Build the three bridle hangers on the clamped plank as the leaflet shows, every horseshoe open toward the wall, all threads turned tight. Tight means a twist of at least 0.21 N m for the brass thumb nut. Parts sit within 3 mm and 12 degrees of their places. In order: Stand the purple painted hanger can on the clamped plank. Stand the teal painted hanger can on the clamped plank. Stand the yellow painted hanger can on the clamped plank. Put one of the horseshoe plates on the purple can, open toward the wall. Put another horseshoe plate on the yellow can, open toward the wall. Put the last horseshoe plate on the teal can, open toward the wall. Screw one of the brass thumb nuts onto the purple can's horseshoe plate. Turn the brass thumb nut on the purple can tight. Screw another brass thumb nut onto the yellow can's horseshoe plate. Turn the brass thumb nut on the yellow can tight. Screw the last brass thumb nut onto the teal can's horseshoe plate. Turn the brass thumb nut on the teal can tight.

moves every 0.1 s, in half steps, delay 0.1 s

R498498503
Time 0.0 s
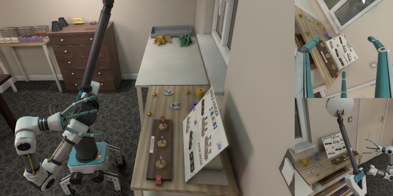C535 R432647431595507532532457416175t500404700i583548700m417548700e348729408

R496494502
R493482503e507494493
R490468500499500497500e511480488
R489452502e508466484
R492442502e500452483
R495432504e493440481
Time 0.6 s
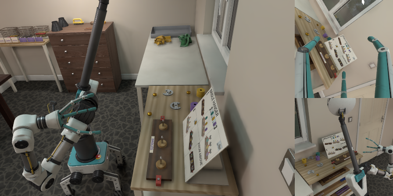C535 R431641431595506532531456416175t500404700i583548700m417548700e349723405

R495434504e490440483
R496438502500500500500e486442488
R497442501e486448493
R499440502e483446493
R499442502e482448495
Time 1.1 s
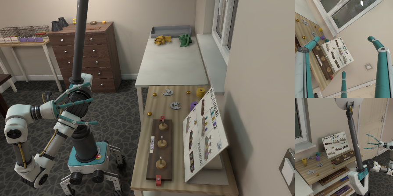C535 R430627431595506532531457416175t500404700i583548700m417548700e346709401

R501442503e479446495
R501444503e478446497
R501442503e476442496
R501444503e473444496
R501452503e474450499
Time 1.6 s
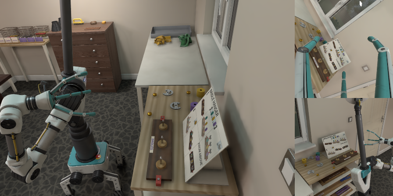C535 R431615431595506532531457416175t500404700i583548700m417548700e341695400

R502460504e476456503
R502464504e474460506
R502470504499500502500e472466510
R503482502e473476511
hold
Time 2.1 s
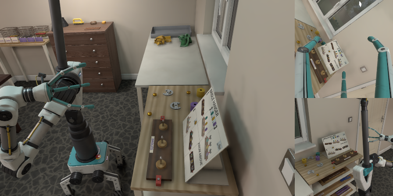C535 R432607431594507532532457416175t500404700i583548700m417548700e335685400

hold
hold
hold
hold
hold
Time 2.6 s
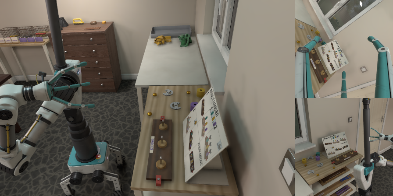C535 R432607431594507532532457416175t500404700i583548700m417548700e335685401

B506505496
B516514489
B527524480
B536532474
B543537470
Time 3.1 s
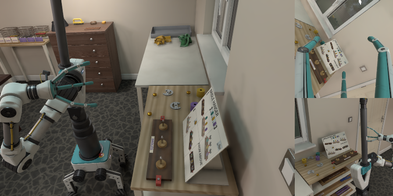C535 R437607436596507527528457414175t500404700i583548700m417548700e338684411

B545538469
B542535470
B535529475
R494500491 B526521482
B514511490
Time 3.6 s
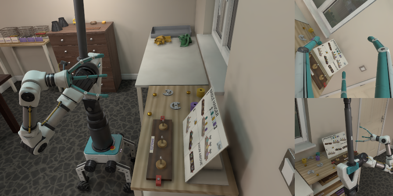C535 R448606448598507518519456412175t500404700i583548700m417548700e347685432

hold
hold
hold
hold
hold
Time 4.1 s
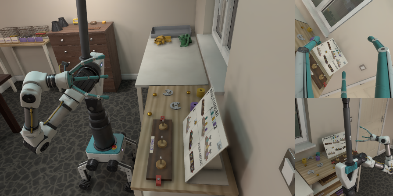C535 R448607446598507517519457412175t500404700i583548700m417548700e347685432

hold
hold
hold
hold
R501498503
R514500505t500506500i495497500m505497500
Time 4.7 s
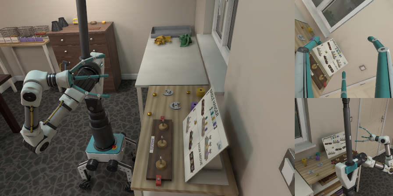C535 R448607447598507517519456412175t500404700i583548700m417548700e347685432

R532504507499500502500t500512500i490494500m510494500
R560510511497500508500t500512500i490494500m510494500
R586518519497500515500t500511500i491495500m509495500
R611528536495500525500t500511500i490495500m510495500
R625538551491502535500t500511500i490495500m510495500e544380421
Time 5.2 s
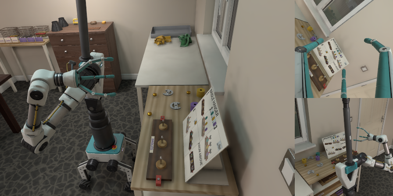C535 R459610449598513517521457412149t500420700i570540700m430540700e348676426

R629546566489502538500t500511500i491495500m509495500
R628552572488500540500t500511500i491494500m509494500
R623556578489500538500t500511500i491494500m509494500
R618560582491500538500t500511500i490494500m510494500
R613562586491502535500t500511500i490494500m510494500
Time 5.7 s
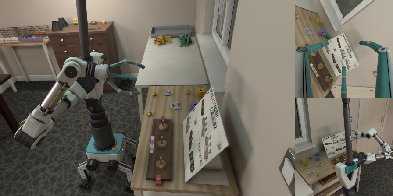C535 R487623462589543515534459416113t500438700i555531700m445531700e373644407

R609566588491502535500t500510500i490494500m510494500
R608568590491500535500t500505500i494497500
R605572591491500535500t500518498i478488497m522488497
R603574591492500533500t500501500i498499500m502499500e687452535
R600576592490500532500t500498500m497502500e671460548
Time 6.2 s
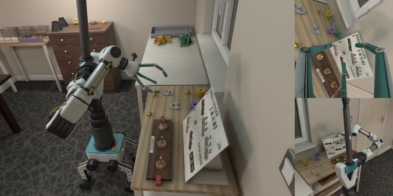C535 R512640480574566512545465418069t500458699i535520699m466520699e421629405

R598578591491500530500
R596584589492500526500
R596588587494500520500
R590592585497500512500
R587596583498500506500
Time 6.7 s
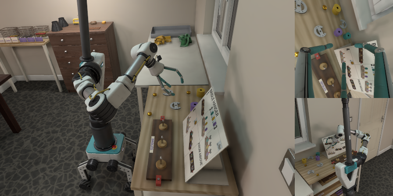C535 R533660499558581508552471420085t500451699i542524700m457525699e454626420

R584602579
R583606573e572540558
R578610567e561542553
R567606555
R556596543
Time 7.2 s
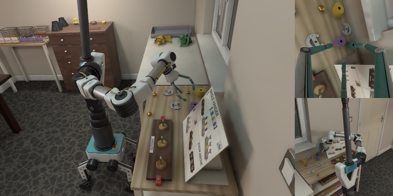C535 R552684515556583507552472420086t500451699i542524700m457525699e471633433

R541576525
R528556516
R516534508
R508520506
hold
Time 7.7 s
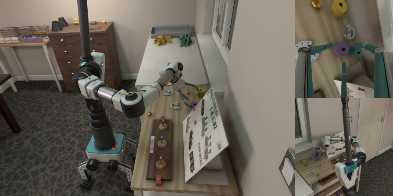C535 R560699520556582508552472420086t500451699i542524700m457525699e475639437

R499502502
hold
hold
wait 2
R497494505
hold
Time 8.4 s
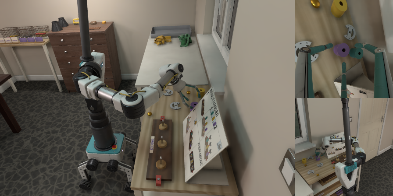C535 R561700520557582508552472420086t500451699i542524700m457525699e475640437

hold
hold
hold
R503510499
R506522499
R513540499
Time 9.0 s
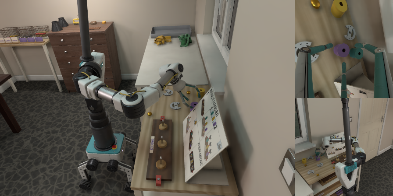C535 R561701520557582508552472420086t500451699i542524700m457525699e475641438

R516548501
R517546504
R514538505
R509524504
R504514505
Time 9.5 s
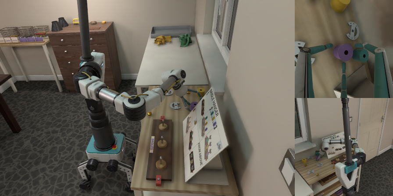C535 R565711520556582508552472420086t500451699i542524700m457525699e476645439

hold
hold
R499498502
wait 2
Rt500506500i495497500m505497500
Rt500511500i490494500m510494500
Rt500512500i490494500m510494500
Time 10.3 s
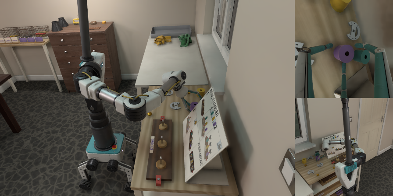C535 R565712520557582508552472420080t500454699i540523700m460523699e476646439

Rt500512500i489494500m510494500
Rt500506500i496497500m505497500
Rt500505499i493496498m507496499
Rt500510497i486492496m515491496
Rt500516496i479488494m522487494
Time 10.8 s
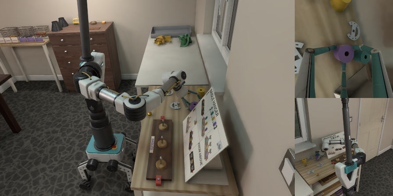C535 R565712520557582508552472420058t500465699i530517699m469519699e476646439

Ri481489495m521486494
Ri483491496
Rm519485495
hold
hold
R497488501
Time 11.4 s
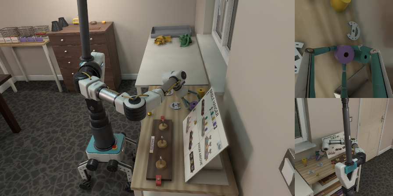C535 R565711520556582508552472420054t500466699i527516699m470519699e476646439

R494474501m519484495
R480454501
R463438501500502500500i487493496m519483494
R438418492501506503500
R422406476501512506500
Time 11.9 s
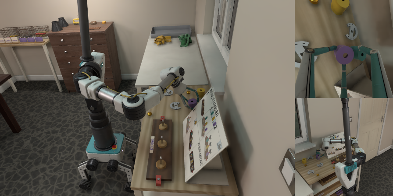C535 R560702519556582507551472419053t500466699i525515699m469518699e474641437

R412408448502520508500e456450451
R413420422503528509500
R419444395504534512500
R426464377504538515500i488492497m519483494
R431476366503542514500
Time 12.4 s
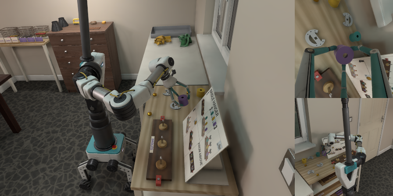C535 R541687501551586499535477409053t500466699i525515698m469517699e462633425

R433478363502542511500
R435478364500542510500
R435476364500542510500e404494445
R439478362500544510500
R442482361500544507500t499515497i489492497m519482494
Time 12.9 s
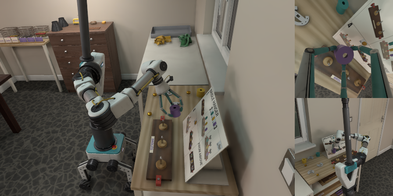C535 R526683469542590485506481402053t500466699i525515699m469517699e441632412

R445488359498544506500
R450490360498542503500t499515497i490493497
R451490358496542502500
R451492358496542502500
R450496355494540501500
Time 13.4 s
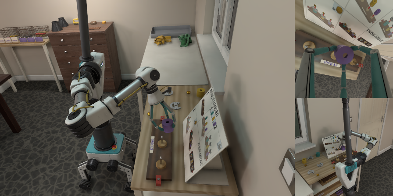C535 R513681437533590473475480405053t500466699i525515698m469517699e420635405

R453502359494534501500t499515497i491493498
R457518374496524499500
R465536399497516501500
R474558434
R486570467t499515497i492493498
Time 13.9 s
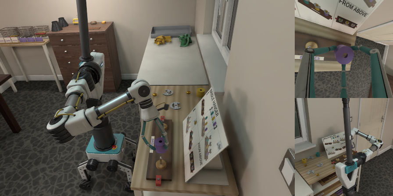C535 R504687410526590466458479412053t500466699i525515699m469517699e404638403

R493568488
R497556498498500499500
R499538502t499515497i492494498m519481494
R498522503
R498510503
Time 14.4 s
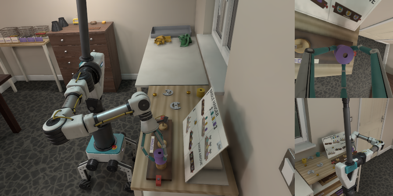C535 R503699408526590465458478412053t500466699i526515699m469517699e401639403

R498502503
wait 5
R499494504
hold
hold
hold
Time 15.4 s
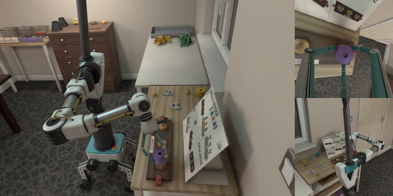C535 R504699409527590465458478412053t500466699i526515699m469517699e401639403

R500504500508500506500
R504512498514500512500
R504522498514500512500
R502528501
R496528502
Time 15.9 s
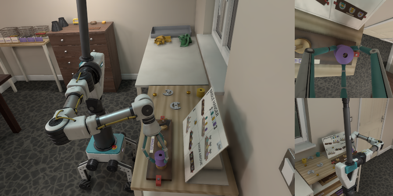C535 R504703409521593471459482411053t500466699i526515699m469517699e403640403

R496524502t499515497i493494498m518482494
R497520501
R499516502
R498512503t499516496m518481493
Rt499515497i491495498m516482494
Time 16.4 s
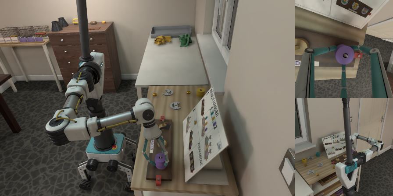C535 R504707409522593471459482411053t500466698i527514699m471517698e403640403

hold
hold
R497490501
R497476501
R497462501
R498456503
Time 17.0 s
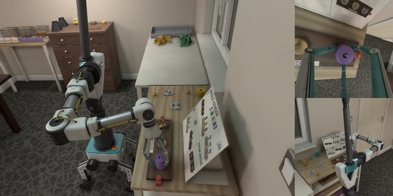C535 R504706408521594472459482410053t500466699i527514699m470516698e403640403

R498466503
hold
R499492502
hold
hold
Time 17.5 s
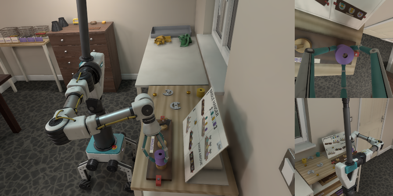C535 R504701408521593471459482411053t500466699i527514699m470516698e403639403

R497502501507500504500t499515497i491496498
R497508501513500509500
R497518501
R497524501507500504500
R496526502
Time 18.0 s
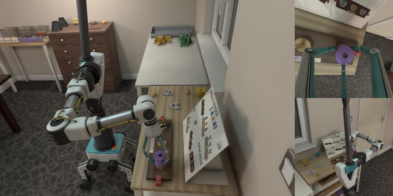C535 R503704409517596477460486410053t500466699i526514699m469516698e404640403

R498524503
R498520503
R498516503
R498512503t499516497m517482495
Rt499515497m517482495
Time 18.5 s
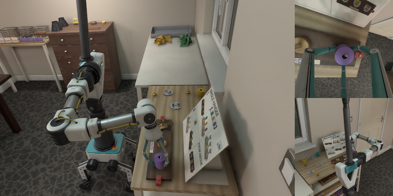C535 R503708409517596478460486409053t500467698i527516699m469513698e404640403

Rt499516497i489493497m519485495
R498502499t499515497i488491497m521490495
hold
R498500499t499514497i487490496m522491495
R498488499
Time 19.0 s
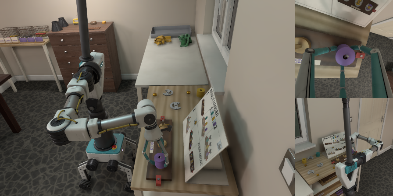C535 R503708409518596478460486409052t500468698i528516699m469511698e404640403

R498472499t499514497i486490496m522492495
R498460499
R498454499
R499468502
R501480503
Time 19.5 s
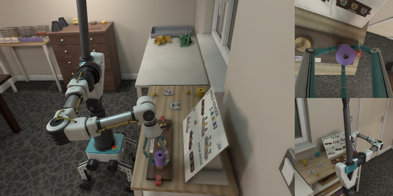C535 R503702408517596478460486409052t500468698i530515699m471514698e404640403

Rt499513498i482491496m520490495
R498494503
Rt499512497i482491495m520491495
hold
hold
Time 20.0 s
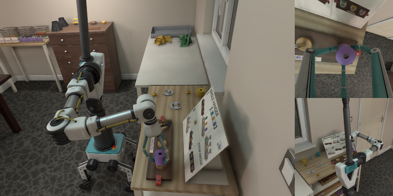C535 R503701409517596478460486409052t500469698i531515699m472515698e405640403

R498498503512500508500t499511498i480491495
R497500505522500515500
R498508503522500515500
R498516503
R496522502t499511498i479492495m520491495
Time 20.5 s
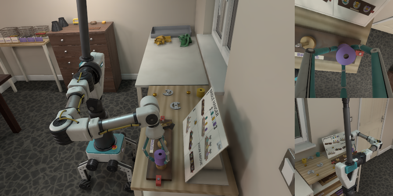C535 R503703410510599488461493408052t500469698i531515699m472515698e407640403

R498526503
R498526503
R498524503
R499520502
R496518502
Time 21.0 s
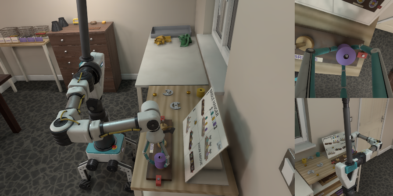C535 R503709410511599488461493408052t500469698i531516699m472515698e407641403

Rt499510498i478491494m520491495
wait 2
R496498502i476492494
hold
Rt500507499i482494496m515493497
Rt500502500i494498499m505498499
R496496502t500499500i501500500m499500500
R496494502t500499500i501501500m499501500
R496492502t500498500i501501500m498501500
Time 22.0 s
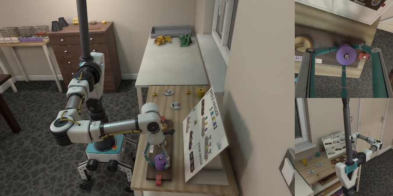C535 R503710410510599488461493408056t500468698i534516700m471516699e407641403

R496480502t500498500i501501500m498501500
R498466503t500494500i504503500m495503500
R498440506t500488501i509507500m490506501
R497420515498500499500t500486501i509508500m488507501
R494410537497498493500i505505500
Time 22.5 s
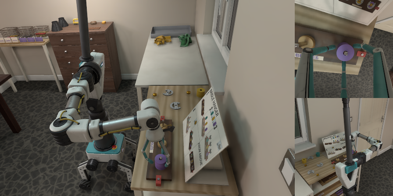C535 R502702410511599488461493408079t500455699i542523700m462522699e407640403

R491416567493496486500
R491436603486494474500
R492456630482492466500
R493474650484488460500
R495486658486484459500
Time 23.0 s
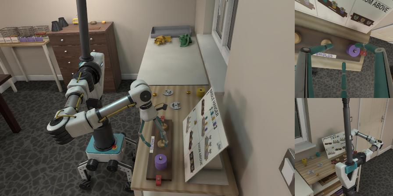C535 R503689432530593479464491407086t500451699i543525700m458525700e406639403

R496490659495482465500
R500492657502480475500e552496506
R513492652507480486500e584490516
R527494649509480494500
R544500646511480498500
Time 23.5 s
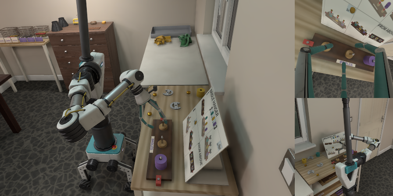C535 R507687466550585484476496403086t500451699i543525700m458525700e422637405

R556504642511480498500
R564506637511480498500
R565504636509480497500e614504556
R564504630508482496500e605502559
R565504619505484496500e596502562
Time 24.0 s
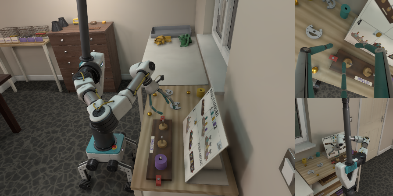C535 R521688496552585498490503401086t500451699i543525700m458525700e451638417

R579508597499486497500
R599514572492486497500
R623520547483490496500
R637522525477492494500
R644526508474494492500
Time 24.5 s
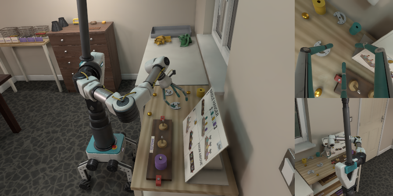C535 R545692511553585496499496400086t500451699i543525700m458525700e471639433

R645526497474496492500
R633524486478498493500
R616520482485500494500
R587516482
R562510487
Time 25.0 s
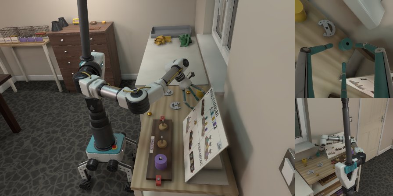C535 R573697508556582485501482402086t500451699i543525700m458525700e481640446

R536506493
R518506498
R506504499
hold
hold
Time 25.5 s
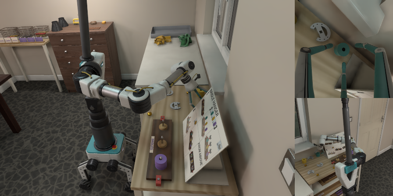C535 R578699506557581485500482402086t500451699i543525700m458525700e482641447

hold
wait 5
R503512499t500504500i496497500m504498500
R508526498
R517544497t500501500i499499500m501499500e504518508
R519550496t500510499i488494498m512493498
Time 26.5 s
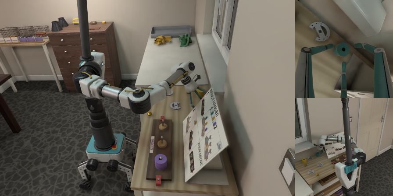C535 R579702506557581485500482402078t500455699i540523700m461523700e482643448

R518548498t500501500i499500500m501499500
R514538497t500509499i489494499m510494499
R509524501t500496501i505503501m495503501
R504514501i504502500
hold
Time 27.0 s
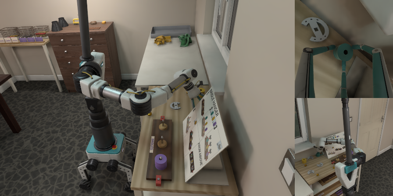C535 R583711505557581485500482402067t500459699i534520699m466520699e483646449

Rt500498500
Rm498501500
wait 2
Rt500506500i495497500m505497500
Rt500512500i490494500m510494500
Rt500512500i490494500m510494500
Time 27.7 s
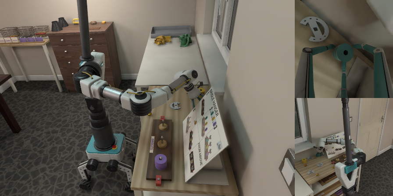C535 R583712505557581485500482402065t500462700i534520699m467519699e483646449

Rt500501500i496497500m504498500
Rt500505498i494497498m507495498
Rt500512497i486492497m515490496
Rt500518496i481490495m520487494
Ri483490496m519486495
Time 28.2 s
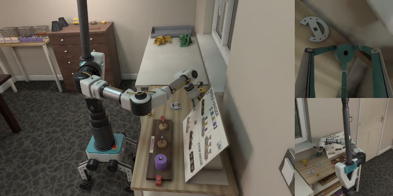C535 R583712505557581485500482402055t500465699i528516699m471519699e483646449

Ri485491496
Ri486491496m518485495
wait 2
R496486502m517484495
R491472506
R473454515
R452440525i488493497m517483494
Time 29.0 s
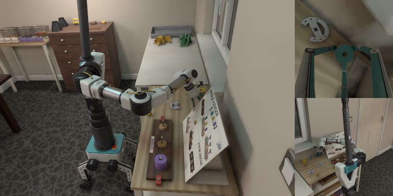C535 R583709505557581485500482402054t500465699i526515698m471518699e483644449

R423422535501500503500
R405408537
R391408525501500506500i489493497m517482494
R387418506502500508500
R392438478503500509500
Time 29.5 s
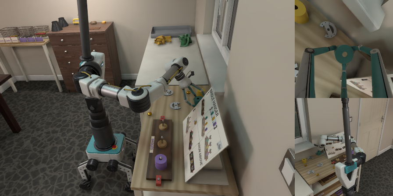C535 R564692512556582486501482402054t500465699i526515698m470517699e479636444

R394456453503500509500
R388464429503500509500
R379464415503500509500
R370468407502498511500i491493497m517482494
R368476406502498511500
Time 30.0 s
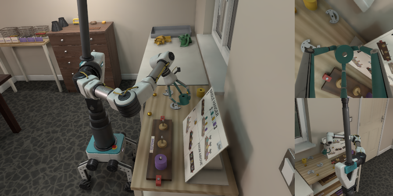C535 R539683499551585489503485401054t500465699i525515698m470517699e463633426

R375488410502500511500
R386500418502500508500
R411524428t499516497i492493498
R438546439501500506500
R464560456e423520465
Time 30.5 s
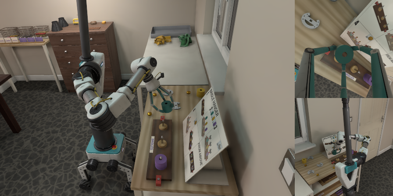C535 R514683481547588490504487401054t500465699i525515698m470517699e438636410

R484562474
R492558490t499516496i493494498m518481493
R498552496
R499542502
R499526502i494494498m517482494
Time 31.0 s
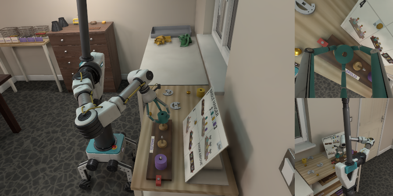C535 R511697476545589491504487401054t500464699i526515698m470516699e431639408

R498512503
hold
hold
hold
R502506501502500511500
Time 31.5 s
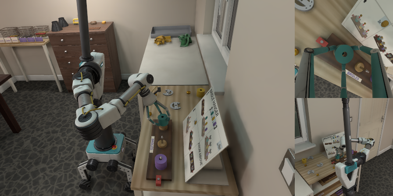C535 R511700476545589491504487401054t500465699i526515698m470516699e431640408

R503514499504500519500t499516497i494495499m518481494
R504522501504500519500
R502528501
R496526502
R497524501
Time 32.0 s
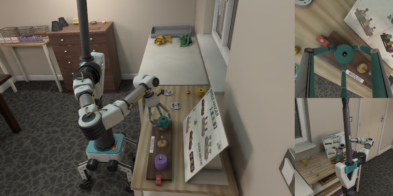C535 R511705475536593493505490401054t500465699i527515699m470516699e434641409

R499520502
R499518502
hold
Rt499516497m517482494
hold
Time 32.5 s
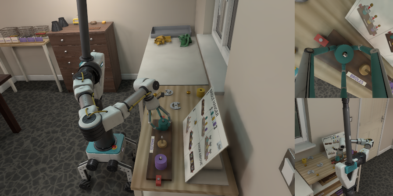C535 R511709475536593493505490401055t500464699i527515699m470517699e434643409

hold
Rt499508499i497497499m508491498
R499498502t500499500i500500501m500500501
R499496502i501501500m499500500
R499492502t500499500i501501500m499500500
R498480503t500498500i502501500m498500500
R498464503t500497500i503501500m498501500
R494450506t500491500i510506500m493505500
R488442507t500489500i513508500m490507500
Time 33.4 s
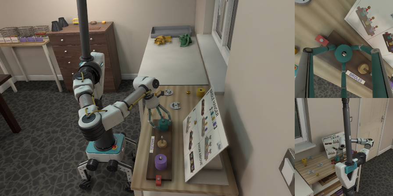C535 R511704475536593493505490401065t500459699i532517699m466519699e434641409

R480434518499498497500t500492500
R482428534499498494500i506504500e511472505
R498436559500494490500
R523448583501492484500
R553470604503486478500t500500501
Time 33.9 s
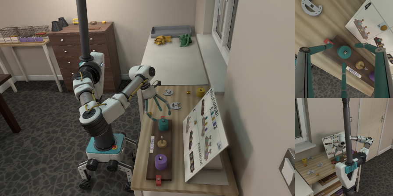C535 R510690484541591494508490401085t500451699i543524699m458524699e440636411

R576484616504480476500
R589492625505476479500
R595492627505474486500e595504567
R597494628504474491500e594502576
R600494628503476492500e590502580
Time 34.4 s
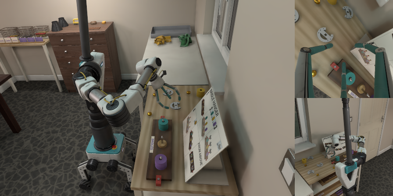C535 R529688508553585503521490403085t500451700i543524699m458524699e458637422

R600500628502476494500e586506587
R601502626500476493500
R601504626496476492500
R601506626490480493500
R602508627481484492500
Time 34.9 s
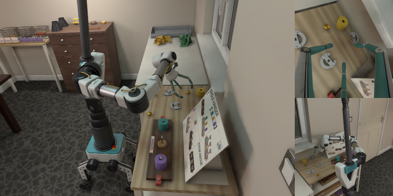C535 R554688539554583512539487409085t500451700i543524699m458524699e483637448

R601512626476486489500
R595522613476492489500
R584534590481496489500
R565542558
R543542529
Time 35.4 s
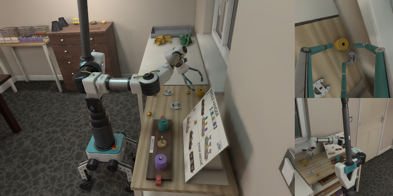C535 R575694561558582502544471415085t500451700i543524699m458524699e495636478

R525532510499500497500
R511522502
R503510502
hold
hold
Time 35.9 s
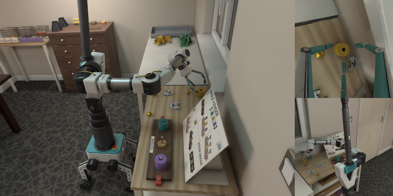C535 R579699562559581502544471415085t500451700i543524699m458524699e495639481

hold
R504512501
R512528501
R519544501
R521550502
R518546502
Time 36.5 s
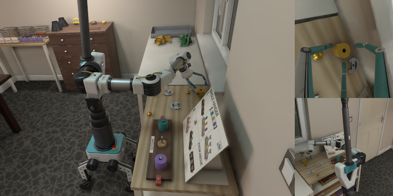C535 R582706562559581502543471415085t500451700i543524699m458524699e496642482

R515538503498500499500
R509526504
R505514503
hold
R499500502
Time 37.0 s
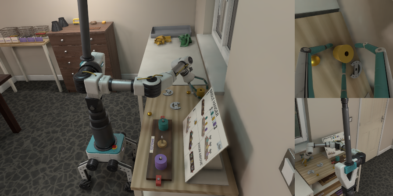C535 R585712562559581502543470415085t500451700i543524699m458524699e496645484

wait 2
Rt500506500i495497501m505497501
Rt500511500i490495501m510494501
Rt500512499i490494500m510494500
Rt500512500i489494500m511494500
Rt500501500i499499500m502499500
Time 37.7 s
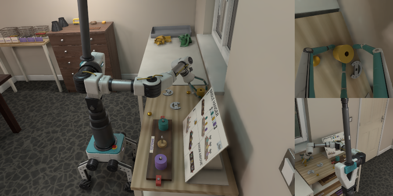C535 R585712562559581502543470415063t500462699i533519700m467519700e496645484

Rt500506499i492496498m509494498
Rt500512497i485491496m517489495
Rt500517496i480489495m521486494
Rt500517496i484490496
Ri487492496m517484495
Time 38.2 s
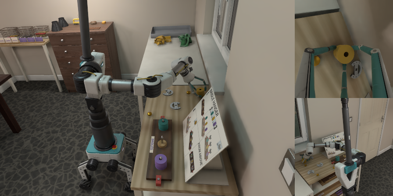C535 R584712562559581502543470415054t500465699i526516699m471520699e496645484

Rm517482495
Rt500515497m516481495
hold
Rm516480495
R497494501
R496484502m515480495
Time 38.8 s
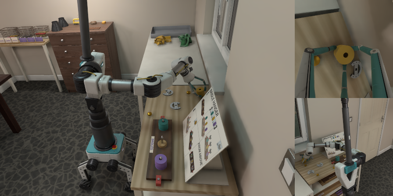C535 R584712562559581502543470415054t500465699i525516698m471519699e496645484

R487466501
R472446503i491492498m516480494
R451426494502504501500
R430412482502506504500i493492498
R415408457504512505500
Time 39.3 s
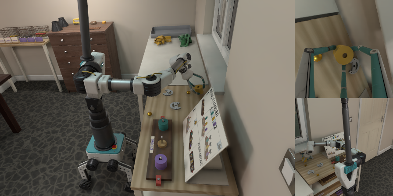C535 R579702561559581502542471414054t500464699i524515698m469517699e495639479

R409414431504518508500
R414434403505526511500
R423456382505530513500i494493498m517481494
R429474370505534513500
R432480365505534513500
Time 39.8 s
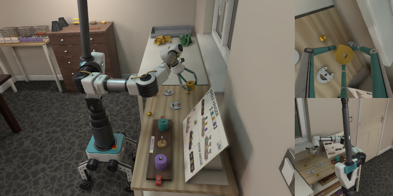C535 R562688545555584497532476408054t500464699i524515698m469517699e490632464

R433480363504536512500i495493499
R433480363504536512500
R433482363502536511500
R433482363502536511500
R432484365503536509500t499517496i496494498
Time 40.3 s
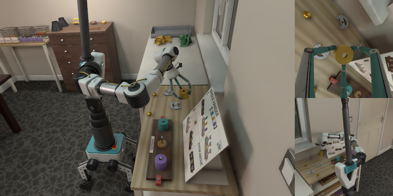C535 R545684511545588487506482402054t500464699i525514699m469517699e475631438

R429486365502538508500
R429490365500538507500
R428490367500538507500
R430492368500536507500
R428492367498536506500e400504430
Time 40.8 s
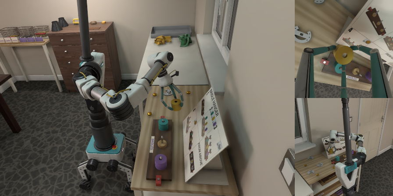C535 R528682481535591478479484404054t500464699i525514698m470517699e456632420

R428496367497534505500e392504432
R428500367498530503500
R433512378498522503500
R443528391499516502500
R457548420
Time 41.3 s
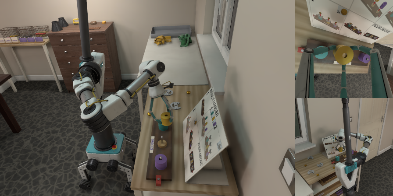C535 R512683451527592470459483411054t500464699i525514698m470517699e431634408

R474566453497504501500
R487570479
R496564495
R497546501t499517497i497495499
R498530503
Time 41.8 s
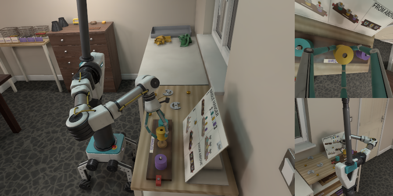C535 R507697442525591469456482412054t500464699i525514698m470517699e423639405

R498516503500500500500
hold
hold
hold
R500498500504500505500
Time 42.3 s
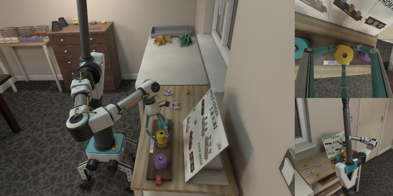C535 R507700442525591469456482412054t500464699i526513698m470517699e423639405

R501500498506500509500
R501506498
R500510500
R497518501
R497524501
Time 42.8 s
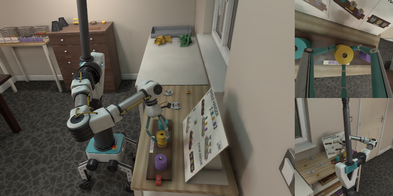C535 R507702441522593471457483411054t500464699i526513698m470517699e424640406

R499528502
R499524502
R498520503
R498516503
hold
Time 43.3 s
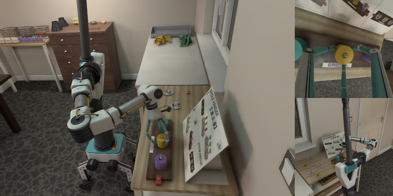C535 R507708441522593471457482411054t500464699i526513698m470517699e423641405

hold
R499500502
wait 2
R499498502t499508499i498498500m508490498
Rt500501500i500501500m500500501
R499496502t500499500i501501500m499500500
R499492502t500499500i502501500m498500500
R499480502t500498500m498500500
R498462503t500497500i503501500m498501500
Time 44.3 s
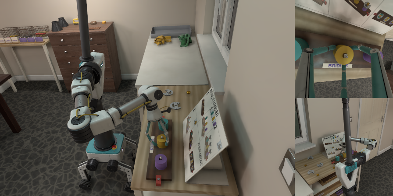C535 R507708441522593471457483411058t500462699i527515699m468519699e423641405

R499434509t500491500i511507500m493504500e502478501
R498414518501500498500t500486501i516510501m489507500
R497416544504500491500t500486501i516510501m488507500
R495434572507498483500t500493500i510506500m492505500
R495460608516496470500i504503500
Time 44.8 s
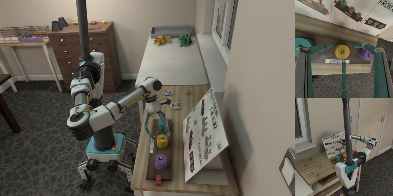C535 R508694446525593473456485411092t500446700i545525700m455526700e425637406

R495480632524496458500
R493492650530496460500
R496498656530496470500e538502511
R505502660530496481500e574502526
R513506659526498491500e601500540
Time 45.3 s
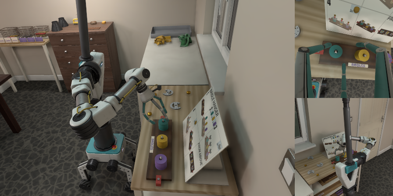C535 R509690477549586489458512410096t500446699i547527700m453527699e434637409

R522510657525500495500e616504557
R527512656523500501500
R533514658519500515500
R540512655514502533500
R555518641503504553500
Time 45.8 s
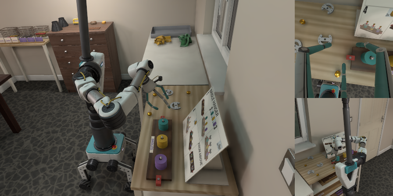C535 R516693512547588504458527413096t500446699i547527700m453527699e464638427

R568528621495504564500
R580544588493502563500
R587552557493502553500
R574550526495502535500
R557540509
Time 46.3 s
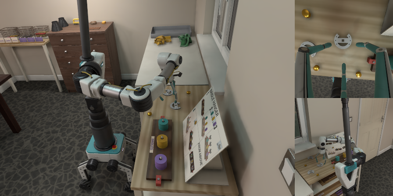C535 R530703533504600501448503414096t500446699i547527700m453527699e487642456

R532528500
R516516498
R506508499
hold
hold
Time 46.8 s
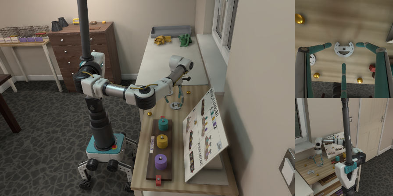C535 R536708533500600500448500414096t500446699i547527700m453527699e488644458

hold
R499512502
R499526502499500502500
R499538502
R499536502
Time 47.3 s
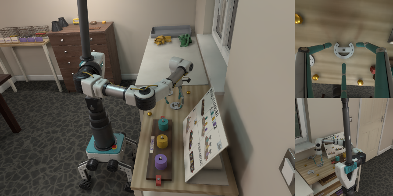C535 R536712533500600500448500415096t500446699i547527700m453527699e488646458

R497528501
R497516501
R499508502
hold
hold
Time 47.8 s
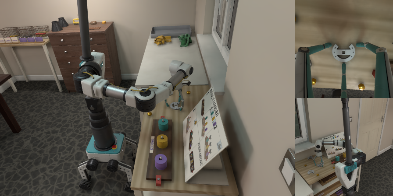C535 R536716533500600500448500415096t500446699i547527699m453527699e488648458

Rt500506500i495497500m505497500
Rt500512500i490494500m510494500
Rt500512500
Rt500505500i491495500m504497500
Ri498499500m502499500
Rt500507499i490494499m510494499
Rt500514498i482489497m519489497
Rt500518497i477486496m523487496
hold
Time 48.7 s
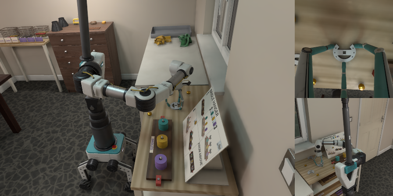C535 R536716533500600500448500415077t500458699i540523699m461523699e488648458

hold
R496488502t500515498i478487496m522487496
R497470501
R497438498
R495410489
R491394467e487444472
R483394443
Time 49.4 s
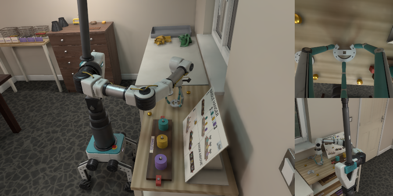C535 R535705532500600500448500414076t500458699i540523699m461523699e487641456

R477412409
R469436385500502500500
R465460366
R462472356499502502500
R463478352499502502500
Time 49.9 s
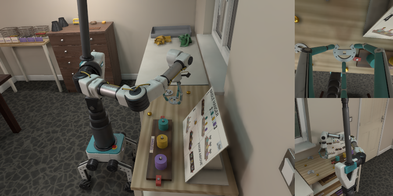C535 R530690509501600500447501415076t500458699i540523699m461523699e474636437

R463478352499504502500
R462478353
R462478353
R462480353497502501500i477487496m523488496
R463482352
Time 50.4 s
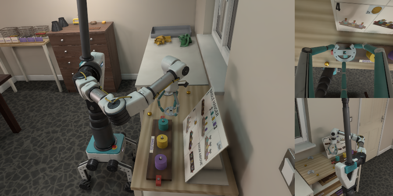C535 R522686479500600501446501416076t500458699i540523699m461523699e457636421

R461486351497504501500
R461490351e401498450
R462490353
R462492353500502500500
R462494353
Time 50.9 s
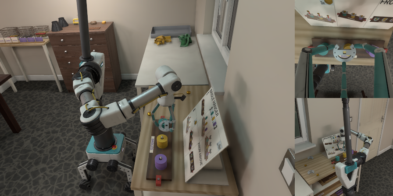C535 R512683442500600500444500417076t500458699i540523699m461523699e432636408

R463500354497502501500
R466514371497502501500
R472530394
R479540431
R488540461
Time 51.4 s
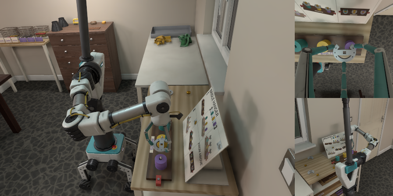C535 R505687413500600500443500418076t500458699i540523699m461523699e418638404

R495532487
R497520498
hold
R498502503
Ri476488496
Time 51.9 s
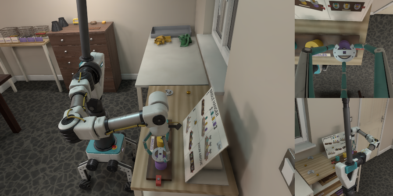C535 R503693409500600500443499418076t500458699i540523699m461523699e416639404

hold
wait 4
R501496503
hold
hold
R498496503
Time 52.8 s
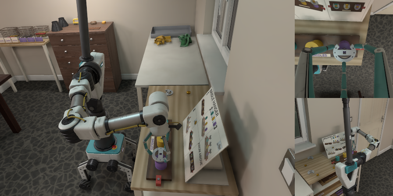C535 R504693410500600500443499418076t500458699i539524699m461523699e417639404

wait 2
R498504503499500502500
R498510503499498502500
R498518503
R498520503
R498520503i477488496m523489496
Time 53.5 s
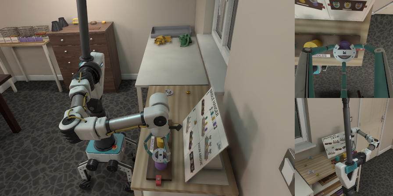C535 R504696410499600499444499417076t500458699i539524699m461523699e417639404

R498516503
R499514502
R499510502
hold
hold
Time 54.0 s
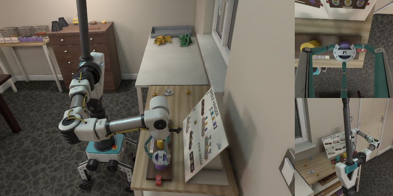C535 R504699410499600499444499417076t500458699i540524699m461524699e416640404

R498498503
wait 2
Rt500507499i488494498m512494498
R498494503t500499500i500500501m500500501
Ri501500500m499500500
R498490503t500498500i501501500m499501500
R498480503t500498500i501501500m499501500
R498466506t500497500i502501500m498501500
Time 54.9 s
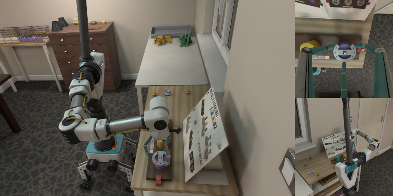C535 R504699410499600499444499417081t500456699i542525699m459525699e416640404

R500448522497500498500t500490500i507503500m493503500
R503438546494500494500i505502500m494502500
R505440585488496485500t500493501i503501500
R506452620484494474500e494488498
R504472648479488459500e482490498
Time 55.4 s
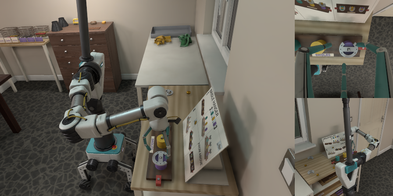C535 R505688419505600494445498417096t500446699i547528700m453527700e417638404

R502488661479484449500
R502500665481480446500
R503504664486478449500
R508504663494476462500
R509502661501474474500e566496516
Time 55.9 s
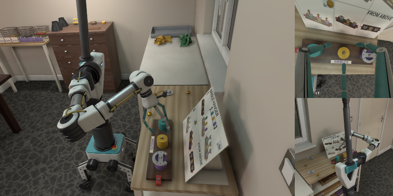C535 R510686453542589482456502410097t500445700i547528700m453527700e420637405

R513502659506474487500
R514502657509474494500
R514504657510474500500
R514506657510474500500
R514508657510474500500e608500561
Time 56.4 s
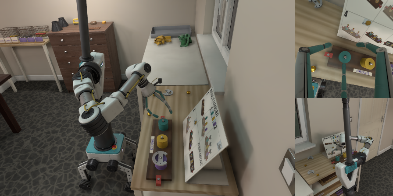C535 R514687488551586495474510404097t500445700i547528700m453527700e445637413

R516510655510476500500
R516512655509476501500
R514512657507474504500
R517510657504474515500
R521506659498476528500e608498626
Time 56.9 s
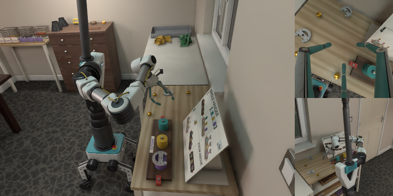C535 R519690523549586510493515401097t500445700i547528700m453527700e471637433

R524506661492478540500e608492650
R526506662485478548500
R526516662481480550500
R524526657480484547500
R519546636483488536500
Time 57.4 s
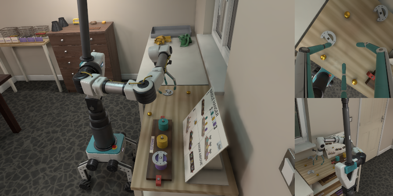C535 R523693558516598507506506400097t500445700i547528700m453527700e493636473

R515562607488494525500
R507564565493496514500
R502556533
R500538510
R499526504
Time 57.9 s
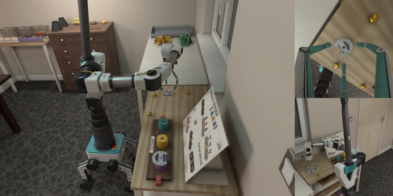C535 R525706576499600499510499400097t500445700i547528700m453527700e497642492

hold
hold
hold
hold
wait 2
R497500501
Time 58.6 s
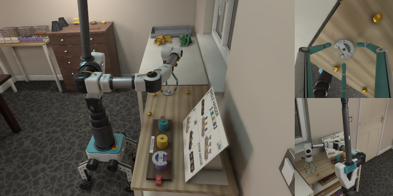C535 R525708576500600500510500400097t500445700i547528700m453527700e497642492

hold
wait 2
R497512501
R497526501
R497536501
R497536501
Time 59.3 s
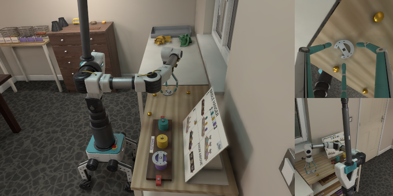C535 R525711576500600500510500400097t500445700i547528700m453527700e497645491

R499528502
R499518502
hold
hold
Rt500502500i498498500m502498500
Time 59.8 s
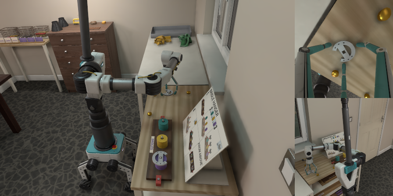C535 R525716576500600500510500400097t500445700i547528699m453527699e497646491

Rt500508500i493495500m507495500
Rt500512500i490494500m510494500
Rt500512500i489494500m511494500
Rt500504500i495497500m505497500
Rt500509498i487492498m513492498
Rt500516497i479488496m521488496
Rt500517497i477487496m523487496
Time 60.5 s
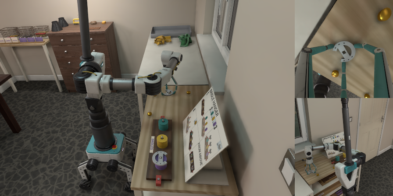C535 R525716576500600500510500400077t500456699i539523699m461522699e497646491

hold
Rt500515498
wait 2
R497488501
R497470501
R497436493500504500500
R496408485500508500500
R494392459500522500500
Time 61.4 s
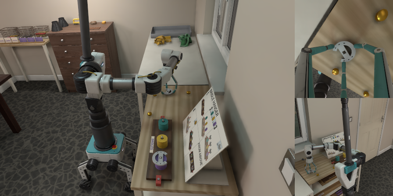C535 R525710575500600500508500400077t500457699i539523699m461522699e497642490

R490394433500536500500
R487414397500560500500
R484438371500580500500
R482464352499596502500
R479474346499604502500
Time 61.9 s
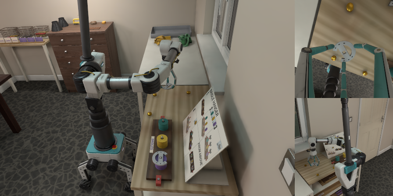C535 R522691555501600500469501405077t500457699i539523699m461522699e492634469

R480480344499606502500e439474362
R480480344499608502500m522489496e426466363
R480478344499608502500
R477480345499610502500
R480482344498608503500
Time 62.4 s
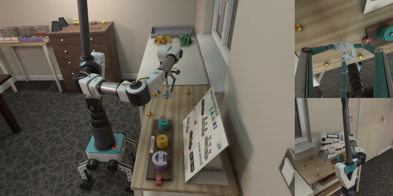C535 R517686520501600501409501458077t500457699i539523699m461523699e475630439

R480484344499608502500
R480486344499608502500
R478490343499608502500
R480490344499608502500
R480492344497608501500e395502434
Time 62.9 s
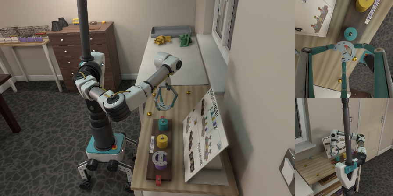C535 R513684485500600501408500539077t500457699i539522699m461523699e452631418

R480494344497598501500i477489496m522488496
R479498346497586501500
R482514360499562502500
R484528381497542501500
R489540420497522501500
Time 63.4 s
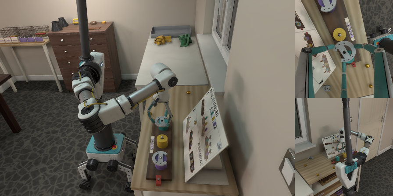C535 R508684454500600501449499586077t500457699i539523699m461523699e434633409

R493540454
R497534483
R498522496
R499510502
hold
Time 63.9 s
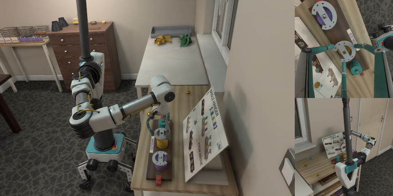C535 R507693442499600500457500591077t500457699i539523699m461523699e427636407

hold
R498498503
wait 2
R499502502500502500500
R499510502
R499516502
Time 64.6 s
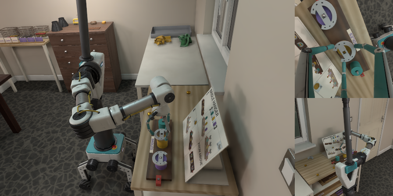C535 R507694442499600500458500591077t500457699i539523699m461523699e427636407

R499520502
R498518503
R498516503
R498514503
R499512502
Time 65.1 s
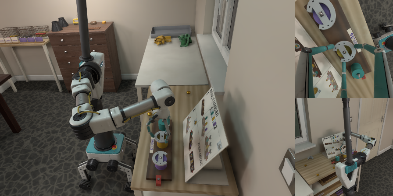C535 R507698442499600500458500591077t500457699i539523699m461523699e427637406

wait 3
Rt500511499i483491498m517492498
R498496503t500504500i494497500m506497500
R498494503t500499500i501500500m499500500
R498492503t500499500i501501500m499500500
R499478502t500498500i501501500m499501500
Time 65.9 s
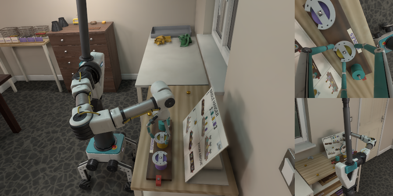C535 R507699442499600500458500591080t500455699i541524699m460524699e427638406

R499462504t500498500i502501500m499501500
R500442517499500494500t500494500i505502500m495503500
R503432538498500489500t500492500i506503500m494503500
R506442574494498474500i504502500e503480502
R508460607489498459500
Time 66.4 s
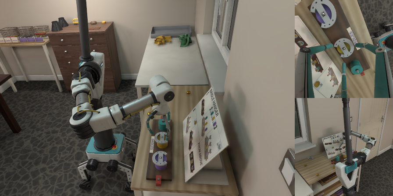C535 R508690446504600499458503591093t500448699i546527699m454527699e428635407

R509484637487496441500
R512500653488496432500
R518508662495494439500
R527510663504492455500e575496529
R543514657511490473500e597496542
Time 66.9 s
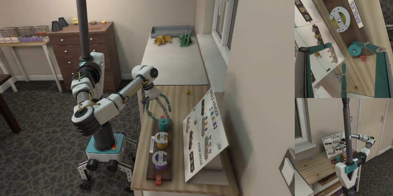C535 R515687475545589491463528588095t500446699i547527699m453527699e437633410

R559518649515490488500e607500553
R576520641516490494500e611508565
R588522634515490496500e604512571
R594520629514490497500
R596518625514490500500
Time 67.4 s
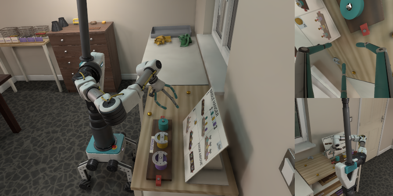C535 R531691508553585503459523588095t500446699i547527699m453527699e462634425

R605520619519488511500
R615524609526486522500
R628530589534482532500
R636538570537482537500
R636542549535484534500
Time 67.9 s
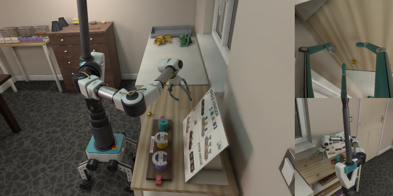C535 R556697533539589523448500586095t500446699i547527699m453527699e480643445

R626544535531488526500
R599538521520492516500
R572528515
R542518509504500501500
R522510507
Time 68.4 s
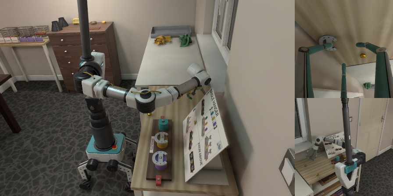C535 R578706541521589541444476579095t500446699i547527699m453527699e489651462

hold
R502500501
R499498502
hold
hold
R502508508
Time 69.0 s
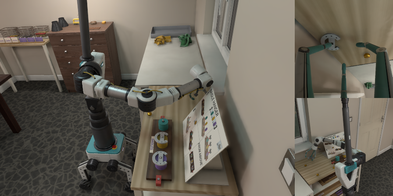C535 R581708541522588541444476580095t500446699i547527699m453527699e489652463

R504518515
R505524518
R504518515
R500510510
R498504506
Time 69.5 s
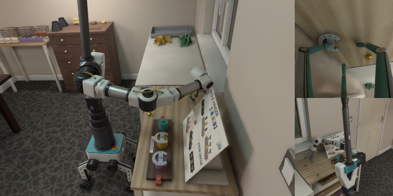C535 R582712544522588541444476580095t500446699i547527699m453527699e490654466

R491500503
R478498504
R458498505
R441498506
R431498506
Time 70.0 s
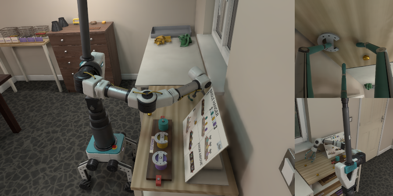C535 R576712544522588541444477580095t500446699i547527699m453527699e488654461

R429498508
R442498507
R458498505
R476496503
R488494504
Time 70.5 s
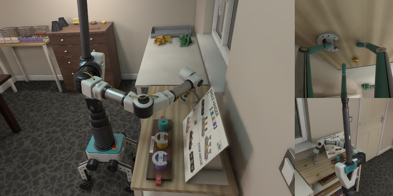C535 R565712545523588541444477580095t500446699i547527699m453527699e485655454

R496488502
R498482503
R498482503
R498484503
hold
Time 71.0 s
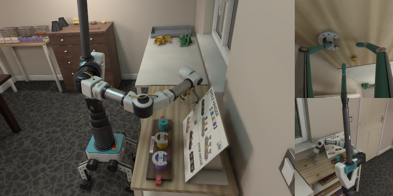C535 R564710546522588541444477580095t500446699i547527699m453527699e485654454

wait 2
R499498502
hold
R499496502
R500482500
R503470495497496501500
R516466487480482501500
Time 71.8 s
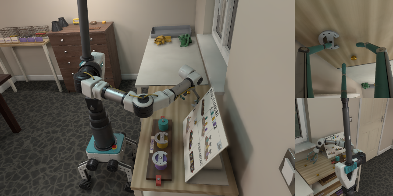C535 R565708545522588541444476580095t500446699i547527699m453527699e485652454

R526476479458466505500
R538486475437446511500
R540492474430438518500
R532502478443446517500
R520510482461464512500
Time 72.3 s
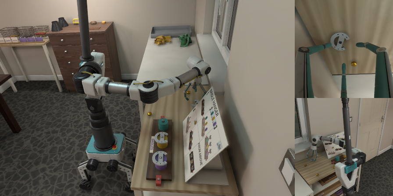C535 R571705538505599512421496562095t500446699i547527699m453527699e495639480

R509518487
R504514491492494502500
R499510497
hold
hold
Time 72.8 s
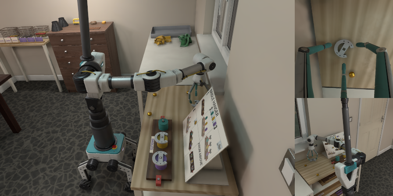C535 R573708535500600500415500552095t500446699i547527699m453527699e496638487

hold
R498512503
R498526503
R496536502
R496536502
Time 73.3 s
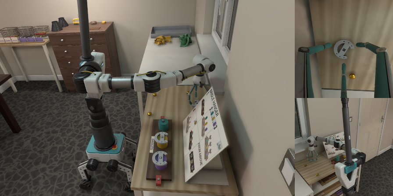C535 R573712535500600500415500553095t500446699i547527699m453527699e496640487

R497526501
R499516502
hold
R496502502
hold
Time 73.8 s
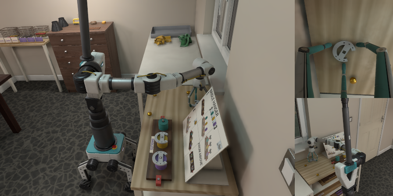C535 R572716535500600500415500553095t500446699i547527699m453527699e496642487

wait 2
Rt500506500i495497500m505497500
Rt500512500i490495500m510495500
Rt500512500i489494500m511494500
Rt500502500i497499500m503499500
Rt500506499i490495499m510495499
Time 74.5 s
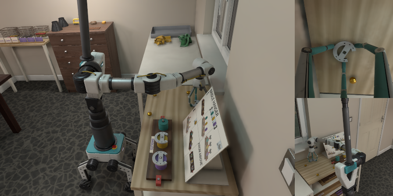C535 R572716535500600501415500552078t500457699i540523699m460523699e496642487

Rt500513498i482490498m518490498
Rt500517497i477487496m522487496
hold
Rt500515498
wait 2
R496488499
R492474502498500499500
R477452502498496499500
R457434502498488499500
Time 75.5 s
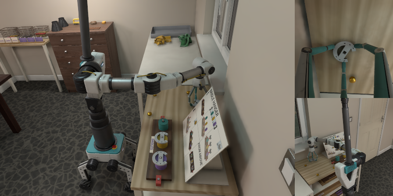C535 R571713535500600500415500552076t500458699i540523699m460522699e496641486

R438418499500462500500
R425410493500432500500
R424414485500408500500m522489496
R429428476499394502500
R435446464499390502500
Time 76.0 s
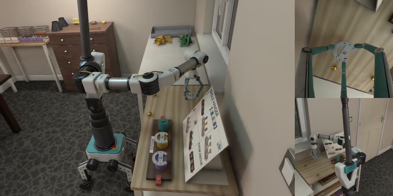C535 R557695533502600500400502504076t500458699i540523699m461523699e492632470

R440460452499388502500
R444470440499388502500
R444478436499388502500
R447482435499388502500
R447482433499388502500e462496428
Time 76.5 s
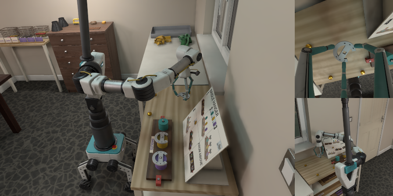C535 R544689520502600500432501427076t500458699i540523699m461523699e485631454

R447480433497386501500
R447480433497386501500
R447480435497386501500
R448482434499388502500
R447486433499388502500
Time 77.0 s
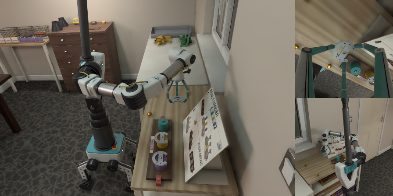C535 R533685505502600500512500401076t500458699i540523699m461523699e475630439

R444490433497388501500
R444492433497388501500
R444492433497388501500
R442492429497388501500e434504441
R439496425497390501500
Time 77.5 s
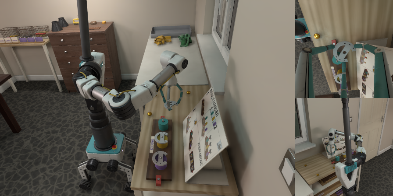C535 R522684491502600500578499438076t500458699i540523699m461523699e465632428

R440510428497406501500
R446528434499428502500
R461542454499456502500
R476544474499478502500
R490536490
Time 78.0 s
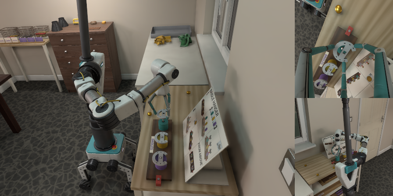C535 R510690477502600501600498492076t500458699i540523699m461523699e448636415

R496524499
hold
hold
hold
R499506502
R499512502
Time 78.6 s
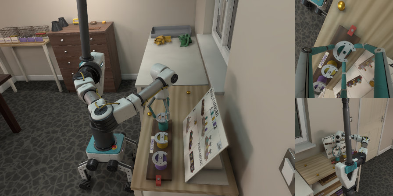C535 R509693476502600500600498493076t500458699i540523699m461523699e447637415

R499518502
R499520502
R499518502
R499516502
R498514503
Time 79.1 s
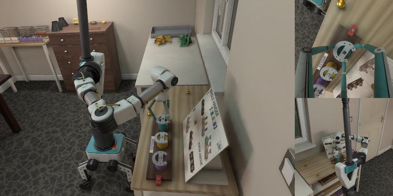C535 R510698476502600500600498493076t500458699i540523699m461523699e446639414

R498512503
hold
hold
hold
Rt500507500i489494499m511494499
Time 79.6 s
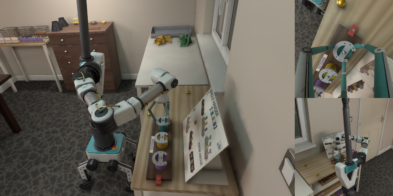C535 R510700476501600500600499493078t500457699i540524699m460523699e446640414

Rt500501500i500500501m500500501
R498494503t500499500i501500500m499500500
R498490503t500499500i501501500m499501500
R499482502t500498500i501501500m499501500
R499476502t500497500i502501500m498501500
R499470502t500490500i507504500m493504500
R496470502i505503500m495503500
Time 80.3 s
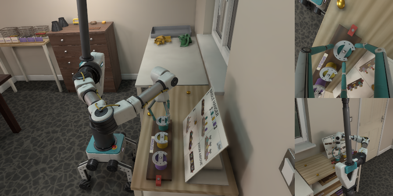C535 R510696476502600500600498493087t500452699i544526699m456525699e447639414

R498478503
hold
R499494502t500499501
hold
hold
hold
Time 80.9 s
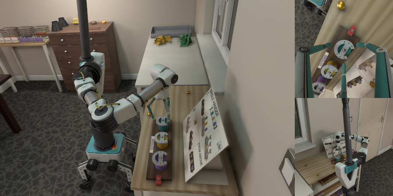C535 R510694476502600500600498493096t500445700i547528699m453527699e447638415

hold
R498482503t500505500i495497500m505497500
R494466508t500511500i490494500m510494500
R485454522497500493500t500512500i490494500m510494500
R473458540497498486500t500512500i490494500m510494500e496478499
R457476567498496477500t500512500i490494500m510494500
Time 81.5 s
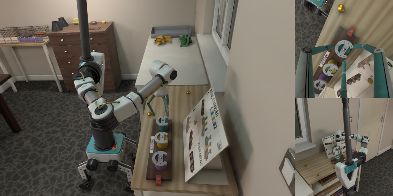C535 R508688479505600499600495493071t500458700i536521699m464521700e447635415

R442496589504494473500t500512500i490494500m510494500
R433518609511492483500t500501500i496497500m504497500
R430530617517490497500t500510497i488493497m512493497
R437534612512492511500t500504500i498499500m502499500
R448536595505492518500i497499500m502499500
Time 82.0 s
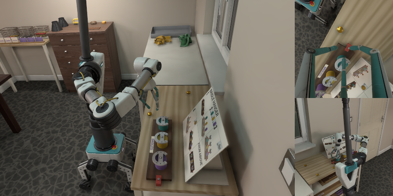C535 R496691502514599506599486498039t500473698i522513698m478513698e452636418

R462546574494494523500t500508499i489494498m511494498e568512549
R474562553487496523500t500521493i473484490m528484490
R488564533489498517500t500499500i502501501m498501501
R493556517492498509500
R497538505
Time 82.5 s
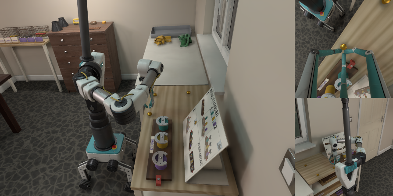C535 R490703512500600500600500501030t500477698i518510698m482510698e465640428

R496524502t500496501
hold
R499502502
hold
hold
R498512503
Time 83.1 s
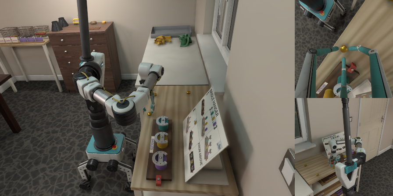C535 R490707512500600500600500501041t500473699i523513699m477513700e466641428

R498526503
R496536502
R499536502
R499526502
R499518502
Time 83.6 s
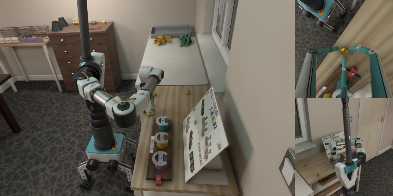C535 R490714512500600500600500501041t500473699i523513699m477513700e465645428

hold
hold
hold
Rt500503500i498499500m503499500
Rt500508500i493496500m507496500
Rt500502499i497498499m503499499
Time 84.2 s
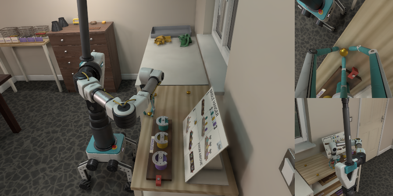C535 R490715512500600500600500501035t500476699i521512699m479512700e465646428

Rt500506499i491495498m509495498
Rt500503500i498499500m503498500
Rt500503501i498499501
Rt500501499i497498499m503498499
Rt500506497i490494496m510494496
Rt500511496i484491494m516491494
Rt500512496
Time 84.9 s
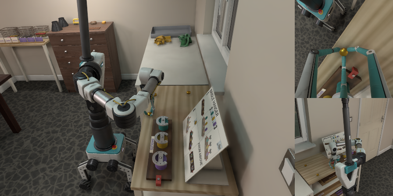C535 R490715512500600500600500501026t500480698i516509698m484509699e465646428

hold
Rt500511497
Rm515491494
hold
hold
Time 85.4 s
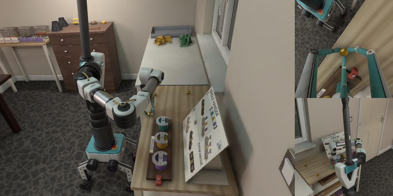C535 R490715512500600500600500501025t500480698i516509698m484509699e465646428

R498484503
R499466502
R498436499
R499412494500502500500e491458489
R501388481500504500500e481446482
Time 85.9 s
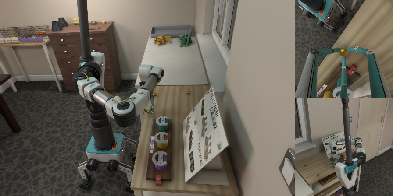C535 R490706512500600500600500501025t500480698i516509698m484509699e465641427

R503378463500508500500
R508390438500512500500
R512412414500514500500
R516440387499516502500
R518458370499516502500
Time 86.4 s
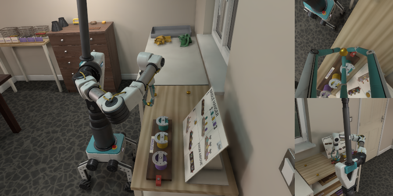C535 R492685500501600500600499494025t500480698i516509698m484509699e458633422

R519468358499518502500
R519470354500518500500e398500448
R519468354498518499500
R519468354498518499500
R521470355498518499500
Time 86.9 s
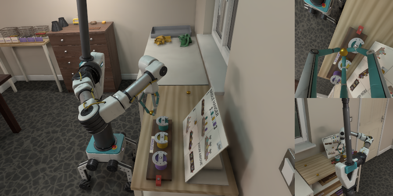C535 R496678464500600501598500479025t500480698i516509698m484509699e433633408

R520476352497520501500
R520480352497520501500
R520484352497518501500
R520486352498516499500
R520492356498514499500
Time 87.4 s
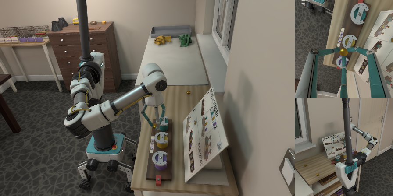C535 R500674431500600501594501466025t500480698i516509698m484509699e422635405

R517508374497512498500i485491494
R513526398496508499500e488500497
R509538433
R505538465
R501530488
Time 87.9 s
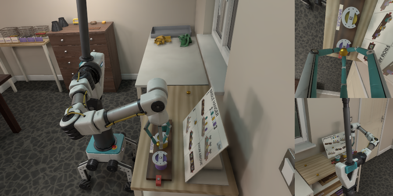C535 R503680409500600501592501460025t500480698i516509698m484509698e419635405

R498520499
hold
R498502503
hold
hold
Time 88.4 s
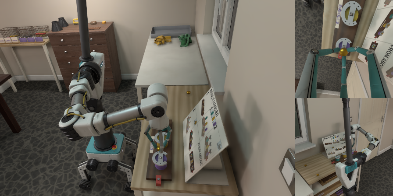C535 R503683409500600500592500460025t500480698i516509698m484509698e418636404

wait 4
R498494503
hold
hold
hold
R501514503
R502532501
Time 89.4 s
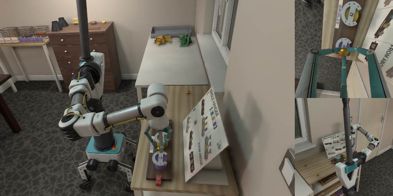C535 R503683409500600500592500460025t500480698i516509698m484509698e418636404

R502548501
R499550502
R498538503
R498522503
R499508502501500498500
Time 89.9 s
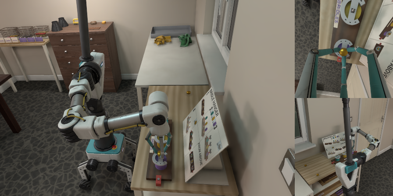C535 R504693409500600500592500460025t500480698i516509698m484509698e416638404

hold
hold
R498496503
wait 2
R499498502
hold
R499502502
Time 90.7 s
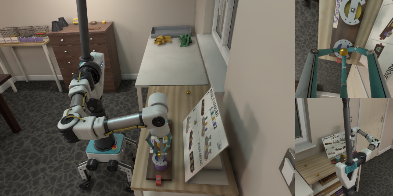C535 R504693409500600500592500460025t500480698i516509698m484509698e416638404

R499504502
R498506503
R498506503t500510498i485490494m515490494
R498504503
R499502502
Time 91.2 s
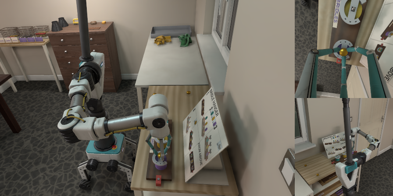C535 R504695409500600500592500460025t500480699i516509698m484509698e416639404

hold
hold
R495498504500516500500t500513496i483490493m517489493
R495498504500536500500i482490493m518489493
R495498504500572500500
R495498504500604500500m518488492
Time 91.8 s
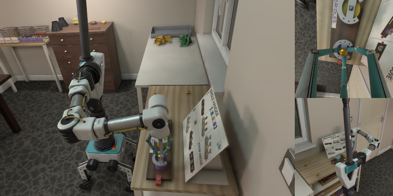C535 R504695409500600500586500449024t500480698i516509698m485509698e415639404

R497498505500626500500
R497498505500634500500
R497498505500636500500
R498498503500636500500e498494499
R498498503500636500500
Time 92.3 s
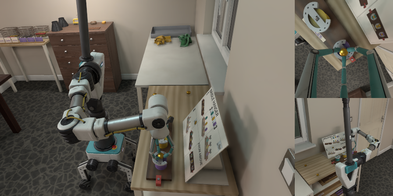C535 R503696409500600500508500400024t500481698i516509698m485510698e415639404

R499498504500636500500
R499498504500634500500
R499498504500634500500i481489493m517487493
R499498504500634500500
R499498504500634500500
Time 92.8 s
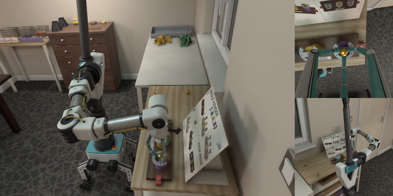C535 R503696409500600500419500442024t500480698i516509698m485509698e415639404

R499498504500634500500
R501498503498634499500
R501498503498634499500
R501498503500634500500
R499498502500636500500e500496500
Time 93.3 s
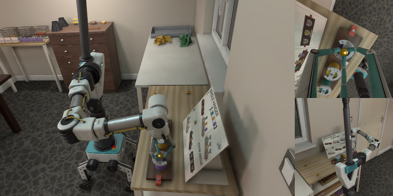C535 R503696409500600500408500539024t500480698i516509698m485509698e416639404

R499498502500636500500
R499498502500636500500
R499500502500634500500
R499500502500634500500
R499498502500634500500
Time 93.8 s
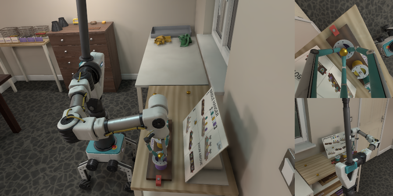C535 R504696409500600500476500597024t500480698i516509698m485509698e415639404

R497498501500634500500i480490493m516487493
R497500501500634500500
R497500501500634500500e498496499
R497498501500632500500
R497498501500612500500
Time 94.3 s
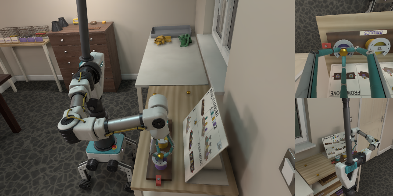C535 R504696409500600500577500563024t500480698i515509698m484509698e415639404

R497498501500586500500
R496498502500550500500
hold
R496498502500506500500i482489493m518488493
hold
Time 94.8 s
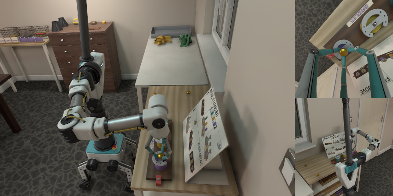C535 R504696409500600500598500519024t500481698i515509698m484509698e415639404

hold
R496500502500496500500t500509498i486491495m514490495
R496500502500490500500t500503499i495497498m505497498
R496498502500470500500t500499500i501500500m499500500
R496498502500448500500t500499500i501501500m499501500
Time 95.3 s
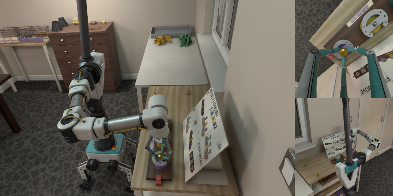C535 R504696409500600500597500524027t500480698i516511698m483509698e415639404

R499498502500414500500t500498500i502500500m499501500
R499498502500388500500t500497500i502500500m499501500
R498496503498370499500i502500500m499501500
R498498503498366499500t500499500
R498496503498364499500t500499500i503501500m498502500
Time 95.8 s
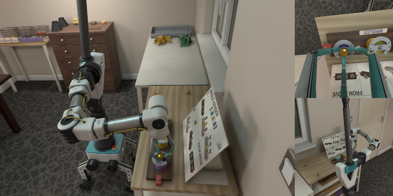C535 R503696409500600500549500587032t500477698i519511699m481511699e415639404

R499496502500364500500t500499501i503501501m497502501e500498500
R499496502500364500500t500498501i503501501
R498496503500364500500
R498498503498364499500
R498498503498364499500
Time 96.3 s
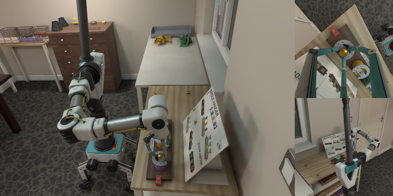C535 R503696409500600500449500586038t500475699i522512700m478513700e415639404

R499496502498364499500
R498496503500364500500
R498498503500364500500e503494499
R498498503500364500500
R499496502498364499500
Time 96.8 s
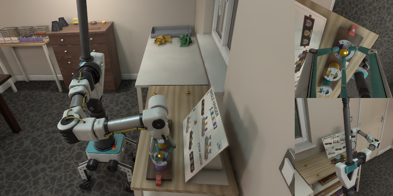C535 R504696409500600500400500500038t500475699i522512700m478513700e415639404

R499496502498362499500
R499496502500362500500
R498498503500364500500
R498498503500364500500
R498496503500364500500
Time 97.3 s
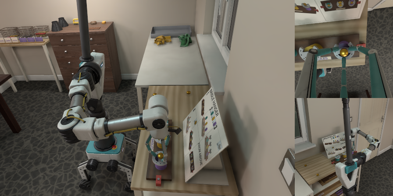C535 R504696409500600500441500419038t500475699i522512700m478513700e415639404

R499496502500364500500
R499496502500364500500
R499498502500364500500e500496500
R498496503500364500500
R498496503500364500500
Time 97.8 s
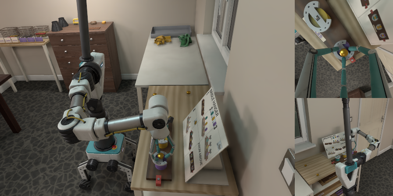C535 R504696409500600500549500413038t500475699i522512700m478513700e415639404

R498498503500368500500
R499498502500394500500
R499496502500424500500
R497496501500458500500
hold
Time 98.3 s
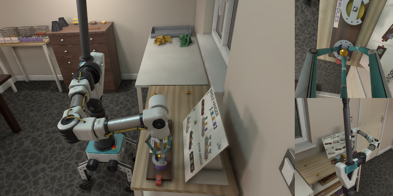C535 R504696409500600500595500469038t500475699i522512700m478513700e416639404

hold
hold
R498496503500502500500t500502500i497499500m503499500
Rt500505500i495498500m504497500
R498498503500504500500m504497500
R499498504498504499500t500505500i496497500m504497500
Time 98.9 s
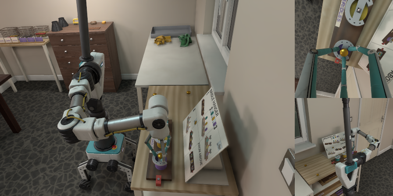C535 R503696409500600500596500470031t500478699i519511700m481511700e415639404

R499498502498508499500t500501500i499499500m501500500
R499496502500516500500t500504499i494496498m507497498
R499496502500552500500t500510497i486492495m515492495
R498496503500590500500t500513495i482490493m517490493
R498496503500618500500t500510497i485494495m512491495
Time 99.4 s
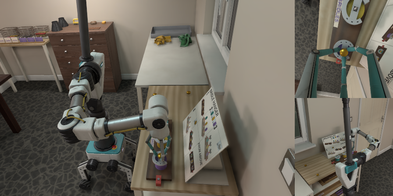C535 R504696409500600500588500452025t500481699i517508699m484510699e416639404

R498496503501626498500t500510497i485494495m512491495e498496499
R498496503501628498500i484494494
R498494503500630500500m513490495
R498494503500630500500i484493494m514490494
R498494503500630500500t500511496i484492494
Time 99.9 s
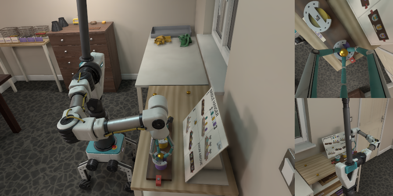C535 R504696409500600500511500401024t500482699i516509699m484509699e415639404

R498494503500630500500m515490494
R498494503500630500500i483492494
R498494503500630500500m516489494
R498494503500628500500t500512496i482492493
R498494503500628500500i482491493m516489493e500496500
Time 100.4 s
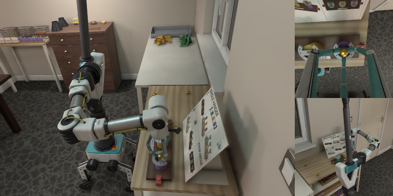C535 R504696409500600500423500436024t500482698i516509699m484509699e415639404

R498494503500630500500i481491493m517489493
R498494503500630500500t500513496m517488493
R498494503500630500500i480491493
R498494503500630500500m518488493
R498494503500630500500i480490492m518488492
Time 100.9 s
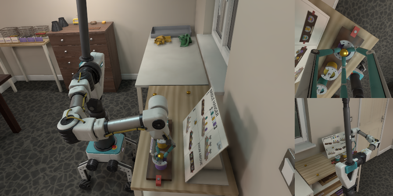C535 R504696409500600501404500529024t500482698i516509699m484509699e415639404

R498494503500630500500
R498494503500630500500
R498494503500628500500e503496499
R498494503500628500500
R498494503500630500500
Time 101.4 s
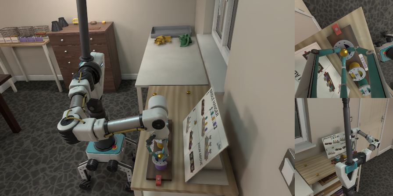C535 R503696409500600500472500596024t500482698i516509699m484509699e415639404

R498494503500630500500
R498494503500630500500
R499494502500630500500
R499494502500630500500
R498494503500626500500
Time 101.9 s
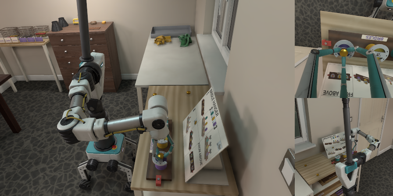C535 R504696409500600500565500576024t500482698i516509699m484509699e415639404

R498494503500608500500e504498501
R498494503500584500500
R499492502500550500500
hold
hold
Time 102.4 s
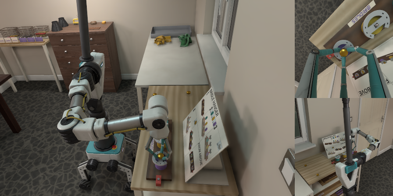C535 R504696409500600500598500519024t500482698i516509699m484509699e415639404

hold
R498494503500496500500t500511497i484493495m513490495
R498494503500490500500t500504499i495498498m505497498
R498494503500472500500t500499500i501500500m500501500
R498494503500450500500t500499500i501500500m499501500
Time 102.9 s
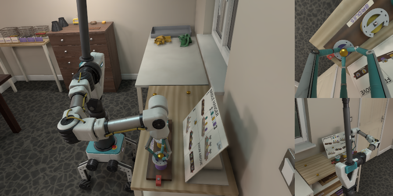C535 R504696409500600500598500522025t500481699i516509699m483509699e415639404

R499494502500420500500t500498500i502500500m499501500
R499496502500396500500t500498500i502501500m499501500
R499496502500380500500t500497500i503502500m498502500
R498498503498374499500e498494499
R498498503498372499500t500498500i503502500m497502500
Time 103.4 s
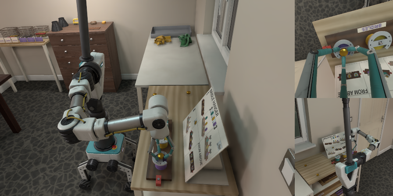C535 R504696409500600501561500579033t500477699i520511699m480511699e416639404

R496496502498372499500t500498500
R496496502500372500500
R497496501500374500500m499501500
R499498502500374500500
R498498503498374499500
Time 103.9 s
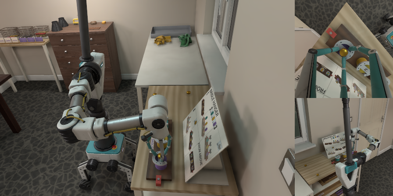C535 R503696409500600501469500595038t500475699i522513699m478513699e415639404

R498498503498372499500
R498496503498372499500
R499496502500372500500
R499496502500372500500
R499496502500374500500e500498500
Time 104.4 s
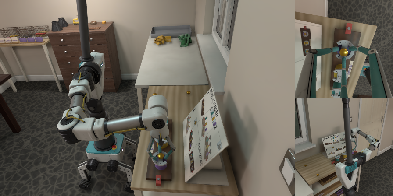C535 R504696409500600500404500527039t500475699i522513699m478513699e415639404

R498496503498374499500
R498496503498374499500
R498498503500372500500
R499498502500372500500
R499498502500372500500
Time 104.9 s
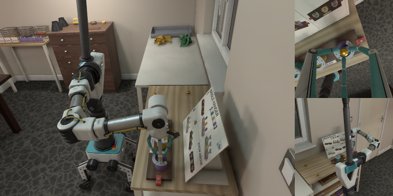C535 R504696409500600500423500436039t500475699i522513699m478513699e415639404

R498496503498372499500
R498496503500372500500e500496500
R498496503500374500500
R499496502500374500500
R497498501500374500500
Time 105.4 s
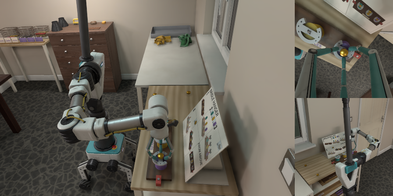C535 R504696409500600500510500400039t500475699i522513699m478513699e415639404

R497498501500372500500
R498496503500372500500
R498496503500376500500
R498496503500400500500
R499498502500428500500
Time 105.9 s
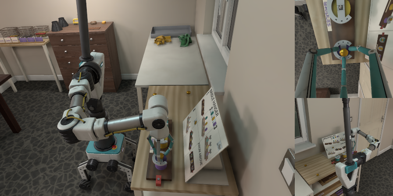C535 R503696409500600500587500451039t500475699i522513699m478513699e415639404

R499496502498460499500
hold
R498496503
R498496503500500500500
hold
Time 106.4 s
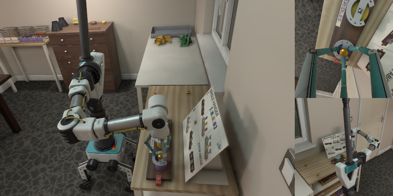C535 R503696409500600500596500474038t500475699i522513699m478513699e415639404

Rt500501500i498499500m502499500
Rt500507500i496498500m504498500
R499498502500502500500t500509500
R499498502500504500500t500503500i496498500m504498500
R499498502500504500500t500498500i496498500m504498500
R499496502500506500500t500498500i496498500m504498500
R498496503500516500500t500505499i496497498m504497498
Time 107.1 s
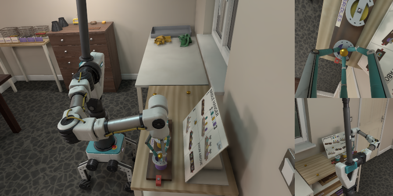C535 R504696409500600500596500472028t500479699i517510700m483510700e416639404

R498496503500552500500t500512497i488493495m512493495e498492499
R498498503500590500500t500517495i481489492m519489492
R499496502500618500500i480490492m520488492
R499496502500628500500
R499494502500630500500m518487492
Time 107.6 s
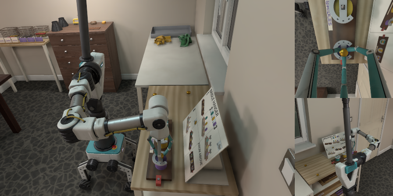C535 R504696409500600500567500426024t500482699i516508699m485510699e415638404

R498494503498630499500i480491493m518487493
R498494503498630499500t500515495
R498494503498630499500
R498494503500630500500
R498496503500630500500
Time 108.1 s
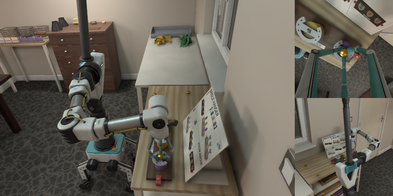C535 R504696409500600500474500403024t500482698i516509699m484510699e415639404

R496496502500630500500
R496494502500630500500e500498500
R498494503500630500500i479492492
R498494503500630500500
R498496503500630500500
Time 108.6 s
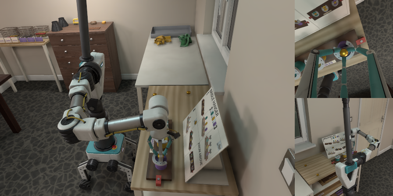C535 R504696409500600500405500469024t500482698i516509699m484510699e415639404

R498496503498630499500
R498494503498630499500
R498494503500630500500
R498496503500630500500e498494499
R498496503500630500500
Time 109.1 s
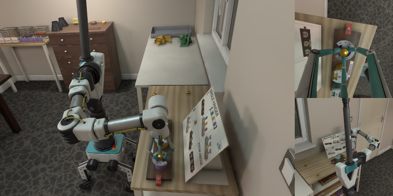C535 R504696409500600500422500563024t500482698i516509699m484510699e415639404

R498494503500630500500
R498496503500630500500
R498494503500630500500
R498494503500630500500
R498496503500630500500
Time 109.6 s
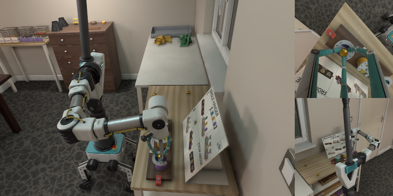C535 R503696409500600500500500600024t500482698i515509699m484510699e415639404

R499496502500630500500
R499496502500630500500
R499496502500628500500
R499494502500608500500
R499494502500584500500i480492493m519489492
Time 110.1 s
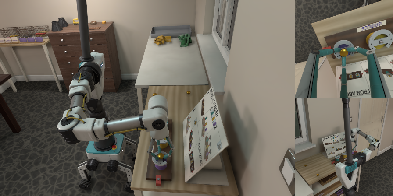C535 R503697409500600500588500547024t500482698i516510699m484510699e415639404

R499494502500550500500
hold
hold
hold
hold
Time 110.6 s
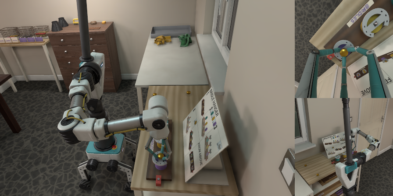C535 R503697409500600500598500519024t500482698i516510699m485510699e415640404

R498496503500496500500t500507498i489496497m510494497
R498496503500490500500t500501500i500500501m500500501e500494500
R499496502500472500500t500499500i501500500m499500500
R499496502500450500500t500498500i501501500m499501500
R499498502500420500500t500498499i502501499m499501499
R498496503498394499500t500498500m498502500
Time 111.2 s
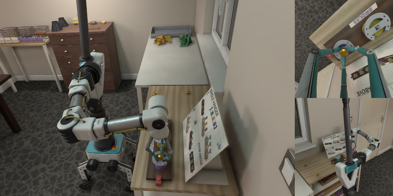C535 R504696409500600501592500539029t500479699i518511699m482511699e415639404

R498496503498380499500t500497500i503501500
R498496503498374499500m497502500
R498498503500372500500t500497500i503501500
R499496502500372500500t500498501i502501500m498501500
R498496503500372500500
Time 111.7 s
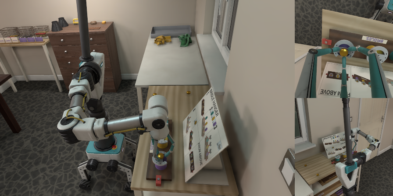C535 R504696409500600500525500597037t500475699i521512699m479513699e415639404

R498496503500372500500m499500500e500498500
R498498503498372499500
R499496502498372499500
R499498502498372499500
R499496502500372500500
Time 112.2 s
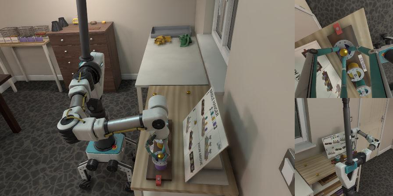C535 R504696409500600500433500575038t500474700i522513699m478513699e415639404

R498498503500372500500
R496496502500372500500
R498496503498372499500e498494499
R499496502498372499500
R499496502500372500500
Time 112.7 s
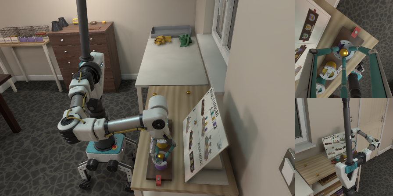C535 R504696409500600500401500486038t500474700i522513699m478513699e415639404

R499498502500372500500
R498498503500372500500
R498496503500372500500
R496496502500372500500
R499496502500372500500
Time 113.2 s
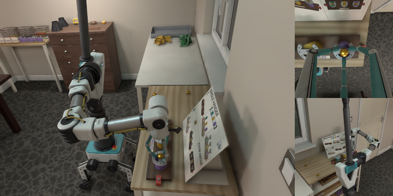C535 R504696409500600500456500410038t500474700i522513699m478513699e415639404

R499498502500374500500
R499496502500374500500
R498496503500372500500e500498500
R498496503500372500500
R498496503500372500500
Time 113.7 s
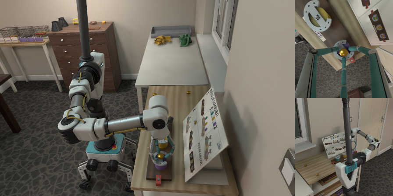C535 R504696409500600500550500413038t500474700i522513699m478513699e416639404

R498498503500376500500
R499498502500398500500
R499496502500428500500
R499496502500460500500
hold
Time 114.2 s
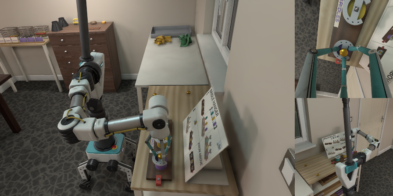C535 R504696409500600500596500473038t500474700i522513699m478513699e416639404

hold
hold
Rt500503500i499499500m502499500
R496496502500502500500t500505500i497498500m504498500
R496496502500504500500t500505500
Rt500505500i497498500m503497500
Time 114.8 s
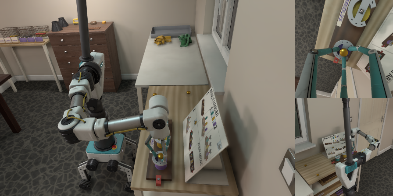C535 R504696409500600500597500477032t500478700i520511699m481512699e416639404

R498498503498506499500t500504500i497498500m503497500
R499498502498516499500i497498501m503498501
R499498502500552500500t500500499i501501500m499500500
R499496502501592498500t500507498i493497498m507496498e498494499
R499498504501620498500t500513496i485492494m514491494
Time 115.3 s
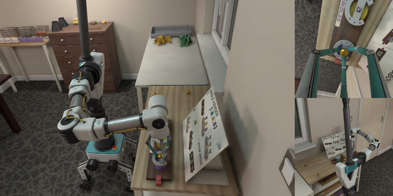C535 R503696409500600500591500458028t500481699i519510700m482510700e415639404

R498496503500628500500t500518494i479489492m521488492
R499496502500630500500
R499494502500630500500
R499494502500632500500m519488492
R499494502500632500500
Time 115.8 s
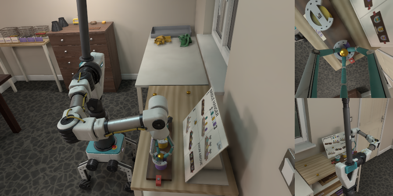C535 R503697409500600500517500401024t500482699i517509699m485510699e415639404

R499494502500632500500
R499494502498630499500
R499494502498630499500
R497494501498630499500e500498500
R497494501500632500500
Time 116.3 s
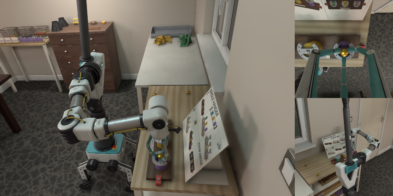C535 R504697409500600500426500433024t500483699i516510699m484510699e415639404

R497494501500632500500
R497494501500632500500
R496494502500630500500
R496494502500630500500
R496494502500632500500e498494499
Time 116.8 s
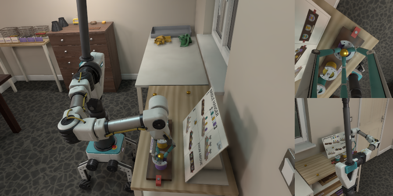C535 R504697409500600500403500526024t500482699i516510699m484509699e415639404

R496494502500632500500
R496494502500632500500
R496494502500630500500
R496494502500630500500
R498494503500630500500
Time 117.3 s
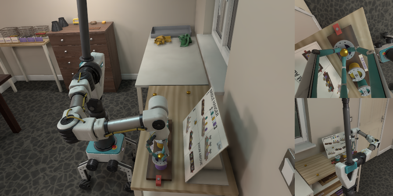C535 R504697409500600500470500595024t500483699i516510699m484509699e415639404

R498494503500632500500t500516495i481488492m519487492
R498494503500632500500
R497494505500632500500
R498494503500630500500
R498494503500626500500e504498501
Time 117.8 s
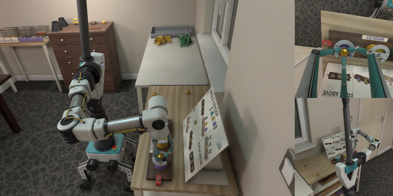C535 R504697409500600500564500577024t500483699i516510699m484509699e415639404

R498494503500608500500
R498494503500584500500
R498494503500550500500
R498494503500524500500
hold
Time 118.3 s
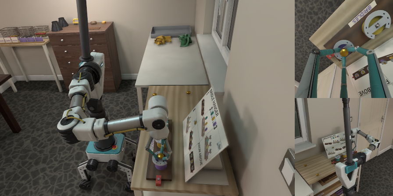C535 R503697409500600500598500520024t500483699i517510699m484509699e415639404

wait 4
R499492504
R499490504
hold
hold
R498492503500496500500t500508498i490494497m509494497
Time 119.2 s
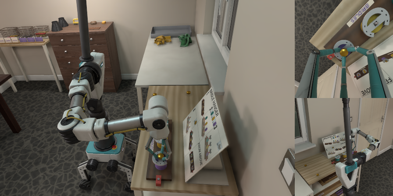C535 R503697409500600500598500519024t500482699i516509699m484509699e415639404

R498492503500490500500t500501500i500500501m501500500
R498492503500472500500t500499500i501500500m499501500
R498492503500450500500t500499500i501500500m499501500
R498494503500418500500t500498499i502501499m499501499
R499498502500392500500t500498499i502501499m499501499
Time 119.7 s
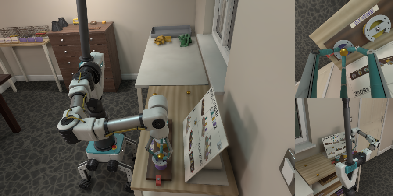C535 R503696409500600500589500545029t500479699i518510699m481510700e415639404

R499500502500376500500t500495500i504502500m496503500
R499498502500370500500e500498500
R498498503500370500500
R498496503498370499500
R496498502498370499500
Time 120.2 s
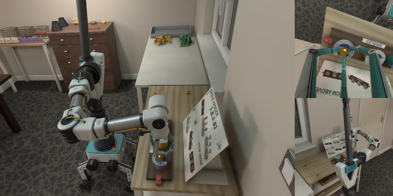C535 R504696409500600500513500599038t500475699i522512699m478513699e415639404

R497496501498368499500
R497496501500368500500
R499496502500368500500
R498498503500370500500e503494499
R498496503500370500500
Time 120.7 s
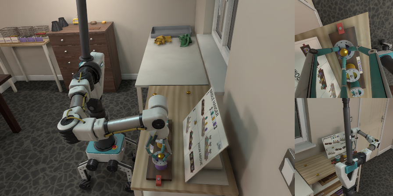C535 R504696409500600500423500564038t500475699i522512699m478513699e415639404

R498496503498370499500
R499496502498368499500
R499498502500368500500
R499496502500368500500
R498496503500370500500
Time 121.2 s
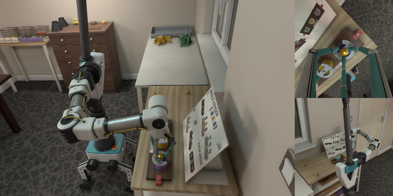C535 R504696409500600500405500470038t500475699i522512699m478513699e415639404

R496498502498370499500
R496498502500370500500
R499496502500372500500
R499496502500396500500
R498496503500426500500
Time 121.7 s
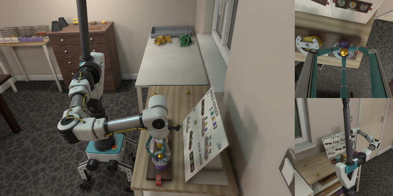C535 R503696409500600500470500405038t500475699i522512699m478513699e415639404

R498496503500460500500
hold
hold
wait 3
R499500502
hold
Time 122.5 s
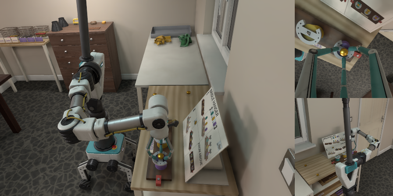C535 R503696409500600500487500401038t500475699i522512699m478513699e416639404

hold
hold
hold
Rt500505500i496498500m504498500
hold
Rt500505500m504498500
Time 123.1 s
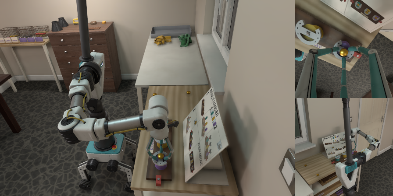C535 R504696409500600500487500401031t500478699i519511699m480511699e416639404

Rt500505500i496498500m504497500
Rt500501500i501500500m500499500
Rt500510497i488493496m513493496
Rt500521492i475485489m525486489
Rt500529488i465480483m535480483
R499496502500508500500i467481484e500496500
R497494501500522500500t500527489e500494500
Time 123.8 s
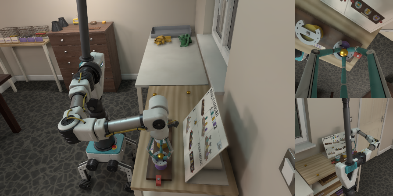C535 R504697409500600500487500401023t500482698i515509698m484509699e416639404

R497494501500552500500t500526490
R497494501498586499500m532480484
R499492502498614499500
R499492502498628499500
R499494502501632498500
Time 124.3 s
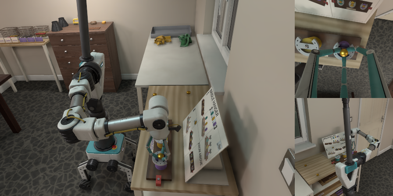C535 R504697409500600500437500422023t500482698i516508698m485510699e415639404

R497494501501632498500
R497492501500632500500i466483484m532479484
R497492501500632500500e500498500
R498494503500632500500e500496500
R496492502500632500500
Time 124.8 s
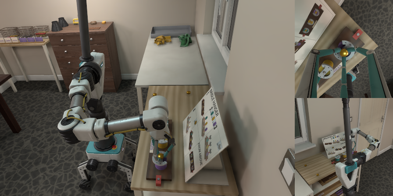C535 R504697409500600500401500512023t500483698i515509698m484509699e415639404

R498492503500632500500
R498492503500630500500
R498492503500630500500
R498492503500632500500
R498492503500632500500
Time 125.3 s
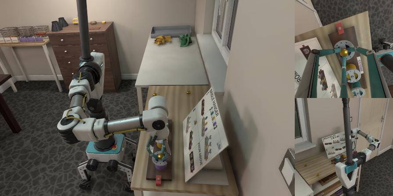C535 R504697409500600501456500590023t500483698i516509698m485509699e415639404

R498492503500632500500
R498492503500622500500e503492499
R498492503500606500500e504492501
R498492503500584500500m531478484
R498492503500562500500
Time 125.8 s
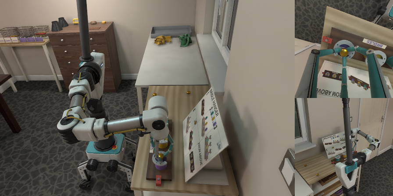C535 R504697409500600500545500589023t500483698i517507698m486511699e415639404

R498492503500544500500i464486484m529476484
R498492503500530500500
R498492503500520500500i463487484m528475484
hold
hold
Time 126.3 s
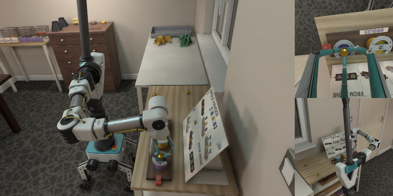C535 R504697409500600500568500573023t500483698i517507699m486511699e415639404

Rt500525490i462488483m528474483
hold
Rm527473483
hold
hold
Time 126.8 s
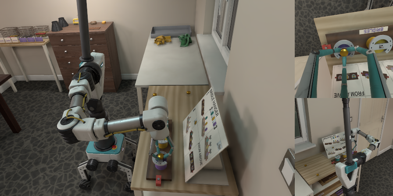C535 R504697409500600500568500573023t500483698i517508699m486510698e415639404

R498488503
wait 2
R498488503500508500500i462488483m528473483
R498488503500514500500
R498488503500518500500
R498488503498518499500
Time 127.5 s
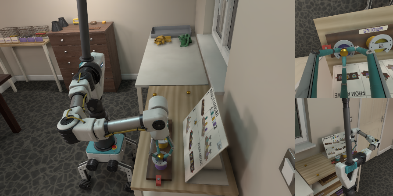C535 R504697409500600501572500570023t500483698i517508699m485510699e415639404

R498488503498518499500i461489483
R498488503498518499500
R498488503500520500500
R498488503500520500500
R498488503500520500500m527472483
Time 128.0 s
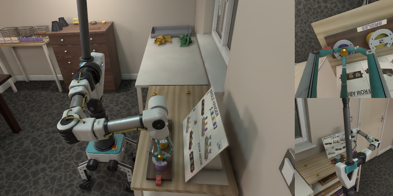C535 R504697409500600500580500560023t500482698i516509699m486510699e415639404

R498488503500518500500
hold
R498488503500508500500
hold
hold
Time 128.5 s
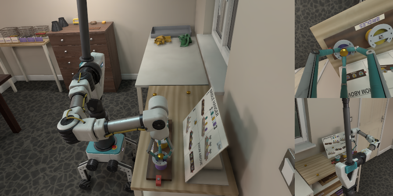C535 R504697409500600500585500552023t500482698i516509699m486510699e415639404

hold
Rt500513496i480494493m515486493
R498486503t500501500i500500501m500500501
Rt500499500i501501500m499500500
R498484503t500499500m498500500
R498480503t500499499i501501499m499500499
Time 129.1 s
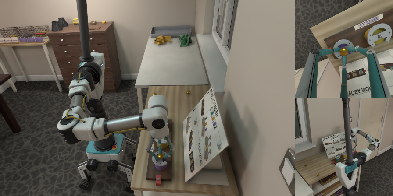C535 R504695409500600500586499552028t500480699i518510699m483511699e415638404

R497470505t500498499i502501499m499501499
R497452519498498499500t500494500i505503500m494503500
R495438540496496495500
R492440579490486486500t500496501i503502501
R488452615481476475500i502502501m498500501
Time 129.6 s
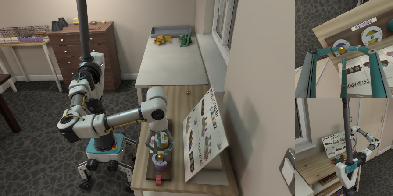C535 R504686415504600498584498554039t500474699i522512699m478514699e416637404

R483472643471458464500
R481486656466442458500m499500500
R481498661460426459500
R481502661460418463500
R482504659464412475500e517492500
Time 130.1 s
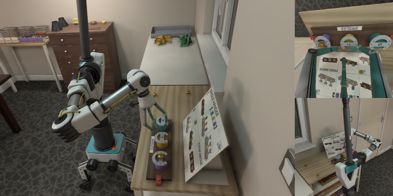C535 R503682446537591480551498586042t500473699i523514700m477514699e412637403

R486504657470410487500
R490502655475410498500
R491504653478410504500
R491504653478412507500
R492506651479410505500
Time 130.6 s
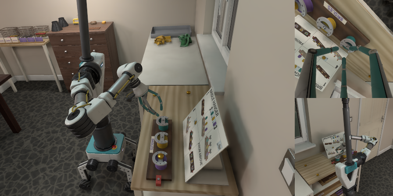C535 R502683481550586493485516598042t500473699i524514700m476514699e429634407

R492510651477410502500e599488543
R492512651477410499500e600488548
R491512653475412498500e612486566
R492512654472412498500e619488581
R496510656468412508500e631486603
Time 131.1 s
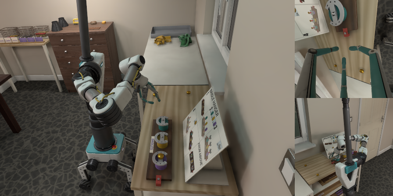C535 R501686516548587510428532562042t500473699i524514700m476514699e456630421

R497508658466412518500e631482625
R499506659464412529500
R502508658464414539500
R503518656466424542500
R502532651470436540500
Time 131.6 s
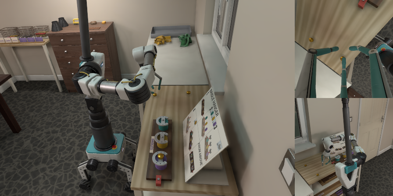C535 R501689550518598509402519496042t500473699i524514700m476514699e486627456

R500552625479454531500
R497566594485470522500
R497566554492486512500
R498554528
R499536509
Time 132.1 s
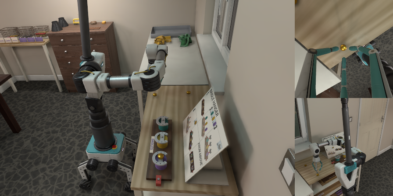C535 R500703569500600499404500472042t500473699i524514700m476514699e495634481

R498522503
R499510502
R499504502
hold
hold
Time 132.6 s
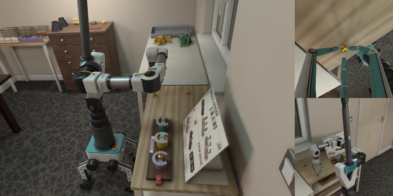C535 R500706569500600500404500472042t500473699i524514700m476514699e495636481

hold
hold
hold
R499502502
R499504502
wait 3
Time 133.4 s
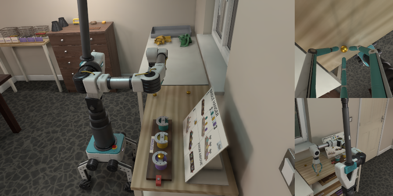C535 R500706569501600500404500472042t500473699i524514700m476514699e495636481

R499512502
R499526502500502500500
R497538501
R497536501
R499528502
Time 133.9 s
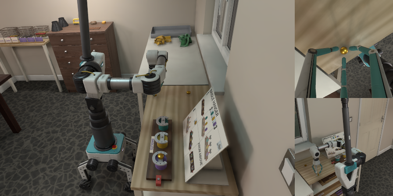C535 R500712569500600500404500473042t500473699i524514700m476514699e495639480

R499516502
R498508503
hold
hold
hold
Rt500502500i498498500m502499500
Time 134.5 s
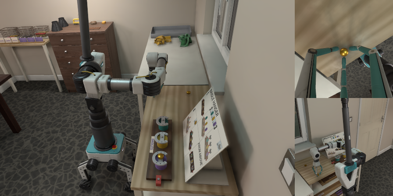C535 R500715569500600500404500473042t500473699i523514700m476514699e495641480

Rt500507500i493496500m507496500
Rt500501500i498499500m502499500
Rt500505499i492496498m508495498
Rt500503500i497498500m502498500
Ri496498500m503498500
Rt500499500i499500500m501500500
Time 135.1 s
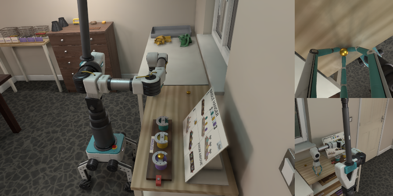C535 R500714569500600500404500473028t500479699i517510700m482510699e495641480

Rt500504498i492496497m508496497
Rt500510497i486492495m514492495
Rt500512496i483490494m516491494
Ri484491494
Rt500511497
hold
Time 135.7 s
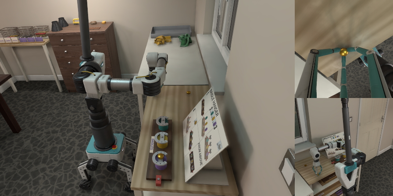C535 R500715569500600500404500473025t500481698i516509699m484509698e495641480

hold
R499484502
R498466499
R499434497500498500500
R498408492500492500500
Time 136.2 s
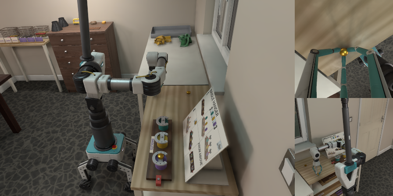C535 R500711569500600500404500473025t500481698i516509699m484509698e495638480

R500384476500478500500
R501378452499460502500
R503390420499440502500
R507414394499422502500
R508444370500406500500t500510497m516493495
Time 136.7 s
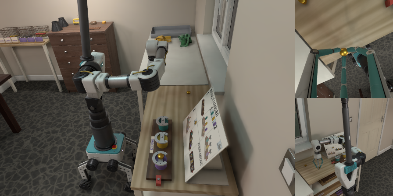C535 R500688559500600500414500448025t500481698i516509699m484509698e491628468

R508464356498396499500e445498371
R508474349498392499500e429488365
R509472347497390501500e420486369
R509472347497390501500e414498377
R509472347497388501500e406494386
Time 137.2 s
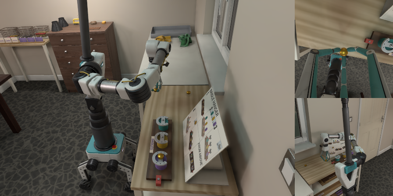C535 R502680526501600501477501403025t500481698i516509699m484509699e475626440

R511472348497388501500e402496395
R509472347497388501500e401508404
R508478349499390502500e405520416
R511484348499390502500e406526424
R510486345498390499500e407524434
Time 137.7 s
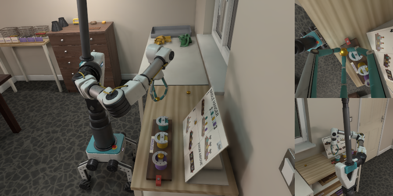C535 R504675491500600501558501418025t500481698i516509699m484509699e454628420

R510486345498390499500e410520444
R510488345498398499500
R508492349497412501500
R507508365497436501500
R507524386497456501500
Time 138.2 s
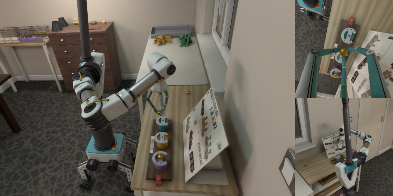C535 R506673457500600501598500480025t500481698i516509699m484509699e435632410

R504536423498476499500
R503538456
R498532484
R499522497
hold
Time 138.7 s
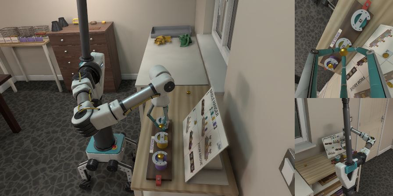C535 R507681443500600501600500495025t500481698i516509699m484509699e430635407

R498502503498500499500
hold
hold
hold
R499514502
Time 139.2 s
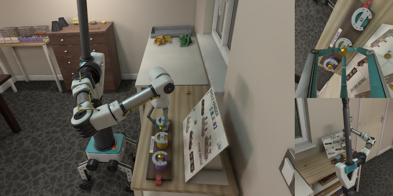C535 R507682443500600500600500495025t500481698i516509699m484509699e429635407

R499534502
R499550502i483492494
R497550501
R499536502
R498522503
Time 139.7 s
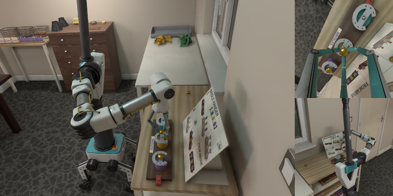C535 R507691442500600500600500495025t500481698i516510699m484509699e428638407

hold
hold
hold
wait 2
R497498501
R497500501
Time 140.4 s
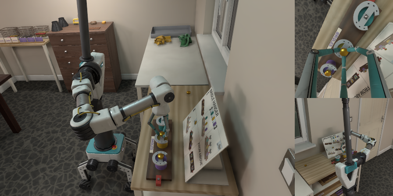C535 R507693442500600500600500495025t500481698i516510699m484509699e427638406

R497502501
R498504503
R498504503
R498506503
R499504502
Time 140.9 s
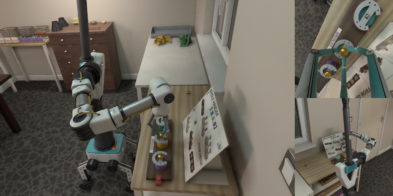C535 R507694442500600500600500495025t500481698i516510699m484509699e427639406

R499504502
hold
hold
R499498502500516500500t500511497i482490493m518491493e502496501
R499498502500536500500t500512497i481489493m519491493
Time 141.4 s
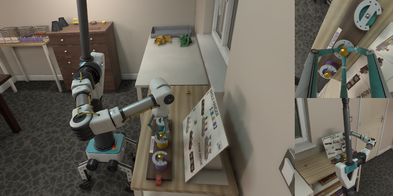C535 R507695442500600500600500493025t500481698i516509699m484509699e427639406

R499498502500572500500i480490492
R499498502500602500500m519490493
R498498503500624500500
R498498503500632500500e500498500
R498498503500634500500
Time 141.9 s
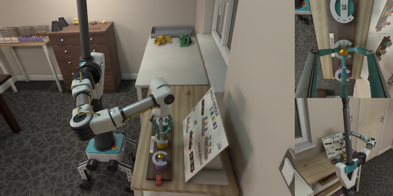C535 R507695442500600500568500427025t500481698i516509699m485509698e427639406

R499498502500634500500
R499498502500634500500
R501498503500634500500
R501498503500634500500e494494498
R501498503498636499500
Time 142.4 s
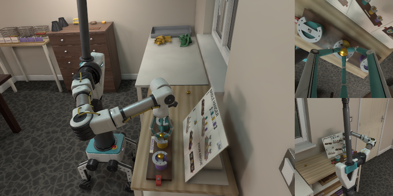C535 R507695442499600500473500404025t500481698i516509699m484509699e427638406

R499498502498636499500
R499498502498634499500
R499498502500634500500
R499498502500634500500
R499498502500634500500
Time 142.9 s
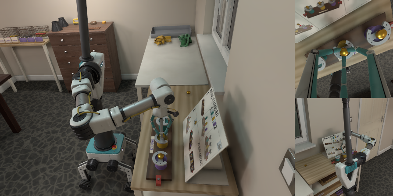C535 R507695442500600500404500473025t500481698i516509699m484510699e427638406

R499498502498634499500
R499498502498634499500e494494498
R499498502500634500500
R499498502500634500500m519489492
R499498502500634500500
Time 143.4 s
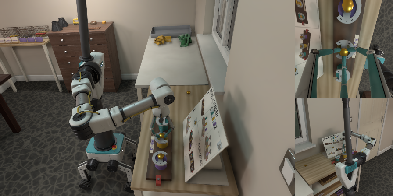C535 R507695442500600500427500568025t500481698i516509699m484510699e427638406

R499498502500634500500
R499498502500636500500
R499498502500636500500
R499498502500634500500
R499498502500634500500e500496500
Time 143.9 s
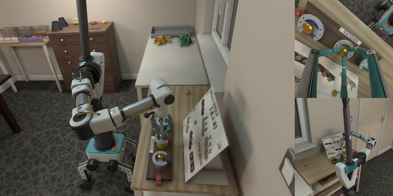C535 R507695442500600500521500598024t500481698i516509699m485509698e427638406

R499498502500630500500t500512496i479491492m518489493
R499498502500612500500
R499498502500586500500
R499498502500550500500
hold
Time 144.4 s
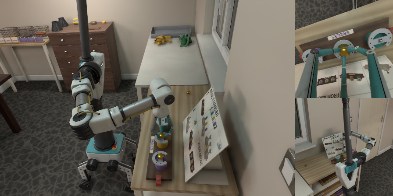C535 R507695442500600500583500555024t500481698i516510699m484509698e427638406

hold
hold
R499498502500498500500t500509498i484493495m514492495
R499498502500490500500t500503499i495498498m505497498
R499500502500472500500t500499500i501500500m499500500
R499500502498450499500t500499500i501501500m499501500
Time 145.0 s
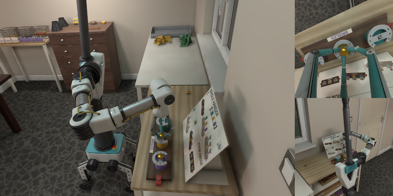C535 R507695442500600500583500556026t500480698i517510699m484509698e427638406

R498498503498420499500t500498500i501501500m499501500
R498498503500394500500t500498500i502500500m498502500
R496498502500380500500t500498500i502500500e500500500
R499498502500374500500t500499500i502501500m498502500
R499496502500374500500t500499500i502501500m497502500
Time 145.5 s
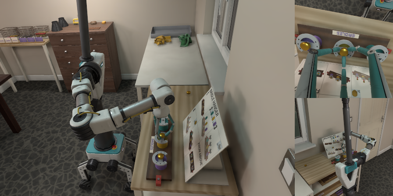C535 R507696442500600500527500596032t500477698i520511699m481511699e427638406

R498494503500372500500t500498501m497501501
R498496503500372500500i502501501m498501501e496494499
R498498503500372500500t500498501
R498498503498374499500
R498498503498374499500
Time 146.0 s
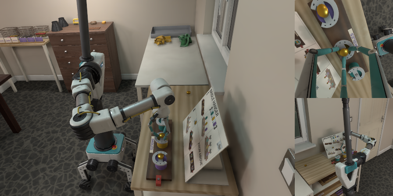C535 R507696442500600500436500577038t500475699i522513700m478513699e427637406

R499498502500374500500
R499496502500372500500
R499498502500372500500
R499498502500372500500
R498496503500374500500
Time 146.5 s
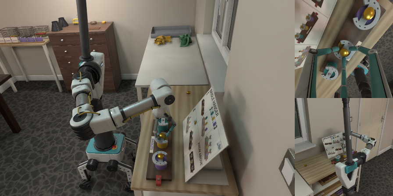C535 R507696442500600500400500490039t500474700i522513700m478513699e427638407

R496496502500374500500e498496499
R496498502500374500500
R499498502500372500500
R499496502500372500500
R498496503500372500500
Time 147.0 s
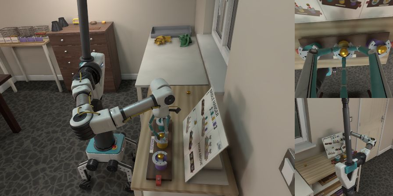C535 R507696442500600500452500412039t500474700i522513700m478513699e427638406

R498496503500374500500
R499498502500374500500e494500498
R499498502500374500500
R499498502500372500500
R498498503500372500500
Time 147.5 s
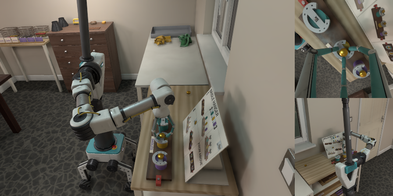C535 R507696442500600500545500411039t500474700i522513700m478513699e427638406

R499498502500372500500
R499496502500374500500e494496498
R497496501500378500500
R498496503500400500500
R498498503500428500500
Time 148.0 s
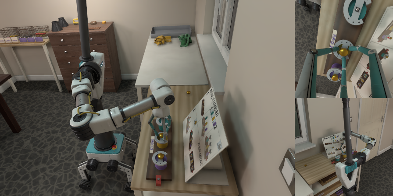C535 R507696442500600500599500486039t500474700i522513700m478513699e427638406

R498498503500460500500
hold
hold
hold
Rt500503500i497498500m502499500
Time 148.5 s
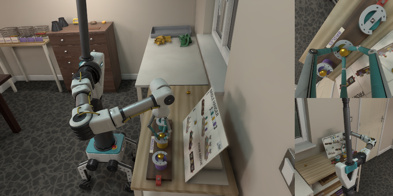C535 R507696442500600500599500510039t500474700i522513700m478513699e427638406

R499496502500502500500t500505500i495497500m504497500
Rt500505500i495497500
R499496502500504500500t500505500i495497500m504498500
R499498502500508500500t500501500i499499500m501500500
R499498502498518499500t500506498i492495497m507496498
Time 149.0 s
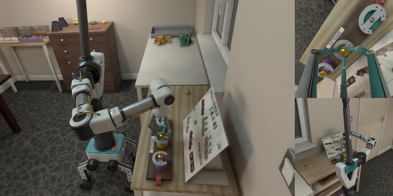C535 R507696442500600500600500508028t500480700i518510700m483510700e427638406

R499498502498552499500t500509497i487493495m511494496
R498498503500590500500t500509497
R498496503500618500500t500510497i486493495m511493496
R499496502500628500500t500511497i485493495m512492496
R499496502500630500500e498498499
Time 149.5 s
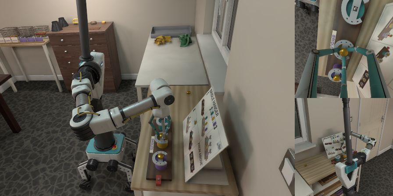C535 R507696442500600500584500446025t500481699i516509699m484510699e427639406

R499496502500630500500
R499496502500630500500
R498496503500630500500
R498496503498630499500
R498496503498630499500e500498500
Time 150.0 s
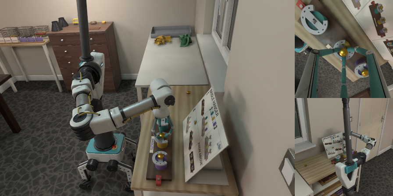C535 R507696442500600500501500400024t500481699i516509699m484509699e427639406

R499496502500630500500
R499496502500630500500
R499496502500630500500
R499496502498630499500t500511496i486491494m514491494
R499496502498630499500t500510497i487492495m513492495e494494498
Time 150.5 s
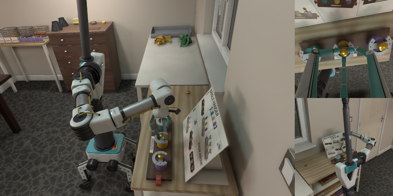C535 R507696442500600500417500445024t500481699i515510699m484509699e427639406

R499496502500630500500t500511496i486491494m514491494
R499496502500630500500t500512496i484490493m516490493
R499496502500630500500t500514495i482489492m519488492
R499496502498630499500t500509497i487492495m513491495
R499494502498630499500t500511497i485490494m515490494
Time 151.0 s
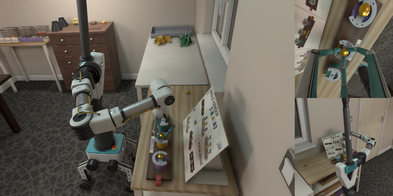C535 R507696442500600500408500540024t500482698i516510699m484510699e427638406

R499496502500632500500t500512496i482489493m517489493
R499496502500632500500t500514496i480488492m519487492
R499496502500630500500e500498500
R499494502500630500500
R499494502500630500500
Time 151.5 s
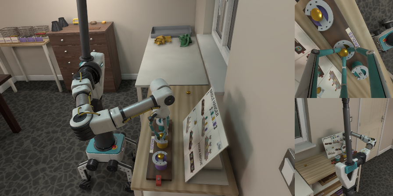C535 R507696442500600500484500599024t500482698i516509699m485510699e427638406

R499496502500630500500
R499496502498630499500e500498500
R499496502498626499500
R499496502500608500500
R499496502500584500500
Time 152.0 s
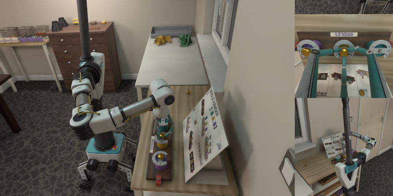C535 R507696442500600500571500570024t500482699i516509699m485509699e427638406

R499494502500550500500
R499494502500524500500
hold
hold
Ri479490492m517487493
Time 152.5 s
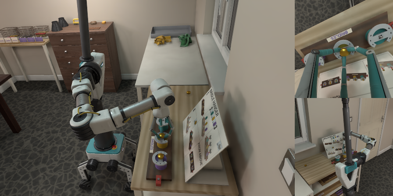C535 R507696442500600500585500553024t500482699i516509699m485509699e427638406

Rt500511497i484493495m513490495
R498496503498496499500t500504499i494497499m504497499
R498496503498490499500t500499500i501500500m500501500
R498496503500472500500t500499500i501500500m499501500
R499496502500450500500t500498500i502501500m499501500
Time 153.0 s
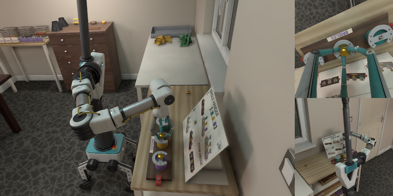C535 R507696442500600500581500558028t500480699i518510700m483510699e427638406

R499496502500420500500t500498500m498501500
R499498502500394500500t500496500i503502500m497502500e496494499
R496498502500378500500
R498498503500374500500t500498500i503501500m498501500
R498498503500372500500i502501500m498501500
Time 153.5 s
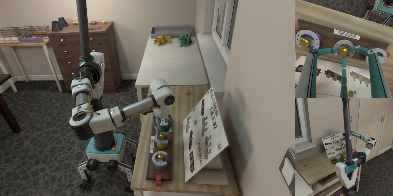C535 R507696442500600500518500598036t500475699i521512700m480512699e427637406

R499498502500372500500t500499500
R499496502500372500500m498500500
R496496502498374499500m499500500
R498496503498374499500
R498498503498372499500e498498499
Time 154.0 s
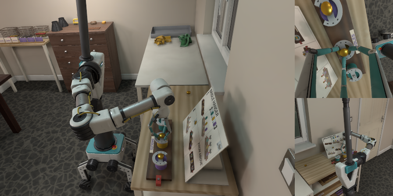C535 R507696442500600500429500570039t500474699i523513700m478513699e427638406

R499498502500372500500
R499498502500372500500
R499496502500372500500
R496496502500372500500
R498496503500372500500
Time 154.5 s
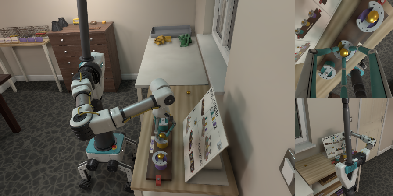C535 R507696442500600500402500480039t500474699i523513700m478513699e427638406

R498498503500372500500e496496499
R499496502500372500500
R499496502500374500500
R498498503500374500500
R499498502500372500500
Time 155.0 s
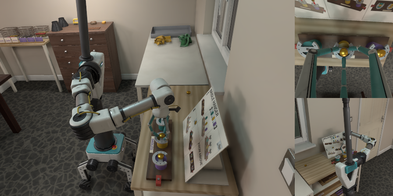C535 R507696442500600500461500408039t500474699i523513700m478513699e427638406

R499496502500372500500
R497496501500372500500
R498498503500372500500
R498498503500372500500e498500499
R498496503500372500500
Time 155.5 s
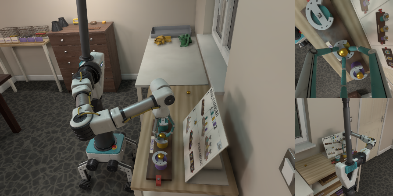C535 R507696442500600500547500412039t500474699i523513700m478513699e427639406

R499496502500374500500
R499496502500374500500
R499496502500378500500e494496498
R498498503500398500500
R498498503500426500500
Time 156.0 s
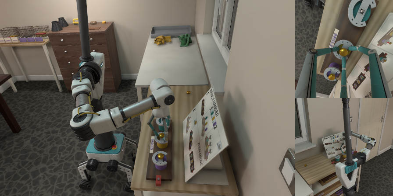C535 R507696442500600500600500494039t500474699i523513700m478513699e427638406

R498498503500460500500
R499498502
R499496502500496500500
hold
hold
Rt500502500i497499499m502499500
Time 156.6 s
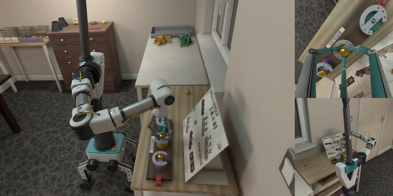C535 R507696442500600500599500512039t500474699i523513700m478513699e427638406

R498498503500502500500t500504500i495497499m504498500
R498498503500504500500t500504500i495498500
Rt500504500i496498500m504498500
R499496502498506499500t500504500i496498500m504498500
R497496501498516499500t500504500i497498500m503498500
R499496502500552500500t500503499i496497499m504498499
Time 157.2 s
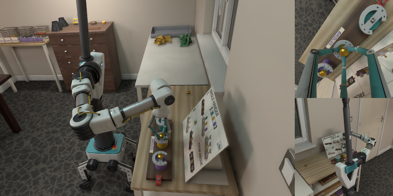C535 R507696442500600500600500509027t500479699i517510700m483510699e427638406

R499498502500592500500t500509497i487493496m511493496
R499498502500618500500t500515494i479490491m518488492
R498496503500628500500t500516495i478490491m518488492
R498496503500630500500t500515495
R498494503500632500500e498498499
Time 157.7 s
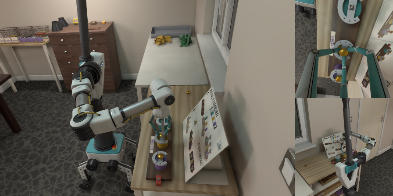C535 R507696442500600500580500439024t500481699i516508699m485510699e427639406

R498494503498630499500m518488492
R499494502498630499500
R499494502500630500500
R498494503500632500500e494494498
R498494503500632500500
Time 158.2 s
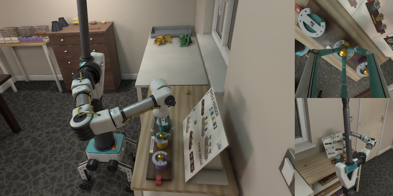C535 R507696442500600500492500400024t500481698i515509699m484509699e427639406

R498494503498630499500t500512497i483492494m516490494
R498494503498630499500
R499494502498630499500
R499494502500632500500
R499494502500632500500
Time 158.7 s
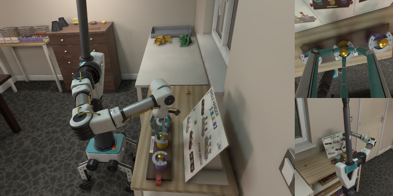C535 R507696442500600500412500453024t500482699i515509699m484510699e427638406

R499494502500630500500t500509497i486494495m513491495
R499494502498630499500e498496499
R498494503498630499500i485492494m514490494
R498494503498630499500i486493495
R499494502500630500500i485492494
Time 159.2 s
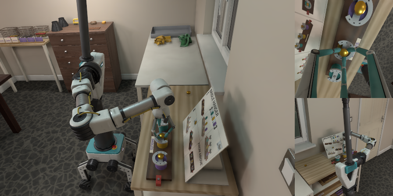C535 R507696442500600500412500548024t500482699i516510699m484510699e427638406

R499494502500632500500t500510497i483492494m515489494
R499494502500632500500
R499494502500632500500t500512497i481490493m517488493e500498500
R499494502500630500500t500513496i479489492m519487492
R499494502500630500500
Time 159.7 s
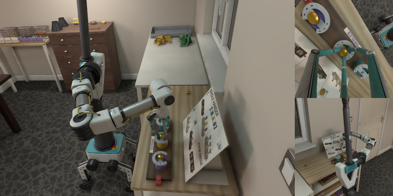C535 R507696442500600500493500600024t500482699i516510699m484510699e427638406

R499494502500630500500
R499494502498628499500i479489491
R499494502498608499500e496494499
R499494502500584500500
R499494502500550500500
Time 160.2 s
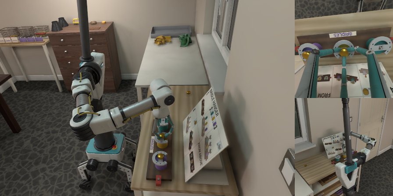C535 R507696442500600500576500566024t500482699i516509699m485510699e427638406

hold
hold
hold
hold
R499494502500496500500t500507498i489495496m509494497
R499494502500490500500t500501500i500500501m500500501
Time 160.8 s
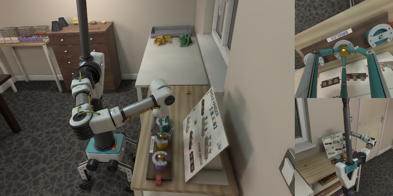C535 R507696442500600500585500553024t500481699i516509699m485510699e427638406

R499494502500472500500t500499500i501500500m499500500
R499494502500450500500t500498500i501501500m499501500
R498496503500420500500i501501499m499501499
R498498503500394500500t500498499i502501499m498502499
R496498502500378500500t500496500i504502500m496502500
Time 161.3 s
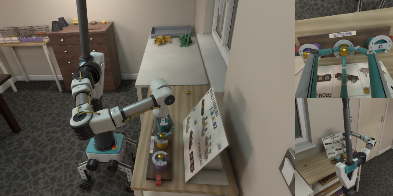C535 R507696442500600500554500584030t500478699i519511699m483511699e427638406

R497498501500372500500t500496500m496502500
R499496502500372500500t500497501m497501501
R498496503498372499500e500494500
R498498503498372499500
R498498503500372500500m499500500
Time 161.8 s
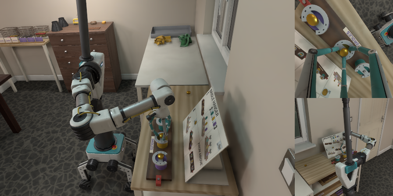C535 R507696442500600500460500592039t500474699i522513700m478513700e427638406

R499496502500372500500
R499496502500372500500
R499496502500372500500
R496498502500372500500
R498498503500372500500
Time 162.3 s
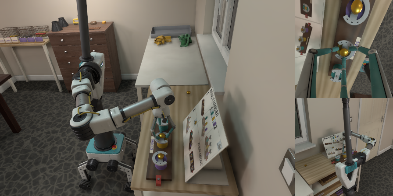C535 R507696442500600500402500518039t500474699i522513700m477513700e427638406

R498498503500372500500e494496498
R498496503500372500500
R499496502500372500500
R499498502500372500500
R499498502500372500500
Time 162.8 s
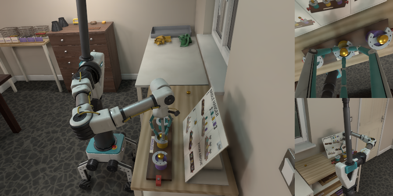C535 R507696442500600500430500428039t500474699i522513700m477513700e427638406

R498496503500372500500
R496496502500370500500
R499496502500370500500
R497498501500372500500e498496499
R499496502500372500500
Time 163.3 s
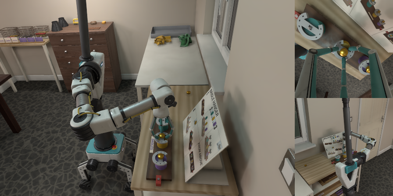C535 R507696442500600500521500402039t500474699i522513700m477513700e427639406

R498496503500372500500
R498496503500372500500
R498498503500372500500
R499498502500372500500
R499498502500376500500e496496499
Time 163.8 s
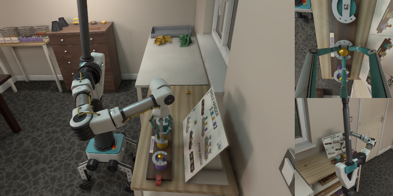C535 R507696442500600500593500463039t500474699i522513700m477513700e427639406

R499496502500398500500
R498496503500428500500
R498498503500460500500
hold
hold
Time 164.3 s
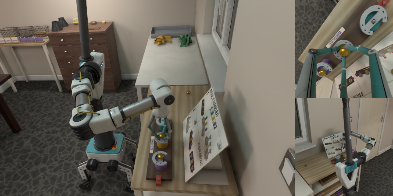C535 R507696442500600500599500515039t500474699i522513700m477513700e427638406

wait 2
Rt500503500i497498500m503499500
R498498503500502500500t500505500i495497500m505498500
Rt500505500m504497500
R499498502500504500500t500505500i495497500m504497500
R499496502500506500500t500501500i499500500m500499500
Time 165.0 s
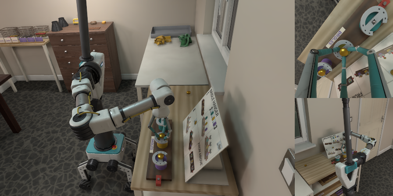C535 R507696443500600500599500514029t500479700i518510700m482511700e427638406

R499496502500518500500t500506498i492495497m508496497
R499496502500552500500t500511496i485491494m514492495
R499498502500592500500t500515495i481489492m518490493
R498496503500618500500t500511496i484492494m513492495
R498496503500628500500t500510497i485493495m511492496
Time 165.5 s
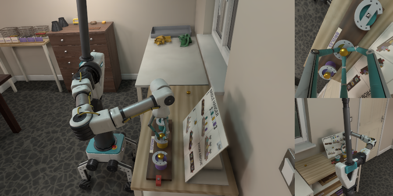C535 R507696442500600500597500477024t500481699i516508699m485509699e427639406

R498494503500630500500
R498494503500632500500m512492496e500498500
R498496503498632499500
R499496502498632499500
R499496502500632500500
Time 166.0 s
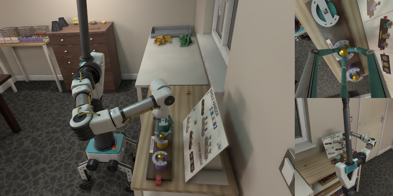C535 R507696442500600500534500406025t500481699i516509699m484509699e427639406

R499496502500632500500
R499496502500632500500e500498500
R499494502500630500500
R499494502500630500500
R498496503500630500500
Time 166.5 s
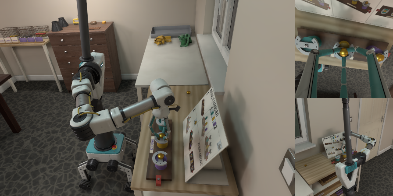C535 R507696442500600500439500421025t500481699i516509699m483509699e427638406

R498496503498632499500
R498496503498632499500e496494499
R499496502500632500500m513492495
R499496502500632500500
R499496502500632500500
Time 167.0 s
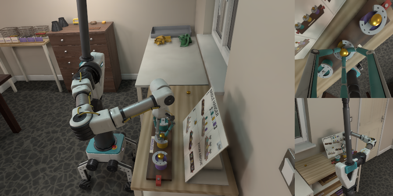C535 R507696442500600500400500499025t500481699i516509699m484509699e427638406

R499496502500630500500
R499496502498630499500
R499496502500632500500t500511497i484491494m515490494
R499496502500632500500t500509498i486492495m513491495e500494500
R499496502500632500500t500511497i484491494m515490494
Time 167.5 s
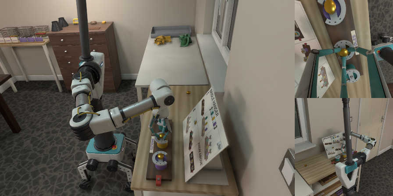C535 R507697442500600500454500589024t500482699i516509699m484510699e427638406

R499494502500632500500t500512496i481490493m517489493
R499496502500632500500t500514495i479488491m519487492
R499496502500630500500
R498496503500626500500
R498494503500608500500i479489492
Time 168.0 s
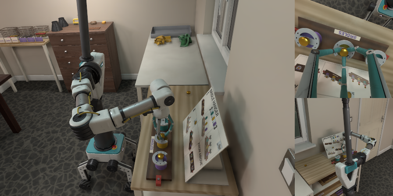C535 R507697442500600500550500587024t500482698i516509699m485509699e427638406

R499494502500584500500
R499494502500550500500t500509498i485493495m512492496
R499494502500524500500
hold
hold
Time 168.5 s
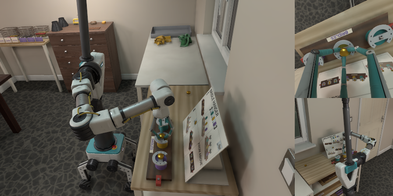C535 R507697442500600500585500553025t500481699i516509699m484509699e427639406

Rt500510497i484492494m513491495
Rt500509497i487494495m511493496
R498496503498496499500t500503499i496498499m504498499
R498496503498490499500t500499500i501500500m499500500
R498496503500472500500t500498500i501501500m499501500
R499496502500450500500t500498500i502501500m499501500e500498500
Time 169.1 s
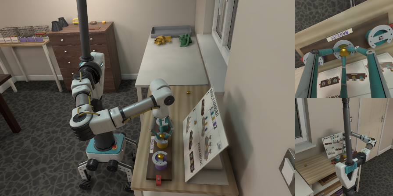C535 R507696442500600500581500558028t500479699i518510699m483510699e427639406

R499496502500420500500t500498500i502501500m498501500
R499496502500396500500t500496500i504502500m496502500
R496498502500380500500m496502500
R496498502500374500500m497502500e500500500
R498498503498372499500
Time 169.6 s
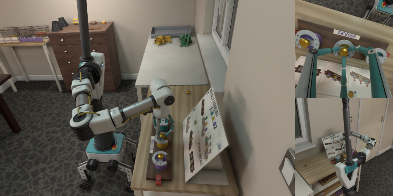C535 R507696442500600501518499598038t500475699i522512699m478512699e427638406

R498496503498372499500
R499496502498374499500
R499498502500374500500e496498499
R499498502500374500500
R498498503500372500500
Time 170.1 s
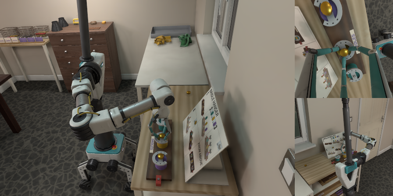C535 R507696442500600500436500577038t500475699i522513699m478513699e427638406

R498498503500372500500
R499498502500372500500
R499496502498374499500
R496496502498374499500
R498496503498374499500e498498499
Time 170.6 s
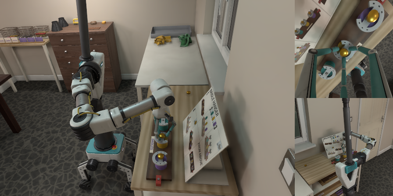C535 R507696442500600500402500481038t500475699i522513699m478513699e427639406

R499498502500374500500
R499496502500374500500
R499496502500372500500
R496496502500372500500
R498498503500378500500e500498500
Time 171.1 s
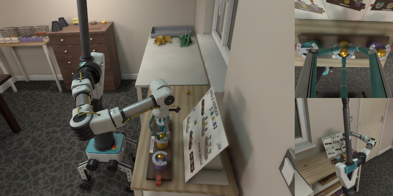C535 R507696442500600500460500408038t500475699i522513699m478513699e427639406

R498498503500400500500
R499496502500428500500
R499496502500460500500
R499496502500482500500
hold
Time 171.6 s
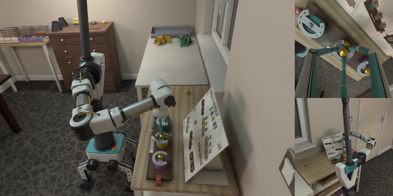C535 R507696442500600500511500401038t500475699i522513699m478513699e427638406

hold
hold
Rt500504500i496498500m504498500
hold
Ri496498500m504498500
Rt500504500i496498500m504498500
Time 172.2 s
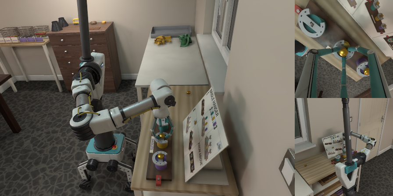C535 R507696442500600500511500401030t500478699i518511699m482511699e427638406

Ri496498500m504498500
Rt500499500
Rt500509497i487493495m513492495
Rt500520493i475485489m525485489
Rt500529489i465480482m535480482
R498496503t500527489
R498494503500508500500i467480483
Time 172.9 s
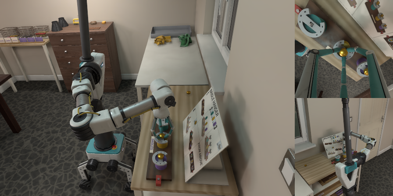C535 R507697442500600500511500401023t500482698i514509699m484509699e427638406

R498494503500524500500t500526490
R498494503500552500500m534480483
R498494503500584500500
R498494503500610500500
R498494503500622500500
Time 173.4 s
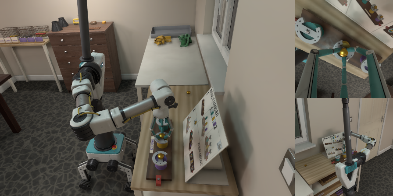C535 R507697442500600500476500403023t500482698i515508699m485510699e427639406

R498494503498626499500i466481483m532478483e494496498
R498494503498626499500
R498494503498626499500
R498494503501626498500
R499494502501628498500
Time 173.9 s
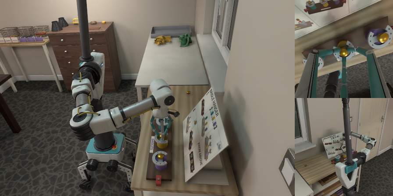C535 R507697442500600500411500455023t500482698i515509699m485510699e427638406

R499494502500628500500
R499494502500628500500e502494501
R499494502500626500500
R499492502498626499500
R499494502498626499500
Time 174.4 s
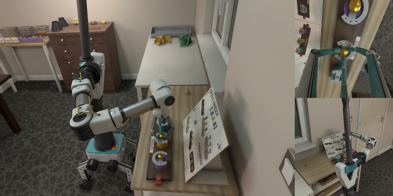C535 R507697442500600500418500557023t500482698i515509699m485510699e427638406

R499494502500628500500
R499492502500628500500
R499492502500618500500
R499492502498604499500t500525491i465482482m531476483
R499492502498584499500e500494500
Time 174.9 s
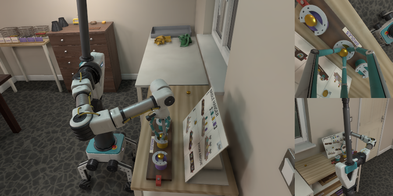C535 R507697442500600500497500600023t500482698i516508699m486511698e427639406

R497492501498564499500
R497492501500544500500
R496492502500530500500i463484483m529474484
R496492502500518500500
Ri462486483m528473484
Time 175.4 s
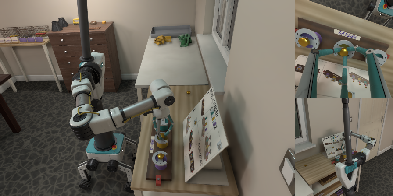C535 R507697442500600500537500593023t500482698i517507699m487511698e427638406

hold
hold
R496492502500508500500i462486482m527472484
R498492503500514500500
R499492502500518500500
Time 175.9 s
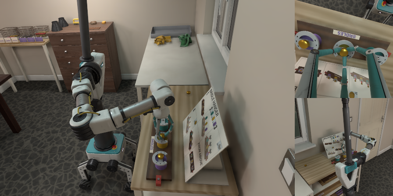C535 R507697443500600500541500591023t500482698i516508699m486510699e427638406

R499492502498518499500
R497492501498518499500
R497492501498518499500
R497492501500518500500i461486482m528472483
R499492502500518500500
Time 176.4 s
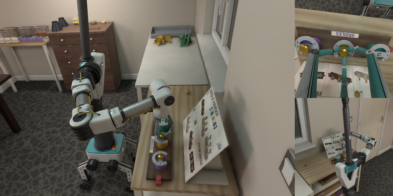C535 R507697442500600500552500585023t500482698i516508699m486510699e427638406

R499492502500518500500
R498492503500518500500
R496492502498520499500i461487482m527471483
R496492502498518499500
R497492501498514499500
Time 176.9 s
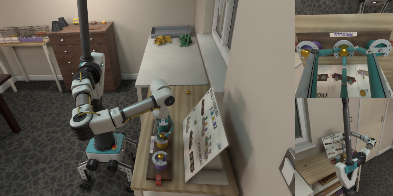C535 R507697442500600500563500578023t500482698i516508699m486510699e426638406

hold
R499492502500504500500
Rt501525491i460488482m526470483
hold
Rt501519494i471489488m520477489
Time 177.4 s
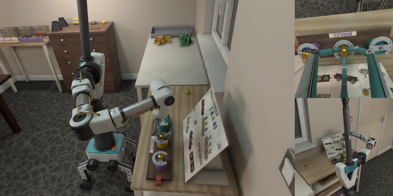C535 R507697442500600500565500576023t500482698i516508699m486510699e427638406

Rt500506498i489497497m507492497
R496490502t500499500i501500500m500501500
R496490502t500499500i501501500m499501500
R496488502t500499500i501501500m498500500
R498478503t500498500i501501500m498499500
R501464506t500494500i505504500m494502500
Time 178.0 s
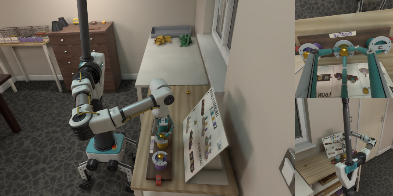C535 R507695442500600500566500575029t500479698i519509700m483512699e427638406

R505446521498498496500t500494501m493502500
R513436545496494492500t500496501
R526442583490480476500i501502500
R537456617484464460500e533482512
R540478638475442447500e527484511
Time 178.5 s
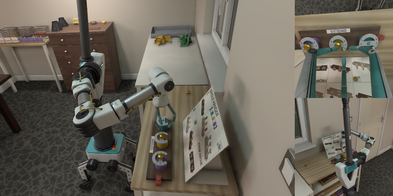C535 R512684454513599495558497582042t500473699i524513700m476514699e433635408

R541492643470426441500
R543502647467412446500
R547506648467406456500
R555506651467404473500e577498540
R559504649466404486500e591492554
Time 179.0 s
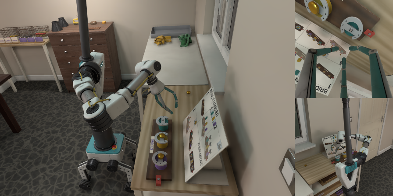C535 R526684486551586494497509600042t500473699i524514700m476514699e445633414

R561504650461404493500e599488564
R561508650460404495500e599492574
R561512650458404494500e597496582
R561514650460406492500e590496588
R561514650459404496500e588494598
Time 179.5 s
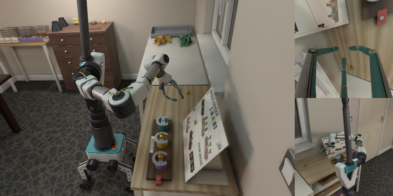C535 R541686519554584507434537565042t500473699i524514700m476514699e469630432

R563512649457404502500e589492615
R566510646456406519500
R566508641456410533500
R559510627461422539500
R552514612470436540500
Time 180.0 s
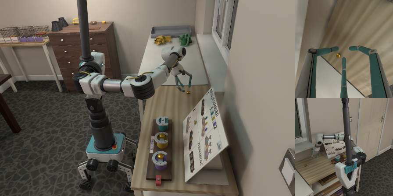C535 R555690550530595510405531494042t500473699i524514700m476514699e490627465

R546518599476448539500
R542536588479458534500
R537556578483468529500
R525566556489480519500
R515560532495490511500
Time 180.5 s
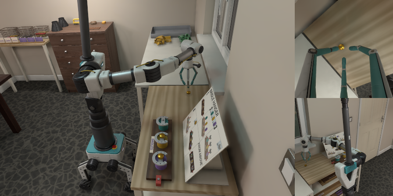C535 R562699569501600501408501462042t500473699i524514700m476514699e497632506

R507546512
R502530501
R500516500499500497500
hold
hold
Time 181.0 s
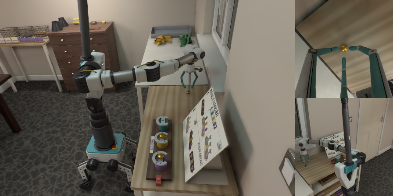C535 R563706570500600500408500460042t500473699i524514700m476514699e496636510

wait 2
R496512502
R496526502
R497538501
R497536501
R497528501
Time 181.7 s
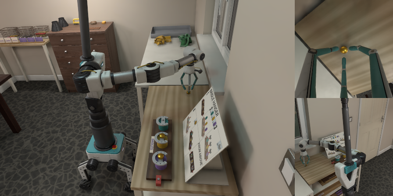C535 R563711570500600500408500460042t500473699i524514700m476514699e497639510

R496516502
hold
hold
hold
Rt500502500i497499500m502498500
Rt500508500i493496500m507496500
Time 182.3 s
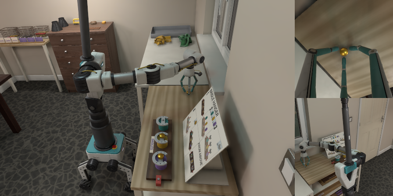C535 R563714570500600500408500460041t500474699i523514700m476514699e497640509

Rt500501500i498499500m502499500
Rt500506499i492495498m508495498
Rt500503500i497498500m503498500
Ri496498500
Rt500501500i498498500m502499500
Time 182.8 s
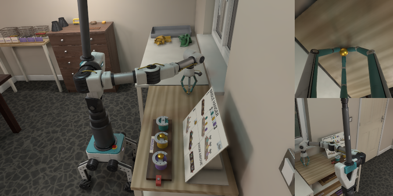C535 R563714570500600500408500460028t500479700i517510700m483510699e497640509

Rt500506498i491494497m509495497
Rt500512496i484491494m515491494
Rt500512496m516491494
Ri484491494
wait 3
R497498501
hold
hold
R497484501
R497464501
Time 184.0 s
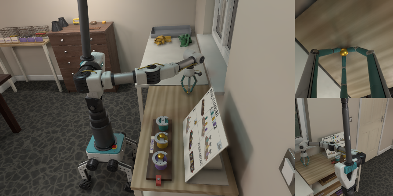C535 R563715570500600500408500460025t500481699i516509699m484510699e497640509

R494432498500496500500
R493406493500488500500
R486382478500468500500
R475374462499446502500
R462390438499422502500
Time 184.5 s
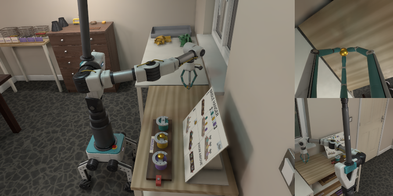C535 R562697568500600500413500450025t500481699i516509699m484510699e496630504

R453416420499406502500
R445446403500396500500
R440462392500392500500
R437474390499392502500
R437476390498390503500
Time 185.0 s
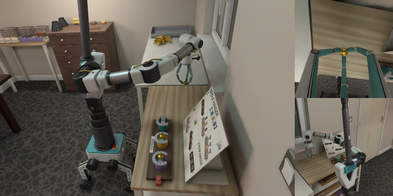C535 R551682548501600500470501405025t500481699i516509699m484510699e493624477

R437474393498390503500
R437472393499390502500
R437472390499390502500
R437474390499390502500t500510497i483492494e446500394
R437478390498390503500e437488397
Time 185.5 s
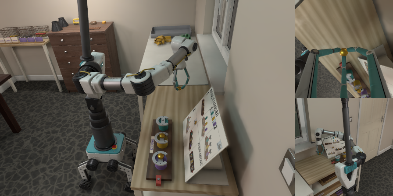C535 R537677523501600500551500414025t500481699i516509699m484510699e483624451

R437482390498390503500e430488400
R437484390499390502500e429498406
R435486389499390502500
R434488383499394502500i484490494m516491494
R433492382499400502500
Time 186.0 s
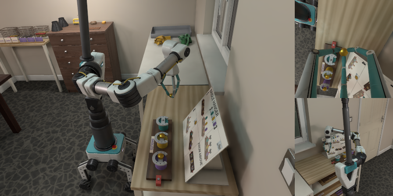C535 R523673498501600500598499481025t500481699i515510699m484510699e466624430

R437508390499422502500
R446524405499446502500
R462538435498470503500
R477540465
R491532489
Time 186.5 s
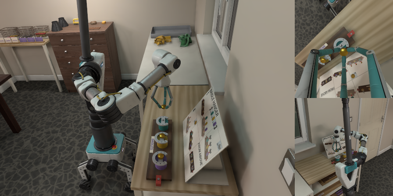C535 R511677478501600501596499527025t500481699i515510699m484510699e451629417

R496522499
hold
R498502503
hold
hold
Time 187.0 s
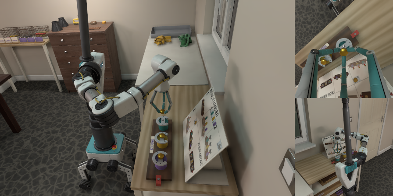C535 R510682476500600500596500529025t500481699i516510699m484510699e449632416

hold
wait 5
R501514503
R501534503e492508494
R499550502
R497550501
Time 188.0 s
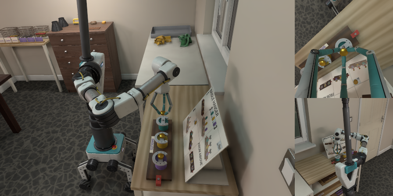C535 R510687476500600500596501529025t500481699i516510699m484510699e449633416

R496538502
R498522503
R498508503
hold
R499498502
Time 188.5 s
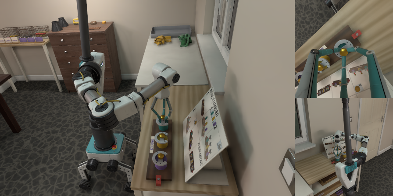C535 R510693476500600500596500529025t500481699i516510699m484510699e448635415

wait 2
R499498502
R501500503
R501502503
R498504503
R498506503
R496506502
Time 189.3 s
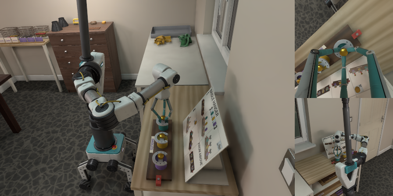C535 R510694476500600500596500529025t500481699i516510699m484510699e448635415

R499506502
hold
hold
R498498503
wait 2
R499498502500514500500t500512497i482489492m519490493
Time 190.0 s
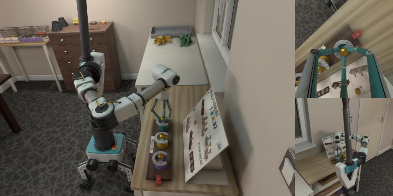C535 R510695476500600500596500529025t500480699i515509699m484509699e448636415

R497498501500536500500t500513496i481489491m519490492
R497498501500572500500
R496498502500604500500
R498498503500624500500e495496497
R498496503498632499500i480489492m517488493
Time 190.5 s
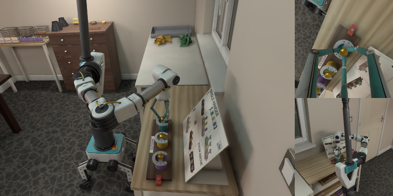C535 R510695476500600500596500473024t500481698i516509698m485510698e447636415

R498496503498634499500
R498498503498634499500
R498498503501634498500
R498498503501634498500e492500494
R498496503501634498500
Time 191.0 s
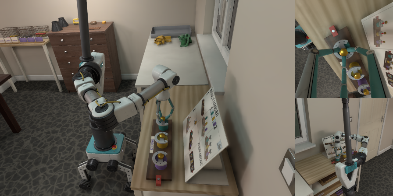C535 R510695476500600500527500404024t500481698i516509698m485510698e447635415

R498496503500634500500
R499498504500634500500e497494501
R499498504500634500500
R499496504498634499500i480489492m517487493
R499498504500634500500
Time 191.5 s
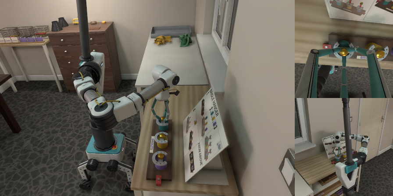C535 R510695476500600500432500427024t500481698i516509698m485510698e447634415

R501498503500634500500
R501498503500636500500e497496498
R501498503498636499500
R501498503498634499500
R501498503498634499500
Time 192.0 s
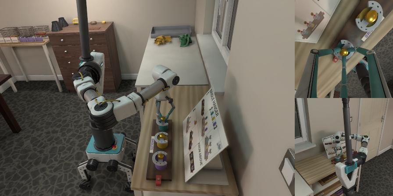C535 R510695476500600500402500520024t500481698i516509698m485510698e447633415

R499498502500634500500
R499498502500634500500e493498496
R499498502501634498500
R499498502500634500500
R499498502500634500500
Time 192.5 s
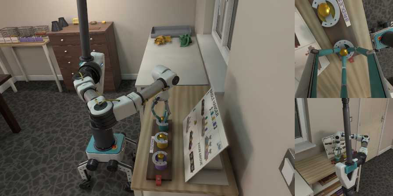C535 R510695476500600500457500590024t500481698i516509698m485509698e447633415

R499498502500634500500e497498498
R499498502500632500500
R499498502500612500500
R499498502500586500500
R499498502500550500500
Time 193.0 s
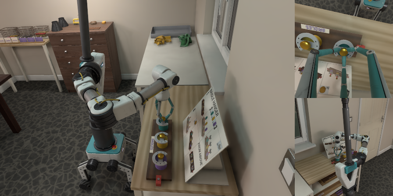C535 R510695476500600500553500585024t500481698i516509698m485509698e447632415

hold
R499498502500506500500
hold
hold
R497498501500496500500t500509498i485492495m513490495
R497498501500490500500t500503499i495497498m504496498
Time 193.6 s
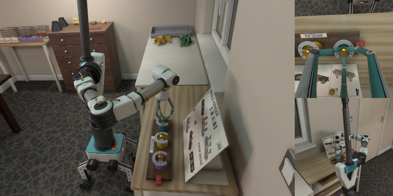C535 R510695476500600500561500579024t500481698i516509698m485509698e447633415

R497498501500472500500t500499500i501500500m499500500e497494501
R499498502500450500500t500499500i501500500m499501500
R499498502500420500500t500498500i501500500m499501500
R498498503500394500500t500497500i502500500m499501500
R499498502498378499500i502501500m498501500
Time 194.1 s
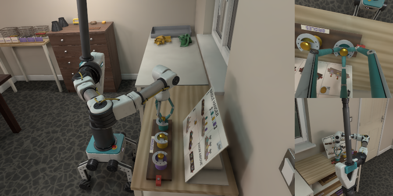C535 R510696476500600500530500595029t500478699i518511699m482510699e447632415

R498498503498374499500t500499500
R498496503500372500500i502501500m498501500e497502498
R498496503500372500500t500499500i502501500m498501500
R499496502500372500500t500498501m498501501
R499498502500372500500i502501501m498501501
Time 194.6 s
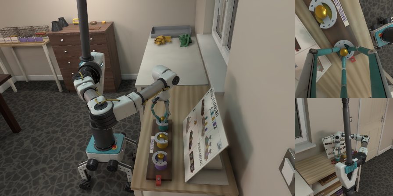C535 R510695476500600500439500579035t500476699i521512699m479512699e447633415

R499498502500372500500
R498498503500372500500e497502498
R498496503498372499500
R496496502498372499500
R498498503500372500500
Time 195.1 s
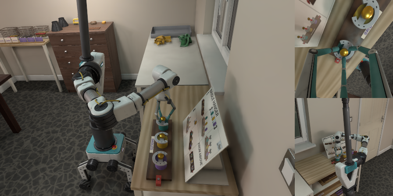C535 R510695476500600500400500493039t500474700i523513700m478513700e447634415

R499498502500372500500
R499498502500372500500e497502498
R499498502500372500500
R498496503500372500500
R499498502500372500500
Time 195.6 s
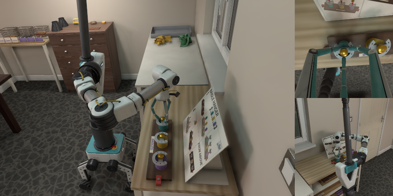C535 R510695476500600500450500413039t500474700i523513700m478513700e447634415

R499498502500372500500
R499498502500372500500e497502498
R498496503500372500500
R498496503500372500500
R498498503500372500500
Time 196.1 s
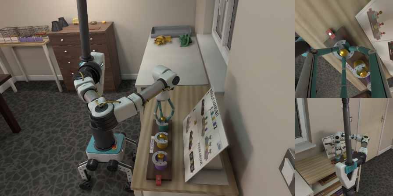C535 R510695476500600500544500410039t500474700i523513700m478513700e447635415

R497498501500372500500
R497498501500372500500e495502497
R499496502500372500500
R498498503500372500500
R498498503500376500500
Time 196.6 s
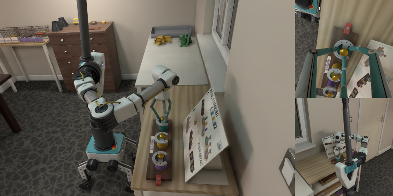C535 R510695476500600500599500487039t500474700i523513700m478513700e447636415

R498498503500400500500
R499496502498428499500e497500498
R499498502498460499500
hold
hold
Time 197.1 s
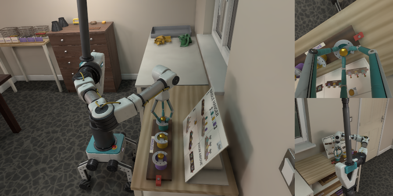C535 R510696476500600500589500546039t500474700i523513700m478513700e447636415

hold
Rt500503500i497498500m503499500
R499496502500502500500t500505500i495497500m504498500
R499496502500504500500t500505500i495497500m504497500
Rt500505500i495497500m504497500
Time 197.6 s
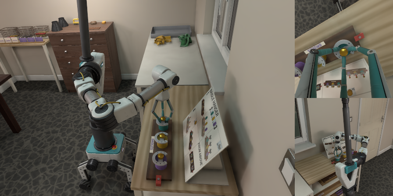C535 R510696476500600500589500546030t500479700i518510700m481511700e447636415

R498498503500506500500t500501500i498499500m501499500
R498498503500516500500t500506498i492495497m507496498
R498498503500552500500t500512496i485492494m514492495
R498498503500592500500t500515495i482490493m517490493
R498496503500620500500t500511497i486493495m513492495e495498497
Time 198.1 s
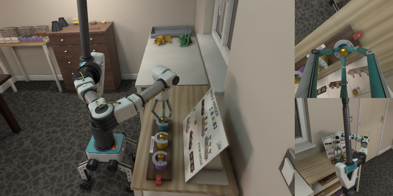C535 R510696476500600500598500520025t500481699i516509699m484509699e447636415

R498496503500628500500
R498496503500630500500t500510497
R498496503500630500500i486492495
R499496502500632500500e493498496
R499496502500632500500
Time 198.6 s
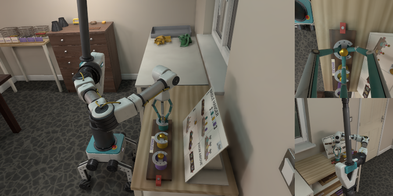C535 R510696476500600500571500429025t500481699i516509699m484509699e447636415

R499496502498632499500
R498496503498630499500e495498497
R499496504498630499500
R501496503501632498500
R501496503501632498500e496496499
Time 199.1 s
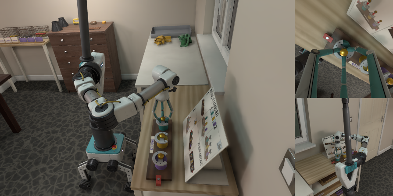C535 R510696476500600500479500402025t500481699i516509699m484509699e447635415

R499496502501632498500t500511497i485492495m514491495
R499496502500630500500t500512496i483491494m516490494
R499496502500630500500t500514495i481489492m518488492
R499496502500632500500t500512496i483490493m516490493e498496499
R499496502498632499500t500509497i486492495m513491495
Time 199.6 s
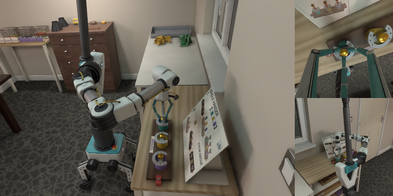C535 R510696476500600500406500465024t500482698i516510699m484509699e447634415

R499496502498632499500
R499494502500630500500t500510497i485491495m514491495
R499496502500630500500t500512497i483490494m516490494
R499496502500632500500t500510497i485491494m514491494e495498497
R498496503500632500500t500509498i486491495m513491495
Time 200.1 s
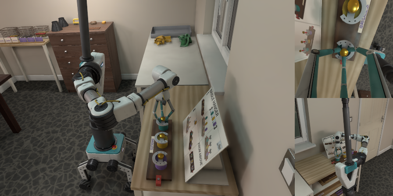C535 R510696476500600500420500560024t500482699i516510699m484510699e447634415

R498496503500632500500
R498496503500630500500m512491495e497498498
R499496502500630500500
R499496502500630500500
R499496502500628500500t500510497i485493495e496492499
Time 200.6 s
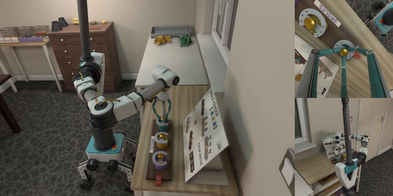C535 R510696476500600500508500600025t500481699i517509699m484509699e447633415

R499496502500610500500
R498496503500584500500
R498496503500550500500
hold
hold
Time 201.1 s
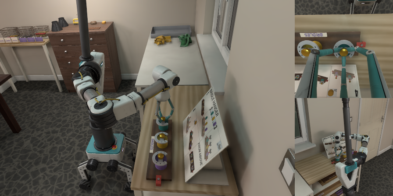C535 R510696476499600500561500579025t500481699i516509699m484509699e447632415

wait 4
R498494503
hold
hold
R498494503499498497500t500505499i493496498m506496498
R498494503499492497500t500501500i500499500m500501500
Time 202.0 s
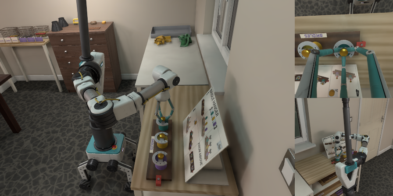C535 R510696476500600500561500579025t500481699i516509699m484508699e447632415

R498494503500472500500t500499500i501500500m499501500
R499494502500450500500t500499500i501501500m499501500
R499496502500420500500t500498500i502501500m499501500
R499498502500396500500t500498500i502501500m498501500
R497498501500380500500t500496500i504502500m496502500
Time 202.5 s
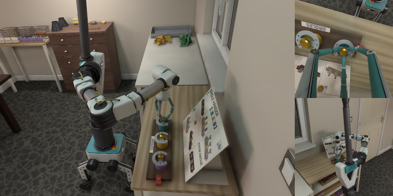C535 R510695476500600500530500595030t500478700i519511700m482510699e447632415

R499498502498374499500m497502500e498502499
R496498502498372499500m498502500
R498498503498372499500
R498498503499374502500m499501500
R499498502499374502500
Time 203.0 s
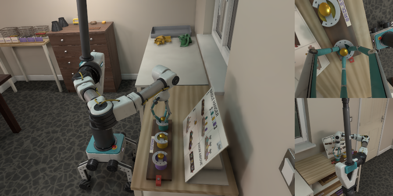C535 R510696476500600500432500573038t500474700i522513700m478513699e447633415

R499498502500374500500e497502498
R499496502500372500500
R496496502500372500500
R498496503500372500500
R498498503500374500500
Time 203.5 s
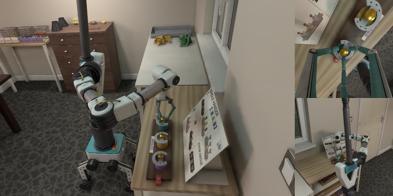C535 R510696476499600500401499485039t500474700i522513700m478513699e447634415

R499498502501374498500e493504496
R499498502500374500500
R499496502500372500500
R498498503500372500500
R498498503500372500500e495502497
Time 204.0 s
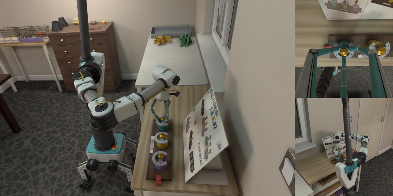C535 R510696476500600500457500410039t500474700i522513700m478513699e447635415

R497498501500374500500
R499496502500374500500
R499498502500374500500
R499498502500374500500
R498498503500372500500e495502497
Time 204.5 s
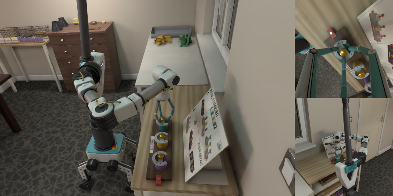C535 R510696476500600500550500413039t500474700i522513700m478513699e447636415

R496496502500372500500
R498496503500372500500
R499498502500374500500
R499498502500374500500
R499498502500378500500e497500498
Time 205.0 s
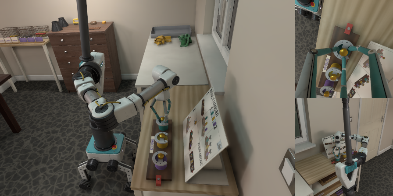C535 R510696476500600500600500492039t500474700i522513700m478513699e447636415

R498496503500400500500
R498496503500428500500
R498496503500460500500
hold
hold
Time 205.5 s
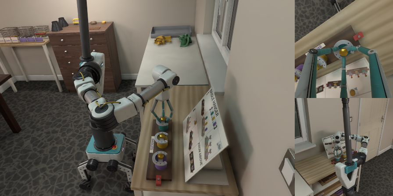C535 R510696476500600500590500543039t500474700i522513700m478513699e447636415

R499498502
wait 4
R497500501
hold
hold
hold
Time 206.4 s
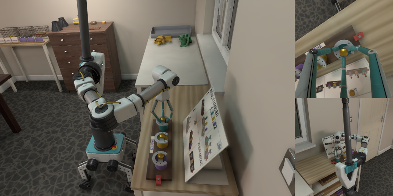C535 R510696476500600500590500543039t500474700i522513700m478513699e447636415

Rt500503500i497498500m502499500
Rt500505500i495497500m504498500
R498498503498502499500t500505500i495497500
R498498503498504499500t500505500i495497500m504498500
R498496503500508500500t500504500i499500500m504498501
R499496502500516500500t500501500
R499498502500552500500t500504499i493496498m504497499
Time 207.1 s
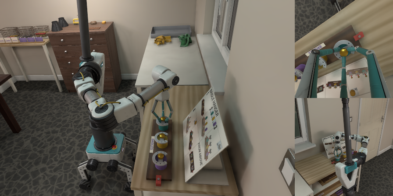C535 R510696476500600500592500540028t500480700i518510700m483510700e447636415

R499498502500590500500t500510496i485491494m510493495
R498498503500618500500t500513495i482490493m513492494
R499496502500628500500e495498497
R499496502500630500500i484492494
R499494502500630500500
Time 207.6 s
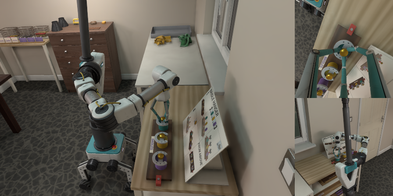C535 R510696476500600500595500468024t500482699i516509699m484510699e447636415

R499496502500630500500e495498497
R499496502498630499500
R499496502498630499500
R499494502498630499500
R499496502501630498500e496494499
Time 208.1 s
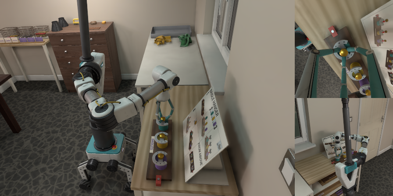C535 R510696476500600500525500403024t500481699i516509699m484509699e447636415

R499496502501630498500
R499494502500630500500t500513496i483491494m515491494
R499496502500630500500t500515496i481489493m517489493
R499496502500630500500t500511497i486491495m513492495
R498496503498630499500e497496498
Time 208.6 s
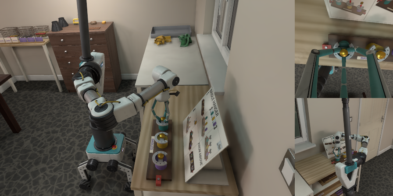C535 R510696476500600500432500426024t500482699i515509699m483509699e447635415

R498496503500630500500
R498496503500630500500
R499496502500630500500i485491495m513491495
R499496502500630500500e495498497
R499496502500630500500
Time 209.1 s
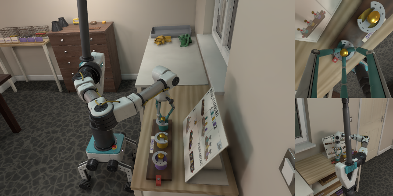C535 R510696476500600500401500516024t500482699i516509699m484510699e447634415

R499496502500630500500
R498496503500630500500
R498496503500630500500e495496497
R498496503500630500500
R499496502500630500500
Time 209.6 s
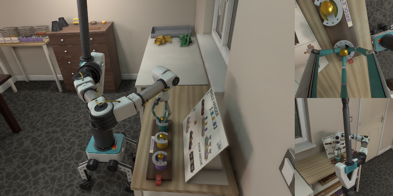C535 R510696476500600500460500592024t500482699i516509700m484510699e447633415

R499496502500630500500
R499496502500626500500e497494501
R498496503500608500500
R498496503500584500500
R498496503500550500500i483492494
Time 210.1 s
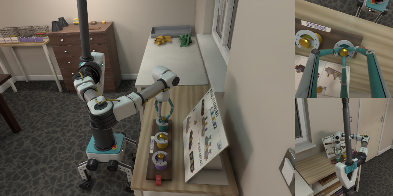C535 R510696476500600500549500587024t500482699i517509700m484510699e447632415

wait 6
R499494502
hold
hold
R498494503498498499500t500505499i492495498m507496498
R498494503498492499500t500499500i499500500m500500501
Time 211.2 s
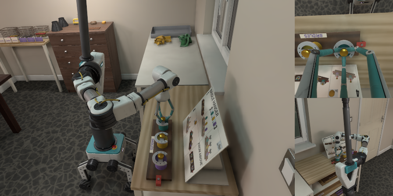C535 R510696476500600500561500579024t500482699i516509700m484509699e447632415

R498494503498472499500i501500500m499500500
R499496502500450500500t500499500i501501500m499501500
R499496502500416500500t500499499i502501499m499501499
R499498502500390500500t500498499i502501499m498502499
R498498503500372500500t500495500i505502500m496502500e498502499
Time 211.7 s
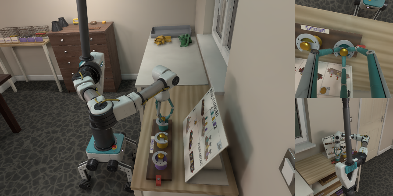C535 R510696476500600500529500596030t500479699i519511700m482510699e447633415

R498498503500366500500i504502500
R498498503500364500500
R499496502500364500500m499501500
R499498502498364499500
R499498502498364499500e498502499
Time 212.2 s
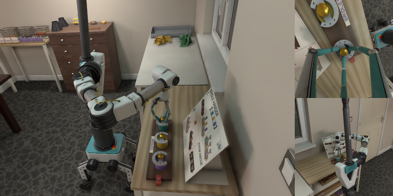C535 R510696476500600500434500575039t500474699i523513699m478513699e447634415

R498498503498364499500
R498496503500364500500
R496496502500364500500
R497498501500364500500e495506497
R499498502500364500500
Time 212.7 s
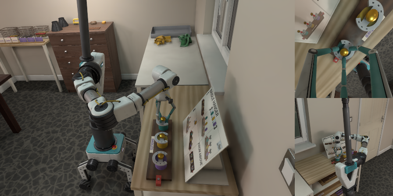C535 R510696476500600500402500481039t500474699i523513699m478513699e447635415

R499498502500364500500
R499496502500364500500e497504498
R499498502500364500500
R498496503498366499500
R498498503498366499500
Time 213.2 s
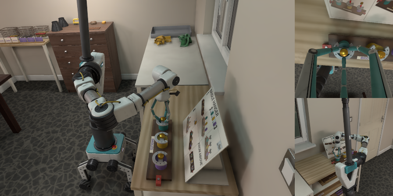C535 R510696476500600500467500406039t500474699i523513699m478513699e447635415

R498498503500364500500e497502498
R499498502500364500500
R499496502500364500500
R499496502500364500500
R498498503500364500500e497502498
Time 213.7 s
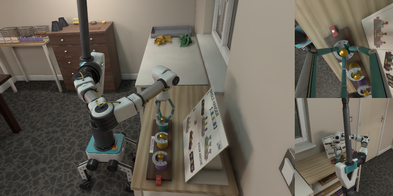C535 R510696476500600500564500423039t500474699i523513699m478513699e447636415

R498498503500370500500
R498498503500394500500
R497496501500424500500
R499498502500458500500
hold
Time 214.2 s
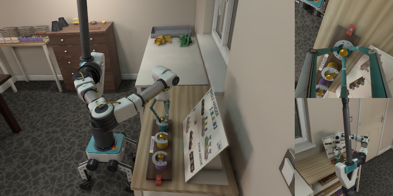C535 R510696476500600500600500495039t500474699i523513699m478513699e447636415

hold
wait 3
R497498501
hold
hold
hold
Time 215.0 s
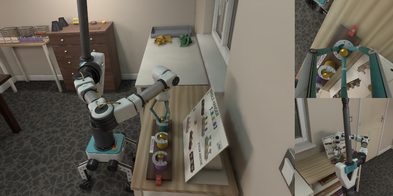C535 R510696476500600500600500499039t500475699i523513699m478513699e447636415

Rt500502500i498499500m502499500
R498498503498502499500t500504500i496498500m504498500
Rt500504500i496498500
R498498503500504500500t500504500i496498500m504498500
R499498502500508500500t500504500i496498500m504497500
R499498502500518500500t500504500i496498500
R499496502500552500500t500502499i497498499m503498499
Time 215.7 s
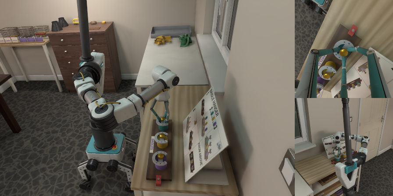C535 R510696476500600500600500493027t500480700i517510700m483510700e447636415

R498496503500588500500t500506498i492495497m508495497
R499498502500616500500t500511496i486493494m513492494e495498497
R498498503500626500500i485494495m513491495
R498496503500628500500
R498496503500628500500e495498497
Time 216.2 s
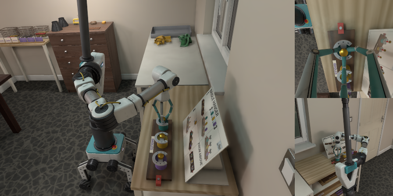C535 R510697476500600500564500423024t500481698i516509699m484510699e447636415

R499496502500628500500
R499496502500628500500m513490495
R499496502500628500500
R498496503498630499500e495496497
R498496503498630499500
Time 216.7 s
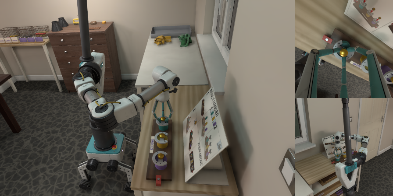C535 R510697476500600500472500404024t500481698i516509699m484510699e447636415

R498496503498628499500
R499496502500628500500t500511497i485493495
R499496502500628500500e493496496
R499496502500630500500
R498496503500628500500m514489494
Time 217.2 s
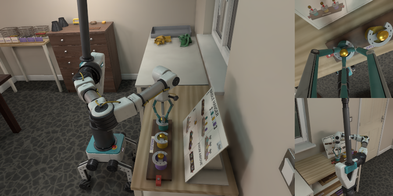C535 R510697476500600500405500470024t500482698i516509699m484510699e447634415

R498496503500628500500m515489494
R498496503500628500500i484492494
R498496503498630499500e497494501
R499496502498630499500
R499496502498628499500
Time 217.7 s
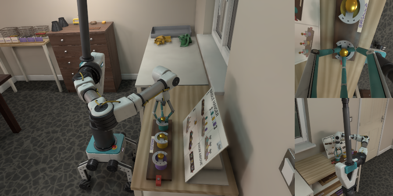C535 R510697476500600500422500563024t500481698i516509699m484510699e447634415

R499496502500628500500
R499496502500628500500
R499496502500628500500t500512497i483492494m516488494e497496498
R499496502500628500500t500514496i481491493m518487493
R499496502500626500500i480490492m519487492
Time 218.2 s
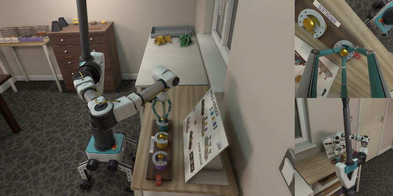C535 R510697476500600500509500600024t500482699i516509699m484510699e447633415

R499496502500608500500
R499496502500584500500
R499496502500550500500
hold
hold
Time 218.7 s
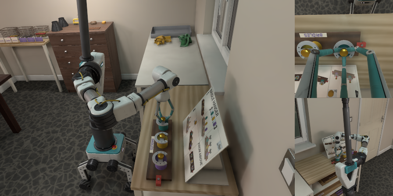C535 R510697476500600500562500579024t500482699i516509699m485510699e447633415

hold
hold
R499496502498496499500t500507498i490495497m509493497
R499496502498490499500t500499500i500500501m500500501
R498496503500472500500i501500500m499500500
R499496502500450500500t500499500i501501500m499501500e497498498
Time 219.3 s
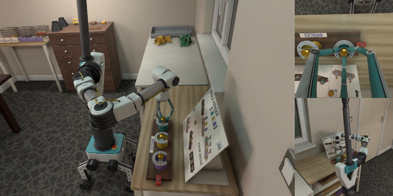C535 R510697476500600500557500582027t500480699i517510700m483510700e447633415

R499498502500418500500t500499500i501501499m499501499
R498496503500392500500t500498500i502501500m498502500
R498496503500374500500t500496500i503501500m497502500
R498498503500368500500t500497500i503501500m497502500e497502498
R499498502500366500500t500498500m497501500
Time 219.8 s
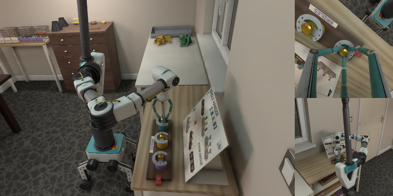C535 R510696476500600500481500598035t500476699i521512699m480512699e447634415

R496498502498366499500t500499500
R498498503498366499500t500499500i501501500
R498498503500366500500m499500500
R499498502500368500500e497504498
R499496502500368500500t500499500
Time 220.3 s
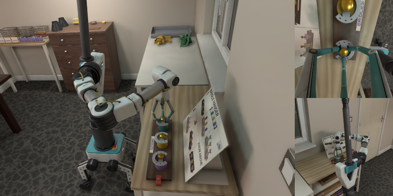C535 R510697476500600500406500535038t500475699i522513699m478513699e447635415

R497496501498368499500
R498496503498366499500
R499498502500366500500e497502498
R499498502500366500500
R499498502500368500500
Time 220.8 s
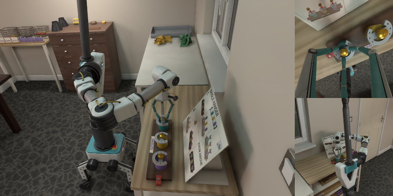C535 R510697476500600500421500439039t500474699i522513699m478513699e447635415

R496498502500368500500
R496498502500366500500e495504497
R498498503500366500500
R499496502500366500500
R499496502500368500500
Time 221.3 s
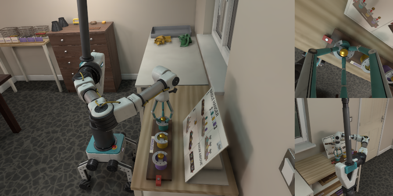C535 R510697476500600500511500401039t500474699i522513699m478513699e447635415

R499496502500366500500e495504497
R499498502500372500500
R498498503500396500500
R498498503500426500500
R498498503500458500500
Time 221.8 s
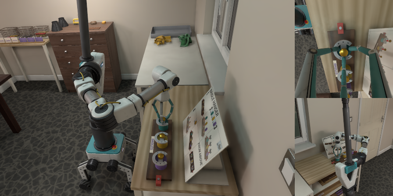C535 R510697476500600500583500444039t500474699i522513699m478513699e447636415

hold
hold
hold
R499496502t500502500i498499500m502499500
Rt500507500i496498500m504498500
Rt500504500
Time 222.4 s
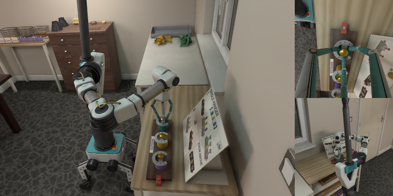C535 R510697476500600500587500451035t500477699i521512699m479512699e447636415

Rt500504500i496498500m504498500
Rt500504500i496498500m504498500
Ri496498500m504498500
Rt500505499i493496498m507496498
Rt500515495i480488492m520488492
Rt500525489i468481484m532481484
Rt500527489i466480483m534480483
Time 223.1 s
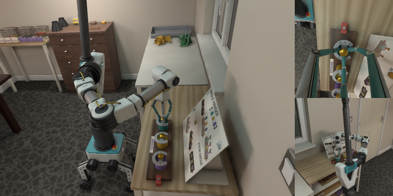C535 R510697476500600500587500451024t500481699i516509699m484509699e447636415

R499496502498502499500
R499494502498516499500
R499494502500536500500t500525490
R499494502500572500500e495496497
R499494502500604500500
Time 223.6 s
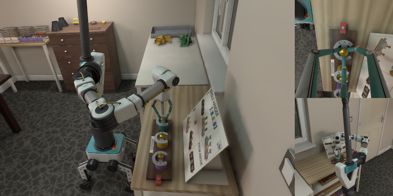C535 R510697476500600500580500440023t500482698i515509699m485509699e447636415

R499494502500624500500
R499494502500632500500
R499494502500634500500e495498497
R499494502500634500500
R499494502498634499500
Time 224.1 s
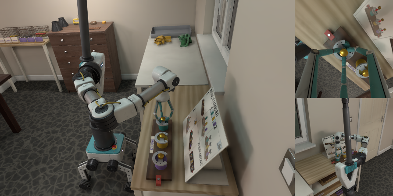C535 R510697476500600500498500400023t500482698i515509699m485509699e447636415

R499494502498634499500e495496497
R499494502498634499500
R499494502501634498500
R499494502501634498500
R499494502500634500500e497492501
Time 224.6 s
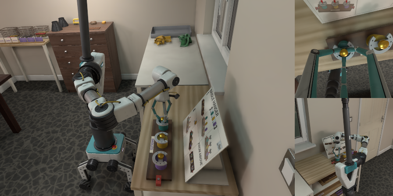C535 R510697476500600500414500450023t500482698i515509699m485509699e447635415

R499494502500634500500
R499494502500634500500
R499494502498634499500
R499494502500634500500
R499494502500634500500e497496498
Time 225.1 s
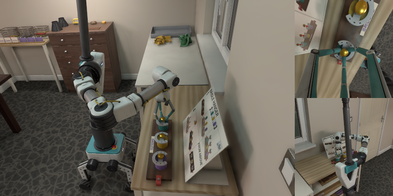C535 R510697476500600500408500538023t500483698i515509699m485510699e447634415

R499494502500632500500i466482483m531478483
R499494502498616499500
R498494503498598499500
R496494502498572499500
R497494501500554500500i464484483m530477484
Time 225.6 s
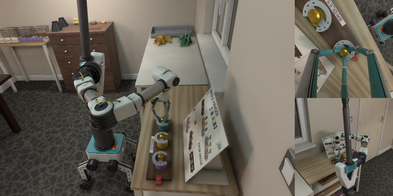C535 R510697476500600500481500598023t500482698i517508699m486510698e447634415

R497494501500536500500
R496494502500524500500i462486483m528475484
hold
R498494503498506499500
hold
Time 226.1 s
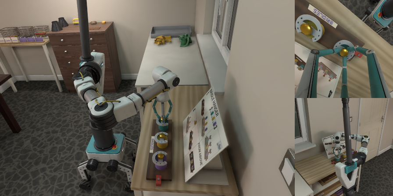C535 R510697476500600500503500600023t500482698i517507699m487511698e447634415

Ri462487483m527473484
hold
Ri461488483
hold
R499492502
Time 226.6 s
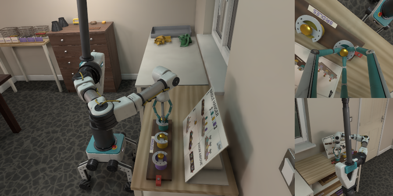C535 R510697476500600500504500600023t500482698i516508699m486510698e447634415

R499490502
hold
Rt501524491i461488483m527473484
hold
hold
R498490503500508500500
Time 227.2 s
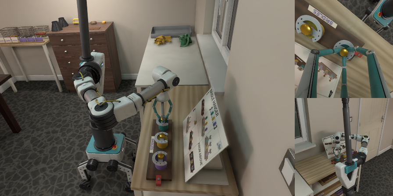C535 R510697476500600500504500600023t500482698i516509699m486509698e447634415

R498490503500512500500
R499490502500516500500
R499490502498518499500
R498490503498518499500
R498490503498518499500
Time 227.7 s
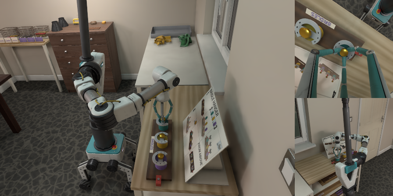C535 R510697476500600500514500599023t500482698i516509699m485510698e447634415

R499490502500518500500t501524491i461488482m527472483
R499490502500518500500e495496497
R499490502500518500500e495494497
R498490503498518499500
R498490503498518499500
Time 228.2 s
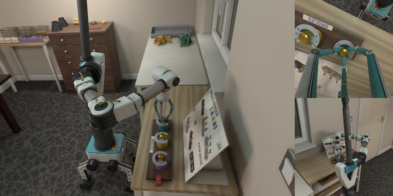C535 R510697476500600500525500597023t500482698i516509699m485509698e447633415

R499490502498516499500
R499490502500512500500
hold
Rt501524491i460489482
hold
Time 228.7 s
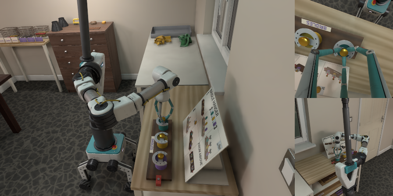C535 R510697476500600500533500594023t500482698i516508699m485509698e447633415

hold
Rt500512496i479494493m515486493
R498488503t500500501i500500501m500500501
Rt500499500i501501500m499500500
R498486503t500499500m498500500
R498478503t500499499i500501499m499500499
R499464502498500499500t500498499i501501499m498501499
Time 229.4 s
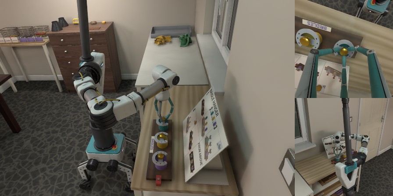C535 R510695476500600500534500594028t500479699i518510699m483511699e447632415

R494438501497494491500t500491500i508505500m492504500
R491420499492486480500t500485501i513508500m486507500
R486418495486476471500m488506501
R481430489482470466500
R472450477479468464500
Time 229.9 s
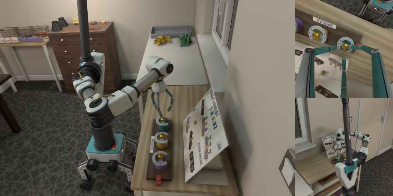C535 R510680475515599494522503597058t500464699i531517699m470518699e443627413

R465466462476468460500
R457478446472468459500
R454482440471468461500
R461480447477476473500
R473478462487486484500
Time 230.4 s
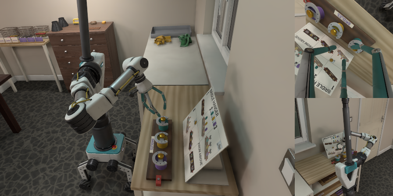C535 R503674463546587482502519598059t500464699i532518699m469518699e420630405

R486478478
R492484490
hold
hold
hold
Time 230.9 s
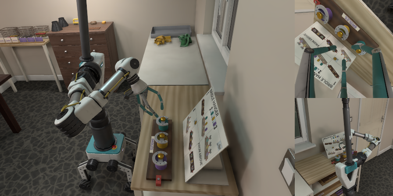C535 R501671459548586482500521598059t500464699i532518699m469518699e415631404

hold
R498496503
hold
R498498503
hold
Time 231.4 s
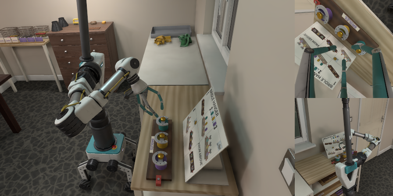C535 R501671459548586482500521598059t500464699i532518699m469518699e416631404

hold
hold
hold
hold
hold
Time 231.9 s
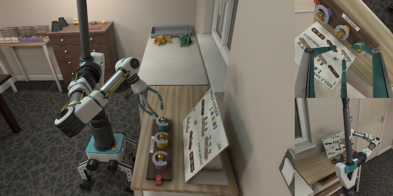C535 R501671459548586482500521598059t500464699i532518699m469518699e416631404

done
